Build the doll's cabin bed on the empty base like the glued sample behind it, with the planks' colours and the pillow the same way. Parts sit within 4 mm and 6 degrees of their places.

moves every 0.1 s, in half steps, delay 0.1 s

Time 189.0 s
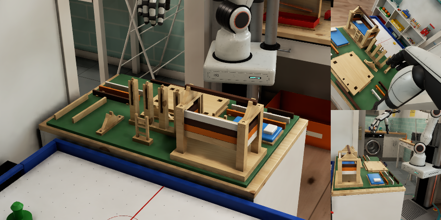C529 R493659728500600499481499402136t521485675i530648677m506649678r482650673l460647646e585603810

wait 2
Ri501500500m501500500r500485502l500497502
Ri503500500m502500500r501441491l502469509
Rm503500500r502417458l509424494
Ri502501500r503433425l510416454
Rr502472437l506449436
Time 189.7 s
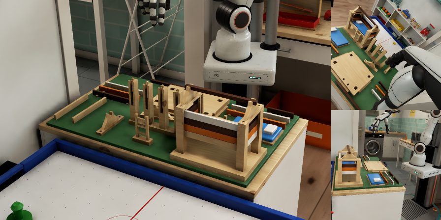C529 R493659728500600499481499402136t521485675i533648677m508649678r484570644l467584648e585603810

Rr501496469l501488453
Rr501500493l500502480
Ri501499500r501500497l501502492
R497502490500502500500t500506502i501494501m500494500r500500498
R493506474500504500500t500511501i500490500m500488500
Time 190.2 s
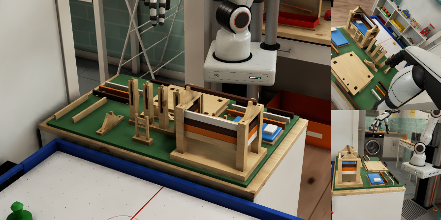C529 R493659728500600499481499402136t521484675i533646678m509649678r486557595l469555586e585603810

R489510456500508500500t500511501i500494499m500488500
R486514442500512500500t500511500i500496498m500488500
R483516428500514500500t500511500i500493499m500488500
R478518414498516501500t500512500i500489500m500488500
R477520408499518503500t500511500i500489500m500488500
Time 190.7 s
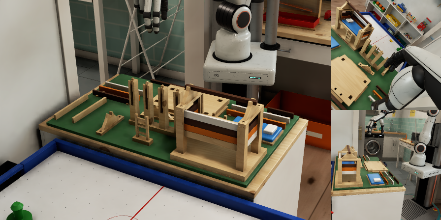C529 R490662715501600501473501404109t522501677i533632678m509630678r486557594l470556585e577601808

R478522406497518504500t500511500i500489500m500488500
R477520408496518502500t500510500i500489500m500488500
R478518414496516502500t500509500i500489500m500488500
R481516424496514502500t500509500i500488500m500488500
R484514434496512502500t500509500i500488500m500488500
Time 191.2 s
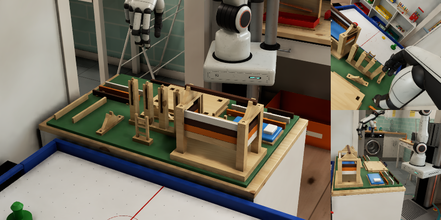C529 R483668688501600501456502410069t522520677i533612678m509608678r486557594l470556585e562600797

R487510448497510504500t500510500i500488500m500488500
R491508462497508504500t500510500i500487500m500488500
R495504478496506502500t500510500i500487500m500488500
R498500492t500511500i500488500m500495500
Rt500511500i500494500m500495500
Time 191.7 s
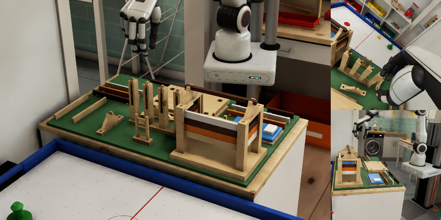C529 R480671677500600501450501414036t522534677i533593678m509590678r486557594l470556585e556601788

Rt500501499m500498499
Rt500508497i499494498m500493498r500500498l500500498
Rt500503500i500499500m500499500r500501500l500499500
Rt500502501r500500501
R502496504t500501502r500500501l500500501
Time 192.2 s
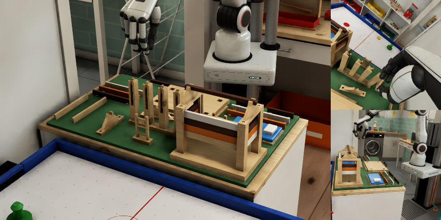C529 R480671677500600500449500414017t522545676i533584678m509584677r486557593l470555584e556601789

Rt500504499i500498499m500498499l501501500
Rt501516495i499492497m500493497r500500496l501501497
Rt500501500i500501500m500501500r500500499l501500500
Rr500500501
Rl500500502 B500501500
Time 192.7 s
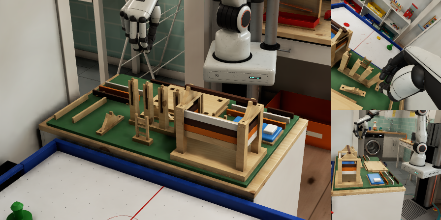C529 R480670677500600500449500414009t522552675i533583677m509583677r486557592l470556584e557601789

B503509500
B508523500
B514538500
B517547500
B518550500
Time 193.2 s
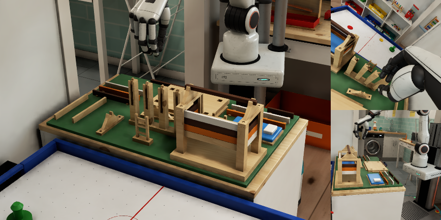C529 R491670671500600500449500414016t522548677i533585678m509586677r486557594l470556585e565601784

B516546500
B513538500
B509525500
B504510500
hold
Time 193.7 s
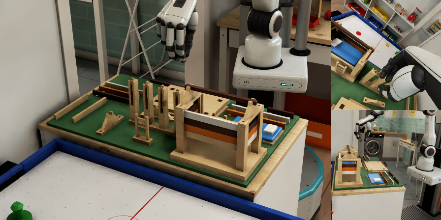C529 R510670660499600500449500414016t522548677i533585678m509586677r486557594l470556585e586601772

hold
hold
hold
R488506490
R474512480
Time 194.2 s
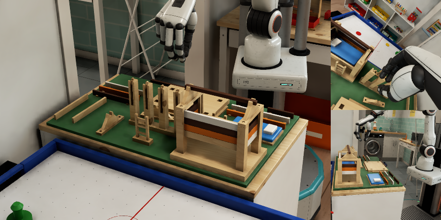C529 R509670660500600500449500414016t522548677i533585678m509586677r486557594l470556585e586601772

R458522468
R447526458498500501500
R436532450496500502500
R429536447
R428544443496500502500
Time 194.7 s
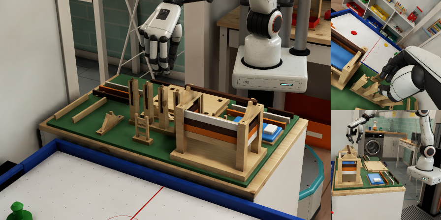C529 R495677648500600500450500414016t522548677i533585678m509586678r486557594l470556585e575605760

R431548446
R437556452495500503500
R448562461
R464564474
R480560483
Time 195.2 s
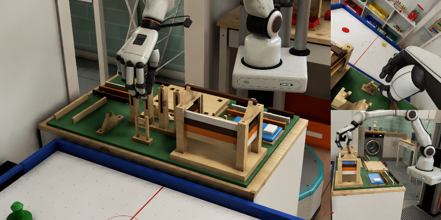C529 R478693635500600498450499413016t522548677i533586678m509586678r486557594l470556585e560616744

R492548493496500505500
R497534499
R501516502
hold
R504498503
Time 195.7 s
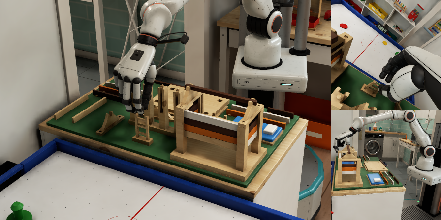C529 R476703633498600497450496413016t522548677i533586678m509586678r486557594l470556585e557619741

hold
R501500502
R500512500
R500524500
R501532502499502498500
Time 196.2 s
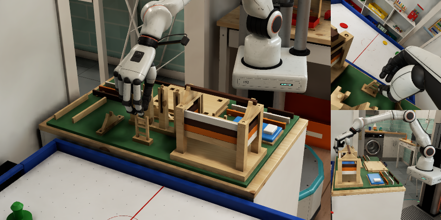C529 R476705633498600497450496413016t522548677i533586678m509586678r486557594l470556585e557619741

R501532502
R501528502
R501518502
R501506502
hold
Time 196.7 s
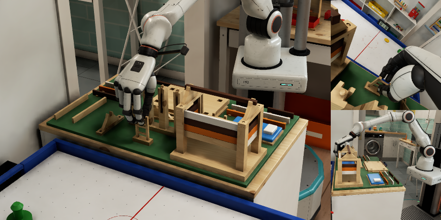C529 R476712633499600496449496414016t522548677i533586678m509586678r486557594l470556585e556620740

hold
R503500501t500505500i500495500m500496500
hold
R501500502t500505500i500495500m500496500
Rt500505500i500495500m500496500
Rt499504500i500495500m500496500
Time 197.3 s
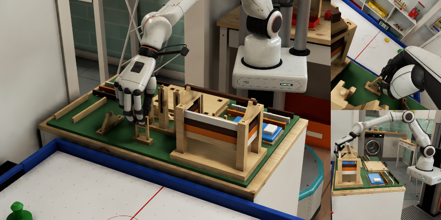C529 R476713633499600496449496414006t522553677i533580678m509581678r486557594l470556585e555621740

R501494502t499500500i500494500m500495500
R503482501t500505498i500498499m500499499r500500499l500500499
R503464501t501513495i499496497m500497497r500500496l500500497
R501440502t502521493i498494497m500495497l501501496
R501424502i498492497m499493497r500500496l501501496
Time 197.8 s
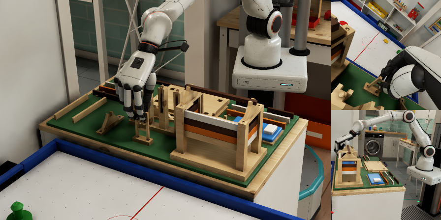C529 R476708633499600496449496414002t522555676i534578678m509579677r486557591l469556583e556620740

R501406502t502517494i498491497m499492497r500500496l501501496
R501394502i498490496m499491496r500500496l501501497
R501386502r500501496l501501497
R502384504m500492496r500501496l500501497
R507388510
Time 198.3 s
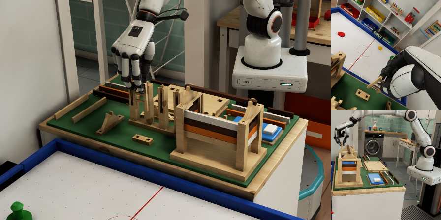C529 R476681633499600496449496414001t522556676i534578678m509579677r486558585l470558577e559617743

R513394520r500501496l500501497
R525418548
R537446575r499501497l500501497
R546488589
R549522594r499502499
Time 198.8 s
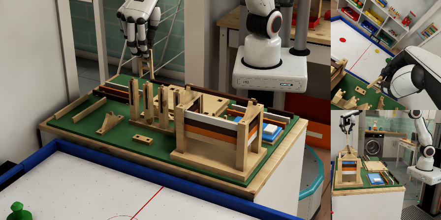C529 R482660645498600496449495414001t522556676i534578678m509579677r486559580l469559573e565611751

R548542592
R546548593
R547548590
R546548589
R547550590
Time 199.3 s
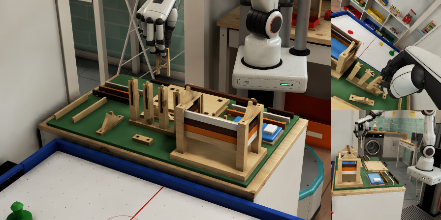C529 R495671670498600495449495414001t522556676i534578678m509579677r485560580l469559572e583601772

R545550591
R544548590
R544548590
R545550591
R543550588
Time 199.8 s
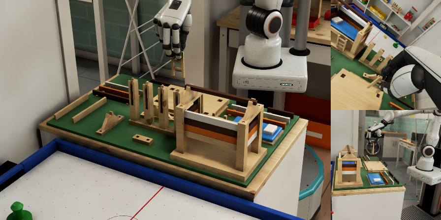C529 R506683692498600495449495414001t522556676i534578678m509579677r485560580l469559572e600600787

R542552582
R538556573
R526560554
R515558533
R507548517
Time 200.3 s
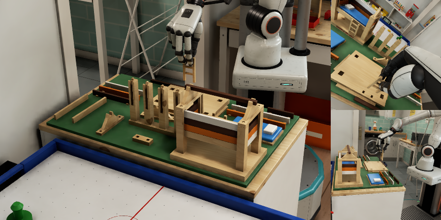C529 R516700713498600495449495414001t522556676i534578678m509579677r485560580l469559572e615603794

R502536508
R501520502502502499500
Rt503517494r500501499
hold
hold
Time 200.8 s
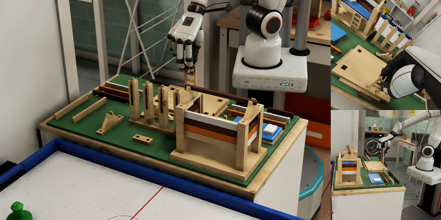C529 R517706715499600496448496414001t522556676i534578678m509579677r486560580l469559572e614603793

hold
hold
R499500498
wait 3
R500502500498500501500
R498506501495500503500
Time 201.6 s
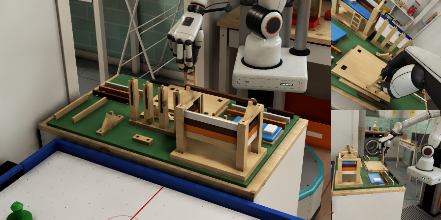C529 R517706715499600496449496414001t522556676i534578678m509579677r486561579l469559572e614603793

R499508503495502503500
R499508503
R500506500
R500506500
R500508500
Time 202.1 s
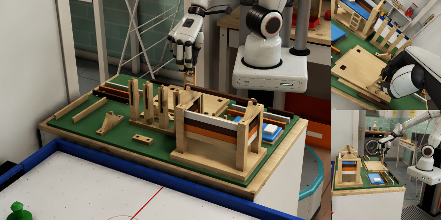C529 R517708715497600494448493415001t522556676i534578678m509579677r486561579l469559572e614603792

R500510500
R500510500
R502508499
R502508499
R500510500
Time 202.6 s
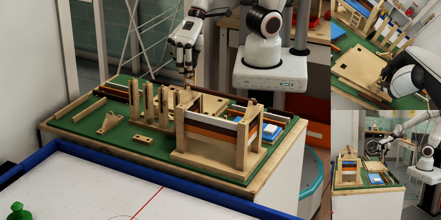C529 R517711715497600494448493415001t522556676i534578678m509579677r486561579l469559572e613602792

R498508501
hold
R500500500
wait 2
Rt502508497i499495498m499496498
R500498500t501500500i500499500m500499500
Rt500499500i500501500m500501500
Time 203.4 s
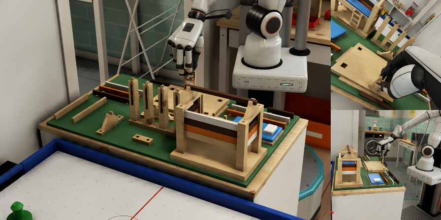C529 R517712715497600494448493415001t522556676i534578678m509579677r486561579l469559572e612602791

Rt500499500i500502500m500502500
Rt500499500i500502500m500503500
R500496500t500498500i500503500m500503500
R500482500t500491500i500508500m500508500r500498505l501498505
R500466500t500486500i500513500m500513500l500498505
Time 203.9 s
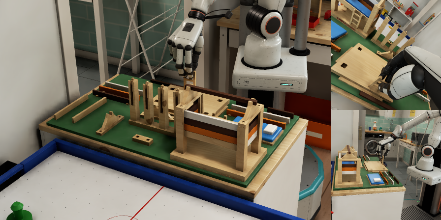C529 R517712715497600494448493415007t522553677i534581678m509582677r486561579l469559572e612602791

R497446495502500504500t499487500i500512500r500498510l501497508
R493432486505500506500l500499505
R478432457510500511500i500503500r500500505l500500504
R463444429512500514500t500499500r500500503l501500502
R452462412513500516500r500500503l501500502
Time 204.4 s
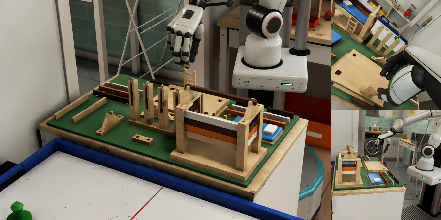C529 R514697711492600497448494415036t521538677i534595678m509595677r486558590l469556581e615603795

R448472405511500517500l501500502
R448480401511498517500r500499502l500500502
R449482402511498517500
R447480403510500520500l501499501
R448480405510500520500
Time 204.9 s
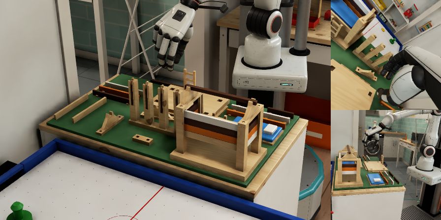C529 R500689686478597510449498414037t521537676i534595678m509595677r486557594l469556584e594600783

R449482407509498518500
R450484413509498518500
R457488426508500516500
R464494435505500513500
R476508458503498510500
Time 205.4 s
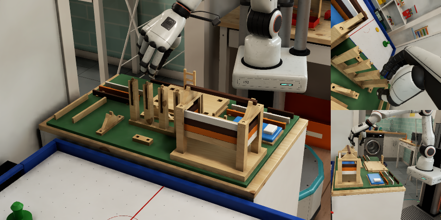C529 R485684662464591521449499414037t521537676i534595678m509595677r486557594l470555585e580603762

R487520480502498508500
R495518496
hold
hold
R502498504500500500500
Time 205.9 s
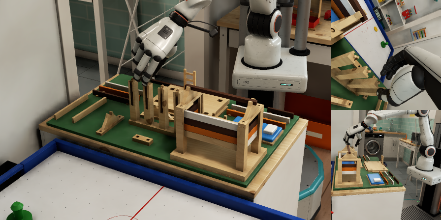C529 R481687655459589522449498414037t521537676i534595678m509595677r486557594l470555585e576606756

hold
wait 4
R502498504
hold
hold
hold
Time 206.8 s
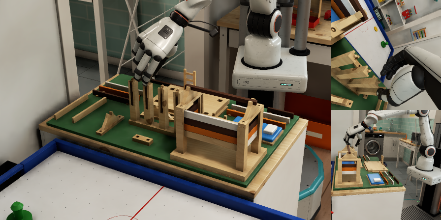C529 R482687656459589522449498414037t521537676i534595678m509595677r486557594l470555585e577605756

R499512503
R498528501
R498538501500498500500
R499536503
R502530504
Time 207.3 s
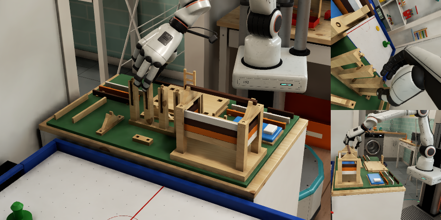C529 R481693656459589522450499414037t521537676i534595678m509595677r486557594l470555585e576606755

R501522502
R501510502
hold
hold
hold
hold
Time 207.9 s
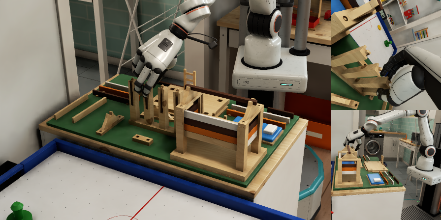C529 R481697656459589522450498414037t521537676i534595678m509595677r486557594l470555585e575607754

R503500501t500505500i500495500m500496500
R502500499501500502500
Ri500495500m500496500
Rt500504500i500495500m500496500
R502498504i500495500m500496500
Rt500504500i500495500m500496500
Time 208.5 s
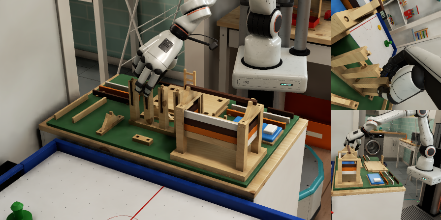C529 R481698655458588523450499414024t521544677i534588678m509589678r486557594l470555585e575607754

Rt500499500i500499500m500496500
Rt500501500i500499500m500501500
Rt501511497i499495498m500497498r500500498l500500498
R501496502t502522494i498490497m499492497r500500496l500500496
R501484502t503528490i497486495m499488495r500500496l501501496
R501466502t503526491r500500496l501501496
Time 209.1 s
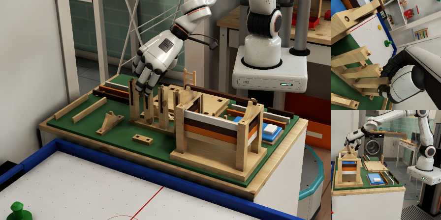C529 R481698656459588523450499414019t521546676i534586678m509587677r486557592l470555582e575607754

R507446505t503526491i498485495m499488495r500500496l501501496
R518434513r500500496
R543432527r500501496l500501497
R568444539m500488495r500501496l500501497
R584464549
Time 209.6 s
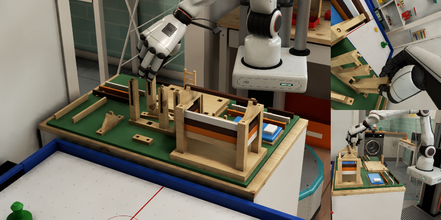C529 R486684658458588522450498413018t521547676i534586678m508586677r486557586l470557577e580604760

R589484555t502526491r499501497l500501497
R593498558
R595504557r499502498l500501498
R592506556
R592506556
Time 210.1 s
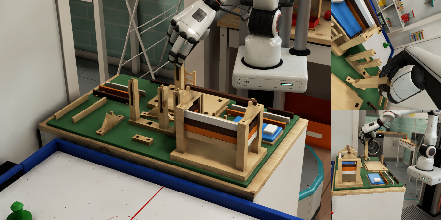C529 R508679671457588521450497413018t521547676i534585678m509586677r486558581l469559573e593600781

R592506556r500502498
R591508554
R588512551
R579520547
R559534535
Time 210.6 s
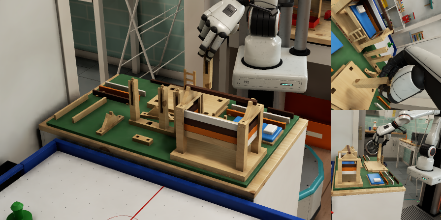C529 R533681686457588521450497413018t521547676i534585678m509586677r486561579l469559572e599603803

R539544523
R519542510
R506534503
R500518500501500497500
hold
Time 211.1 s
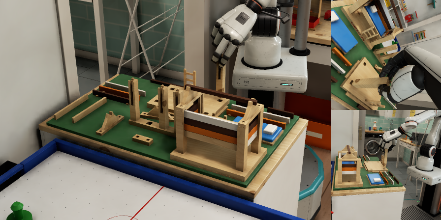C529 R544690693458588522450498414018t521547676i534585678m509586677r486561579l469559572e597604808

hold
hold
R500500500
R500502500498502501500
R497506499496506502500
R496508497
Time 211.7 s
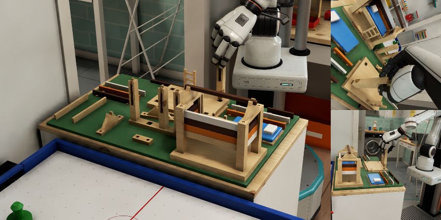C529 R545692693459588522450498414018t521547676i534585678m509586677r486561579l469559572e597604808

R499506498
R500506500
R500506500
R500506500
R500506500
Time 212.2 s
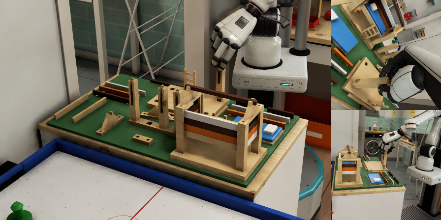C529 R544694693459588522448497415018t521547676i534585678m509586677r486561579l469559572e597603806

R498508501
R498510501
R500510500
R500508500
R501506502
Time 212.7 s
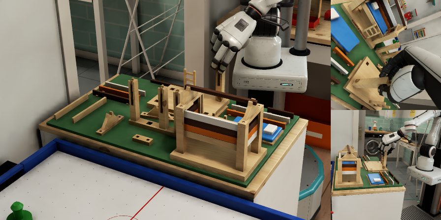C529 R544697693459588522448497415018t521547676i534585678m509586677r486561579l469559572e597603805

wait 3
R498500501t502513497i498493498m500494498
Rt501500500i500499500m500499500
Rt500499500i500501500m500501500
Rt500499500i500502500m500502500
Rt500499500i500502500m500502500
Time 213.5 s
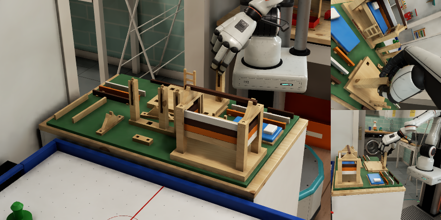C529 R544697693459588522448497415022t521544677i534587678m509588678r486561579l469559572e597603805

R500498500t500498500i500503500m500503500
R500484500t500493500i500508500m500507500r500498505l501498505
R500468500500502500500m500506500l500498504
R498448501499504498500r500496506l501498508
R495436498497508495500r500499507l500499505
R473430491492522489500r500499506
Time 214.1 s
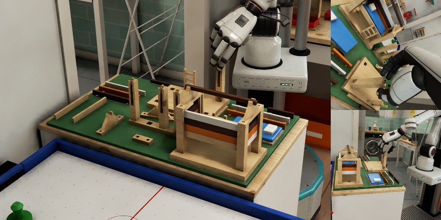C529 R544691693459589522446497416037t521537677i534596678m509595678r486558585l469557577e597604807

R446438483486536482500r500501505l501500502
R424458474483544480500r500500503l501500502
R414480473481544481500r500500503l501500502
R408492471478546484500l500500502
R409496473476546488500
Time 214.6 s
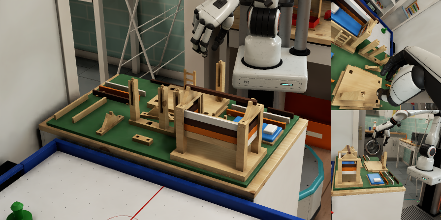C529 R530678688482597519422498438037t521537677i534596678m509596678r486557593l470556583e599601796

R409498473475544491500l501499502
R410498475473544491500
R412498474472546494500
R412498474471546497500
R412500474470544500500
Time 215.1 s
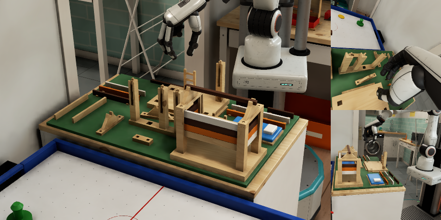C529 R507677679499600499403499477037t521537677i534596678m509596678r486557594l470555585e592600779

R415502475471546501500
R417502475471546504500
R418502473472546508500
R424506474473544509500
R431516475474542511500
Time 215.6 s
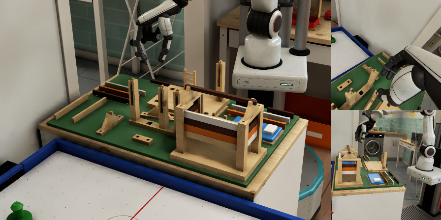C529 R485677671496597476401500516037t521537677i534596678m509596678r486557594l470555585e582602766

R447530480477536512500
R466538486482528509500
R486538494489520508500
R496530497492514506500
R503516501
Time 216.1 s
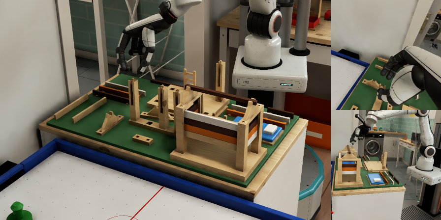C529 R469683665479590461412500548037t521537677i534596678m509596678r486557594l470555585e575605757

hold
hold
hold
R502514499
R502530499
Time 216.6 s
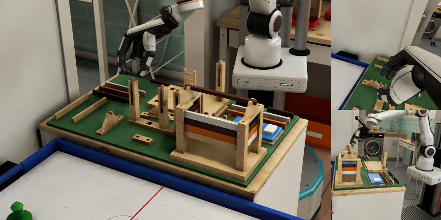C529 R469686665475588460414499551037t521537677i534596678m509596678r486557594l470555585e575606757

R502540499
R500538500
R501532502
R501520502
R502510504
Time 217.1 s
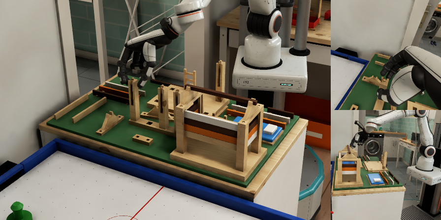C529 R468695664475588460414499551037t521537677i534596678m509596678r486557594l470555585e573607754

hold
hold
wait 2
Rt501503500i500496500m500497500
R501500502t501505500i500494500m500495500
Ri500494500m500495500
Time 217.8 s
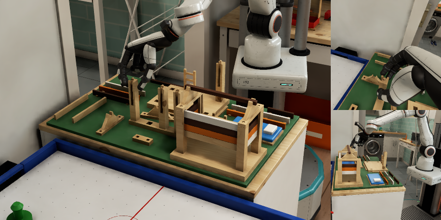C529 R468697664475588460414499551036t521538677i534595678m509595678r486557594l470555585e573607754

Rt500504500i500494500m500495500
Rt500504500i500494500m500495500
Rt500504500i500493500m500495500
Rt500499500i500496499m500495500
Rt500505499i499496499m499498499l500500499
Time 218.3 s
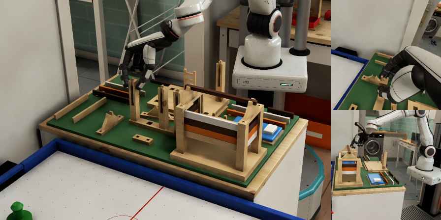C529 R468698664475588460414499551022t522543677i534586679m509587678r486557594l470555585e573607754

Rt501517495i498493497m499495497r500500496l500501497
R503498501t502527491i498489496m499491495l501500496
R503484501t503528491i498487495m500489495r500500496l501501496
R501468502499496503500i497486495m500488495r500500496l501501496
R503452510498484501500m499488495r500500496l501501496
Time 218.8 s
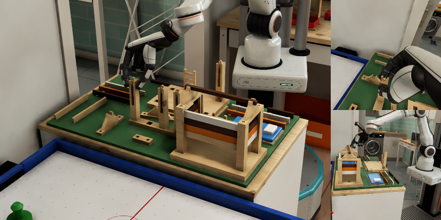C529 R469697664475588460414499551018t521545676i534584678m509586677r486557590l470556581e573607754

R508446520500472500500r500501496l500501497
R518450543502460499500r500501496l500501497
R529464559501454497500
R531476563499456498500r499501496l500501497
R527488556498462501500
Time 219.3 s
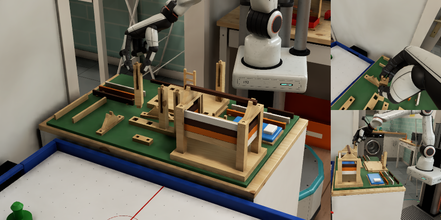C529 R473685672488589455403499525018t521545676i533584678m508585677r486558584l470558575e582602769

R523494549500468500500
R520496543500472500500r500502498l500501498
R519496537500474500500
R518498535499476498500
R518496534501478497500r499502499
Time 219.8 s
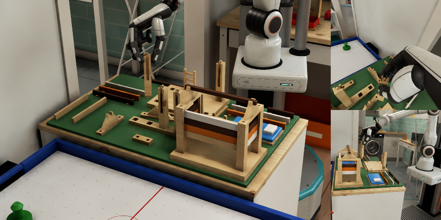C529 R480683684501588453400498494018t521545676i533584678m508585677r486560580l469559572e591600780

R518498534502476499500
R519496537500472500500
R521498541499470498500
R526496545499466498500
R528496549500462500500
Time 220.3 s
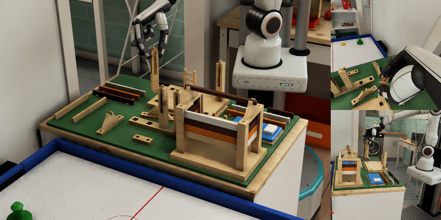C529 R485683694513588455404499470018t521545676i533584678m508585677r485561579l469559572e595600783

R530496559502456499500
R536496565501450497500
R537502566499448498500
R535510563499450498500
R528524549501456497500
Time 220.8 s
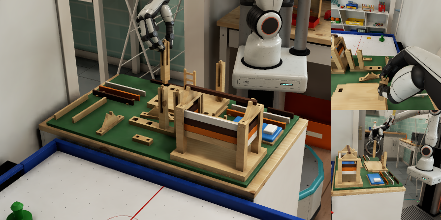C529 R495682711528589463425497434018t521545676i533584678m508585677r485561579l469559572e595600782

R518536531503462496500
R511538517503472496500
R505534506503482496500
R501522502
hold
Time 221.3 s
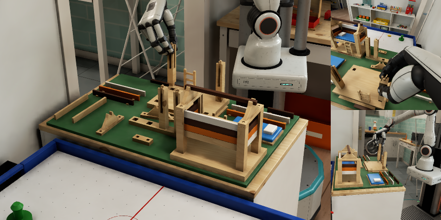C529 R499690719537589473446497416018t521545676i533584678m508585677r485561579l469559572e584600781

R503500501
hold
hold
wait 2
R501500497
hold
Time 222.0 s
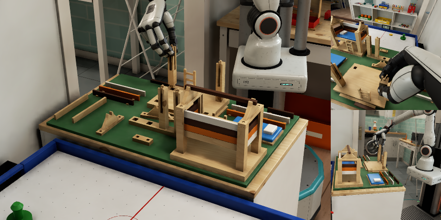C529 R500692719539589475448498414018t521545676i533584678m508585677r485561579l469559572e583601780

hold
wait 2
R501502497499502498500
R500504496499504498500
R498506496500504500500
R500504500
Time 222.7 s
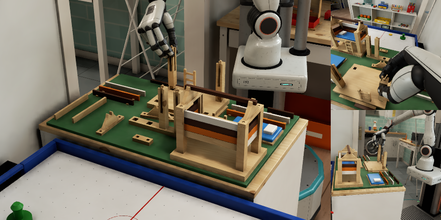C529 R499692718539588474447499415018t521545676i533584678m508585677r485561579l469559572e582601780

R503504501
R503506501
R500506500
R500508500
R502508499
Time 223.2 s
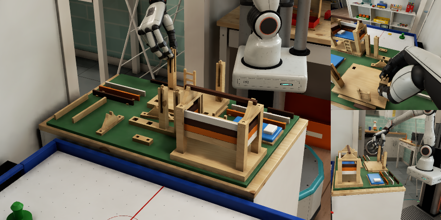C529 R499694718539588474446499416018t521545676i533584678m508585677r485561579l469559572e582601780

R502508499
R502508499
R500508500
hold
R501500502
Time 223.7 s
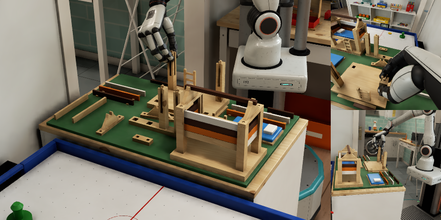C529 R499697718539588474446499416018t521545676i533584678m508585677r485561579l469559572e581601780

hold
hold
Rt502519494i499490497m500492497
R502498499t500505499i500497499m500498499
Rt500499500i500501500m500501500
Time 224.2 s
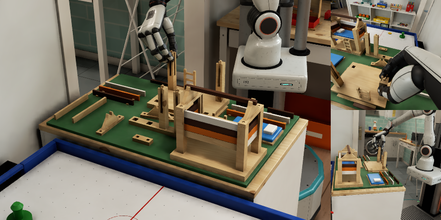C529 R499697718539588474446499416019t521545676i534584678m509586677r485561579l469559572e581601780

Rt500499500i499501500m500501500
Rt500499500i499502500m500502500
Rt500498500i500502500m500502500
Rt500494500i500508500m500506500r500499502l500499502
Rt501493500i500508500m500507500r500498506l501498505
Rt501496500i500506500r501495507l501497508
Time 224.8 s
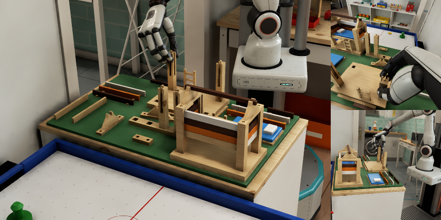C529 R499697718539588474446499416031t521539677i533592678m509592678r485560581l468559573e581601780

Rr500498508l501499505
Rt500501500l500500502
R500496500r500501505l500500502
R500488500r500500503e500490500
R502474499i501500500r500500503l501500502e498474501
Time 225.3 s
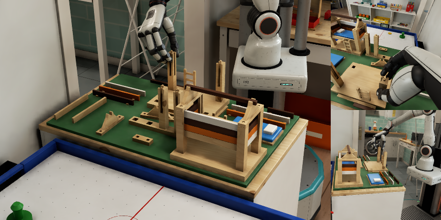C529 R499696718539588474446499416037t521537677i533595678m509595678r486558590l469557580e581601780

R502458499l501500502e500462500
R501448502r500500502l501500502e503458501
R501450502l500500502e503458501
R502456499l500499502e500458500
R502458499e497458499
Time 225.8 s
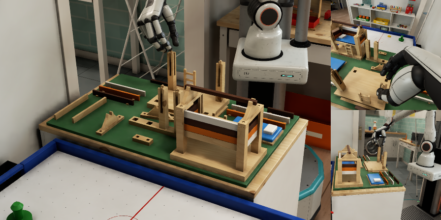C529 R499684718539588474446499416036t521537677i534595678m509595678r486557594l469556583e582591780

R502460499l501499501e497460499
R502458499e498460501
R502460499e498460501
R501468502e496460500
R501480502e493468499
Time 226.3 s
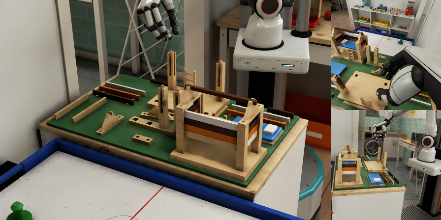C529 R499673718539588474446499416036t521537677i534595678m509595678r486557594l470555585e582580780

hold
hold
R502498499
hold
hold
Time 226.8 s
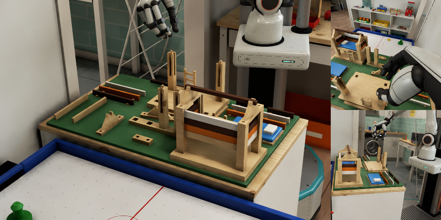C529 R499672718539588474446499416036t521537677i534595678m509595678r486557594l470555585e581576780

R501498481505500504500
R499500460508500511500
R499500437512498519500
R500502426515498524500
R501500428513500525500
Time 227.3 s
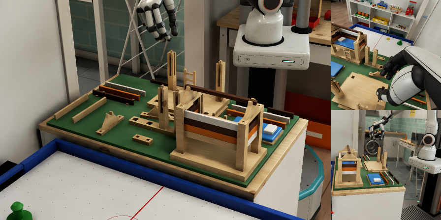C529 R498672709530593481447500415036t521537677i534595678m509595678r486557594l470555585e583576779

R502500438511500521500
R501500445509500518500
R499502446507500519500
R499500446507500519500
R501500445509500518500
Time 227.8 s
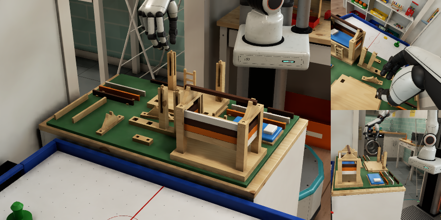C529 R497674693513599492448500415036t521537677i534595678m509595678r486557594l470555585e585575777

R501502445509500518500
R502502443508500520500
R501502432510498524500
R501504420514498527500
R500506417514498527500
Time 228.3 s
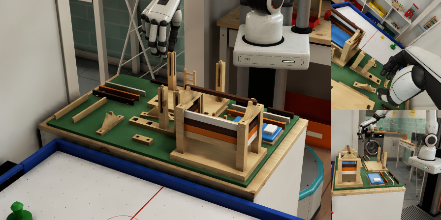C529 R496675676495600503448500414036t521537677i534595678m509595678r486557594l470555585e584576773

R500506417514498527500
R500508419514498527500
R500514419514498527500
R501524428512498528500
R500536444511498526500
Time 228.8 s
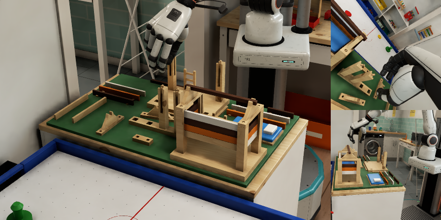C529 R495677655472595517449500414036t521537677i534595678m509595678r486557594l470555585e578579759

R501540463508500520500
R502538486505500513500
R501528497502498508500
R501512502502498504500
R501502502
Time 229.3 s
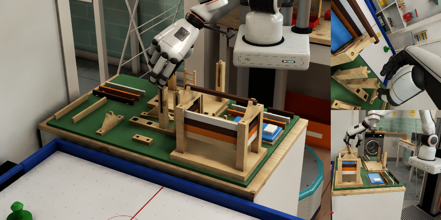C529 R494686648459589523450499414036t521537677i534595678m509595678r486557594l470555585e576584748

hold
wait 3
R500496504
hold
R500498504
hold
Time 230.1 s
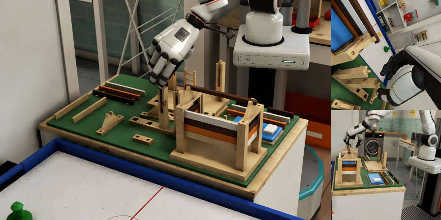C529 R494686648459588523450499413036t521537677i534595678m509595678r486557594l470555585e576584748

hold
R501512502
R501528502498500501500
R502540504
R502540504
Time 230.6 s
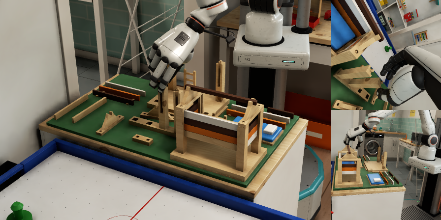C529 R494690648459589522450499413036t521537677i534595678m509595678r486557594l470555585e575584747

R501534502
R499520503
R499508503
R501502502
hold
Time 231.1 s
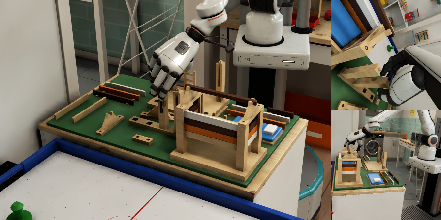C529 R494697648459588522450498413036t521537677i534595678m509595678r486557594l470555585e574586744

hold
Rt500503500i500496500m500498500
R501500502t500505500i500494500m500495500
Ri500493499
Rt500504500i500493499m500495500
Rt500504500i500494500m500495500
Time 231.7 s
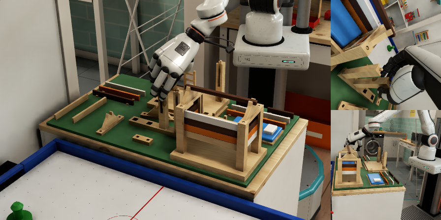C529 R494698648459588522450498413027t522542677i534589678m509591678r486557594l470555585e574586744

Rt500504500m500495500
Rt500499500i499501500m500495500
Rt500505499i499497499m500498499r500500499
Rt501516495i498492497m500495497r500500496l500501497
R499496503t502526492i498487496m500491495l501500496
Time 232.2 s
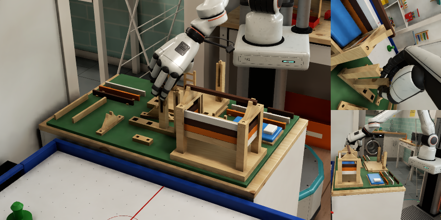C529 R494698648459588522450498413022t521543677i534586678m509586678r486557594l470555585e574586744

R499482503t503528491i498486496m499489495r500500496l501501496
R502466504500504500500i498486495r500500496l501501496
R505456504500516500500m499488495r500500496
R509454504500532500500r500501496l501501497
R521456510500544500500r500501496l500501497
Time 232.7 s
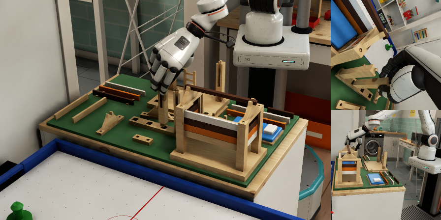C529 R494692649460589524446498416018t521546676i534585678m509586677r486557587l470557578e575585745

R534462518503552501500
R544472524503556501500r499501496l500501497
R548482527503556501500
R550490530502556499500r500501497l500501497
R550492530502558499500
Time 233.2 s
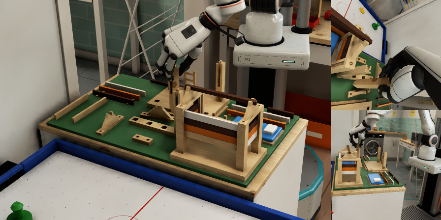C529 R504684654476589539413498451018t521546676i534584678m509586677r486559582l469558574e579587740

R551494532504558500500r500502498
R550494530504556500500
R548498531504556498500
R549502533504558498500
R546512532504556498500
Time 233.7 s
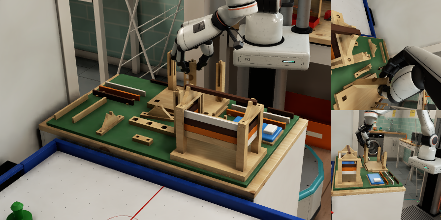C529 R519682663500589545400499501018t521546676i534584678m509586677r486560579l469559572e580591733

R537520528504550498500
R524528521504544498500
R514532513504536498500
R506530508502524499500
R500524504501514497500
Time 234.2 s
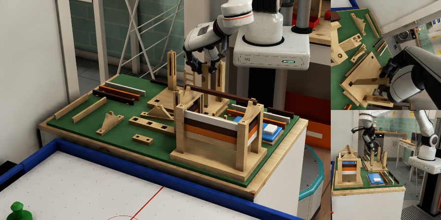C529 R529687668518589542409499542018t521546676i534584678m509586677r486560579l469559572e577597725

R500512504
R499504503
hold
hold
R499500503500502500500
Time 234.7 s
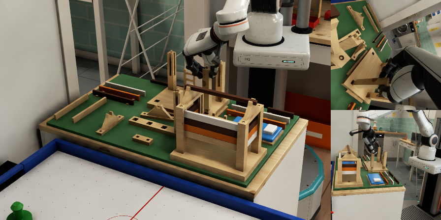C529 R529692669523588540413500550018t521546676i534584678m509586677r486560579l469559572e575599723

R497504504499504503500
R495506503497506504500
R497506504
R499506503
R501504502
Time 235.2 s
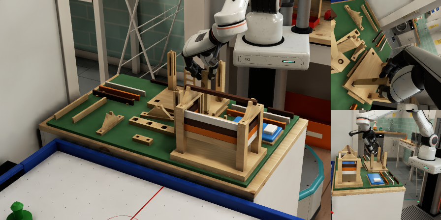C529 R529693669523589539415499553018t521546676i534584678m509586677r486560579l469559572e575600723

R501504502
R501506502
R501508502
R499508503
R499508503
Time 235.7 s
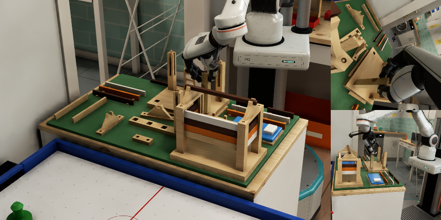C529 R529696669523589539415499553018t521546676i534584678m509586677r486560579l469559572e574600723

R501508502
R501506502
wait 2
Rt502519494i498490497m500492497
Rt501505499i499497499m500498499
Rt500499500i500501500m500501500
Rt500499500i500501500m500501500
Rt500499500i500502500m500502500
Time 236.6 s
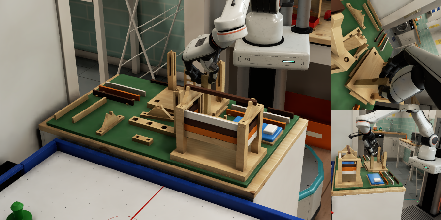C529 R529697669523589539415499553022t521544677i534586678m509587678r486560579l469559572e574601722

R501496502t500498500i500502500m500502500
R501484502t500494500i500508500m500506500r500499502l500499502
R501466502t500493500i500508500m500507500r500499505l500498505
R501448502498498501500t500496500r500498505l501498508
R499438503495492503500r500498509l500499505
R497440499488476506500l500500503
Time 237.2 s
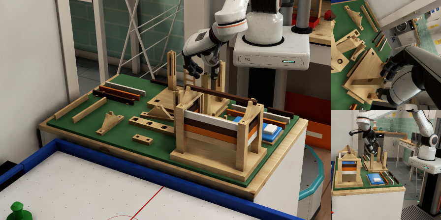C529 R529691669523589538415499552037t521537677i534595678m509595678r486559584l469557577e575599724

R495452494480462510500r499501505l501500502
R491462487476456510500r500500503l501500502
R483470480472454508500r500500503l500500502
R478478475471452506500l500500502
R473484474469452505500r500500501
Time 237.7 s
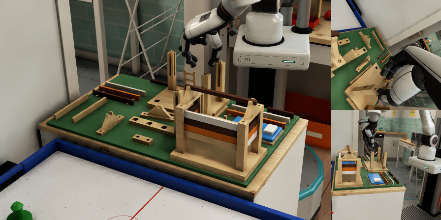C529 R525679665505596526402500521037t521537677i534595678m509595678r486557593l469557582e582586741

R473490474469454501500l501499501
R471494475470454498500l501499501
R470496473469454496500l501499501
R470498473469454493500
R472498476471458492500l500500501
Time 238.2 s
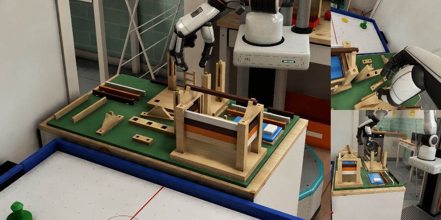C529 R517677656500600501403500476037t521537677i534595678m509595678r486557594l470556584e584579758

R472498481475464491500
R475496482477470491500
R476500485483474493500
R480502488486478494500
R480504488486480491500
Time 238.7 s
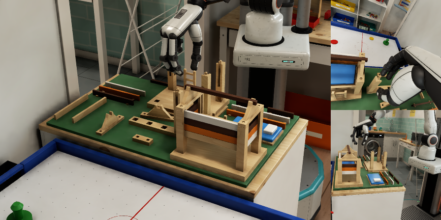C529 R511677649511598483416500445037t521537677i534595678m509595678r486557594l470556585e581578763

R480506488486480491500
R483510489488480490500
R483512489488478490500
R483516489487476489500
R483518489487474489500
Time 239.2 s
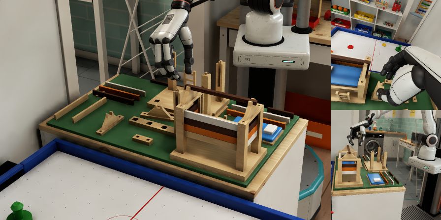C529 R508679644523595477429500429037t521537677i534595678m509595678r486557594l470556585e574580759

R486522491486474487500
R490524494488476486500
R492522497492482489500
R497518499494488492500
hold
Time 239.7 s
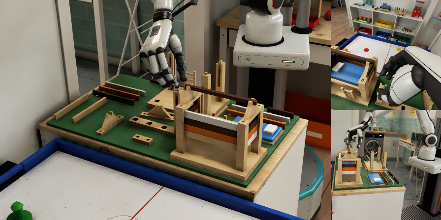C529 R505685642538589476447499415037t521537677i534595678m509595678r486557594l470556585e562586752

R501502502
hold
hold
hold
hold
hold
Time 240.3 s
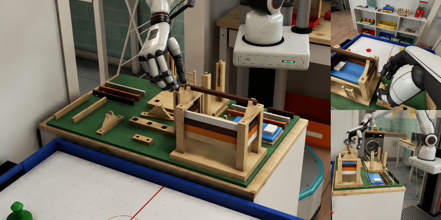C529 R505686642540588475449499414037t521537677i534595678m509595678r486557594l470556585e560587751

R503498501
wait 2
R502512504
R504528503498498501500
R503540501
R501538502
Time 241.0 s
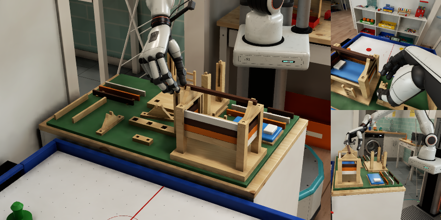C529 R505688642540588475449499414037t521537677i534595678m509595678r486557594l470556585e560588751

R501530502
R501522502
hold
R502502504
hold
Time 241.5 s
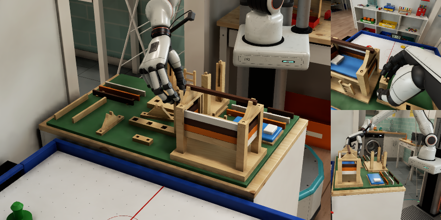C529 R505697641540588475450498414037t521537677i534595678m509595678r486557594l470556585e557590748

hold
Rt501503500i500497500m500498500
R503500501t501505500i500495500m500495500
Rt500505500i500495500
Rt500505500i500494500m500495500
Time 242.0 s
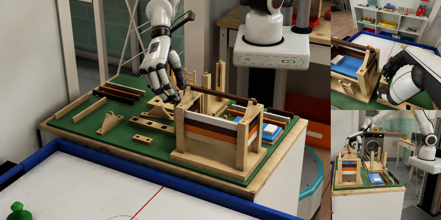C529 R505697642540588475450498414030t521540677i534592678m509592678r486557594l470556585e557590748

Rt500504500i500494500m500495500
Rt500504500i500494500m500495500
Rt500499500i500499500m500495500
Rt500505499i499497499m500498499
R501498502t501516495i499492497m500495497r500500497l501500497
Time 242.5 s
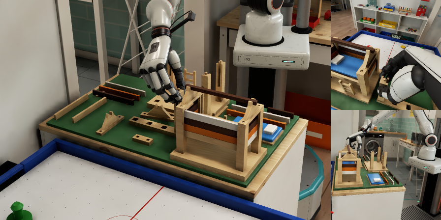C529 R505697642540588475450498414022t521543677i534586678m509586678r486557594l470556585e557590748

R501496502t502526492i498488496m499491496r500500496
R501482502t503528490i498487495m499489495r500500496l501501496
R501466502500504500500t503527491i497486495m499488495r500500496l501501496
R502460504500516500500r500500496
R504462507500530500500r500501496l500501497
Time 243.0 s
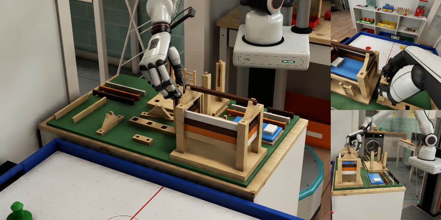C529 R505693641539588474447498415018t521546676i533585678m509586677r486557588l470557579e558589749

R503462514501542502500r500501496l500501497
R501462520501550502500
R499468521500546500500r499501496l500501497
R499476519500536500500
R499484519501530502500r499501497l500501497
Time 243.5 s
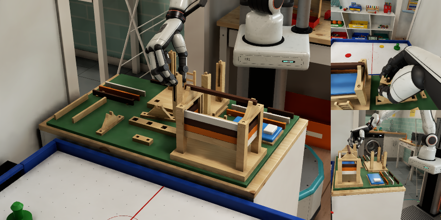C529 R504684645527588460418499442018t521546676i533585678m509586677r486558582l470558575e572581758

R499488516501526502500
R498490514503522501500r500502498
R498492514503518501500
R498492513501516502500
R500494513500516500500
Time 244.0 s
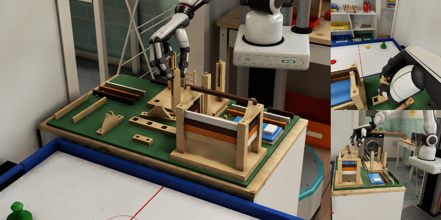C529 R503682648518588456408499460018t521546676i533585678m509586677r486560580l469559572e578578763

R499494512500516500500
R498494513502516499500
R497496515502518499500
R498494517500520500500
R498494517500524500500
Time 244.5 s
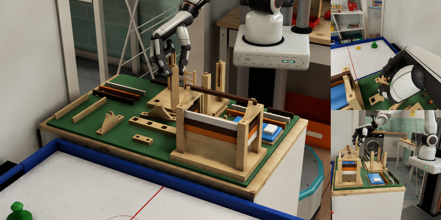C529 R502681652510588454403499477018t521546676i533585678m509586677r486560579l469559572e581577765

R496494522500532500500
R494494528500538500500
R492494533501544502500
R492496536503550501500
R493500538502556499500
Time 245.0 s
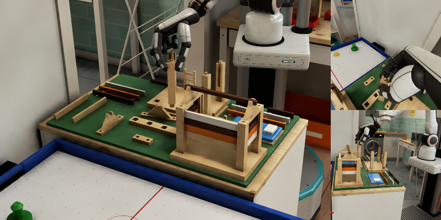C529 R500679658496588452400499507018t521546676i533585678m509586677r486560579l469559572e585577767

R493502538502556499500
R493502539502556499500
R493502538502556499500
R492504536502556499500
R490506537502558499500
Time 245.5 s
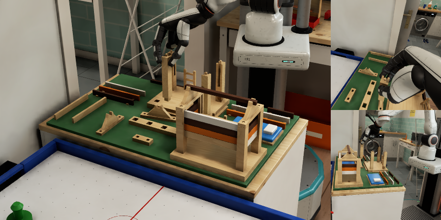C529 R496679670471588462420500561018t521546676i533585678m509586677r486560579l469559572e584578761

R490506537502558499500
R492506536502556499500
R490504537501556497500
R490504537501556497500
R489506535501556497500
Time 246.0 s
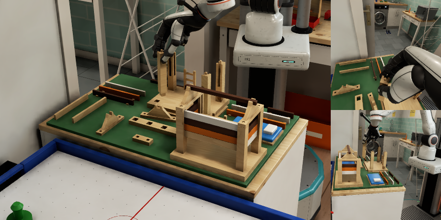C529 R492680681456588482463500593018t521546676i533585678m509586677r486560579l469559572e578583749

R489510535502556499500
R487514536502556499500
R488518533501558497500
R488522529501556497500
R490528523499552498500
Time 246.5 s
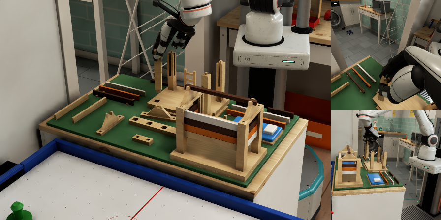C529 R489683691454588508516500599018t521546676i533585678m509586677r486560579l469559572e568592737

R493528517500544500500
R496526509500538500500
R499524503499528498500
R499522503499516498500
R501512502500506500500
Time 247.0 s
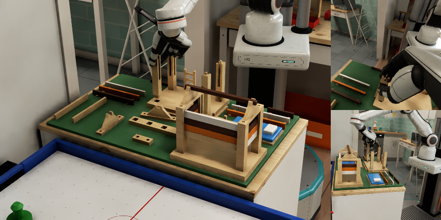C529 R487690694460588523548499588018t521546676i533585678m509586677r486560579l469559572e557603729

R501504502
hold
hold
hold
R501500502498500501500
R497502504498502501500
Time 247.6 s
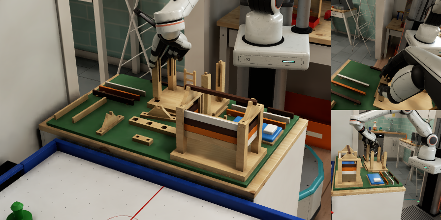C529 R487692694460588524551499586018t521546676i533585678m509586677r486560579l469559572e556604728

R498504505
R500506504
R501504502
R503504501
R503504501
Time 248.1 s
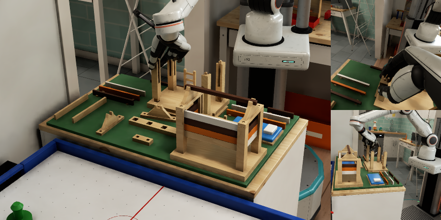C529 R487693695460588524551500586018t521546676i533585678m509586677r486560579l469559572e555605728

R501506502
R501508502
R501508502
R501508502
R501506502
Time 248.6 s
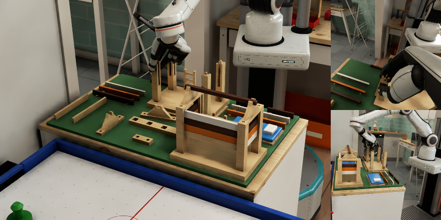C529 R487696695460588524551500586018t521546676i533585678m509586677r486560579l469559572e555605727

R502504504
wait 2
Rt503525492i498487496r500501500
Rt501512497i499494498m500494498
Rt500499500i500500499m500500501r500499500
Ri500501500m500501500r500499500
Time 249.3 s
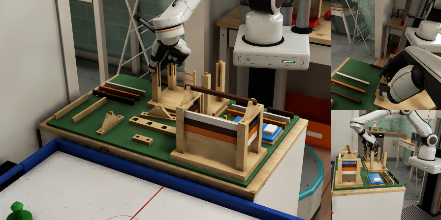C529 R487697695460588524551500586018t521546676i533585678m509586677r486561580l469559572e555606727

R501498502t500499500i500502500m500502500
Rt500499499i500502500m500502499
R501496502t500497500i500503500m500503500
R501488502t500496500i500505500m500504500r500499502l501497503
R501478502m500504500r500498509l501497508
R501468502r499499507
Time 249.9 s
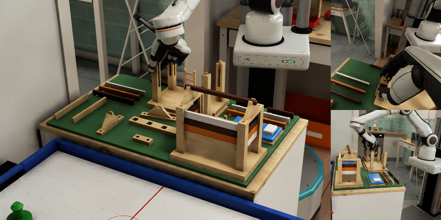C529 R487696695460589524551500586028t521541676i533590678m509590678r486559580l469558573e555605727

R501462502r500499504l500499503
R501462502r500500503l500500502
R503468501l501500502
R503480501r500500503l501500502
R501494502r500500503l501500503
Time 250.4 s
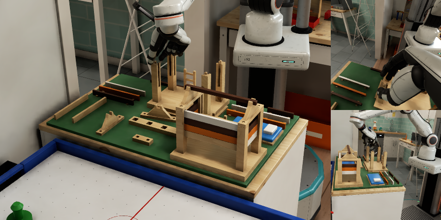C529 R487688695460589524551500586032t521540676i533593678m509593677r486558589l469556580e556603729

Rr500500503
Rl500500502
R501496502t501502500i500498500m500498500r500499502
R496482502498492496500t501504500i500496500m500496500
R489472501497482495500i500496500
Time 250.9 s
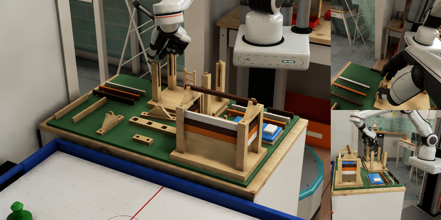C529 R487686695460589524551500586031t521540676i533592678m509592677r486558593l470555584e556603729

R469476501496472493500t500503500i500495500m500496500
R448492495496464488500t500503500m500496500
R431514493497458486500t500503500
R424530492497452486500t500503500
R422538493500450487500t500504499i500497499m500498499r500500499
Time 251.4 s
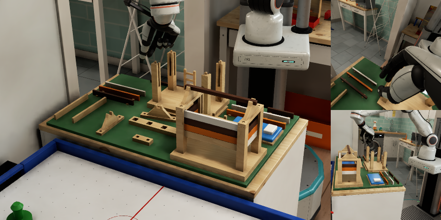C529 R476684693464593510525499597019t522546676i533586678m509586678r486557594l470555584e556601732

R421540491500448487500t499500500i500499500m500500501
R420538490500448487500t500504499i500498499m500498499
R419540488502448486500t501512497i499495499m500495498r500501496l501501497
R419540488504448487500t500499500i500501500m500499500r499500500l501500500
R419542488505448488500t500503499i500498500m500498500r500500499l500500499
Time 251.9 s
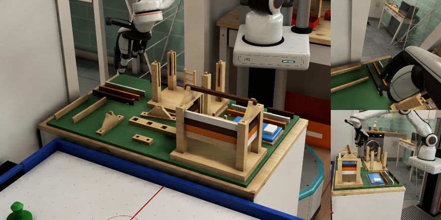C529 R454695689477597498477497597009t522552675i533582677m509583676r486557592l470556583e548606732

R419540488506448490500t499493502i501504501m500504501r500500502l500500502
R422542489506448490500m500503501
R430546487509450491500
R438548489508454494500t500498501r500500501
R454550490507460496500
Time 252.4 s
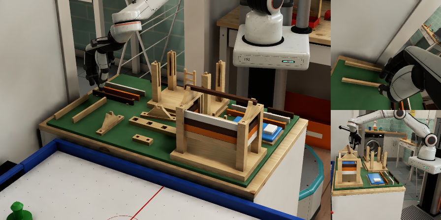C529 R433708686492600498434496575016t521548676i534585678m509585678r486557593l470556584e538616732

R472546494506468499500
R488538495504476500500
R497530499503484501500
R500516500
hold
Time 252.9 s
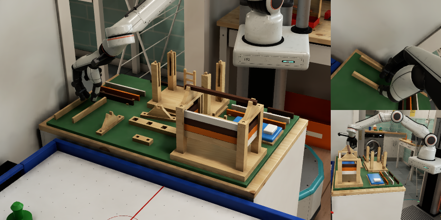C529 R426720684496600504416494554017t521547677i534586678m509585678r486557594l470556585e534622731

R503496501498500501500
hold
R501500502
R501516502498500501500
R501534502
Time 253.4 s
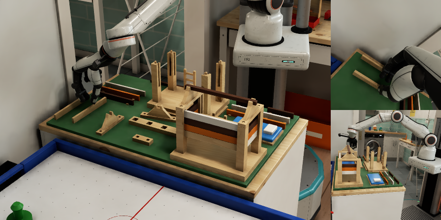C529 R426721684495600503415494553017t521547677i534586678m509585678r486557594l470556585e534622731

R503538501
R503528501
R503514501
hold
hold
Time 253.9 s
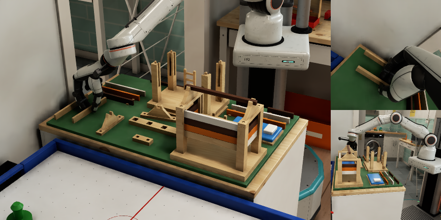C529 R426729684495600502415494553017t521547677i534586678m509585678r486557594l470556585e532625730

hold
R501498502t500506500i500496500m500495500
hold
Rt500506500i500495500m500495500
R503498501t500505500i500495500m500495500
Rt500501500i500495500m500498500
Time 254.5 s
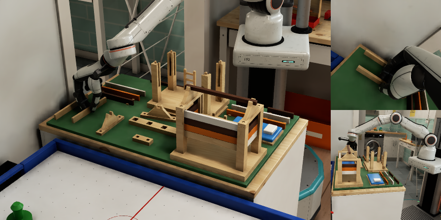C529 R426729684495600502415494553006t521553677i534581678m509580678r486557594l470556585e532625730

R503496501t500505498i499498499m500498499
R503484501500504500500t502516494i498495497m499494496r500500497l500500497
R504466500500510500500t503526490i497491496m499489494r500500496l501500496
R512444498500520500500t503527489i497488495m499487493r500500496l501501496
R526432493500530500500t503526490i498487495m499488494r500500496l501501496
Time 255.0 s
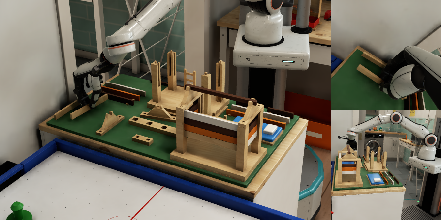C529 R426725684495600503418495558002t521556676i533580678m509579677r486557591l470556581e533625730

R548424484500538500500r500500496
R569426477500544500500r500501496l500501497
R585434472502546499500t503525490r500501496l500501497
R593448470501548497500
R601456472501548497500r499501496l500501497
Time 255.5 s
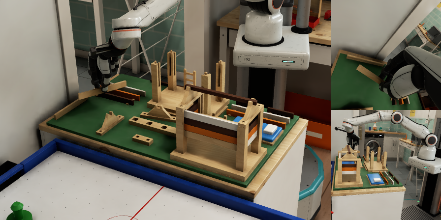C529 R443706678496600503446495584002t521556676i534579678m508579677r486558584l470558576e538624725

R603460478503548496500
R604460484503548496500
R604462491500546496500r500502498l500501498
R605460502500548496500
R606460513502548495500
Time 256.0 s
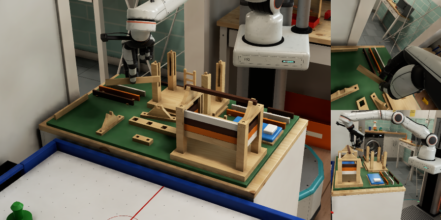C529 R470695673498600504488496599002t521556676i534579678m508579677r486560580l469560573e544625719

R605462520503548496500
R602462526501548497500
R596464529500546496500
R593466531502542495500
R581476526503536496500
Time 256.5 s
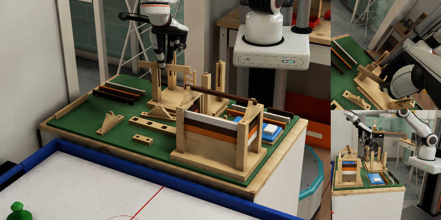C529 R496685678500600503531497595002t521556676i534579678m508579677r486560580l469560572e551611724

R566486522503530496500
R540504515502520495500
R519520510501512497500
R507518505501506497500
hold
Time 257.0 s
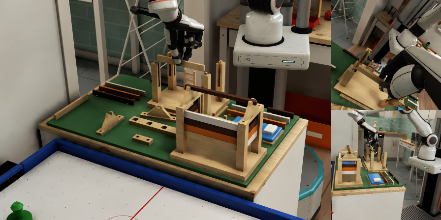C529 R508685682502600504550496586002t521556676i534579678m508579677r486560580l469560572e555603730

hold
hold
hold
R498502501502498499500t502525490i497487495r499501499
R498504501501496497500
R498506501
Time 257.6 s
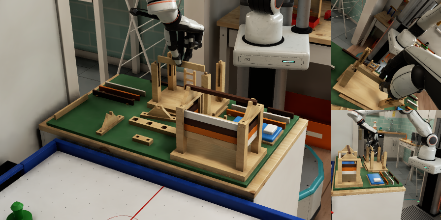C529 R508685682503600504550495586002t521556676i534579678m508579677r486560580l469560572e554604729

R499508503500498500500
R501510502
R503512501
R503524501
R501538502
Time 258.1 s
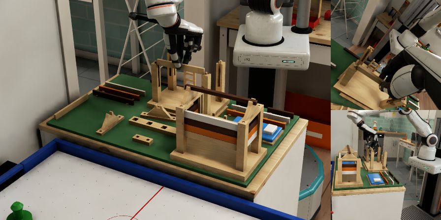C529 R508688682504600505548494587002t521556676i533579678m508579677r485561579l469560572e554605728

R501552502
R501562502
R502562504
R501552502
R501536502
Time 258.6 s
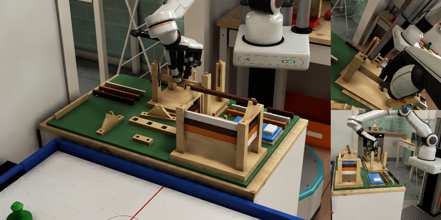C529 R508702682504600506548493587002t521556676i533579678m508579677r485561579l469560572e552609725

R501524502
R501510502
R501502502
hold
hold
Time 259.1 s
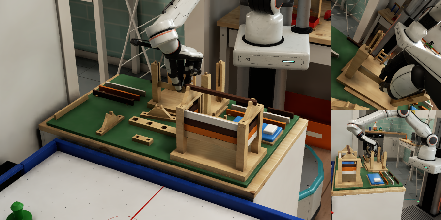C529 R508710682504600505548494587002t521556676i533579678m508579677r485561579l469560572e551611724

Rt501512496i499493498m500494498
R501498502t500499500i500499500m500499500
Ri500501500m500501500
Rt500499500i500502500m500502500
Rt500499500i500503500m500502500
R501496502t500498500i500503500m500503500
R503482501t500497500i500503500m500503500
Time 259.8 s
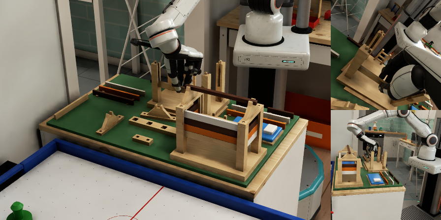C529 R508710682504600505548494587007t521553676i534582678m508581678r485561579l469560572e551611724

R501464502500498500500t500496500i500501500r500499502l500499502
R498442501500488500500i500501500m500502500r501495505l501496504
R492426502502476499500r500498508l500499505
R474416502504466500500t501499500m501501500r500499505l501500506
R450416504506462499500r500500503l501499504
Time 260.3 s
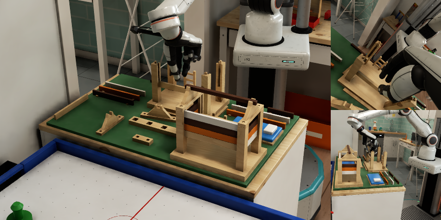C529 R506696682504600505537494593015t521549676i534585678m508585678r486557586l469558577e554607726

R426430505506458499500r500500503l501499503
R409452507507458501500r500500503l500500502
R396472509507458501500r500500503l500500502
R392486509507458501500r500500503l500500502
R389494508506456503500r500500503l501500502
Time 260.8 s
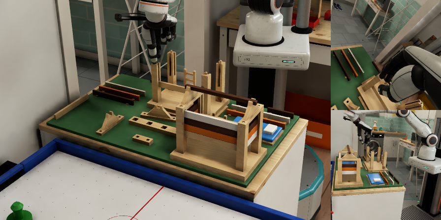C529 R483681684502599512498489599016t521548676i534585678m509585678r486557591l469557582e551610725

R391496507505456504500r500500503l501500502
R391494507503456505500l501499501
R391494507503458505500l500499501
R391496507503456505500l500499501
R387496509504456507500
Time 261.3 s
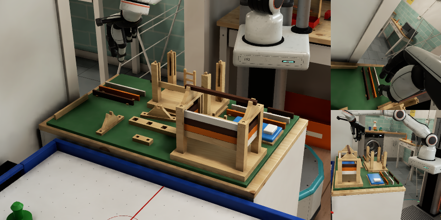C529 R453680686496599516459484590016t521548676i534585678m509585678r486557594l469556584e543618725

R391494507502456508500
R393494506500456509500
R394494508500456509500
R398496508499460507500
R412498508499466507500
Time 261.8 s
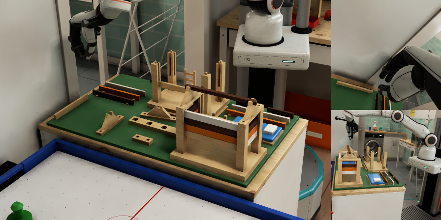C529 R423679688486598515428479566016t521548676i534585678m509585678r486557594l469555585e537621729

R429500506499470507500
R454512502499478507500
R474522502498486505500
R491518500497492504500
hold
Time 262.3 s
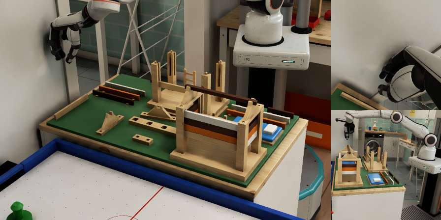C529 R408683688481597512416477550016t521548676i534585678m509585678r486557594l469555585e532623732

hold
hold
hold
R502504504e500508500
R502516504e500520500
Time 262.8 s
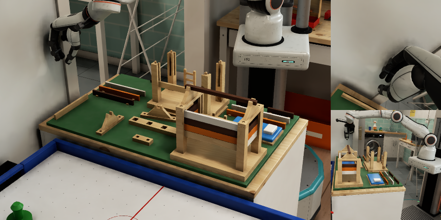C529 R408683688480597511416477549016t521548676i534585678m509585678r486557594l469555585e532622733

R503530501e499534498
R503540501e499542498
R503550501e499546498
R501552502e499546498
R501542502e500542500
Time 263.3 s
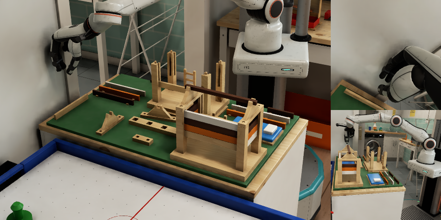C529 R408694688480597512416477549016t521548676i534585678m509585678r486557594l469555585e532631733

R504536503e500540500
R504536503e500542500
R503538501e499544498
R503536501e499544498
R503538501e500544500
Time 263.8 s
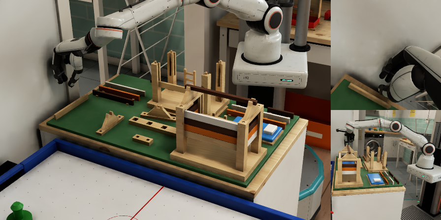C529 R408706688480597512416477549016t521548676i534585678m509585678r486557594l469555585e532642733

R501540502e500544500
R501540502e500542500
R501538502e500540500
R504534503e500540500
R504526503e500540500
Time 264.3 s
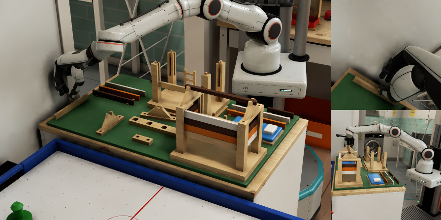C529 R408718688480597511416477549016t521548676i534585678m509585678r486557594l469555585e532654733

R503512501e500528500
hold
hold
hold
hold
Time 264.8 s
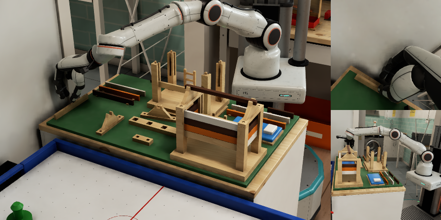C529 R408720688480597511416477549016t521548676i534585678m509585678r486557594l469555585e532659733

hold
R501510502501498502500
R501524502
R503530501
R503530501
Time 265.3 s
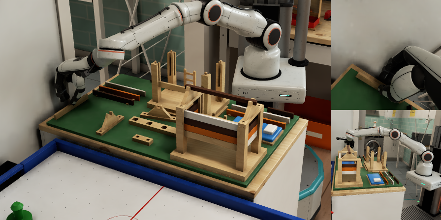C529 R408724688479597512416476549016t521548676i534585678m509585678r486557594l469555585e532659733

R503522501
R503516501
hold
R501502502
hold
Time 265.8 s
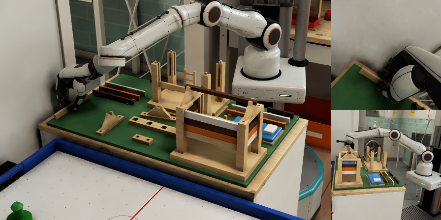C529 R408729688479597512416476549016t521548676i534585678m509585678r486557594l469555585e532660733

hold
Rt500502500i500498500m500497500
Rt500504500i500496500m500495500
Ri500496500m500495500
Rt500504500i500495500m500495500
Rt500503500i500495500m500495500
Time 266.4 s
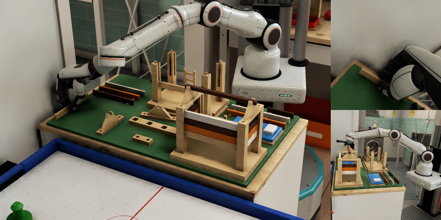C529 R408729688479597512416476549008t522552676i534581678m509580678r486557594l469555585e532660733

Rt500499500i500495500m500499500
Rt500505498i499498499m499497498r500500499
R503496501t501516495i498495497m499493496r500501496l501501497
R503482501t502526491i498491496m499489495r500500496l501501496
R501462502t503527490i498488495m499488494r500500496
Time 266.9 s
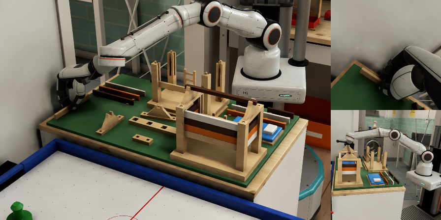C529 R408729688479597512416476549003t521553676i533578678m509578677r486558591l470556583e532660733

R502438504r500500496l501501496
R506426503m499487494r500500496
R522430504499490498500r500501496l501501497
R544446506501480497500r500501496l500501497
R556452512499478498500
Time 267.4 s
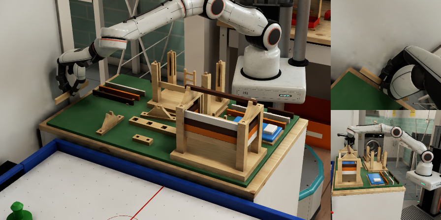C529 R411713689479597511413476544002t522554676i534578677m509577678r486558585l470558577e535654735

R569458511499474498500r499501496l500501497
R579462513500470496500
R591462514500468496500r499501497l500501497
R596462515498466496500
R601460517497464495500r500502499
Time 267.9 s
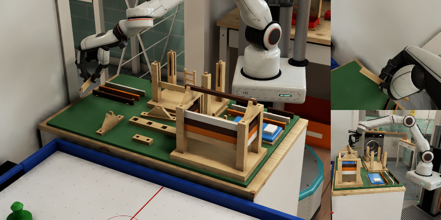C529 R431703692478597505404478519002t522554676i534578677m509577678r486559580l469559573e554629749

R604456518499464494500
R601456517501464493500
R603456516501462493500
R603456516501462493500
R601456517501462493500
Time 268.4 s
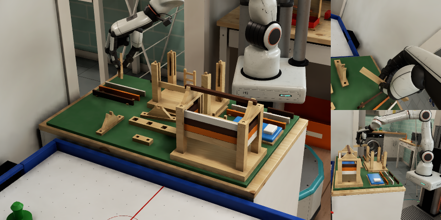C529 R459692696481598498403480484002t522554676i534578677m509577678r486560580l469560572e579614769

R602456514501462493500
R600456514501462493500
R600456514501460493500
R600456514503462492500
R604454514503462492500
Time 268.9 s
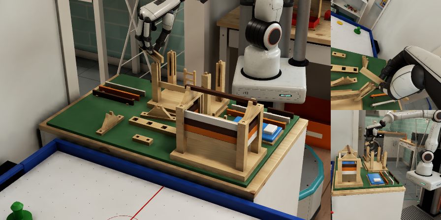C529 R484681699484599493413483453002t522554676i534578677m509577678r486560580l469560572e601613787

R604454514503460492500
R596460511503462492500
R565472507502474495500
R524488503
hold
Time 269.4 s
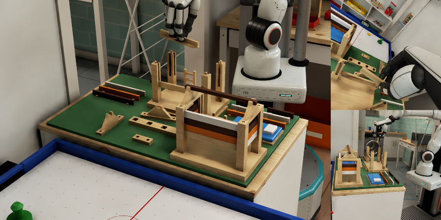C529 R510671703489599492433486427002t522554676i534578677m509577678r486560580l469560572e616617800

hold
R499498498500500496500
hold
R497500499
R493500499 B499502500
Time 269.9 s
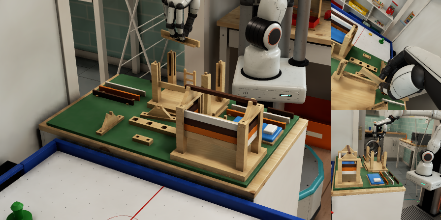C529 R510671703491599492432488427002t522554676i534578677m509577678r486560580l469560572e616617799

R488500499 B498506500
R484498499 B498509500
R479498499 B498511500
R474500498 B497512500
R472500499 B496513500
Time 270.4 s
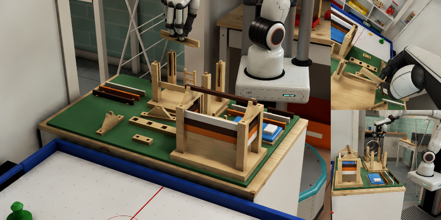C529 R510671703492599492432488427002t522554676i534578677m509577678r486560580l469560572e617616796

R473498500 B496513500
R475500500 B497513500
R477500499 B497512500
R478498498 B498511500
R484498499 B498508500
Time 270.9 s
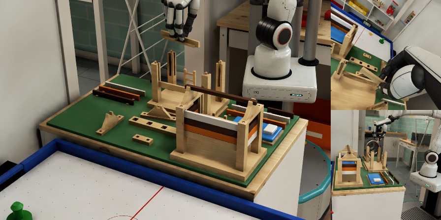C529 R510671703492599492432488427002t522554676i534578677m509577678r486560580l469560572e620614793

R491500500 B499505500
R494500501499500503500
hold
R500500500500500500500
hold
hold
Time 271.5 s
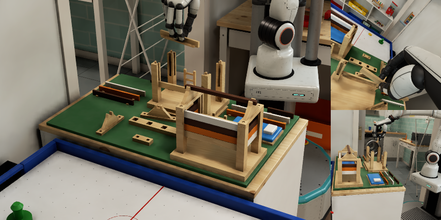C529 R510671702491599491433487427002t522554676i534578677m509577678r486560580l469560572e621614792

hold
Rt501525490i497487495m499488494r500501499
R500500500e500494500
Re500486500
Re500480500
R501502502e500478500
Re500474500
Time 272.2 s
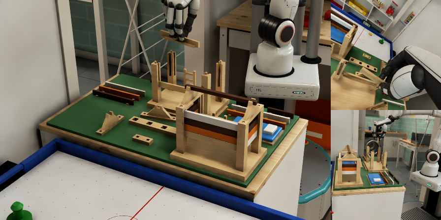C529 R510671702491599492433488427002t521554676i534578677m508577678r486561579l469560572e621611791

Re500468500
Re499464498
Re497462499
Re497460499
Re496458497
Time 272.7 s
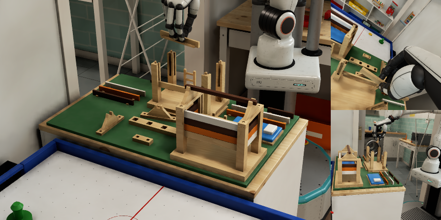C529 R510671702491599492433488427002t521554676i534578677m508577678r486561579l469560572e620602791

Re496458497
Re496460497
Re494460497
Re494458497
Re493458495
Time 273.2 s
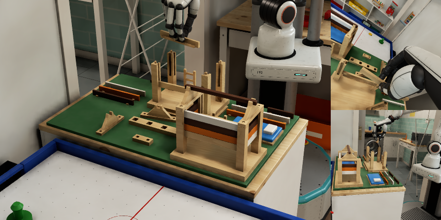C529 R510671702491599492433488427002t521554676i534578677m508577678r486561579l469560572e619591790

Re493458495
R503498501e491458496
Re493464495
Re493470495
Re494478497
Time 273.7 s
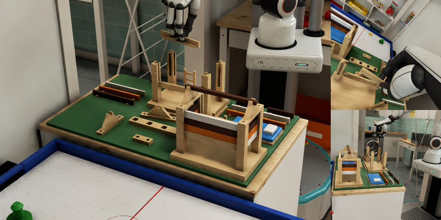C529 R510671702491599492432488427002t521554676i534578677m508577678r486561579l469560572e617580789

Re496482497
hold
hold
hold
R500496500
hold
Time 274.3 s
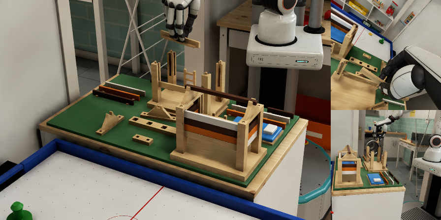C529 R510671702491599492433488427002t521554676i534578677m508577678r486561579l469560572e615576788

hold
hold
R513502502500496500500
R524504503500492500500
R537508506502488499500
R548516506502484499500
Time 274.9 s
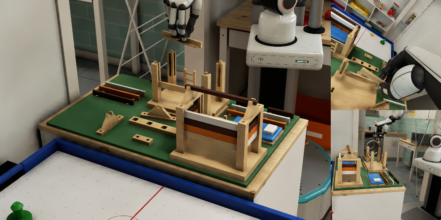C529 R512672703491599491435487425002t521554676i534578677m508577678r486561579l469560572e617576789

R548526506502480499500
R544538506501480497500
R529542503501482497500
R514540502501486497500
R503530501502492499500
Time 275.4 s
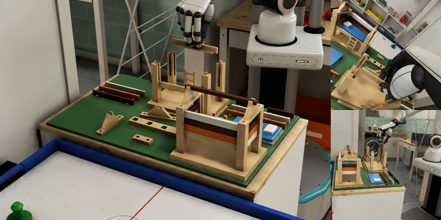C529 R524680704493599492448489415002t521554676i534578677m508577678r486561579l469560572e620577791

R501524502502496499500
hold
R500502500
hold
hold
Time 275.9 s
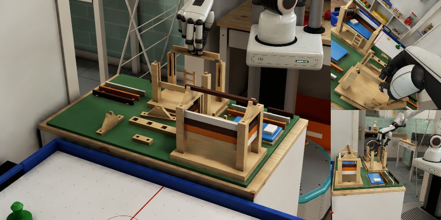C529 R524685704494600492452490413002t521554676i534578677m508577678r486561579l469560572e617576789

hold
hold
R501500497
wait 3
R501502502
R501504502498500501500
R500506500
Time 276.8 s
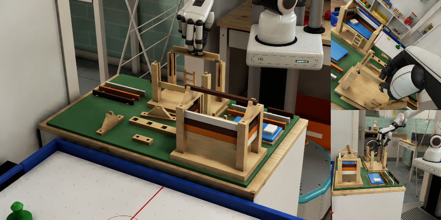C529 R524686704494599492452490413002t521554676i533578677m508577678r486561579l469560572e617576789

R500508500
R500510500
R500514500
R500526500
R501538502
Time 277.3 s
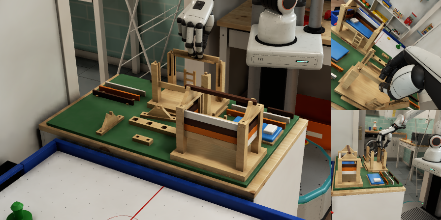C529 R524689704493599492452489413002t521554676i534578677m508577678r486561579l469560572e615576788

R501554502
R500564500
R500564500
R500554500
R501540502
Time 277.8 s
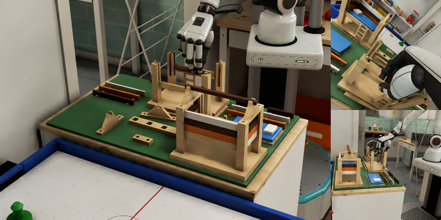C529 R524705704494599492452490413002t521554676i534578677m508577678r486561579l469560572e606575782

R503526501
R503514501
R500502500
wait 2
Rt501513496i498493498m500494498
R500498500t500501500i500499500m500499500
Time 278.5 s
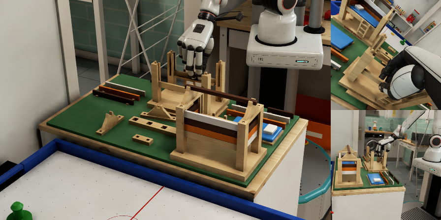C529 R524710704493599491452489413002t521554676i533578677m508577678r486561579l469560572e601576779

Rt500499500i500501500m500501500
Rt500499500i500502500m500502500
Rt500499499i500502499m500502499
R500498500t500498500i500503500m500503500
R500486500t500497500
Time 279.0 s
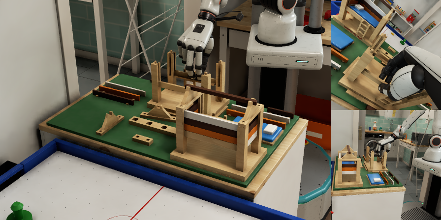C529 R524710704493599492452489413008t521551676i533580677m509580678r486561579l469560572e601576779

R500474500t500498500i500502500m500503500r500499502l500499502
R503458501i500502500m500503500r500498506l500498505
R506448499503500501500r500498505l501496506
R511436492504500503500r500498509l501498507
R519428485504500503500l500500505
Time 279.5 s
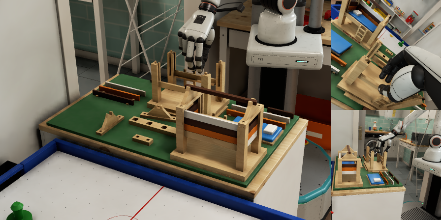C529 R525700704492599492452490413014t521549676i533584678m509584678r486559585l469556578e608575783

R532432479504500503500t500499501r500499507l500501504
R543444473504500503500r500500503l501500502
R550460467504500503500r500500502l501500502
R551472464504500503500l501499501
R555482462l500499501
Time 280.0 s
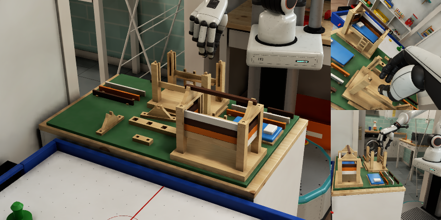C529 R536684697489599496452491413015t521548677i533584678m509585678r486557593l470556583e620577794

R557490462501502502500l500499501
R558498463502502504500
R556502464
R558510463503500501500
R559518462503500501500
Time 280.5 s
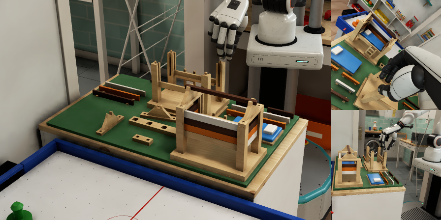C529 R551683687486599498451491413015t521548677i533584678m509585678r486557594l470555584e618578801

R558530461502500504500
R557546462504500503500
R549564468503500501500
R535576477501500502500
R522584486502500504500
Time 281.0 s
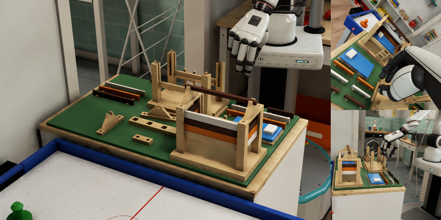C529 R565695677482598502451493413015t521548677i533584678m509585678r486557594l470555584e610576792

R511586492502500504500
R504582498501502502500
R501572502501502502500
R499554503501500502500
R499540503
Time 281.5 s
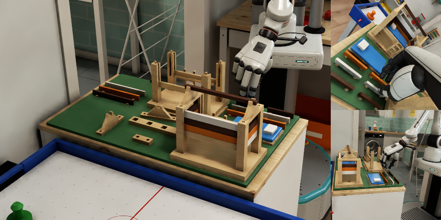C529 R568717675479598505451494413015t521548677i533584678m509585678r486557594l470555585e605576771

R499524503
R498508501
hold
hold
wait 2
R499500503
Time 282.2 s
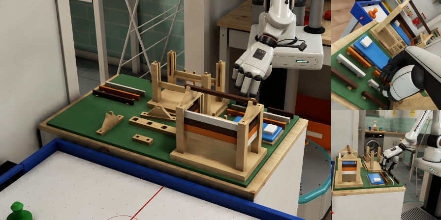C529 R568721675479598504451494413015t521548677i533584678m509585678r486557594l470555585e604577765

R497500504501500502500
hold
hold
R499518503
R497536504
R497540504
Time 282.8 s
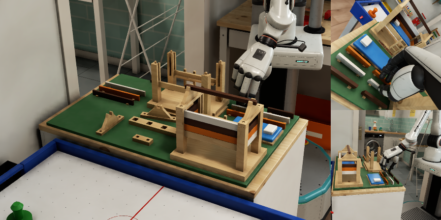C529 R567723676478598505451493413015t521548677i533584678m509585678r486557594l470555585e603578763

R498530501
R501516502
hold
hold
R500498500
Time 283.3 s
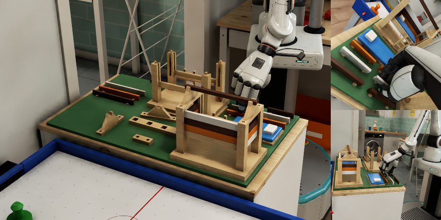C529 R567730676478598505451494413015t521548677i533584678m509585678r486557594l470555585e602580756

hold
Rt500504500i500498500m500497500
Rt500506500i500496500m500495500
R498502501t500506500i500496500m500495500
Rt500506500i500496500m500495500
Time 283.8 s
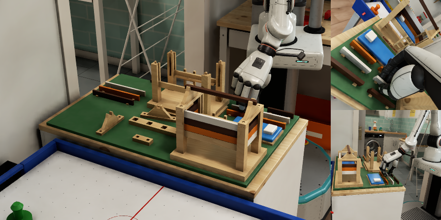C529 R567730676478598505451493413007t521552677i534581678m509581678r486557594l470555585e602580756

Rt500501499i500498500m501500500
Rt501510497i499497499m500496498r500500499l501500499
R501498502499502498500t502519493i498493497m499492496r500500496l501501496
R501486502499504498500t503526490i498489495m499488494
R498474501500506500500r500500496l501501496
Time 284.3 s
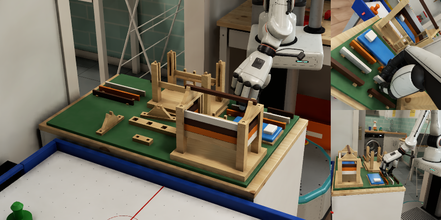C529 R567730676479598505450494414003t521555676i533579678m509579678r486557591l470556582e602580756

R497464499501514502500i498489496m499488494r499500496l501501497
R499456498500524500500r499500496l501501497
R499446498500532500500r500501496l500501497
R497438499500538500500r500501496l500501497
R497430499502544499500
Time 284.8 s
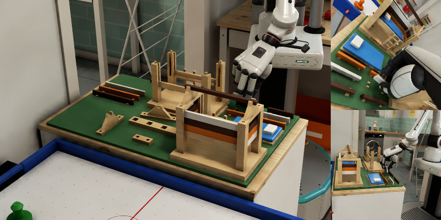C529 R567718676480598508433493426002t521556676i533579678m509579678r486558585l470558577e605578763

R493420499503552501500r500501496l500501497
R487412500503556501500
R476412501504556498500
R462416502504558498500r499502499l500501499
R449426502503558501500
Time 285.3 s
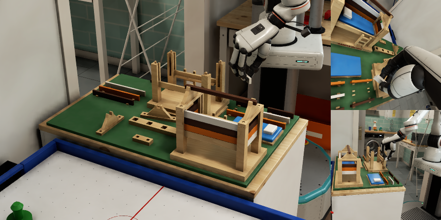C529 R563696676488598516406494467002t521556676i533579678m508579678r486559581l469559573e606577768

R436436502503558501500
R423448504503558501500
R416460503503556501500
R416470503503554501500
R423488504503550501500
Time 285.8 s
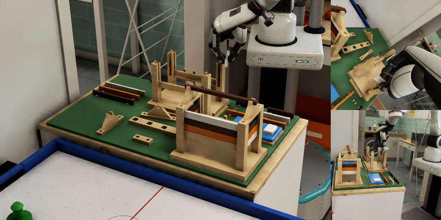C529 R545681677500598521402496520002t521556676i533579678m508579678r486560580l469560573e602579757

R439512505504542503500
R462528504502532504500
R481530503501520502500
R495520503501510502500
R499510503
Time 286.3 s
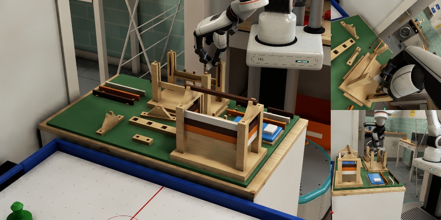C529 R534685677507598521413495549002t521556676i533579678m508579678r486560580l469560573e594586743

hold
hold
R502502504501498502500
R504504503502498504500
R504506503t502523491i498488496r500501499
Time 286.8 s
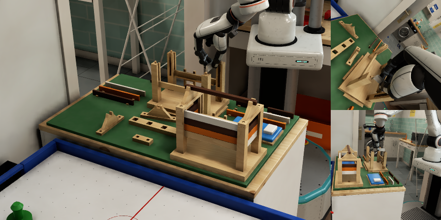C529 R534686677505597522413494549002t521556676i533579678m508579678r486560580l469560573e593586742

R501508502
R499510503
R501512502
R501522502
R501536502
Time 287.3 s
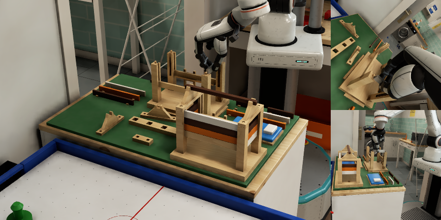C529 R535690677504597522413493548002t521556676i534579678m508579678r486561579l469560572e593587741

R499554503498500501500
R499566503
R501562502
R501552502
R501538502
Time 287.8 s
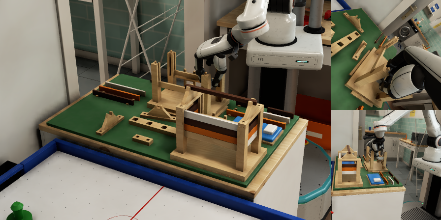C529 R534706677504597522413493548002t521556676i534579678m508579678r486561579l469560572e591590736

R501526502
R501512502
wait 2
R499500503t501512496i499494498m500494497
R499498503t500499500i500499500m500499500
Ri500501500m500501500
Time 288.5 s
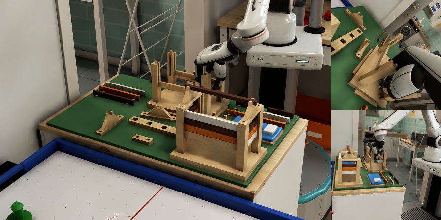C529 R534710677504598522413493548002t521556676i534579678m509579678r486561579l469560572e591592733

Rt500499500i500502500m500502500
Rt500499500i500503500m500503500
R501496502t500498500i500503500m500503500
R501482502t500497500i500503500m500503500
R501464502t500497500r500500504l501497503
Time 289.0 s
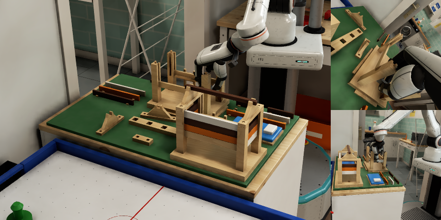C529 R534710677504598522413493548009t521552677i534582678m509583678r486561579l469560572e591592733

R501444502r500499506l500498504
R501430502500502500500r500495507l501497508
R503422501500514500500t501499500r500497507l500499505
R507424501498528501500r500501505
R525444496496542502500r500501505l501500502
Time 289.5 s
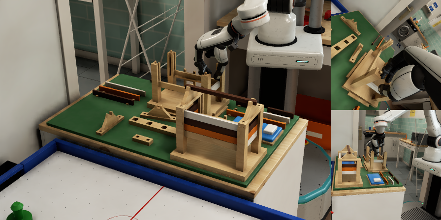C529 R535695677505598521415493552014t521549677i534584678m509584678r486557588l469556580e592588739

R543468491496552505500l501500502
R553496486496554505500l501500502
R556514487497556504500r500499501l500500502
R549532490497558504500
R541544492498556505500l500499502
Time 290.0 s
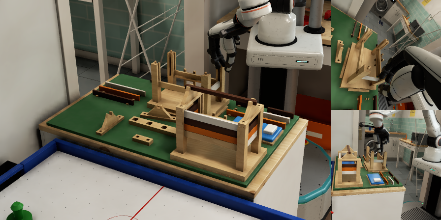C529 R546688674508599513447493585015t521549677i534584678m509584678r486557593l469556583e592592733

R531554495498556505500l501499501
R523560497498556505500
R513562500498556505500
R510562502498556505500
R505560502498554505500
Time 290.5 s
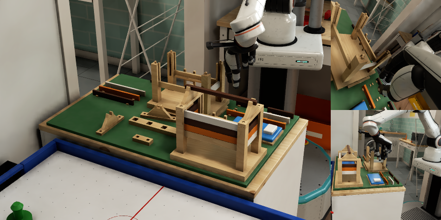C529 R554703672507600507498493600015t521549677i534584678m509584678r486557593l470555584e587601724

R504558503498552505500
R502552504498546505500
R499544503499538503500
R501534502498528501500
R499528503498518501500
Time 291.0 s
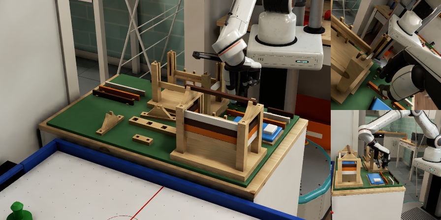C529 R555717671504600505542494590015t521549677i534584678m509584678r486557593l470555584e580608720

R501514502498510501500
hold
hold
hold
R500518504
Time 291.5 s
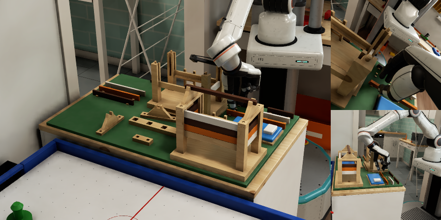C529 R555721671504600504550494586015t521549677i534584678m509584678r486557593l470555584e578609719

R499536507500498500500
R499538507
R499528503
R501514502
hold
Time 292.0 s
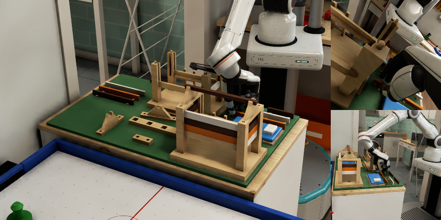C529 R555728672504600505550494587015t521549677i534584678m509584678r486557593l470555584e577612717

R501498502
hold
Rt500503500i500497500m500497500
Rt500505500i500495500m500495500
R502500499t500505500i500495500m500495500
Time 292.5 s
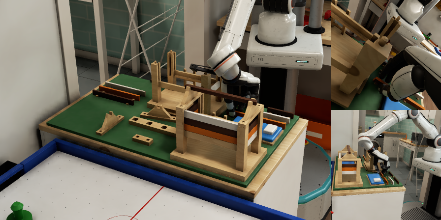C529 R555729672504600504550494587011t522550677i534583678m509583678r486557593l470555584e577612717

Rt500505500i500495500m500495500
Rt499500500m500498500
Rt500509497i499496498m500496498r500500499l500500499
R501498502t501518493i498492496m499493495r500500496l500501497
R501486502499498503500t503526490i497489495m499490494l501501496
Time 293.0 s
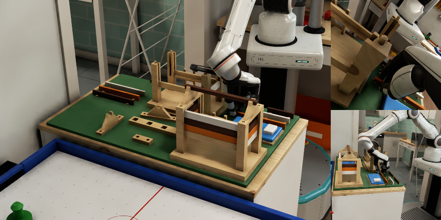C529 R555729671504600504550494587004t521553677i534579678m509579678r486557593l470555584e577613717

R501470502499492503500t503524491m499489495r500500496l501501496
R501454502500478500500r500500496l501501496
R500446500502466499500r500500496
R500438500502456499500r500501496l500501497
R501430502501450502500r500501496l500501497
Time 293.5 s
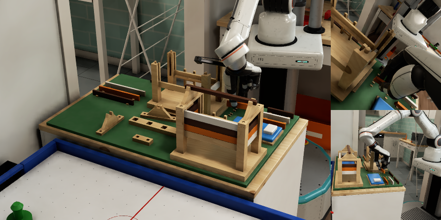C529 R555719672502600505532495595002t521555676i534579678m508578677r486557586l470557577e581608719

R501424502501446502500
R497422504503446501500r499501497l500501497
R491424505503446501500
R487424505501444502500r499502498l500501498
R480426508501444502500
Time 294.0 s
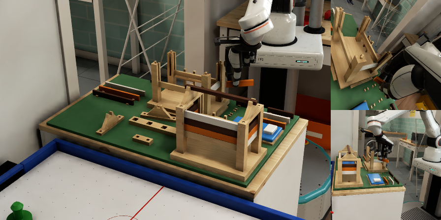C529 R553699672500600504481496598002t521555676i534579678m508578677r486558581l469559573e591597727

R472430510504446503500
R462438513504446503500r500502499
R451446514501446502500
R444458518501448502500
R447474519501452502500
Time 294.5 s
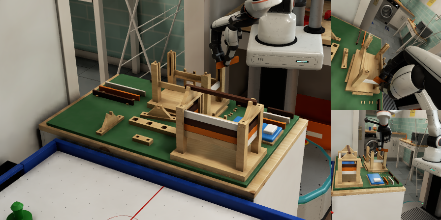C529 R543682675497600504435495576002t521555676i534579678m508578677r486561580l469559572e596586743

R456498514501458502500
R472518510499468503500
R485528506499478503500
R496524505498488501500
R499514503
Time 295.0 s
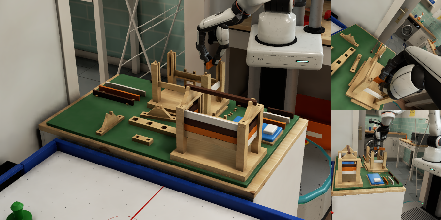C529 R534684678495600503415494552002t521555676i534579678m508578677r486561580l469559572e597581753

hold
hold
hold
R500500500500498500500
R500502500499498498500
R500504500
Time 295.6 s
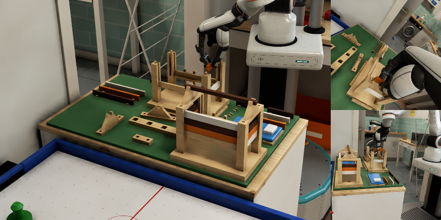C529 R534686677495600503414495550002t521555676i534579678m508578677r486561580l469559572e597581753

R499506503
R501510502
R501514502
R501520502
R499530503
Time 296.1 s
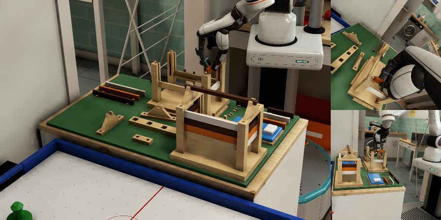C529 R534688677496600502414495550002t521555676i534579678m508578677r486561580l469559572e597581752

R499540503
R501548502
R501544502
R501540502
R501528502
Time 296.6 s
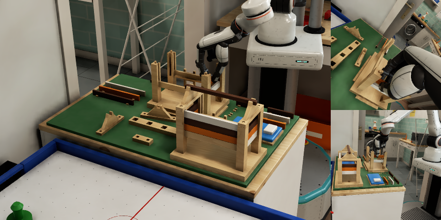C529 R534701677496600503414495550002t521555676i534579678m508578677r486561580l469559572e595584747

R501518502
R501508502
hold
hold
R499498503t501511496i499494498m500494497
Rt499500500i500499500m500499500
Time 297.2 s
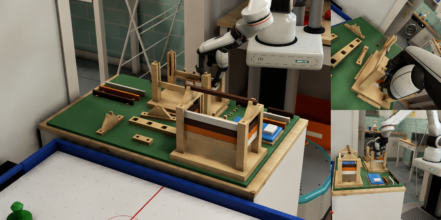C529 R534704677496600502414495550002t521555676i534579678m508578677r486561580l469559572e595585745

Rt500499500i500501500m500501500
Rt500499500i500502500m500502500
Rt500499500i500502500m500502500
R501496502t500498500i500503500m500503500
R501482502t500497500
R500466500m500502500r500499502l500499502
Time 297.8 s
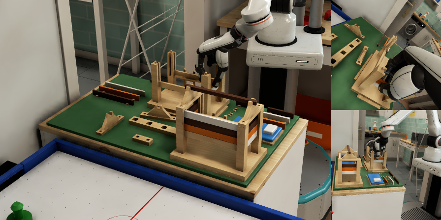C529 R534704677496600502414495550009t521552676i534582678m508582678r486561580l469559572e595585745

R500446500i500501500m500502500r500498506l501496504
R501428502500502500500t500499500i500501500r500498504l500499506
R510416502500512500500r500498508l501499504
R525422500502528499500r500499507
R554464495502542499500r500499506l500500502
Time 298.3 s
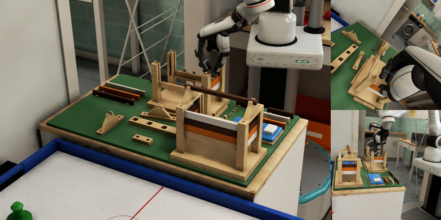C529 R535688677496600502416495554014t521549676i534584678m509584678r486558586l469557578e597582752

R577510492502550499500l500500502
R588536491502556499500r500500503l500500502
R588546491502556499500r500500502l501500502
R584548492502556499500l501500502
R585548494501556497500l500500502
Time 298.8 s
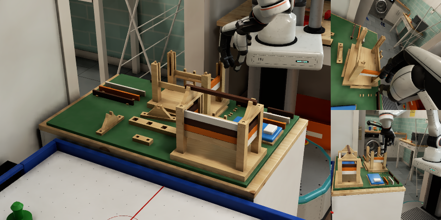C529 R555689675497600504449495586014t521549676i534584678m509585678r486557594l469557581e598587740

R585548494501556497500l500499502
R583546495501556497500
R583546495500556496500l501499501
R583548495498556496500l501500501
R576552494498556496500
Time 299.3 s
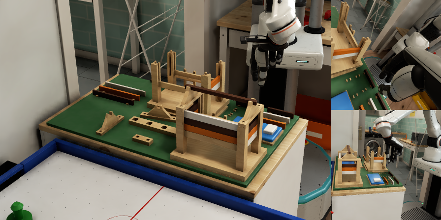C529 R578702673499600506499494600014t521549676i534584678m509585678r486557594l469556584e598595728

R568554496498552496500
R551554498498546496500
R534550500498538496500
R516544501498528496500
R505536502498518496500
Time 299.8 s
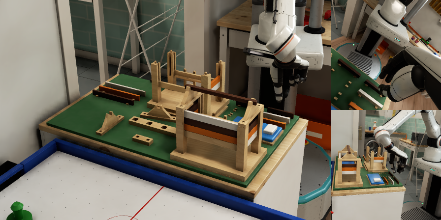C529 R593715671501600506540494591014t521549676i534584678m509585678r486557594l470556584e597600722

R502520504
hold
hold
hold
R497512504
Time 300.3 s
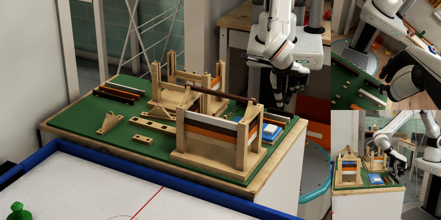C529 R595721671503600505550494586014t521549676i534584678m509585678r486557594l470556584e596601721

R496524505
R498530505
R499528503497502499500
R499522503
R499516503
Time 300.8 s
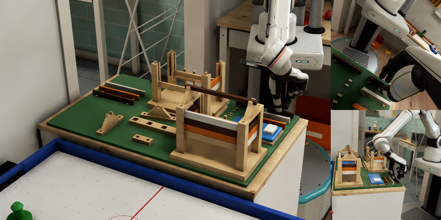C529 R595727672504600504550494586014t521549676i534584678m509585678r486557594l470556584e595604719

R501508502
hold
hold
Rt500502500i500498500m500498500
R499500503t500504500i500495500m500495500
Rt500504500
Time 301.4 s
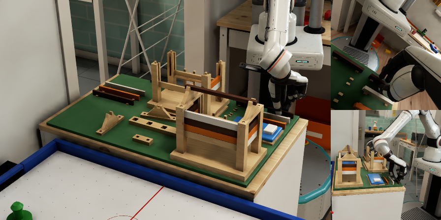C529 R595730672504600504551495586012t521550676i534583678m509583678r486557594l470556584e595604718

Rt500504500i500495500m500495500
Rt500501500i500495500m500495500
R498496501500498500500t501504499i499498499m500499499
R498484501500496500500t502514495i498495497m500496497r500500496l500500497
R498470501500492500500t503523491i498491496m500492495
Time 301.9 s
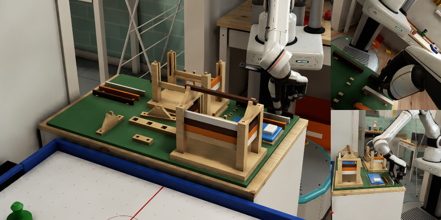C529 R594729672504600504550494587005t521552677i534578678m509579678r486557594l470556584e595604718

R490452503500480500500t503524491i498489496m499490495r500500496l501501496
R478440505500466500500t502522492m499489495r500500496l501501496
R459432508501456502500i497488496r500500496
R440432511503450501500r500501496l500501497
R430434512503446501500r500501496l500501497
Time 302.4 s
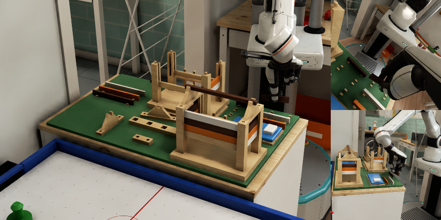C529 R588714673503600504523495597002t521555676i534578678m509579677r486557587l470557578e597599723

R423438513501446502500
R422440514502446504500r499501496l500501497
R421442512502446504500
R420442515502444504500
R420440515502444504500r500502498l500501498
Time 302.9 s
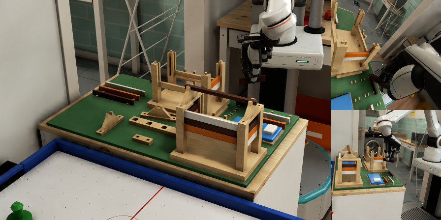C529 R569699676501600505477496597002t521555676i534578678m509578677r486558582l469559574e598591733

R422440516502446504500
R421440517502446504500
R422446516502448504500
R426454514500450504500
R438482512499458503500
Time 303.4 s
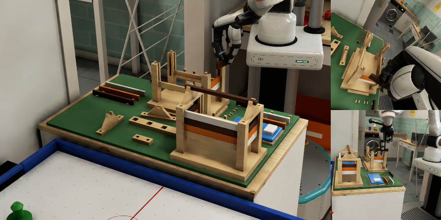C529 R547684679498600505432495573002t521555676i534578678m509578677r486560580l469560572e598583748

R454508511499468503500
R474524507499478503500
R491526505499486503500
R499516503
hold
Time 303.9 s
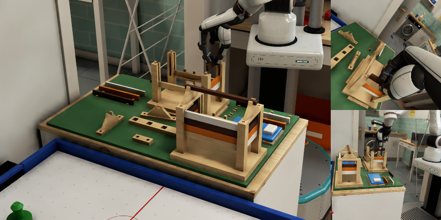C529 R536686681496600503414495551002t521555676i534578678m509578677r486560580l469560572e598580756

hold
hold
R501500502499500503500
R501502502
R501504502
R500508500
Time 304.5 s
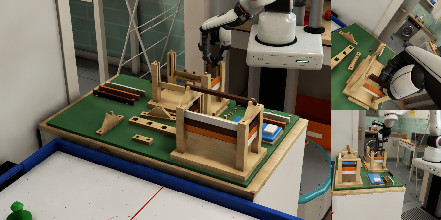C529 R536686681495600503414494551002t521555676i534578678m509578677r486560580l469560572e599580756

R500510500
R499512503
R499520503
R499530503
R501536502
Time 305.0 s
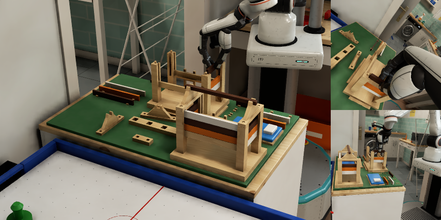C529 R536690681494600503414494551002t521555676i534578678m509578677r486560580l469560572e598581754

R501536502
R501530502
R501520502
R501508502
hold
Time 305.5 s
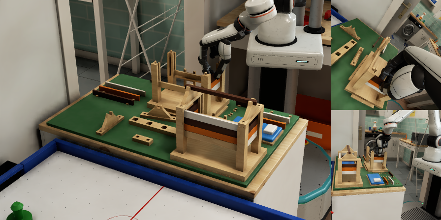C529 R536699681494600503414494551002t521555676i534578678m509578677r486560580l469560572e597582750

R499500503
hold
hold
R501498502t501516494i498491496m499492496r500501499
Rt500506498i499497499m500497499r500501500
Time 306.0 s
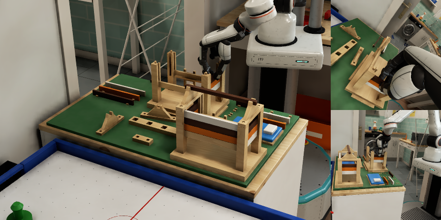C529 R536699681494600503414494551002t521555676i533578678m509578677r486560580l469560572e597582750

Rt500499500i500501500m500501500r500499500
Rt500499500i500501500r500499500
Rt500499500i500502500m500502500
R499496503t500498500i500502500m500502500
R499482503t500497500i500503500m500503500
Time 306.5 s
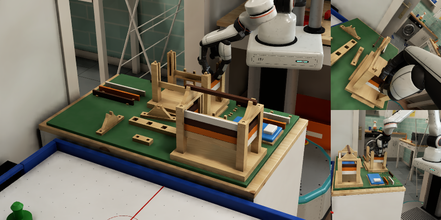C529 R536699681494600503414494551007t521552676i533581678m509581678r486560580l469560572e597582750

R501466502500502500500i500503500r500500502l500499501
R510456497502514499500i500503500m500502500r500497504l501498505
R520454492504530498500r500498508l500498504
R544474484504542495500m500501500l501498507
R565498477506550495500t501499500r500500504
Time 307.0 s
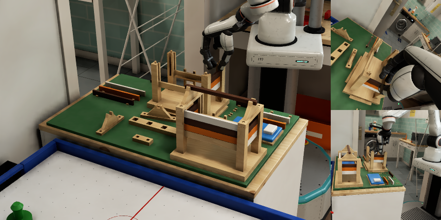C529 R540689680496600505423494564013t521550676i533585678m509584678r486557586l469557576e597582750

R575518475505554493500r500500503l500500504
R577528474505556493500t500499501r500500503l500500502
R576532476504556491500r500500503l500500502
R576534476503556489500r500500503l501500502
R572534478502554490500r499500503l501500502
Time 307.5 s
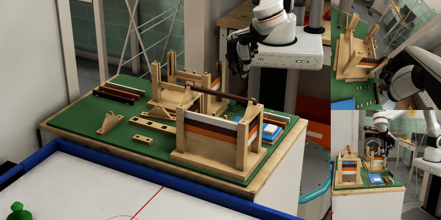C529 R560695673505599509464494593015t521548677i533585678m509584678r486557591l469556582e595592733

R570536479500554491500
R569540482499556489500r500500501l500499501
R565546482499556489500
R555554485497554490500
R546558489495552491500
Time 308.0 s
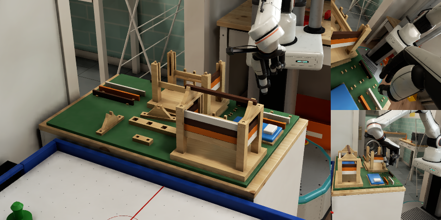C529 R580706667516599504514493599015t521548677i533585678m509584678r486557594l469556585e592601722

R531556495495546491500
R517548498494536492500
R508542503495526494500
R502532504495518496500
R499516503
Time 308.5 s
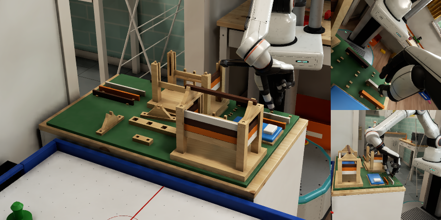C529 R586720665521598496547494588015t521548677i533585678m509584678r486557594l469555585e588604720

R499504503499504498500
hold
hold
R500512504
R499524507498500501500
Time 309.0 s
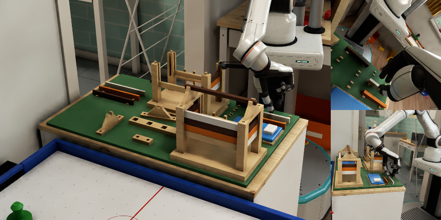C529 R586721665522597494549494587015t521548677i533585678m509584678r486557594l469555585e587604720

R500530504
R499528503
R499524503
R501516502
R501506502
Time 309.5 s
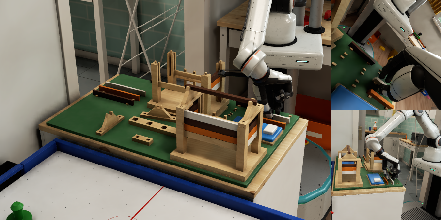C529 R586729666521598494549495587015t521548677i533585678m509584678r486557594l469555585e586607718

hold
hold
hold
R500500500t500506500i500495500m500495500
R500502500
Rt500506500i500495500m500495500
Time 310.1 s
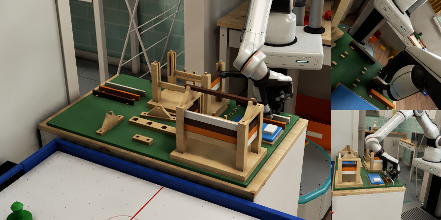C529 R586730665521598494549495587009t521551677i534582678m509582678r486557594l469555585e586608718

Rt500501500i500494500m500495500
Rt501506498i500497499m500498499
R499496503t502516494i499494497m500495497r500501496l501501497
R499484503t503525491i498491496m499491495r500500496l501501496
R499466503t502525490i497489495m499489494r500500496
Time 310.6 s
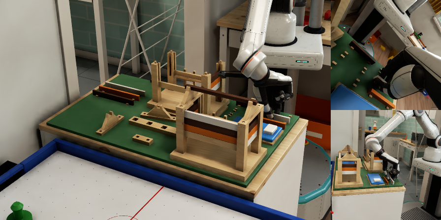C529 R586730665521598494549495587003t522554677i534579678m509579678r486558591l470556583e586608718

R501442502t502525491r500500496l501501496
R501424502r500500496
R501408502r500501496l501501497
R498394501500496500500i498488496r499501496l500501497
R488390504502484499500
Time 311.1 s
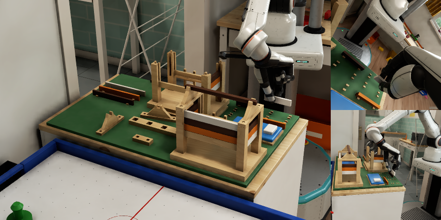C529 R586710666521597493549496587002t521556676i533579678m509579677r486558585l470558577e588600724

R476398510503472501500r499501496l500501497
R449416520503464501500
R424434528503458501500m499489495r500501497l500501497
R407458533503456501500
R401474536503456501500r500502499
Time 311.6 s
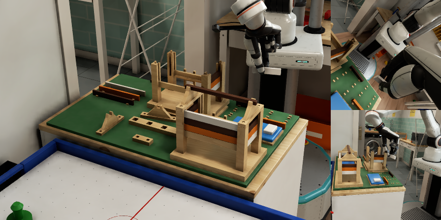C529 R573687671522597499520496598002t521555676i534579678m508579677r486559580l469559573e589595730

R399484539504456500500
R397486540504456503500
R395488541502456504500
R398488542502456504500
R398486542502456504500
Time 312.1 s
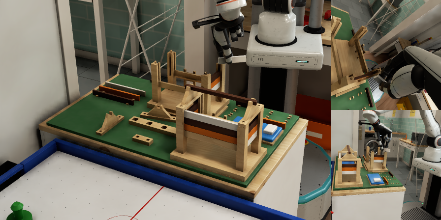C529 R545683681521597509480496598002t521555676i534579678m508579677r486560580l469560572e585593734

R396486543502456504500
R398486542502456504500
R398486542499456503500
R400486541499456503500
R400486541500456504500
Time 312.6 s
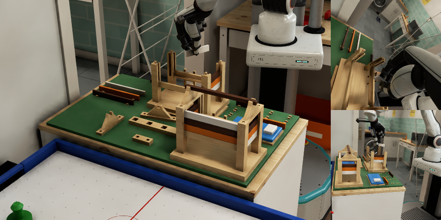C529 R517679693516597516442496582002t521555676i534579678m508579677r486560580l469560572e582589741

R403490539500458504500
R411498537500460504500
R428516531500464504500
R450532521500472504500
R477538512499482503500
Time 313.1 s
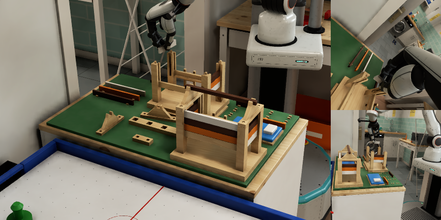C529 R493680702509597521417495556002t521555676i534579678m508579677r486560580l469560572e580586750

R494534505499490503500
R498518501
R500506500499498503500
hold
hold
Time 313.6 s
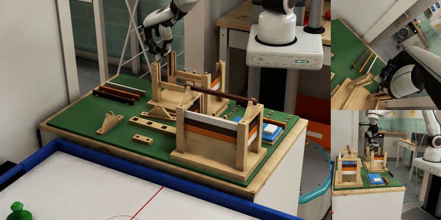C529 R491686703506598521414494550002t521555676i534579678m508579677r486560580l469560572e580586750

hold
hold
R504498503
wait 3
R503500501501498502500
R504502500502498504500
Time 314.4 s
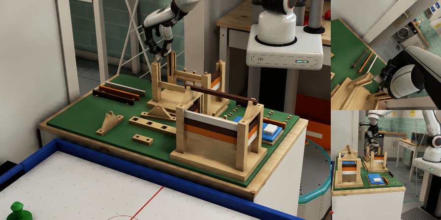C529 R491686703506598521414494550002t521555676i534579678m508579677r486560580l469560572e580586750

R504504500
R501508502
R502510504
R502514504
R501524502
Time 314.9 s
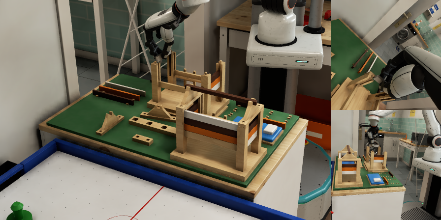C529 R491688703504597522413492549002t521555676i534579678m508579677r486560580l469560572e580586750

R501538502
R501554502
R501562502
R503562501t502523491i497487495r499501499
R503554501
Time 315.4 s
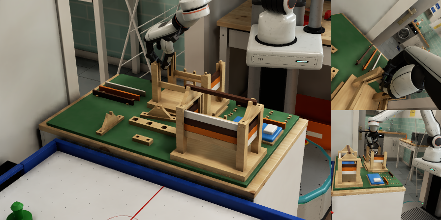C529 R491700703504597522413493549002t521555676i534579678m508579677r486560580l469560572e577589746

R501540502
R501526502
R501510502
hold
hold
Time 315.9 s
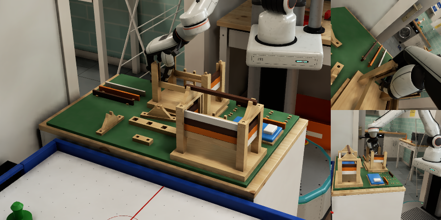C529 R491710703504597522413492549002t521555676i533579678m508579677r485561579l469560572e574592743

Rt501518494i498491497m500491496
Rt500506498i499497499m500497499
Rt500499500i500501500m500501500
Rt500499500i500501500
Rt500499500i500502500m500502500
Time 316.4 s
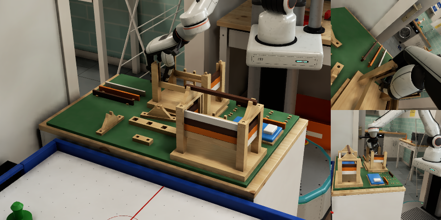C529 R491710703504597522413492549005t521553677i533580678m508580678r485561579l469560572e574592743

R503494501t500498500i500502500m500502500
R501482502t500494500i500506500m500506500r500499502l500499502
R501466502t500488500i500510500m500511500
R501448502t500485500i500515500m500515500r500497508l501497507
R503432501500498500500t501483500i501517500m500517500r500498506l502496506
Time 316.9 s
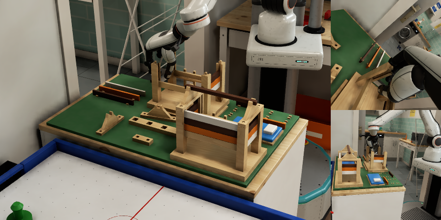C529 R491707703504598522413492549019t521547677i533587678m508587678r485560581l468559573e575591744

R507416496500492500500t501484500i501516500m500516500l501498507
R518408491498484501500m500509500r501498505l501499505
R544428472497474499500i500504500l500501504
R570456452496464500500r500500503l501500503
R583482443496462500500r500501502
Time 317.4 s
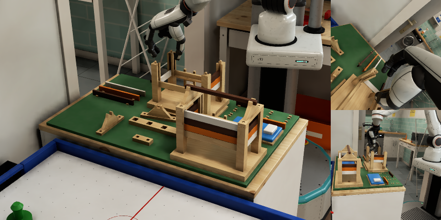C529 R496686699501598520408493538060t522526677i534608678m508608678r486556591l469555583e585583753

R585494442495462498500r500501502
R586500440494460497500
R588502439494460497500
R586500440494462497500
R586500440493462495500
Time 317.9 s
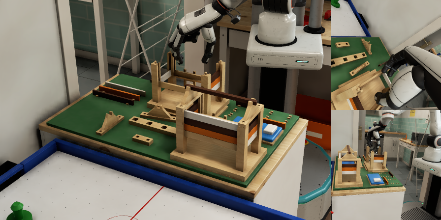C529 R521684681494599515400494498061t522525677i534608678m508607678r486557593l470555585e596579761

R584500440493460495500
R584502440493460495500
R585500438493460495500
R583502439494462492500
R585500438494460492500
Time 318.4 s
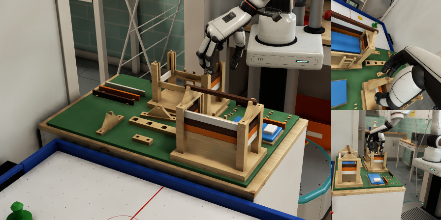C529 R544684664492599508408496462061t522525677i534608678m508607678r486557593l470555585e602577766

R583500439494460492500
R581500440494462492500
R583502439494460492500
R583506439495460494500
R578514441496462493500
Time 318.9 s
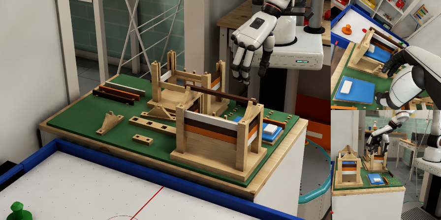C529 R567685646495600502428498430061t522525677i534608678m508607678r486557593l470555585e604577765

R563542452495462491500
R542570467495466491500
R519590485497480495500
R504592495
R499586503
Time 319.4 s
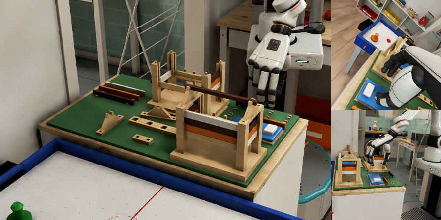C529 R580701636498600501450500414061t522525677i534608678m508607678r486557593l470555585e604580755

R497570504
R496554502
R498538501
R499520503
hold
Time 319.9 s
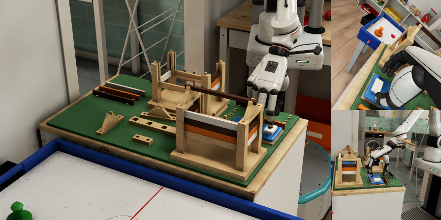C529 R580716636499600500449500414061t522525677i534608678m508607678r486557593l470555585e602584745

hold
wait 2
R498498501
R496498502
hold
hold
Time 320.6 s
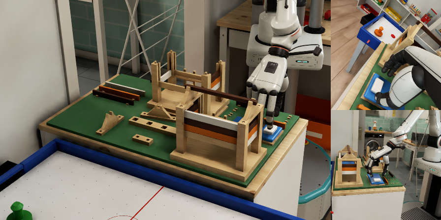C529 R580717636499600500449499414061t522525677i534608678m508607678r486557593l470555585e602584744

hold
R501516502499500498500
R500536504
R500540504
R499530503
R499514503
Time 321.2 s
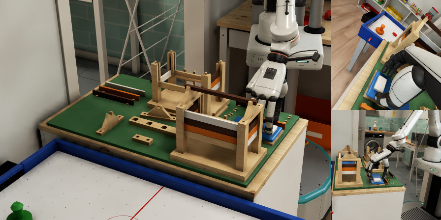C529 R580723637500600499449500414061t522525677i534608678m508607678r486557593l470555585e601586740

hold
hold
hold
Rt500505500i500495500m500495500
R500500500
Rt500505500i500495500m500496500
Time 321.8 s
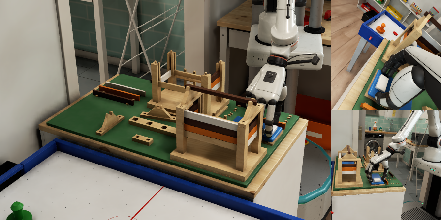C529 R580725637500600499449499414059t522526677i534606678m508606678r486557593l470555585e601587739

R499500503t500505500i500495500m500496500
Ri500495500m501496500
Rt500505500i500499500m501496500
Rt500506500m500501500
Rt500506500
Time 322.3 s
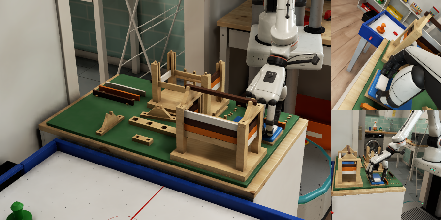C529 R580725637500600499449500414048t522531677i534600678m509600678r486557593l470555585e601587739

Rt500507500
Rt500507499
Rt500508498i499496499m500497499
Rt501521495i499489498m500491498r499500497l500501497
Rt503533490i498483496m500485495r500500496l501500496
Rt503537488i498481495m499484494r500500496l501501496
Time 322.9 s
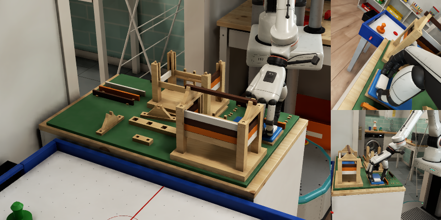C529 R580725637500600500449500414043t522536677i534600678m509600678r486557591l470556583e601587739

R500498500i498481495m499484494r500500496l501501496
R500486500m499484495r500500496l501501496
R498468501r500501496
R498444501r500501496l500501497
R499424503
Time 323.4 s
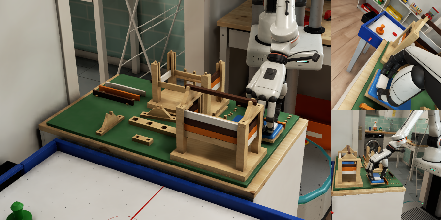C529 R580721637500600499449499414042t521537677i534600678m509600678r486557585l470557577e601586741

R499406503501500502500r499501496l500501497
R496394505
R489388513r499502498l500501497
R478394523
R462404536503500501500
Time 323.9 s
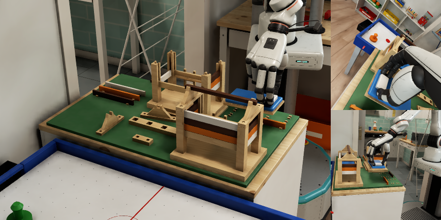C529 R578695639500600499449499414042t521537677i534600678m509600678r486559580l469559573e603579757

R447414550t504536488r500502499
R437434560503498501500
R427448567
R422460572501500502500
R422466575502500504500
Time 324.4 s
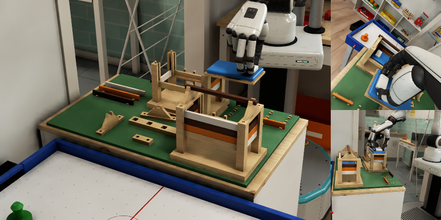C529 R562677654499600500450499413042t521537677i534600678m509600678r486561580l469559572e605576775

R422470575
R420470576
R421472577
R420476576504500503500
R424494571
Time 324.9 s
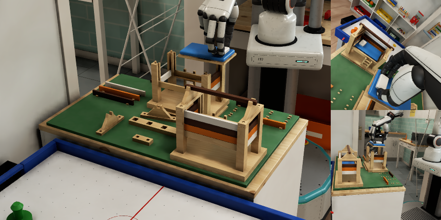C529 R543670672499600499450499413042t521537677i534600678m509600678r486561579l469559572e609575786

R432512565
R451534548
R470548529502500504500
R487546514
R496534505
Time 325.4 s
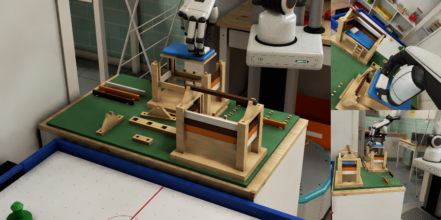C529 R527677686498600500451499413042t521537677i534600678m509600678r486561579l469559572e609575785

R501516502
R501504502
hold
R501498502501500502500
hold
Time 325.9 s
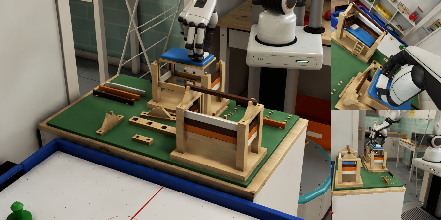C529 R527680687497600501450499413042t521537677i534600678m509600678r486561579l469559572e608575784

R500496500501500502500
hold
hold
hold
R501498502t505535489i497481495m499483494
R501500502
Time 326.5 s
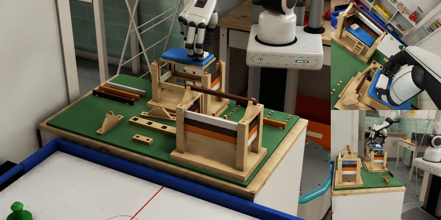C529 R527680687497600501450499413042t521537677i534600678m509600678r486561579l469559572e608575784

R503500501
hold
hold
hold
R500502504
R500508504503498501500
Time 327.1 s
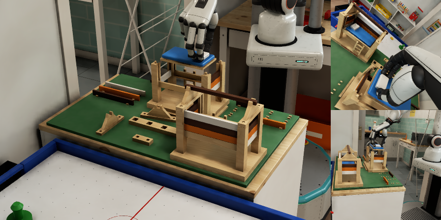C529 R527680687497600501450499413042t522537677i533600678m508599678r486561579l469559572e608575784

R500510504
R501508502
R501508502
R500512500
R500522500
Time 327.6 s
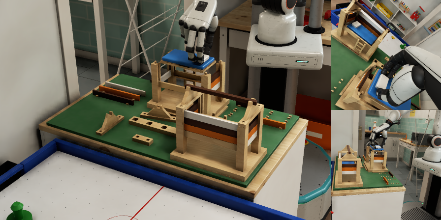C529 R527684687496600502451500413042t522537677i533600678m508599678r486561579l469559572e607575783

R501534502t503536489
R501550502
R501560502
R501558502
R501548502
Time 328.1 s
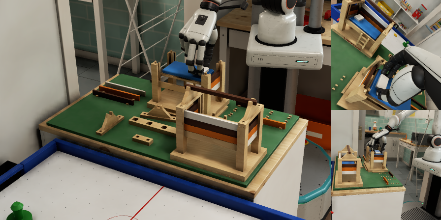C529 R527697687497600503451501413042t522537677i533600678m508599678r486561579l469559572e603576778

R500536500
R501524502
R501510502
hold
hold
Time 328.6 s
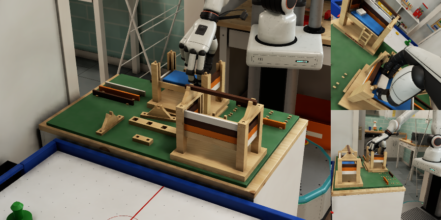C529 R527704687497600502451500413042t522536677i533600678m508599678r486561579l469559572e598576774

Rt502527493i499486497m500488496
Rt500509498i500495499m500496499
Rt500499500i500501500m500501500
Rt500499500i500502500m500501500
Rt500499500i500502500m500502500
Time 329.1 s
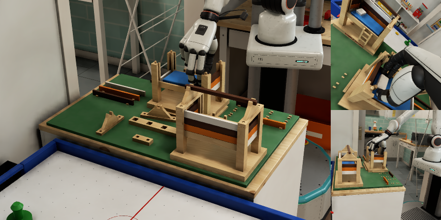C529 R527704687496600502451500413045t522534677i534601678m508601678r486561579l469559572e599576774

Rt500499500i500502500m500502500
Rt500494500i500506500m500505500r500499502l500499502
R501498502t500492499i500508500m500505499r500500505
R501492502t500494500i500508500m500502500r500498505l501497507
R500484500t500498500i500503500r500497509l501498505
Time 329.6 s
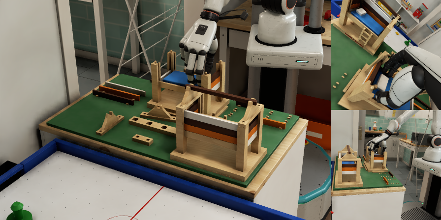C529 R527704687496600502451500413059t522527677i534609678m508606678r486560583l469558574e599576774

R500478500i500498500l501497505
R500478500i500496500r500499507l501498504
R501486502i500496500r500500503
R501494502r500500502l501500502
Rr500500501l501501502
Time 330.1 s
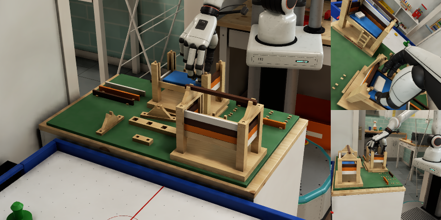C529 R527699687496600502451500413059t522527677i534607678m508606678r486557593l470554582e601576777

hold
R500496500t500503500i500498500m501497500l500501502
R500480500t500509500i500492500m501491500
R501458502t500512500i500489500m500488500
R504434500497500499500t500512500i500488500m500487500
R512420494t500511500i500488500m500487500
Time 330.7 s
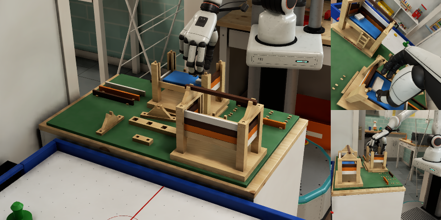C529 R527696687496600502451500413046t522532677i534601678m509599678r486557594l470555585e603576779

R535424480t500510500i500490500m500494500
R561440466498500501500t500504500i500495500m500496500
R579482457497500499500i500499500
R586524453497500499500t500506498i499497499m500495498r500500499l500500499
R584548449497500499500t500502500i500499500m500499500r499500500l501500500
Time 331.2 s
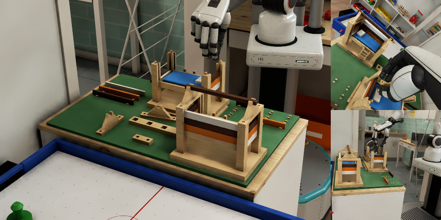C529 R537679682496600500451498413018t522547677i534586678m509586678r486557594l470555585e611576788

R582554453
R574552459496500497500r500500501
R569548464m500501500
R566544466496500497500
R561544466
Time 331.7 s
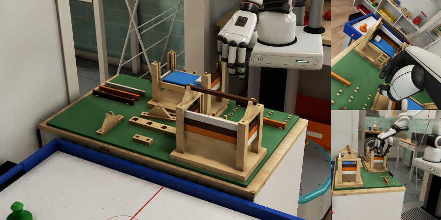C529 R560692668496600498451497413015t522548677i534585678m509584678r486557594l470555585e607575782

R559544467497500499500
R561544466496502500500
R564546467
R562552468496500497500
R552556471496500497500
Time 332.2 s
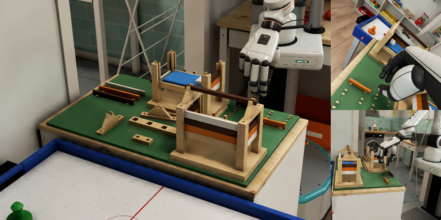C529 R577705659495600497450495414015t522548677i534585678m509585678r486557594l470555585e605576770

R536554479
R523550488497500499500
R509538495
R502526499
R500512500497500499500
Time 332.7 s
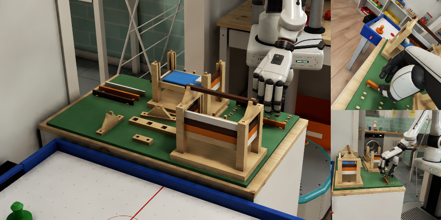C529 R586718653496600496450494413015t522548677i534585678m509585678r486557594l470555585e605580755

hold
hold
hold
R499498503
hold
R497498504
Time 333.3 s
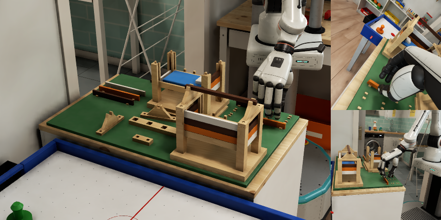C529 R587721653496600494450493414015t522548677i534585678m509585678r486557594l470555585e605580754

hold
hold
R498518501
R498536501499502498500
R498538501
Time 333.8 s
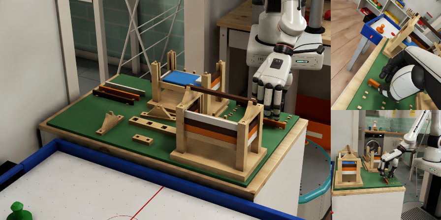C529 R586724653496600494450493414015t522548677i534585678m509585678r486557594l470555585e605581753

R499528503
R499516503
hold
hold
hold
Rt500506500i500495500m500495500
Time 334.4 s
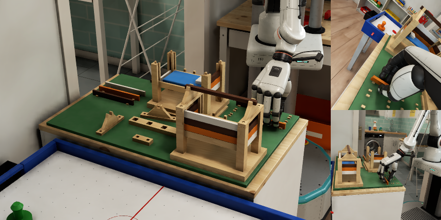C529 R586729653497600494449493414015t522548677i534585678m509585678r486557594l470555585e604583747

R499500503
Rt500506500i500495500m500494500
Ri500495500m500494500
Ri500499499m500499499
R500498500t500511496i499496498m499496497r500500498l500500498
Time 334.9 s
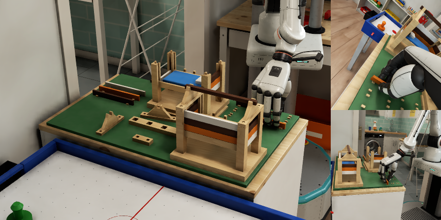C529 R586729653497600494449493414005t522552678i534579679m509579679r486557594l470555585e604583747

R501486502t502521492i498493497m499492495r500500496l500500496
R500466500t502526490i497488496m499488494r500500496l501500496
R499448503r500500496l501501496
R499434503r500500496l501501496
R499424503r500500496
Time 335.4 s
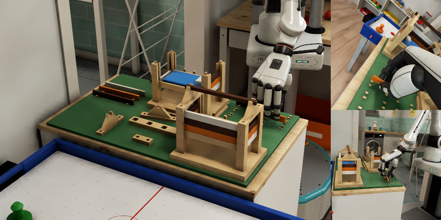C529 R586723653497600494449493414002t521555676i533579678m509579678r486557589l470556580e605581753

R498418501r500501496l500501497
R496410500501506502500r500501496l500501497
R492406502501514502500
R476408515502526499500r499501497l500501497
R450420530502534499500
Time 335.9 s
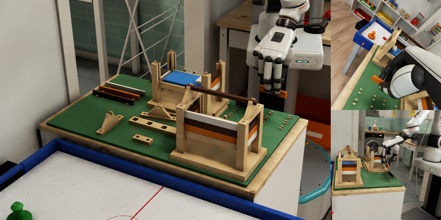C529 R585697654496600494443492418002t521555676i533579678m509579678r486558583l470557575e606576770

R428440540502538499500r499502498l500501498
R414460547502542499500
R405474552502542499500
R403482553503542501500t503524491r500502499l500501500
R403486553502542504500
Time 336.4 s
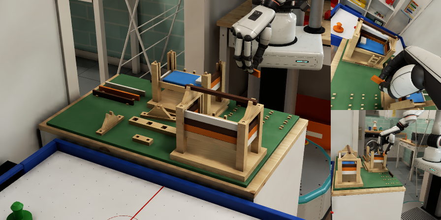C529 R564685666497600496417495445002t521555676i533579678m509579678r486560580l469559572e607575782

R402486551502542504500
R402486553502542504500
R403488553502542504500
R402488553502542504500
R400488554502542504500
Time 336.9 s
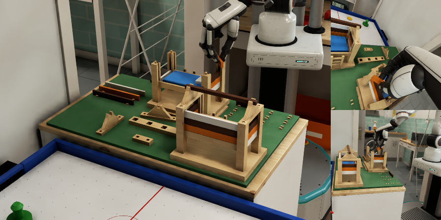C529 R538681680495600498402495480002t522555676i533579678m509579678r486561580l469560572e606575781

R402488553502542504500
R403486553502542504500
R402486553504544503500
R403488553504544503500
R407494551502540504500
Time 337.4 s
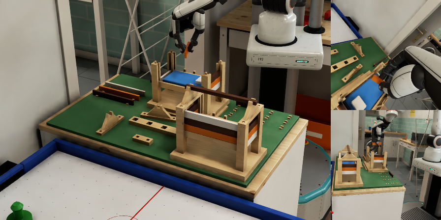C529 R512678694496600500402496519002t522555676i533579678m509579678r486561580l469560572e601576774

R411500551502538504500
R427514542502534504500
R449532529502528504500
R473538517502520504500
R489534508502512504500
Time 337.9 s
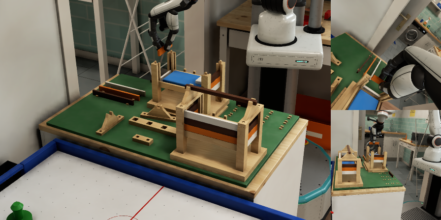C529 R493682704496600502412495548002t522555676i533579678m509579678r486561580l469560572e591579764

R497520504
R500508500501502502500
hold
R501498502
hold
hold
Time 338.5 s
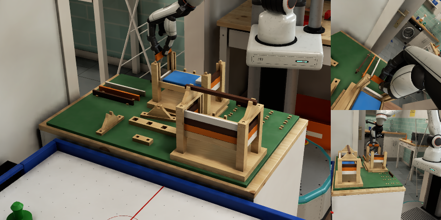C529 R492686705495600503414494551002t522555676i533579678m509579678r486561580l469560572e588580761

hold
R503498501
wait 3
R501500502498500501500
R501502502
R501506502498500501500
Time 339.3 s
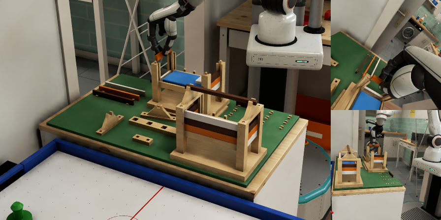C529 R492686705494600502414494551002t522555676i533579678m509579678r486561580l469560572e588580761

R501508502
R501510502
R501512502
R501520502
R500528500
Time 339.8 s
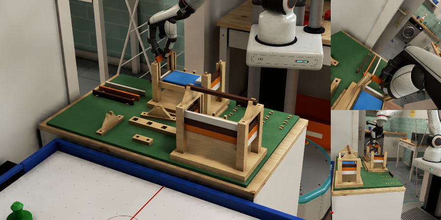C529 R492689705494600502414494551002t522555676i533579678m509579678r486561580l469560572e588580761

R500540500
R503548501
R503544501
R501538502
R501528502
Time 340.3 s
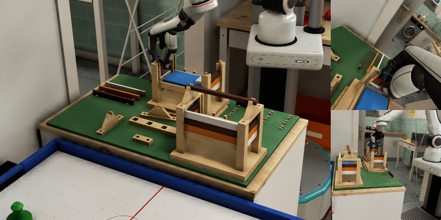C529 R492699705494600502414494551002t522555676i533579678m509579678r486561580l469560572e584582757

R501520502
R501508502
hold
hold
Rt502518494i498491497m499492497
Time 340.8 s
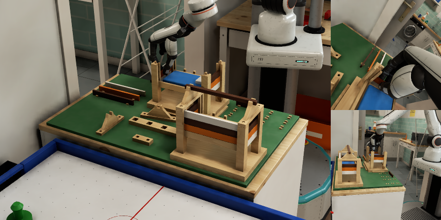C529 R492704705494600501414494551002t522555676i533579678m509579678r486561580l469560572e583583755

Rt501506498i499497499m500497499
Rt500499500i500501500m500501500
Rt500499500i500501500
Rt500499500i500502500m500502500
R503496501t500498500i500502500m500502500
R503482501t500495500i500504500m500504500r500499502l500499502
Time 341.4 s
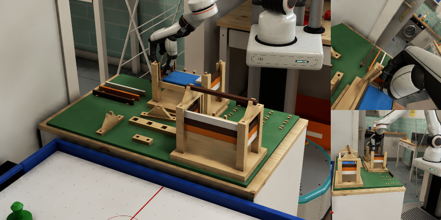C529 R492704705494600502414494551006t522553677i533581678m509581678r486561580l469560572e583583755

R503466501500504500500t500494500r500498506l500500504
R512448496500516500500t500496500r500499504l501498505
R529440494500528500500t500499500r500498509l502497508
R560446485500540500500
R587462477502550499500r500499506l501499505
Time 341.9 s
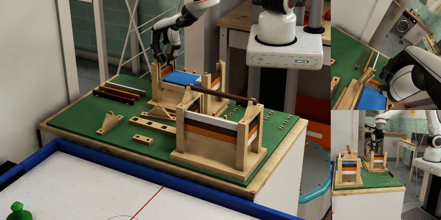C529 R495694704494600502421494561015t521548677i533585678m509585678r486559587l469557579e586582757

R603476473503554496500r500500503
R606486474503552496500r500499502l500500502
R607490476501552497500
R607490476500554496500
R607490476500554496500
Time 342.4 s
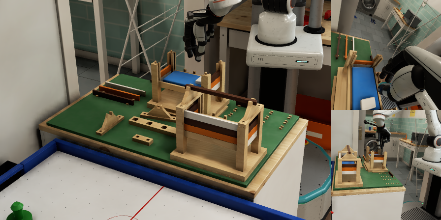C529 R522687698495600504458494591015t521548677i533585678m509585678r486557594l470556584e589584750

R607490476500554496500
R607492476500556496500
R605496477500554496500
R605508477500554496500
R599524478500554496500
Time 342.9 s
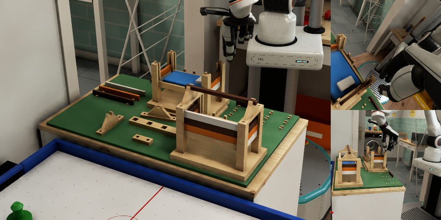C529 R551685691499600505508495600015t521548677i533585678m509585678r486557594l470556585e591586743

R578554484500554496500
R552582491498550496500
R525596496497530495500
R507598501
R500588504496502497500
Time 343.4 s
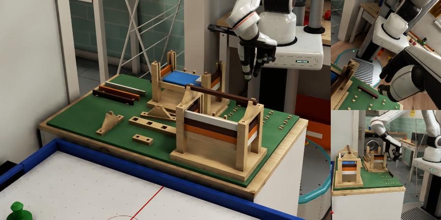C529 R569701686502600506549494587015t521548677i533585678m509585678r486557594l470556585e589591736

R499572503
R501554502
R501540502
R500520504
hold
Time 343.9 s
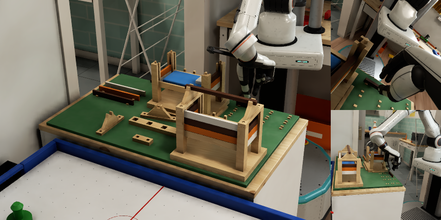C529 R569721686503600505550494586015t521548677i533585678m509585678r486557594l470556585e586597729

hold
R500498500
R500502500
R499518503
R497536504
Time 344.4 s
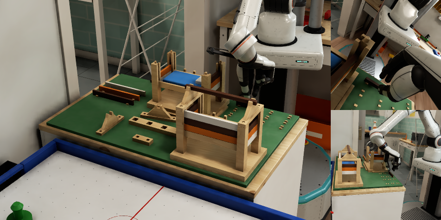C529 R569721686503600504550494586015t521548677i533585678m509585678r486557594l470556585e585597729

R497538504
R499528503
R501514502
R501504502
hold
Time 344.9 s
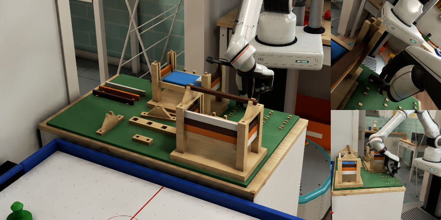C529 R569729687503600505550494586015t521548677i533585678m509585678r486557594l470556585e584601725

hold
Rt500503500i501497500m500497500
R499500503t500505500i501494500m500495500
Rt500505500i500494500m500495500
Rt500505500i500494500m500494500
Rt500499500i500498500m500494500
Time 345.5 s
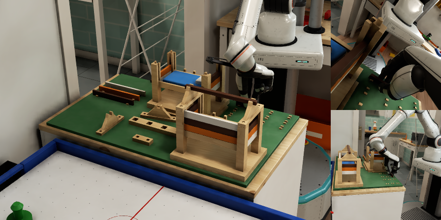C529 R569730687503600504550494586006t522552677i534580679m509580678r486557594l470556585e584601725

R501496502t500505498i499496498m500498498
R501484502t501515495i498493497m499495496r500501497l501500497
R500468500t502525491i497490496m499492495r500500496
R500448500t503525491i497488496m499490495r500500496l501501496
R501432502m499489495r500500496l501501496
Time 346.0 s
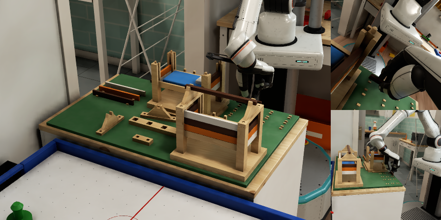C529 R569725687503600504550495586002t521554676i533578678m509578677r486557590l470556582e584599727

R501414502r500500496
R499400503500498500500i498488495r500501496l500501497
R496396502503486501500r500501496l500501497
R491396505503472501500
R477402508503462501500r499501496l500501497
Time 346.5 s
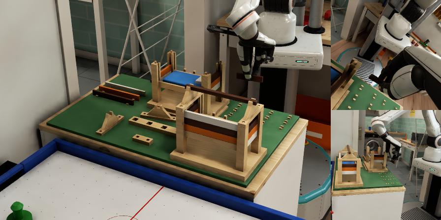C529 R568699687503600504543495590002t521554676i534577678m508578678r486558584l470558576e589590737

R455410512503454501500
R433428519503450501500r499501497l500501497
R417446523503450501500r500502498
R407470526504452503500
R399484528504450503500
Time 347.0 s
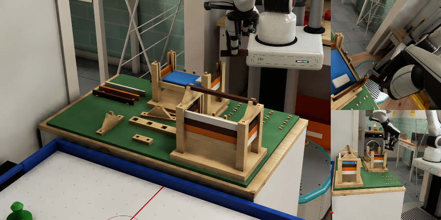C529 R552679691502600504501496600002t521554676i534577678m508578678r486559580l469559572e592585745

R398490529504450503500
R396492529502450504500
R397494531502450504500
R397492531501450502500
R397492531499450503500
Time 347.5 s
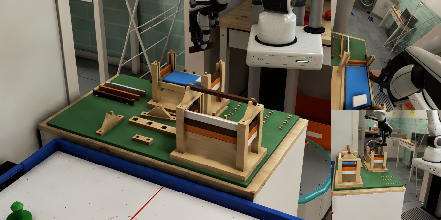C529 R524677699499600505456495589002t521554676i534577678m508578678r486560580l469559572e591582752

R399494530500450504500
R405500529500452504500
R414508525500456504500
R435524518499462503500
R456538514499470503500
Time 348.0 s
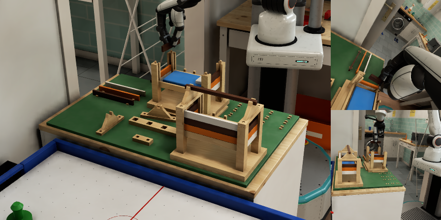C529 R498678705497600505422495562002t521554676i534577678m508578678r486560580l469559572e590580761

R480538508498480505500
R493530504498488505500
R501518502
hold
hold
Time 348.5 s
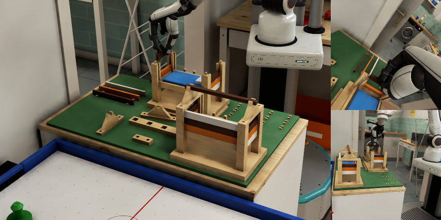C529 R494686707495600503414494551002t521554676i534577678m508578678r486560580l469559572e589580762

R501498502500500500500
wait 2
R496502502496502497500
R495504503495502496500
R495506503496502497500
R498508501497500499500
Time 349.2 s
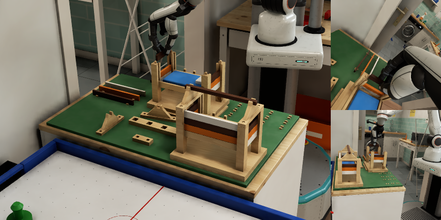C529 R493686707497600502415496552002t521554676i534577678m508578678r486560580l469559572e589580762

R503510501
R504512503
R501520502
R501530502
R501536502
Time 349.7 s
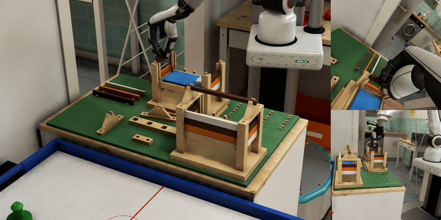C529 R493690707497600501415497552002t521554676i534577678m508578678r486560580l469559572e588580761

R501536502
R501530502
R501520502
R501510502
hold
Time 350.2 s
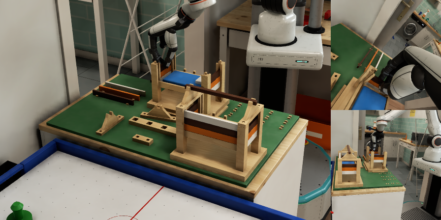C529 R493699707497600501415497552002t521554676i534577678m508578678r486560580l469559572e585582758

hold
R501500502t501512496i499494498m500495498
Rt500499500i500499500m500499500
Ri500501500m500501500
Rt500499500i500502500m500502500
Rt500499500i500503500m500503500
R501496502t500498500i500503500m500503500
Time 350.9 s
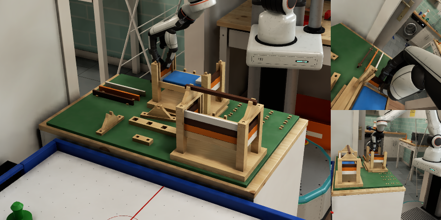C529 R493699707497600501415497552006t521552677i534579678m509579678r486560580l469559572e585582758

R500480500t500497500i500503500m500503500
R500466500500498500500
R493456504500484500500t500499500i500503500m500502500r500500504l501498504
R480456506500468500500r500498505l500498504
R461478511500454500500r500496506l501497508
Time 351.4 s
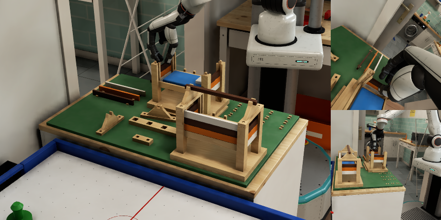C529 R492693707497600501412497547013t521549677i534583678m509583678r486560581l469559573e587580761

R442506514501446502500t501500500r500498508l500499505
R436524515499444503500l500500504
R439532516499444503500r500501505l501500502
R447532514499450503500r500500503l501500502
R453528513497456504500l500500502
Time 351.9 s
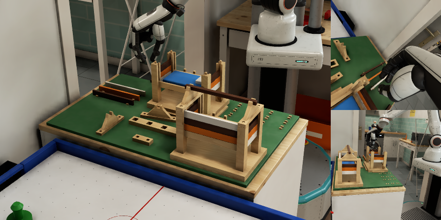C529 R477695710497600501400497500015t521549677i534585678m509584678r486557591l469556581e585580767

R461522511497462504500l500500502
R469516509496470502500r500500501
R472512508496478502500l501499501
R477510508497482504500
R480510506499482503500
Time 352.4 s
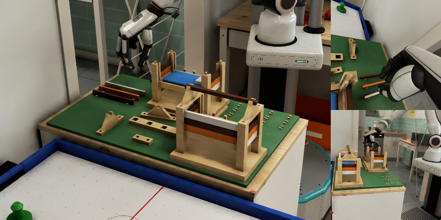C529 R466701712496600499406496467015t521549677i534585678m509584678r486557594l470556584e576582768

R483510507500484500500
R484510504498484501500
R482510505498484501500
R482512505498482501500
R479512507498478501500
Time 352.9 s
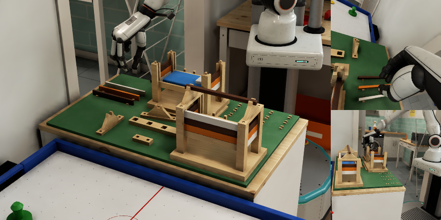C529 R461704714496600498412495452015t522549677i534585678m509584678r486557594l470555584e570585768

R479516507498476501500
R473522505498472501500
R470530507499466503500
R468536508499462503500
R474540507498460501500
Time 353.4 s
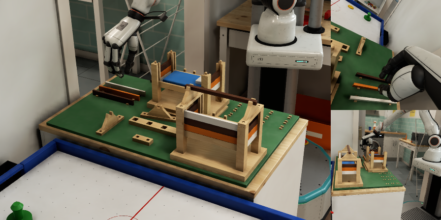C529 R454710715496600496427494432015t522549677i534585678m509584678r486557594l470555584e559591768

R484540504498464501500
R493534504498474501500
R499526503498484501500
hold
R503502501
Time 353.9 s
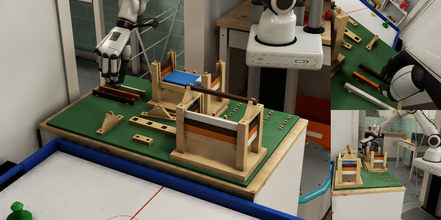C529 R449719716496600495449494414015t522549677i534585678m509584678r486557594l470555584e547600769

hold
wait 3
R502498499
R504498498
hold
hold
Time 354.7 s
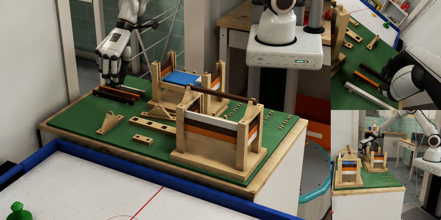C529 R449721716496600494450493414015t522549677i534585678m509584678r486557594l470555584e547600769

R501518502
R502536504
R504540503500498500500
R503530501
R500514500500500500500
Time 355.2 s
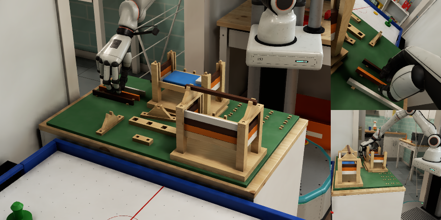C529 R449727716496600494450493413015t522549677i534585678m509584678r486557594l470555584e544603769

hold
hold
hold
hold
R503500501t500505500i500495500m500495500
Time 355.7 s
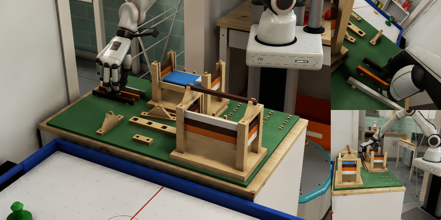C529 R449729716496600494450493413015t522549677i534585678m509584678r486557594l470555584e543604769

hold
Rt500505500i500494500m500495500
Rt500504500i500494500m500495500
Rt500501500i500499500m500499500
R503496501t501511496i498495497m500496497r500501498l500500498
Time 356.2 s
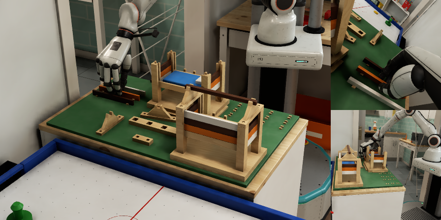C529 R449729716496600494450493413005t522552677i534579679m509578679r486557594l470555584e543604769

R503486501t502521492i497491496m500492495r500500496l501500496
R503468496t503527489i497487495m499488494r500500496
R506450486r500500496l501501496
R513438473m499488494r500500496l501501496
R523434450r499500496
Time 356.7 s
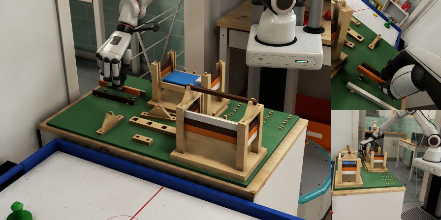C529 R450721714496600494450493413002t522555676i534579678m508578677r486557589l470556579e546601769

R531436430i497486494r499501496l500501497
R536444418r500501496l500501497
R539448414
R545448418i497487495r500501497l500501497
R551444424
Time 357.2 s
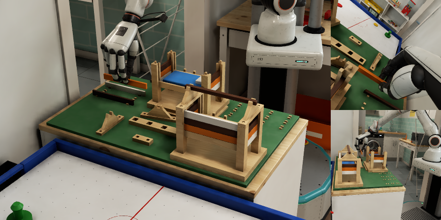C529 R459706694497600495450494413002t522555676i533578678m509578677r486558583l470557575e556594763

R564442437r499502498l500501498
R573442450
R583440468
R590444482r500502499l500501500
R593446497
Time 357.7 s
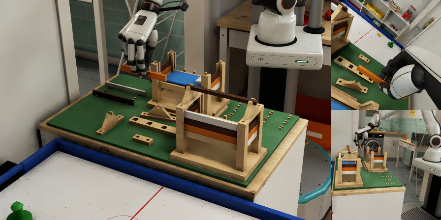C529 R478691680496600494450493414002t522555676i533579678m509578677r486559580l469559572e571586762

R596448506
R593454510
R587466511
R571492510
R551516507
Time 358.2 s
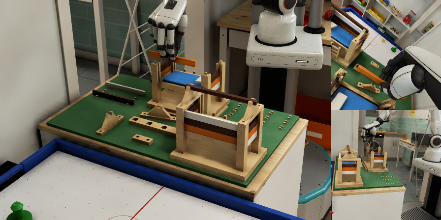C529 R501680681495600494450492414002t522555676i533579678m509578677r486561580l469560572e592577772

R527530504
R508528503
R501518502
hold
hold
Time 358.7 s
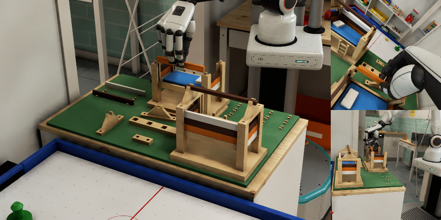C529 R508685682497600494450493413002t522555676i533579678m509578677r486561580l469560572e595577773

R501502502
R502504504500498500500
R502506504
R501508502
R500510500
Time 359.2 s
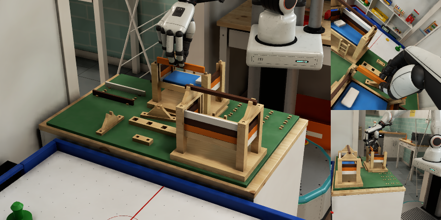C529 R508687682497600494451493413002t522555676i533579678m509578677r486561580l469560572e594577773

R501512502t502524491i498487495
R501520502
R501528502498500501500
R501538502
R501546502
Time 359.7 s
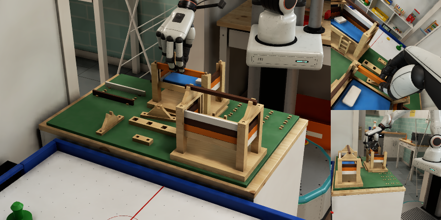C529 R508693682496600494451493413002t522555676i534579678m509578677r486561580l469560572e592577771

R500546500
R502538499
R503526501
R501518502
hold
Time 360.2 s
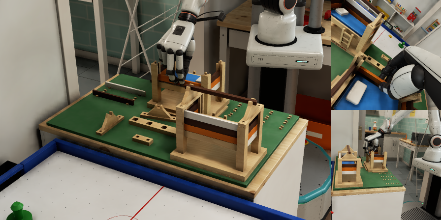C529 R508703682497600494451493413002t522555676i534579678m509578677r486561580l469560572e587579767

hold
R503500501
hold
Rt501519494i498490497m499491496
Rt500506498i499497499m500497499
R500498500t500499500i500501500m500501500
Rt500499500
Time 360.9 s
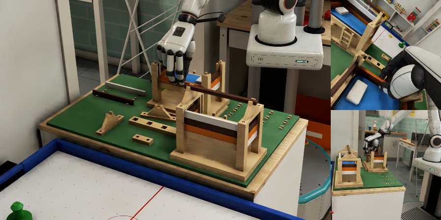C529 R508704682496600494451493413003t522555676i534579678m509579678r486561580l469560572e586579767

Rt500498500i500502500m500502500
Rt500498500i500502500m500502500
R503496501t500496500i500503500m500503500
R501482502
R498466501r500499502l500499502
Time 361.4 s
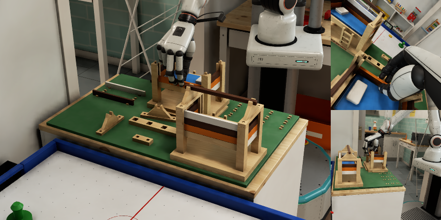C529 R508703682496600494451493413011t522550676i534583678m509583678r486561580l469560572e587579767

R485452497i500501500m500501500r500498506l500500504
R466448491m500501500r500498504l500498505
R434468482t500499500r500498509l501497508
R408498478
R395518476r500499506l500500503
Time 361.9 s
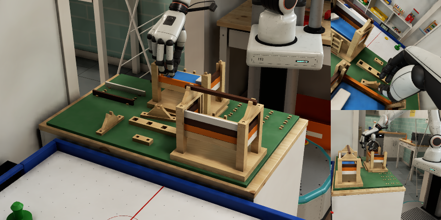C529 R497693679496600494451493413014t522549676i534584678m509584678r486558589l469556580e586579767

R395524480r500500503l501500502
R398526495l501500502
R398528512499502503500
R405528534r500500501l500499501
R411530555
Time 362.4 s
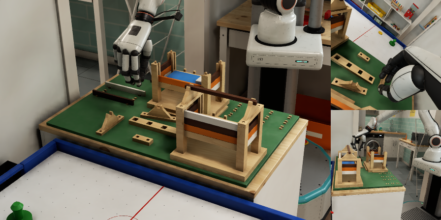C529 R469701678498600495451495413014t522548676i534584678m509584678r486557593l470556584e564590758

R426528575
R436526585
R445526585
R452532581
R464540566
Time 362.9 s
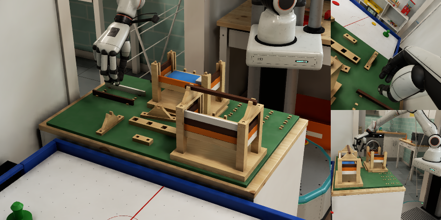C529 R449709699497600494451493413014t521548676i534584678m509584678r486557594l469555584e551598762

R476546544501502502500
R486546525
R497536511
R501518502
R503504501
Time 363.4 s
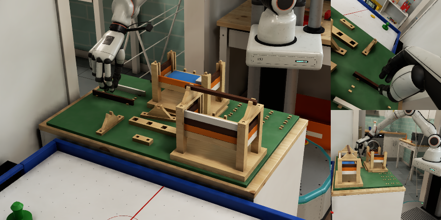C529 R444720707496600494450493413015t521548676i534584678m509584678r486557594l469555584e544604765

hold
hold
R501516502
R501536502
R501540502
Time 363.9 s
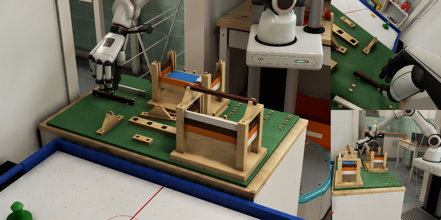C529 R444723707496600495450493413015t521548676i534584678m509584678r486557594l469555584e543605765

R501528502
R503514501
hold
hold
hold
Rt500504500i500494500m500495500
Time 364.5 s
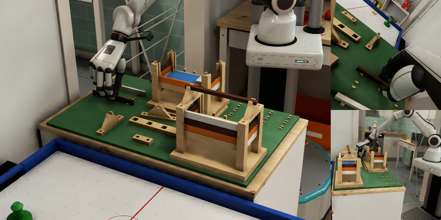C529 R444729707496600495450493414015t521548676i534584678m509584678r486557594l469555584e540608765

R501500502
Rt500504500i500493499m500495500
Rt500503500i500493499m500495500
Rt500499500i500499500m500495500
R503496501t500504499i499498499m500498499l501500500
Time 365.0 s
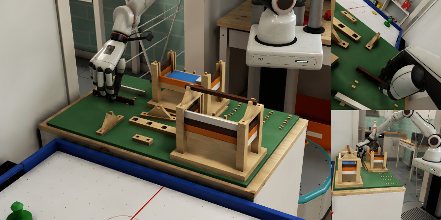C529 R444729707496600495450493414005t522551677i535577679m509578678r486557594l469555584e540608765

R503484501t501516495i498494497m499495497r500500497l501501498
R503468501t502526491i497489496m499491495r500500496l501501496
R505446497t503527490i497487495m499488494r500500496
R508430494499500498500t503526490i497486495r500500496l501501496
R517416485m499487493r500500496l501501497
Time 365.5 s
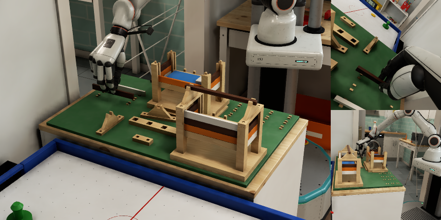C529 R445721707496600494450493414002t521554676i534577678m509577678r486557590l470556580e543605765

R528410476r499500496l501501497
R544414463r499501496l500501497
R556424451
R567440443r500501496l500501497
R572450440
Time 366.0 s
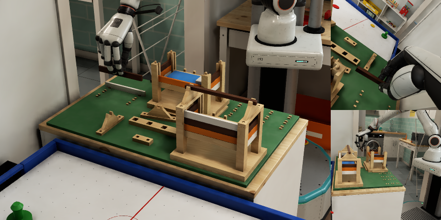C529 R455699697496600494450493414002t521554676i534577678m509577678r486558584l470558576e556594765

R580456445r500501497l500501497
R585456451
R589456463r500502498
R592456473
R596458481502498499500
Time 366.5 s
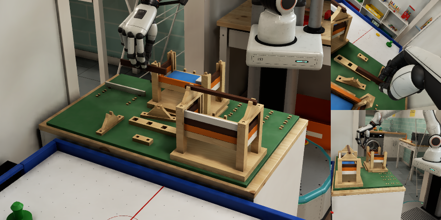C529 R478687684496600494450493414002t521554676i534577678m509577678r486560580l469559572e573584764

R596460490
R595464496
R587474498
R572498499
R550522501
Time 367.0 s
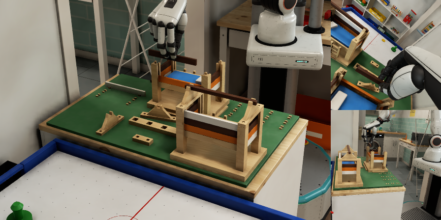C529 R503679682495600494450493413002t521554676i534577678m509577678r486560580l469559572e593577772

R527534500
R509528500
R501516502
hold
hold
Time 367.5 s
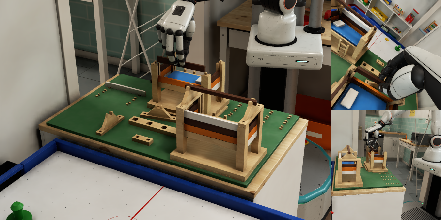C529 R508685682496600495451494413002t521554676i534577678m509577678r486560580l469559572e595577773

hold
R502500499
hold
R500500500500502500500
R498502501501504497500
R498504501503504496500
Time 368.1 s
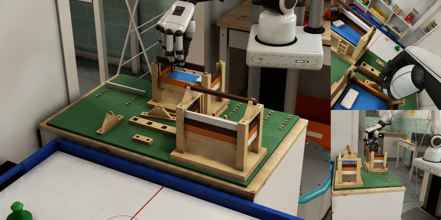C529 R508685682497600495450494414002t521554676i534577678m509577678r486560580l469559572e594577773

R498506501
R501508502
R501510502
R501516502
R501526502
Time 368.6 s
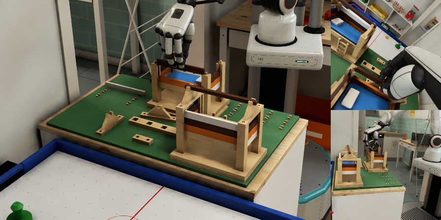C529 R507688682498600496449496414002t521554676i534577678m509577678r486560580l469559572e593577772

R503534501
R500538500
R501534502
R501524502
R503514501
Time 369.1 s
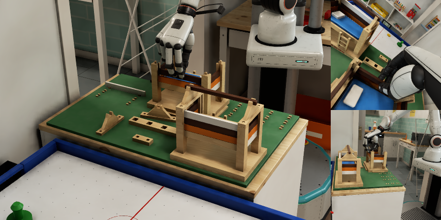C529 R507697682498600496449496414002t521554676i534577678m509577678r486560580l469559572e589578769

hold
hold
hold
Rt502513496i498493497m499494497
Rt501500500i500499500m500499500
Rt500499500i500501500m500501500
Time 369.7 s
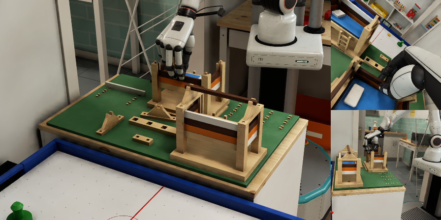C529 R507698682498600496448496414002t521553676i534577678m509577678r486560580l469559572e589578768

Rt500499500i500502500m500502500
Rt500499500i500502500m500502500
R500496500t500498500i500503500m500503500
R500482500t500496500i500506500m500505500r500500504l501498504
R501466502t500497500r500498505l500498504
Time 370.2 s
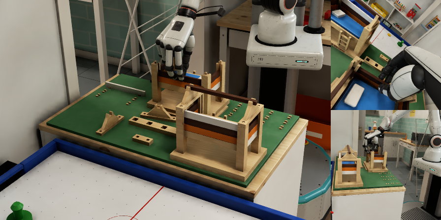C529 R508698682498600496449496414010t521550677i534581678m509581678r486560580l469559572e589579768

R497448506t500499500r500496506l501497508
R492436515t500501500r500498508l500499505
R477440539l500500504
R463456564500500500500r499501505l500500502
R452482581i499499500r500500503l501500502
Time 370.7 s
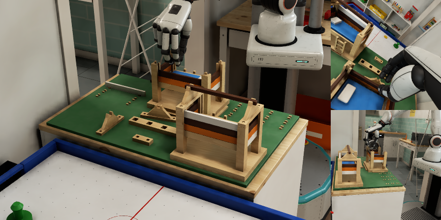C529 R504684688498600496449495414015t521548677i534585678m509585678r486557591l469557581e594577773

R446508587500498500500l501500502
R440524583l501500502
R432528578r500500501
R427528567501500502500l500499501
R421528561l500499501
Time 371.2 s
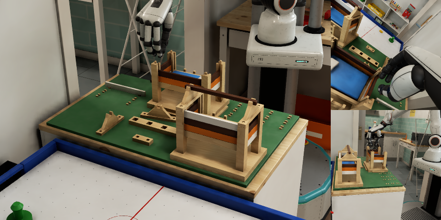C529 R487687709498600495449494414014t521549677i533584678m509585678r486557594l470556584e589578775

R416528551
R411530542
R414542534
R420554528499500503500
R441568522
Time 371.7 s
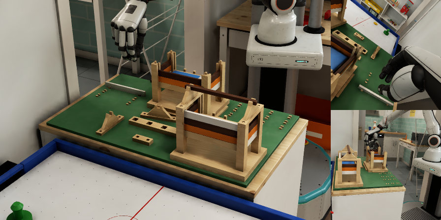C529 R463697722498600495450495414014t521549677i533584678m509585678r486557594l470555585e568585774

R458578515
R477576508
R488566504
R496550502
R502536499499500503500
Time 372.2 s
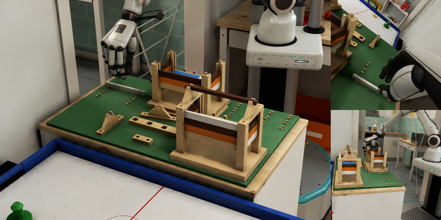C529 R454715725497600495450494414014t521549677i533584678m509585678r486557594l470555585e552595773

R504520500
hold
hold
hold
R500516500
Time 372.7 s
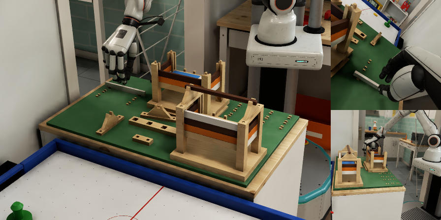C529 R454721725496600494450493414014t521549677i533584678m509585678r486557594l470555585e550597773

R500536500501500502500
R501540502
R503528501
R502514499
hold
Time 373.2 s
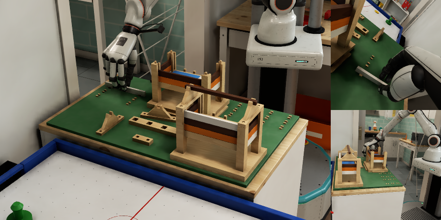C529 R454729725496600495450493414014t521549677i533584678m509585678r486557594l470555585e547600773

hold
hold
R503498501t500503500i500496500m500497500
R503500501t500505500i500494500m500495500
Rt500505500i500494500m500495500
Rt500505500i500493500m500494500
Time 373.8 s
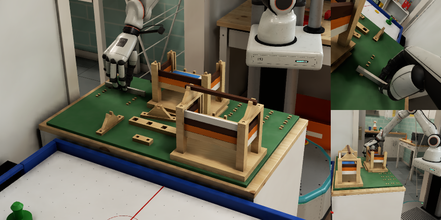C529 R454729725496600495450493414007t521552677i533580679m509581678r486557594l470555585e546600772

Rt500499500i500498499m500494500
R503496501t500505498i499496498m500498498
R503484501t502517494i498492496m499495496r499501497l500501497
R500466500t503528490i498488496m499491495r500500496l501501496
R500442500t503528489i497486495m499489494r500500496
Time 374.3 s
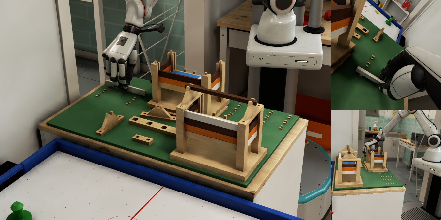C529 R454727725496600495450493414003t521553676i533577678m509578677r486557592l469556583e547600773

R503424501m499488494r500500496l501501496
R506406499r500500496
R510398497t503526490r500501496l501501497
R523394492r500501496l500501497
R542400485
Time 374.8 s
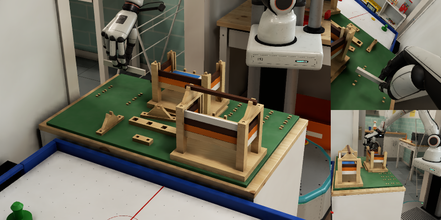C529 R456703724495600495450493414002t521554676i533577678m509578678r486558586l470557577e557591774

R565420477r499501496l500501497
R584442470
R597462461r500501497l500501497
R602478454
R599486444r500502498
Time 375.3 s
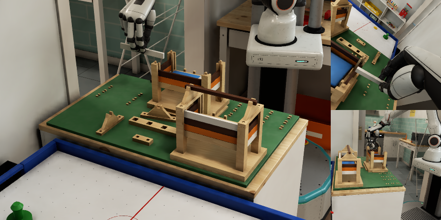C529 R473687718495600495450493414002t521554676i533577678m509578678r486559581l469559573e578580775

R591486437
R579486427
R572486417
R563486413
R552486419
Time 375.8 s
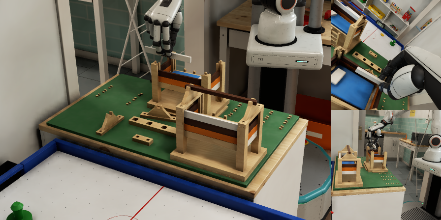C529 R498683697495600495450494414002t521554676i533577678m509578678r486560579l469559572e594577776

R544492429
R536500443
R521512467
R509522486
R503516496
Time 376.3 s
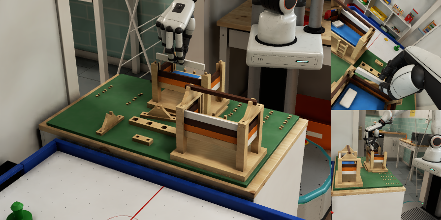C529 R508684682496600495450494414002t521554676i533577678m509578678r486560579l469559572e596577774

hold
R501498502
hold
hold
hold
hold
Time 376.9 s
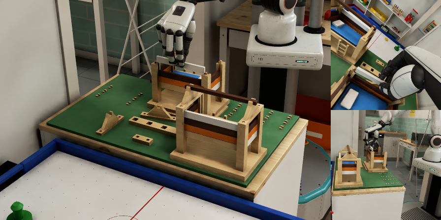C529 R508685682496600495450493414002t521554676i533577678m509578678r486560579l469559572e595577773

R499500503
hold
R501498502
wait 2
R501500502498504496500
R499500503496506493500
R499502503496504493500
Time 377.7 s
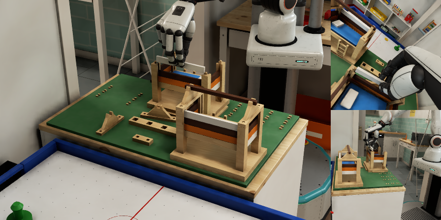C529 R508685682497600494449493414002t521554676i533577678m509578678r486560579l469559572e595577773

R501506502
R501510502
R501512502
R501518502
R501524502
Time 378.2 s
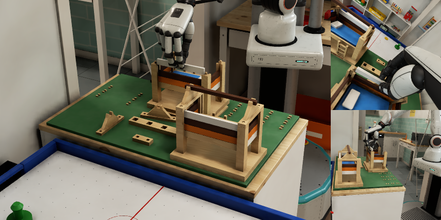C529 R508688682500600493447494415002t521554676i533577678m509578678r486560579l469559572e593577772

R503522501
R501516502
hold
R501502502
hold
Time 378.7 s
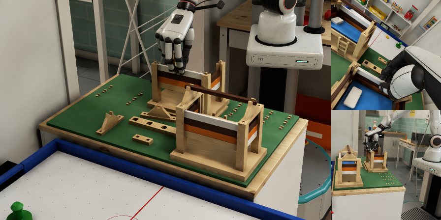C529 R508693682500600493447494415002t521554676i533577678m509578677r486560579l469559572e591578771

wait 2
R502498499t502513495i499493497m499494497
R502496499t501500500i500499500m500499500
Rt500499500i500501500m500501500
Rt500499500i500502500m500502500
Rt500499500i500502500m500502500
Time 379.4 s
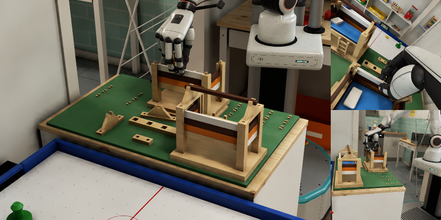C529 R508692682500600493447494415005t521552677i534578679m509579678r486560579l469559572e591578771

R501496502t500498500i500503500m500503500
R501484502t500492500i499510500m500508500r500500504l501498504
R498470501t500493500i500509500r500498505l500498505
R491456496503496501500t500496500r500498510l501498508
R477454487504494500500r500498507l501498506
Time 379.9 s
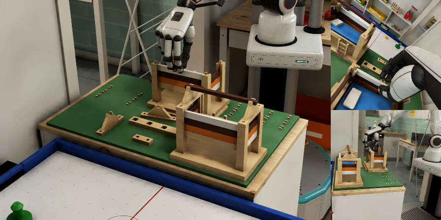C529 R508690682500600493447494415018t521546677i533586678m509586678r486560582l469558574e592577772

R454482472506490499500r499500505l500500504
R435518462508488498500i500500499r500500503l500500502
R434552460508488498500r500500503l500500503
R445570468506486499500
R464580478504486500500r500499502
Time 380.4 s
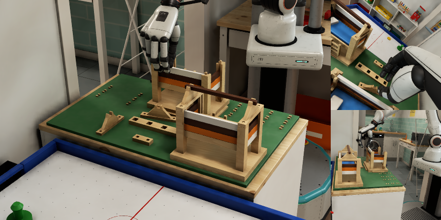C529 R497687675501600499454499411023t521544677i534589678m509588678r486558592l469556582e579582762

R476584485504488500500
R489576492504492503500
R495562496504492503500
R502548499
R503534501501496502500
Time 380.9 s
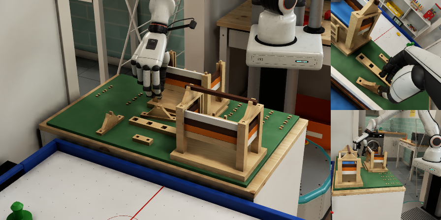C529 R488708671502600505465506407023t521544677i534589678m509588678r486557594l469556584e565592752

R503518501
hold
hold
hold
hold
R502514504
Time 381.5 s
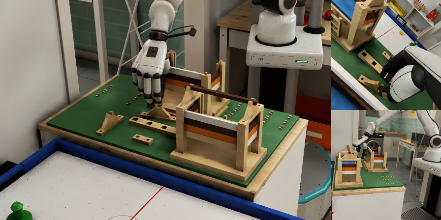C529 R488715670502600506467507406023t521544677i534589678m509588678r486557594l469556584e564594751

R503532505499502498500
R502542504
R501542502
R501534502
R502524504
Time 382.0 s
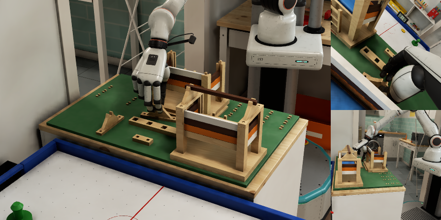C529 R488722671503600506466507406023t521544677i534589678m509588678r486557594l469556584e560597749

hold
R503500501
hold
hold
R502500499499498503500t500503500i500499500m500497500
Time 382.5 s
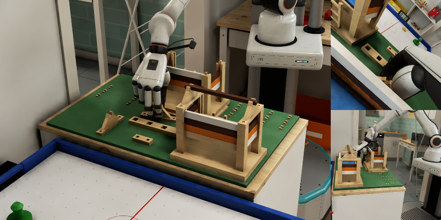C529 R488727671502600506466507406023t521544677i534589678m509588678r486557594l469556584e559598748

Rt500505500i500496500m500495500
Rm500495500
Rt500504500i500496500m500495500
Rt500504500i500496500m500495500
Rt500504500i500496500m500495500
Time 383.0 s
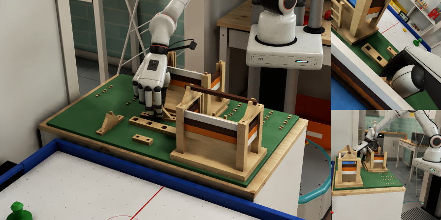C529 R488727671501600506467506406013t521549677i534585678m509583678r486557594l469556584e559598748

Rt500499500i500496500m500500499
Ri500496500m500501499
R501486502500504500500t500506499i499499500m500496499
R501472502500510500500t501516496i499496499m500492498r500501497l501500498
R499454503498520501500t502523493i498493497m499489496r500500496l501501496
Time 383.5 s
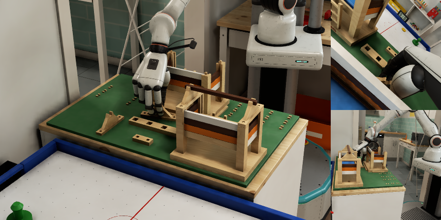C529 R488726671502600506466506406010t521550677i534580678m509581678r486557594l469556584e560597748

R500446504498530501500t502523491i498490495m499488494r500500496
R496442509498534501500t502523492i498489496m499487494r500500496l501501496
R492440511499536503500r500500496l501501497
R489440513499536503500r500500496l500501497
R486442516499536503500m499487494r500501496l500501497
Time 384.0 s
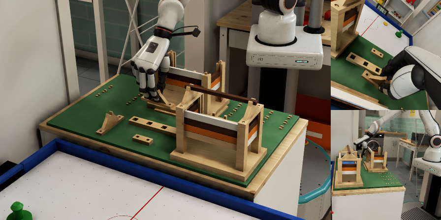C529 R487712672502600503441504419006t522553676i533581678m509580678r486557587l470557578e568590753

R479446524501536502500
R475448529501536502500r499501496l500501497
R467452535501540502500
R459454542501546502500r499501497l500501497
R457452552502550504500
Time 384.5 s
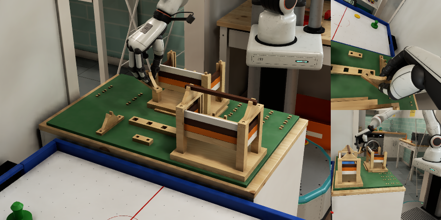C529 R479697680502600500414502449006t522553677i534581678m509580678r486558581l469559574e575585758

R462448561502554504500r500502499
R484442565502554504500
R511440564503554505500r500502499
R540444556503554505500
R559450548505556504500
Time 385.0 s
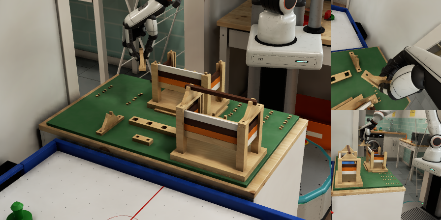C529 R475683695499600498400499497006t522553677i534581678m509580678r486560580l469560572e582581763

R566460540505552502500
R568470535505548502500
R559492530504544500500
R543516523504536500500
R525530514505524497500
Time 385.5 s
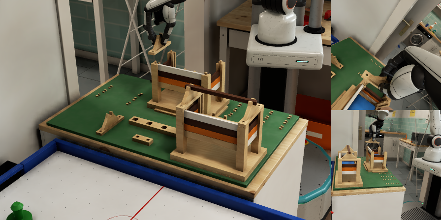C529 R490675705496600499408496539006t522553677i534581678m509580678r486561579l469560572e592578767

R512532505505514497500
R504522503503508496500
hold
R501500502
hold
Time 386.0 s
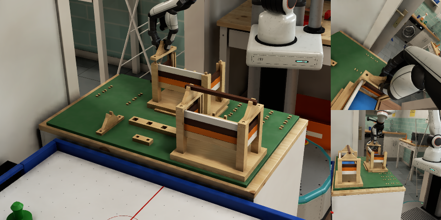C529 R493681706497600502414496551006t522553677i534581678m509580678r486561579l469560572e590579764

hold
R501500502502496499500
R499504503504494498500
R499506503504494498500t501522492m498486493
R500506500
R501504502
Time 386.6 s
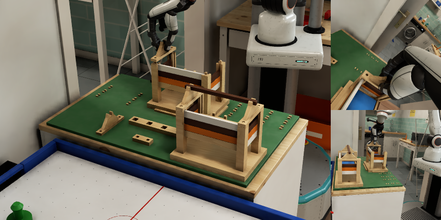C529 R493682707498600504412496548006t521553677i534581678m509580678r486561579l469560572e590579763

R501504502
R501504502
R501508502
R501508502
R501506502
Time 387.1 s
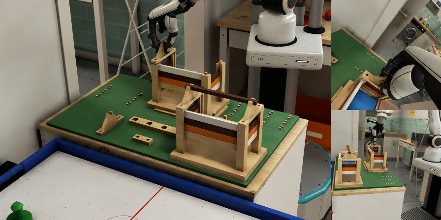C529 R493684707498600504412496548006t521553677i533581678m508579678r486561579l469560572e589579763

R503504501
hold
R501498502
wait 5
Rt501519494i499491497m500488495
Rt500508498i499496499m500495498
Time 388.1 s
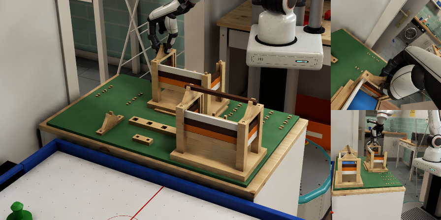C529 R493685707498600504412496548006t521553677i533581678m508579678r486561579l469560572e589579763

Rt500499500i500501500m499500500
Rm499501500
R503498501t500499500i500502500m500502500
R503496501t500499500i500502500m500502500
R500482500t500496500i500505500m500505500r500500501l500500501
R500464500t500494500i500506500m500507500r500496504l500499502
R500442500i500504500r500497509l501497507
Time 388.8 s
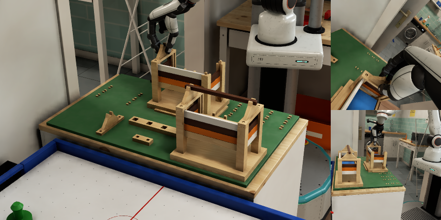C529 R493684707498600504412496548012t521550677i534584678m508583679r486561580l469560572e589579763

R495434494m501503500r500499506l501498505
R471458470r500500504l501498507
R446496445500502500500m501500499r500500503l501499506
R433532431l501498504
R432550430r500500503l500500502
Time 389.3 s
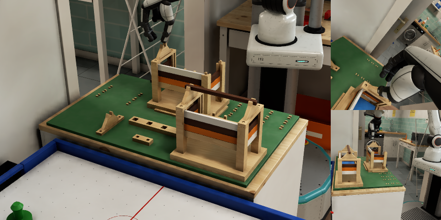C529 R489672702498600504412496548023t521544677i534589678m509589679r486557588l469556581e586581760

R435556432497502504500r500500503l500500501
R435556432r500500503
R434556433
R435556435
R434558433497500504500
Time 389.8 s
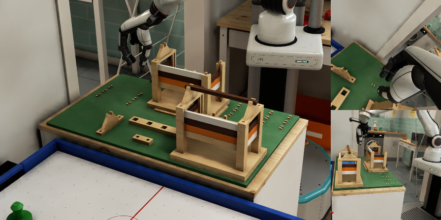C529 R469686681498600504413496549023t521544677i534589678m509589678r486557593l470556584e568596740

R435556432
R441556438
R445556447496502505500
R455558458
R468560469
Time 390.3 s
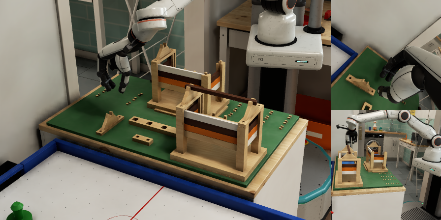C529 R452702663497600503414496550023t521544677i534589678m509589678r486557593l470556584e554623724

R482552482
R492542493
R497524499
hold
hold
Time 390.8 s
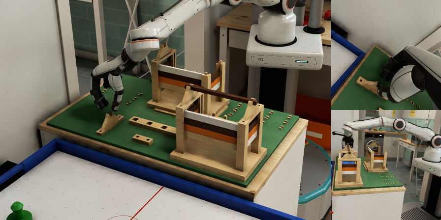C529 R447715658496600503414496550023t521544677i534589678m509589678r486557593l470556584e550637720

hold
R503514501
R503532501499500503500
R503544501
R501540502
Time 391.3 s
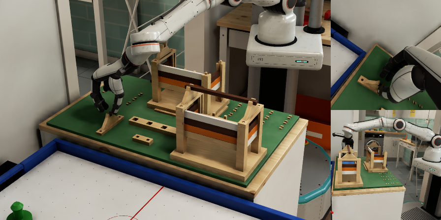C529 R447719658496600502414495550023t521544677i534589678m509589678r486557593l470556584e550638720

R502532504
R501522502
R503510501
hold
hold
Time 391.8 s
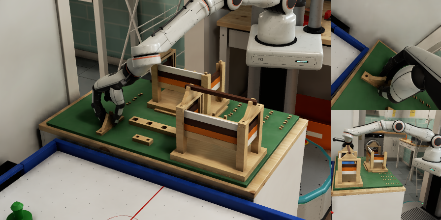C529 R447727658495600502414495550023t521544677i534589678m509589678r486557593l470556584e549641719

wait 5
R503496501
hold
hold
hold
Rt500506500i500494500m500495500
R501498502
Rt500506500i500494500m500495500
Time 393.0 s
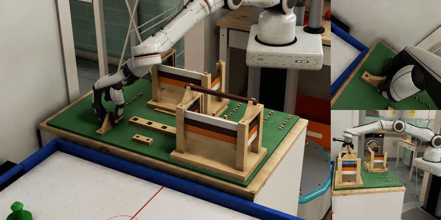C529 R447727658495600502414495550017t521547677i534585678m509586678r486557593l470556584e549641719

Rt500506500i500494500m500495500
R504498503t500505500i500494500m500495500
Rt500501499i500499499m500495500
Rt501509497i499495498m500497498r500500499l501500499
R503498501t502519493i498491496m499494496r500500496l501501496
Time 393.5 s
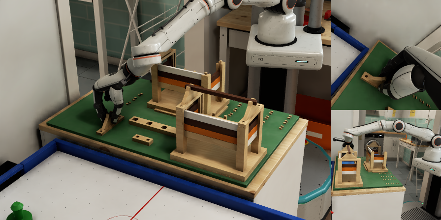C529 R447727658495600502414495550009t521550677i534581678m509580678r486557593l470556584e549640719

R503482501t503526491i497488496m499491495
R501464502t503524492r500500496l501501496
R503442501t503523492r500500496l501501497
R506428503r500500496l500501497
R517410502r500501496l500500497
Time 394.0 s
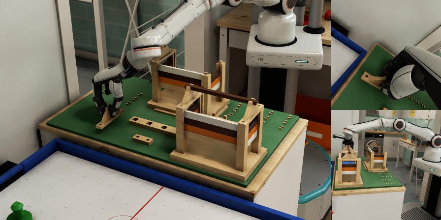C529 R447720658495600502414495550006t521553677i533580678m509581677r486557588l470557579e550638720

R532402501r500501496l500501497
R551404498
R567418499r499501497l500501497
R583434500
R597448499r499502498l500501498
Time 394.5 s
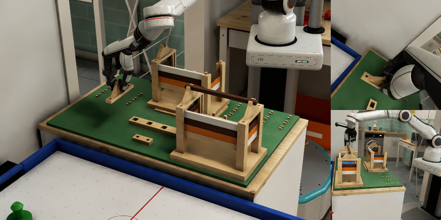C529 R459695658494600501414494550006t521553677i533580678m509581677r486558582l469559574e558620724

R605460502501502497500
R607468503
R607470507r500502499
R607470514
R605470524
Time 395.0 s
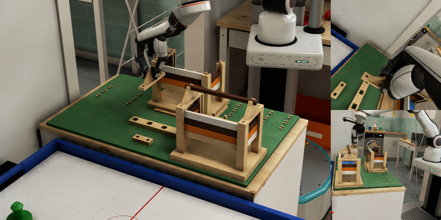C529 R484686659495600501414495551006t521553677i533580678m509581677r486560580l469560572e573601730

R602472531
R598472537
R596472542
R595472548
R594474550
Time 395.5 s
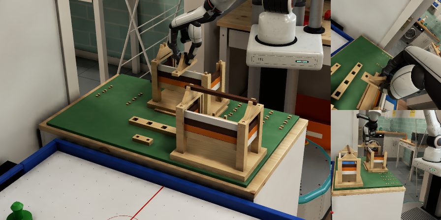C529 R514677669494600501414495551006t521553677i533580678m509581677r486561580l469560572e589587744

R589480550
R581488548
R564510537
R545528526
R524536515
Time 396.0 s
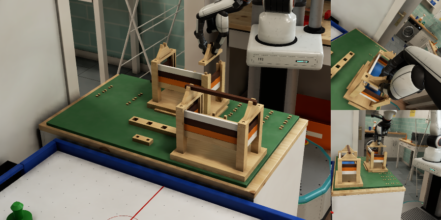C529 R535675680495600501414495551006t521553677i533580678m509581677r486561580l469560572e599579759

R508530507502502499500
R501518502
hold
hold
hold
hold
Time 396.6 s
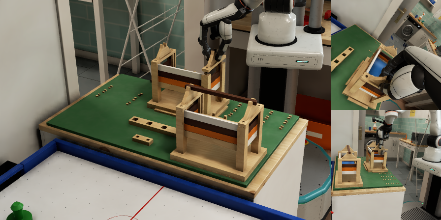C529 R537681681495600502415495552006t521553677i533580678m509581677r486561580l469560572e599579758

hold
hold
R499500503
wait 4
R498502501499500503500
R498506501
R501506502498500501500
R501504502
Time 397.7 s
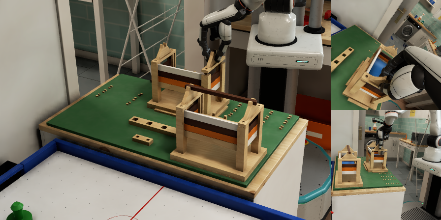C529 R536682681494600502415494552006t521553677i533580678m509581677r486561580l469560572e599579758

R499504503
R499506503
R501506502
R501506502
R501506502t502522492m499490495
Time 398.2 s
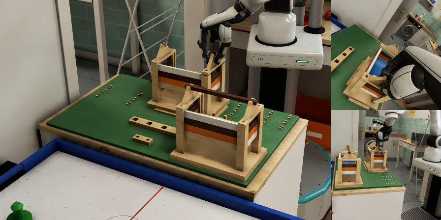C529 R536684681494600501415494552006t521553677i533580678m509581677r486561580l469560572e599579757

R498506501
hold
R501500502
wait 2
Rt501511497i499494498m500495498
Rt499500500i500499500m500499500
Rt500499500i500501500m500501500
Rt500499500i500502500m500502500
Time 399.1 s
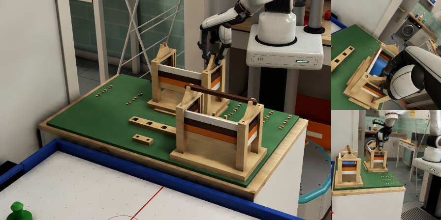C529 R536685681494600501415494552009t520551677i533581679m509581678r486561580l469560572e599580757

Rt500499500i500502500m500502500
R499496503t500498500i500503500m500503500
R499482503t501493500i500506500m500506500r500497504l501497503
R498466501t501495500m500505500r500496505l501496505
R499446503500498500500m500502500r500497509l501498508
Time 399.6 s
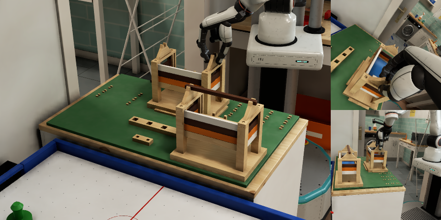C529 R536683681494600501415494552020t521546677i533587679m509587678r486559582l469557574e599579758

R496434509500490500500r500499507l500499506
R478440532500474500500i500500499r500500506
R456456559499458498500r500500503l500500502
R444486579500452496500r500500503l501500503
R439508586501450497500
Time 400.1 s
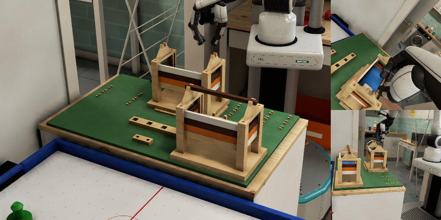C529 R530669690495600500405496530022t521545677i533588678m509588678r486557592l469556582e603576772

R439520586499450498500r500500502l501500502
R441520585499452498500
R442520580500456500500
R450520569498460501500
R457518561499464503500
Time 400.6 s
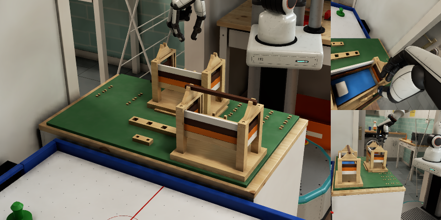C529 R515674710499600499401499489022t521545677i533588678m509588678r486557594l470556585e614576790

R461514552501470502500
R467514544501476502500
R468518542500476500500
R473522539500478500500
R474524536501478502500
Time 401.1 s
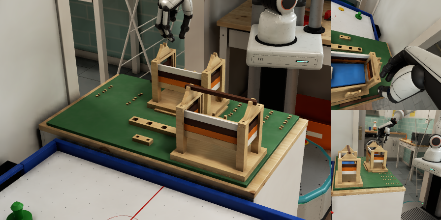C529 R505678723500600499408499461022t521545677i533588678m509588678r486557594l470556585e617576788

R476528533501478502500
R477532530500478500500
R478538527500476500500
R479542524501474502500
R482552523503472501500
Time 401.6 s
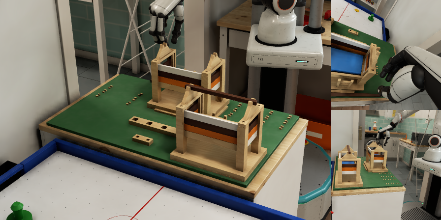C529 R497688732500600499420500440022t521545677i533588678m509588678r486557594l470556585e609575783

R487562518502468499500
R491574514502464499500
R495584507500460500500
R497588504501464502500
R501578502501480502500
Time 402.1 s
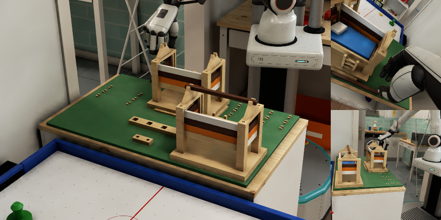C529 R494708736501600501444501417022t521545677i533588678m509588678r486557594l470556585e588577779

R503564501
R503548501500498500500
R503532501
hold
hold
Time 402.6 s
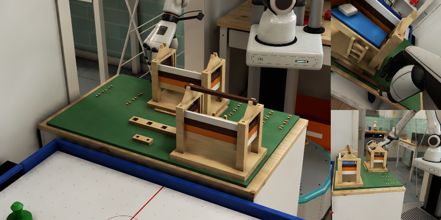C529 R494722736501600502450502414022t521545677i533588678m509588678r486557594l470556585e575582778

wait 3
R502500499
hold
R502500499
hold
hold
R502518499499500503500
R500536500
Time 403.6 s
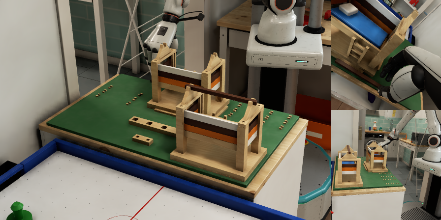C529 R494722736501600501449502414022t521545677i533588678m509588678r486557594l470556585e574582777

R500540500
R500530500
R503516501
hold
hold
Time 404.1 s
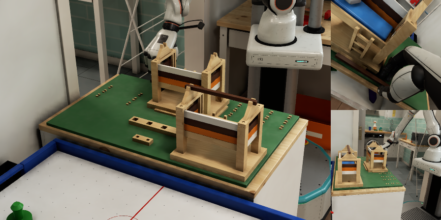C529 R494731736500600501449501414022t521545677i533588678m509588678r486557594l470556585e568585776

R502498499
Rt500504499i500498500m500498500
R502500499t500506499i500496500m500496500
Rt500505500m500496500
Rt500503500i500496500m500495500
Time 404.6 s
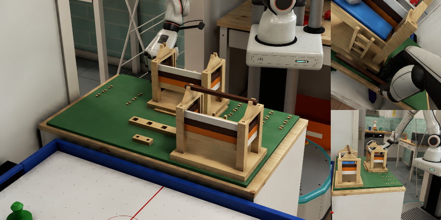C529 R494731736500600501449501414015t521549676i533586678m509585678r486557594l470556585e568585776

R500500500t500503500i500496500m500495500
Rt500504500i500496500m500495500
Rt500499500i500496500m500501500
Rt500501499i500501500m500499499
Rt501507498i499498499m500496498r500500498l500500499
Rt501513496i499496498m500493497r500500496l501500496
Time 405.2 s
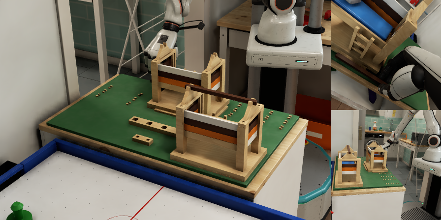C529 R494731736500600501449501414010t521550677i534581678m509582678r486557594l470556585e568585776

Rt501515495i499493498m499493497r500500496
Rm499493497r500500496l501501496
Rr500500496l501501496
R502496499t501513496r500500496
R503484501r500501496l500501497
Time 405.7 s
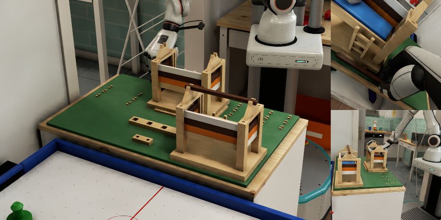C529 R494731736500600501449501414007t521553676i534581678m509581678r486557588l470556579e568585776

R503468501r500501496l500501497
R500446500
R500430500r499501496l500501497
R500412500
R502400499
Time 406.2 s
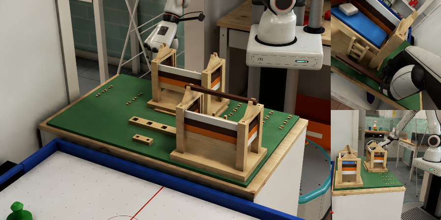C529 R494720736499600501449500414007t521552676i534581678m509580678r486558582l470558574e576581778

R503394496r500502499l500501499
R503396489
R506396477
R511400465500500496500r499502499
R516408449
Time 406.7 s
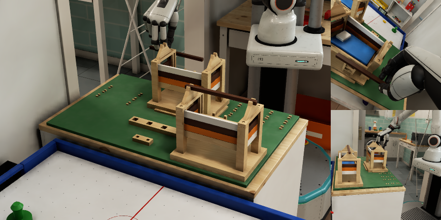C529 R495692733499600501449500414007t521552676i534581678m509580677r486560580l469559572e595576780

R519418436
R523432423
R525444415
R527456414499500498500
R527466418
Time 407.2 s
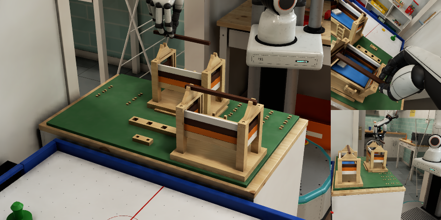C529 R501672715501600501449502414007t521552676i534581678m509580677r485561579l469560572e604575781

R521494433
R515518451
R507530474
R503528494
R501518502
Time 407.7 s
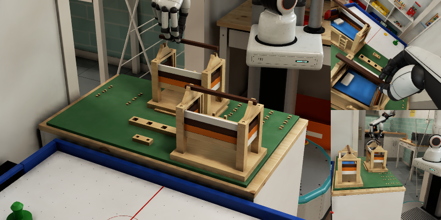C529 R505671699501600502449502414007t521552676i534581678m509580677r485561579l469560572e601576779

hold
hold
hold
R501500502499500498500
R500500500503498496500
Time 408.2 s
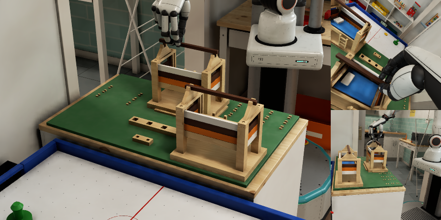C529 R505674699502600501449501414007t521552676i534581678m509580677r485561579l469560572e601576779

R498502501503496496500
R500506500
R501508502
R501504502
R501504502
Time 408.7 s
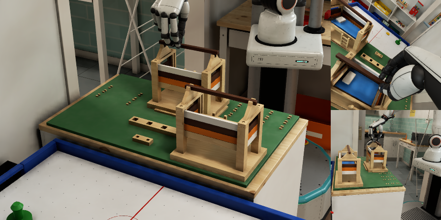C529 R505675699504600502451504413007t521552676i534581678m509580677r485561579l469560572e599576778

R503506501
R502508499
R500506500
R501506502
R501506502
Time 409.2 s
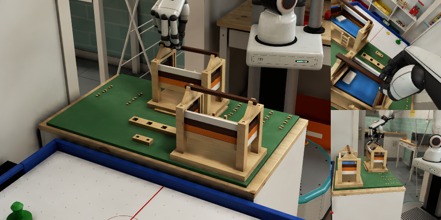C529 R505677699504600502451504413007t521552676i534581678m509580677r485561579l469560572e598576778

R500506500
hold
hold
R503498501t500510497i499495498m500495498
Rt500503499i500498499m500498499
Rt500499500i500501500m500501500
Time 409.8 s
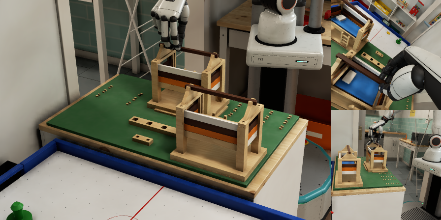C529 R505678699503600502451503413007t521552676i534581678m509580677r485561579l469560572e598576778

R500498500t500499500i500501500
Rt500499500i500502500m500502500
R501496502t500498500i500503500m500503500
R501486502t500494500i500506500m500506500r500499502l500499502
R501470502t500489500i500511500m500511500r500500505
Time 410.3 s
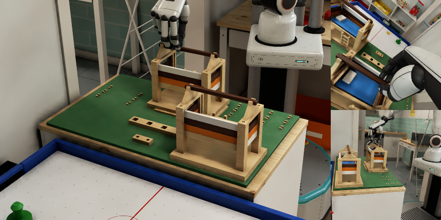C529 R505678699504600502451503413012t521550676i534583678m509583678r485561579l469560572e598576778

R502452504t500485500i500515500m500515500r500498505l501497507
R507442510m500512500r501495506l501499504
R517440527r500497506l501498507
R528442544r500498505l501499506
R531456551l501498504
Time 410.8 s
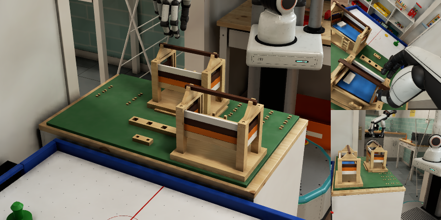C529 R508663703503600502451503413046t521533676i534600678m509600678r486556589l469556581e604575781

R530470550r500500503l501500502
R525482539
R517486529r500501502l500500501
R509494518
hold
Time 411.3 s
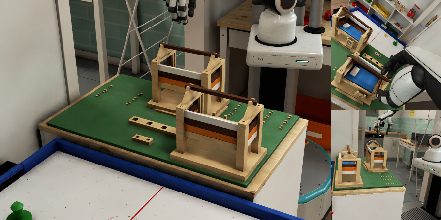C529 R514657714503600501451502413046t521533676i534600678m509601678r486557593l470555584e616576787

R500500500
Rr500500501
hold
hold
hold
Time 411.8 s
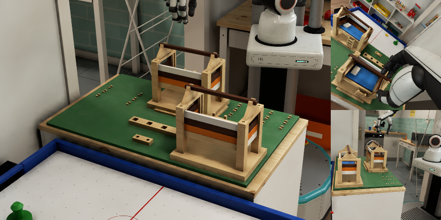C529 R514657715503600502451503413046t521533676i534600678m509601678r486557594l469555584e616576787

hold
hold
hold
hold
hold
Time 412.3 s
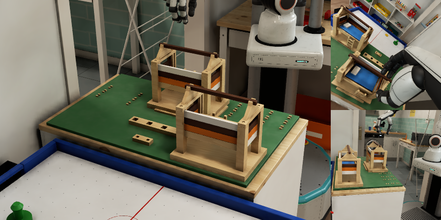C529 R514657715503600502451503413046t521533676i534600678m509601678r486557594l469555584e616576787

done
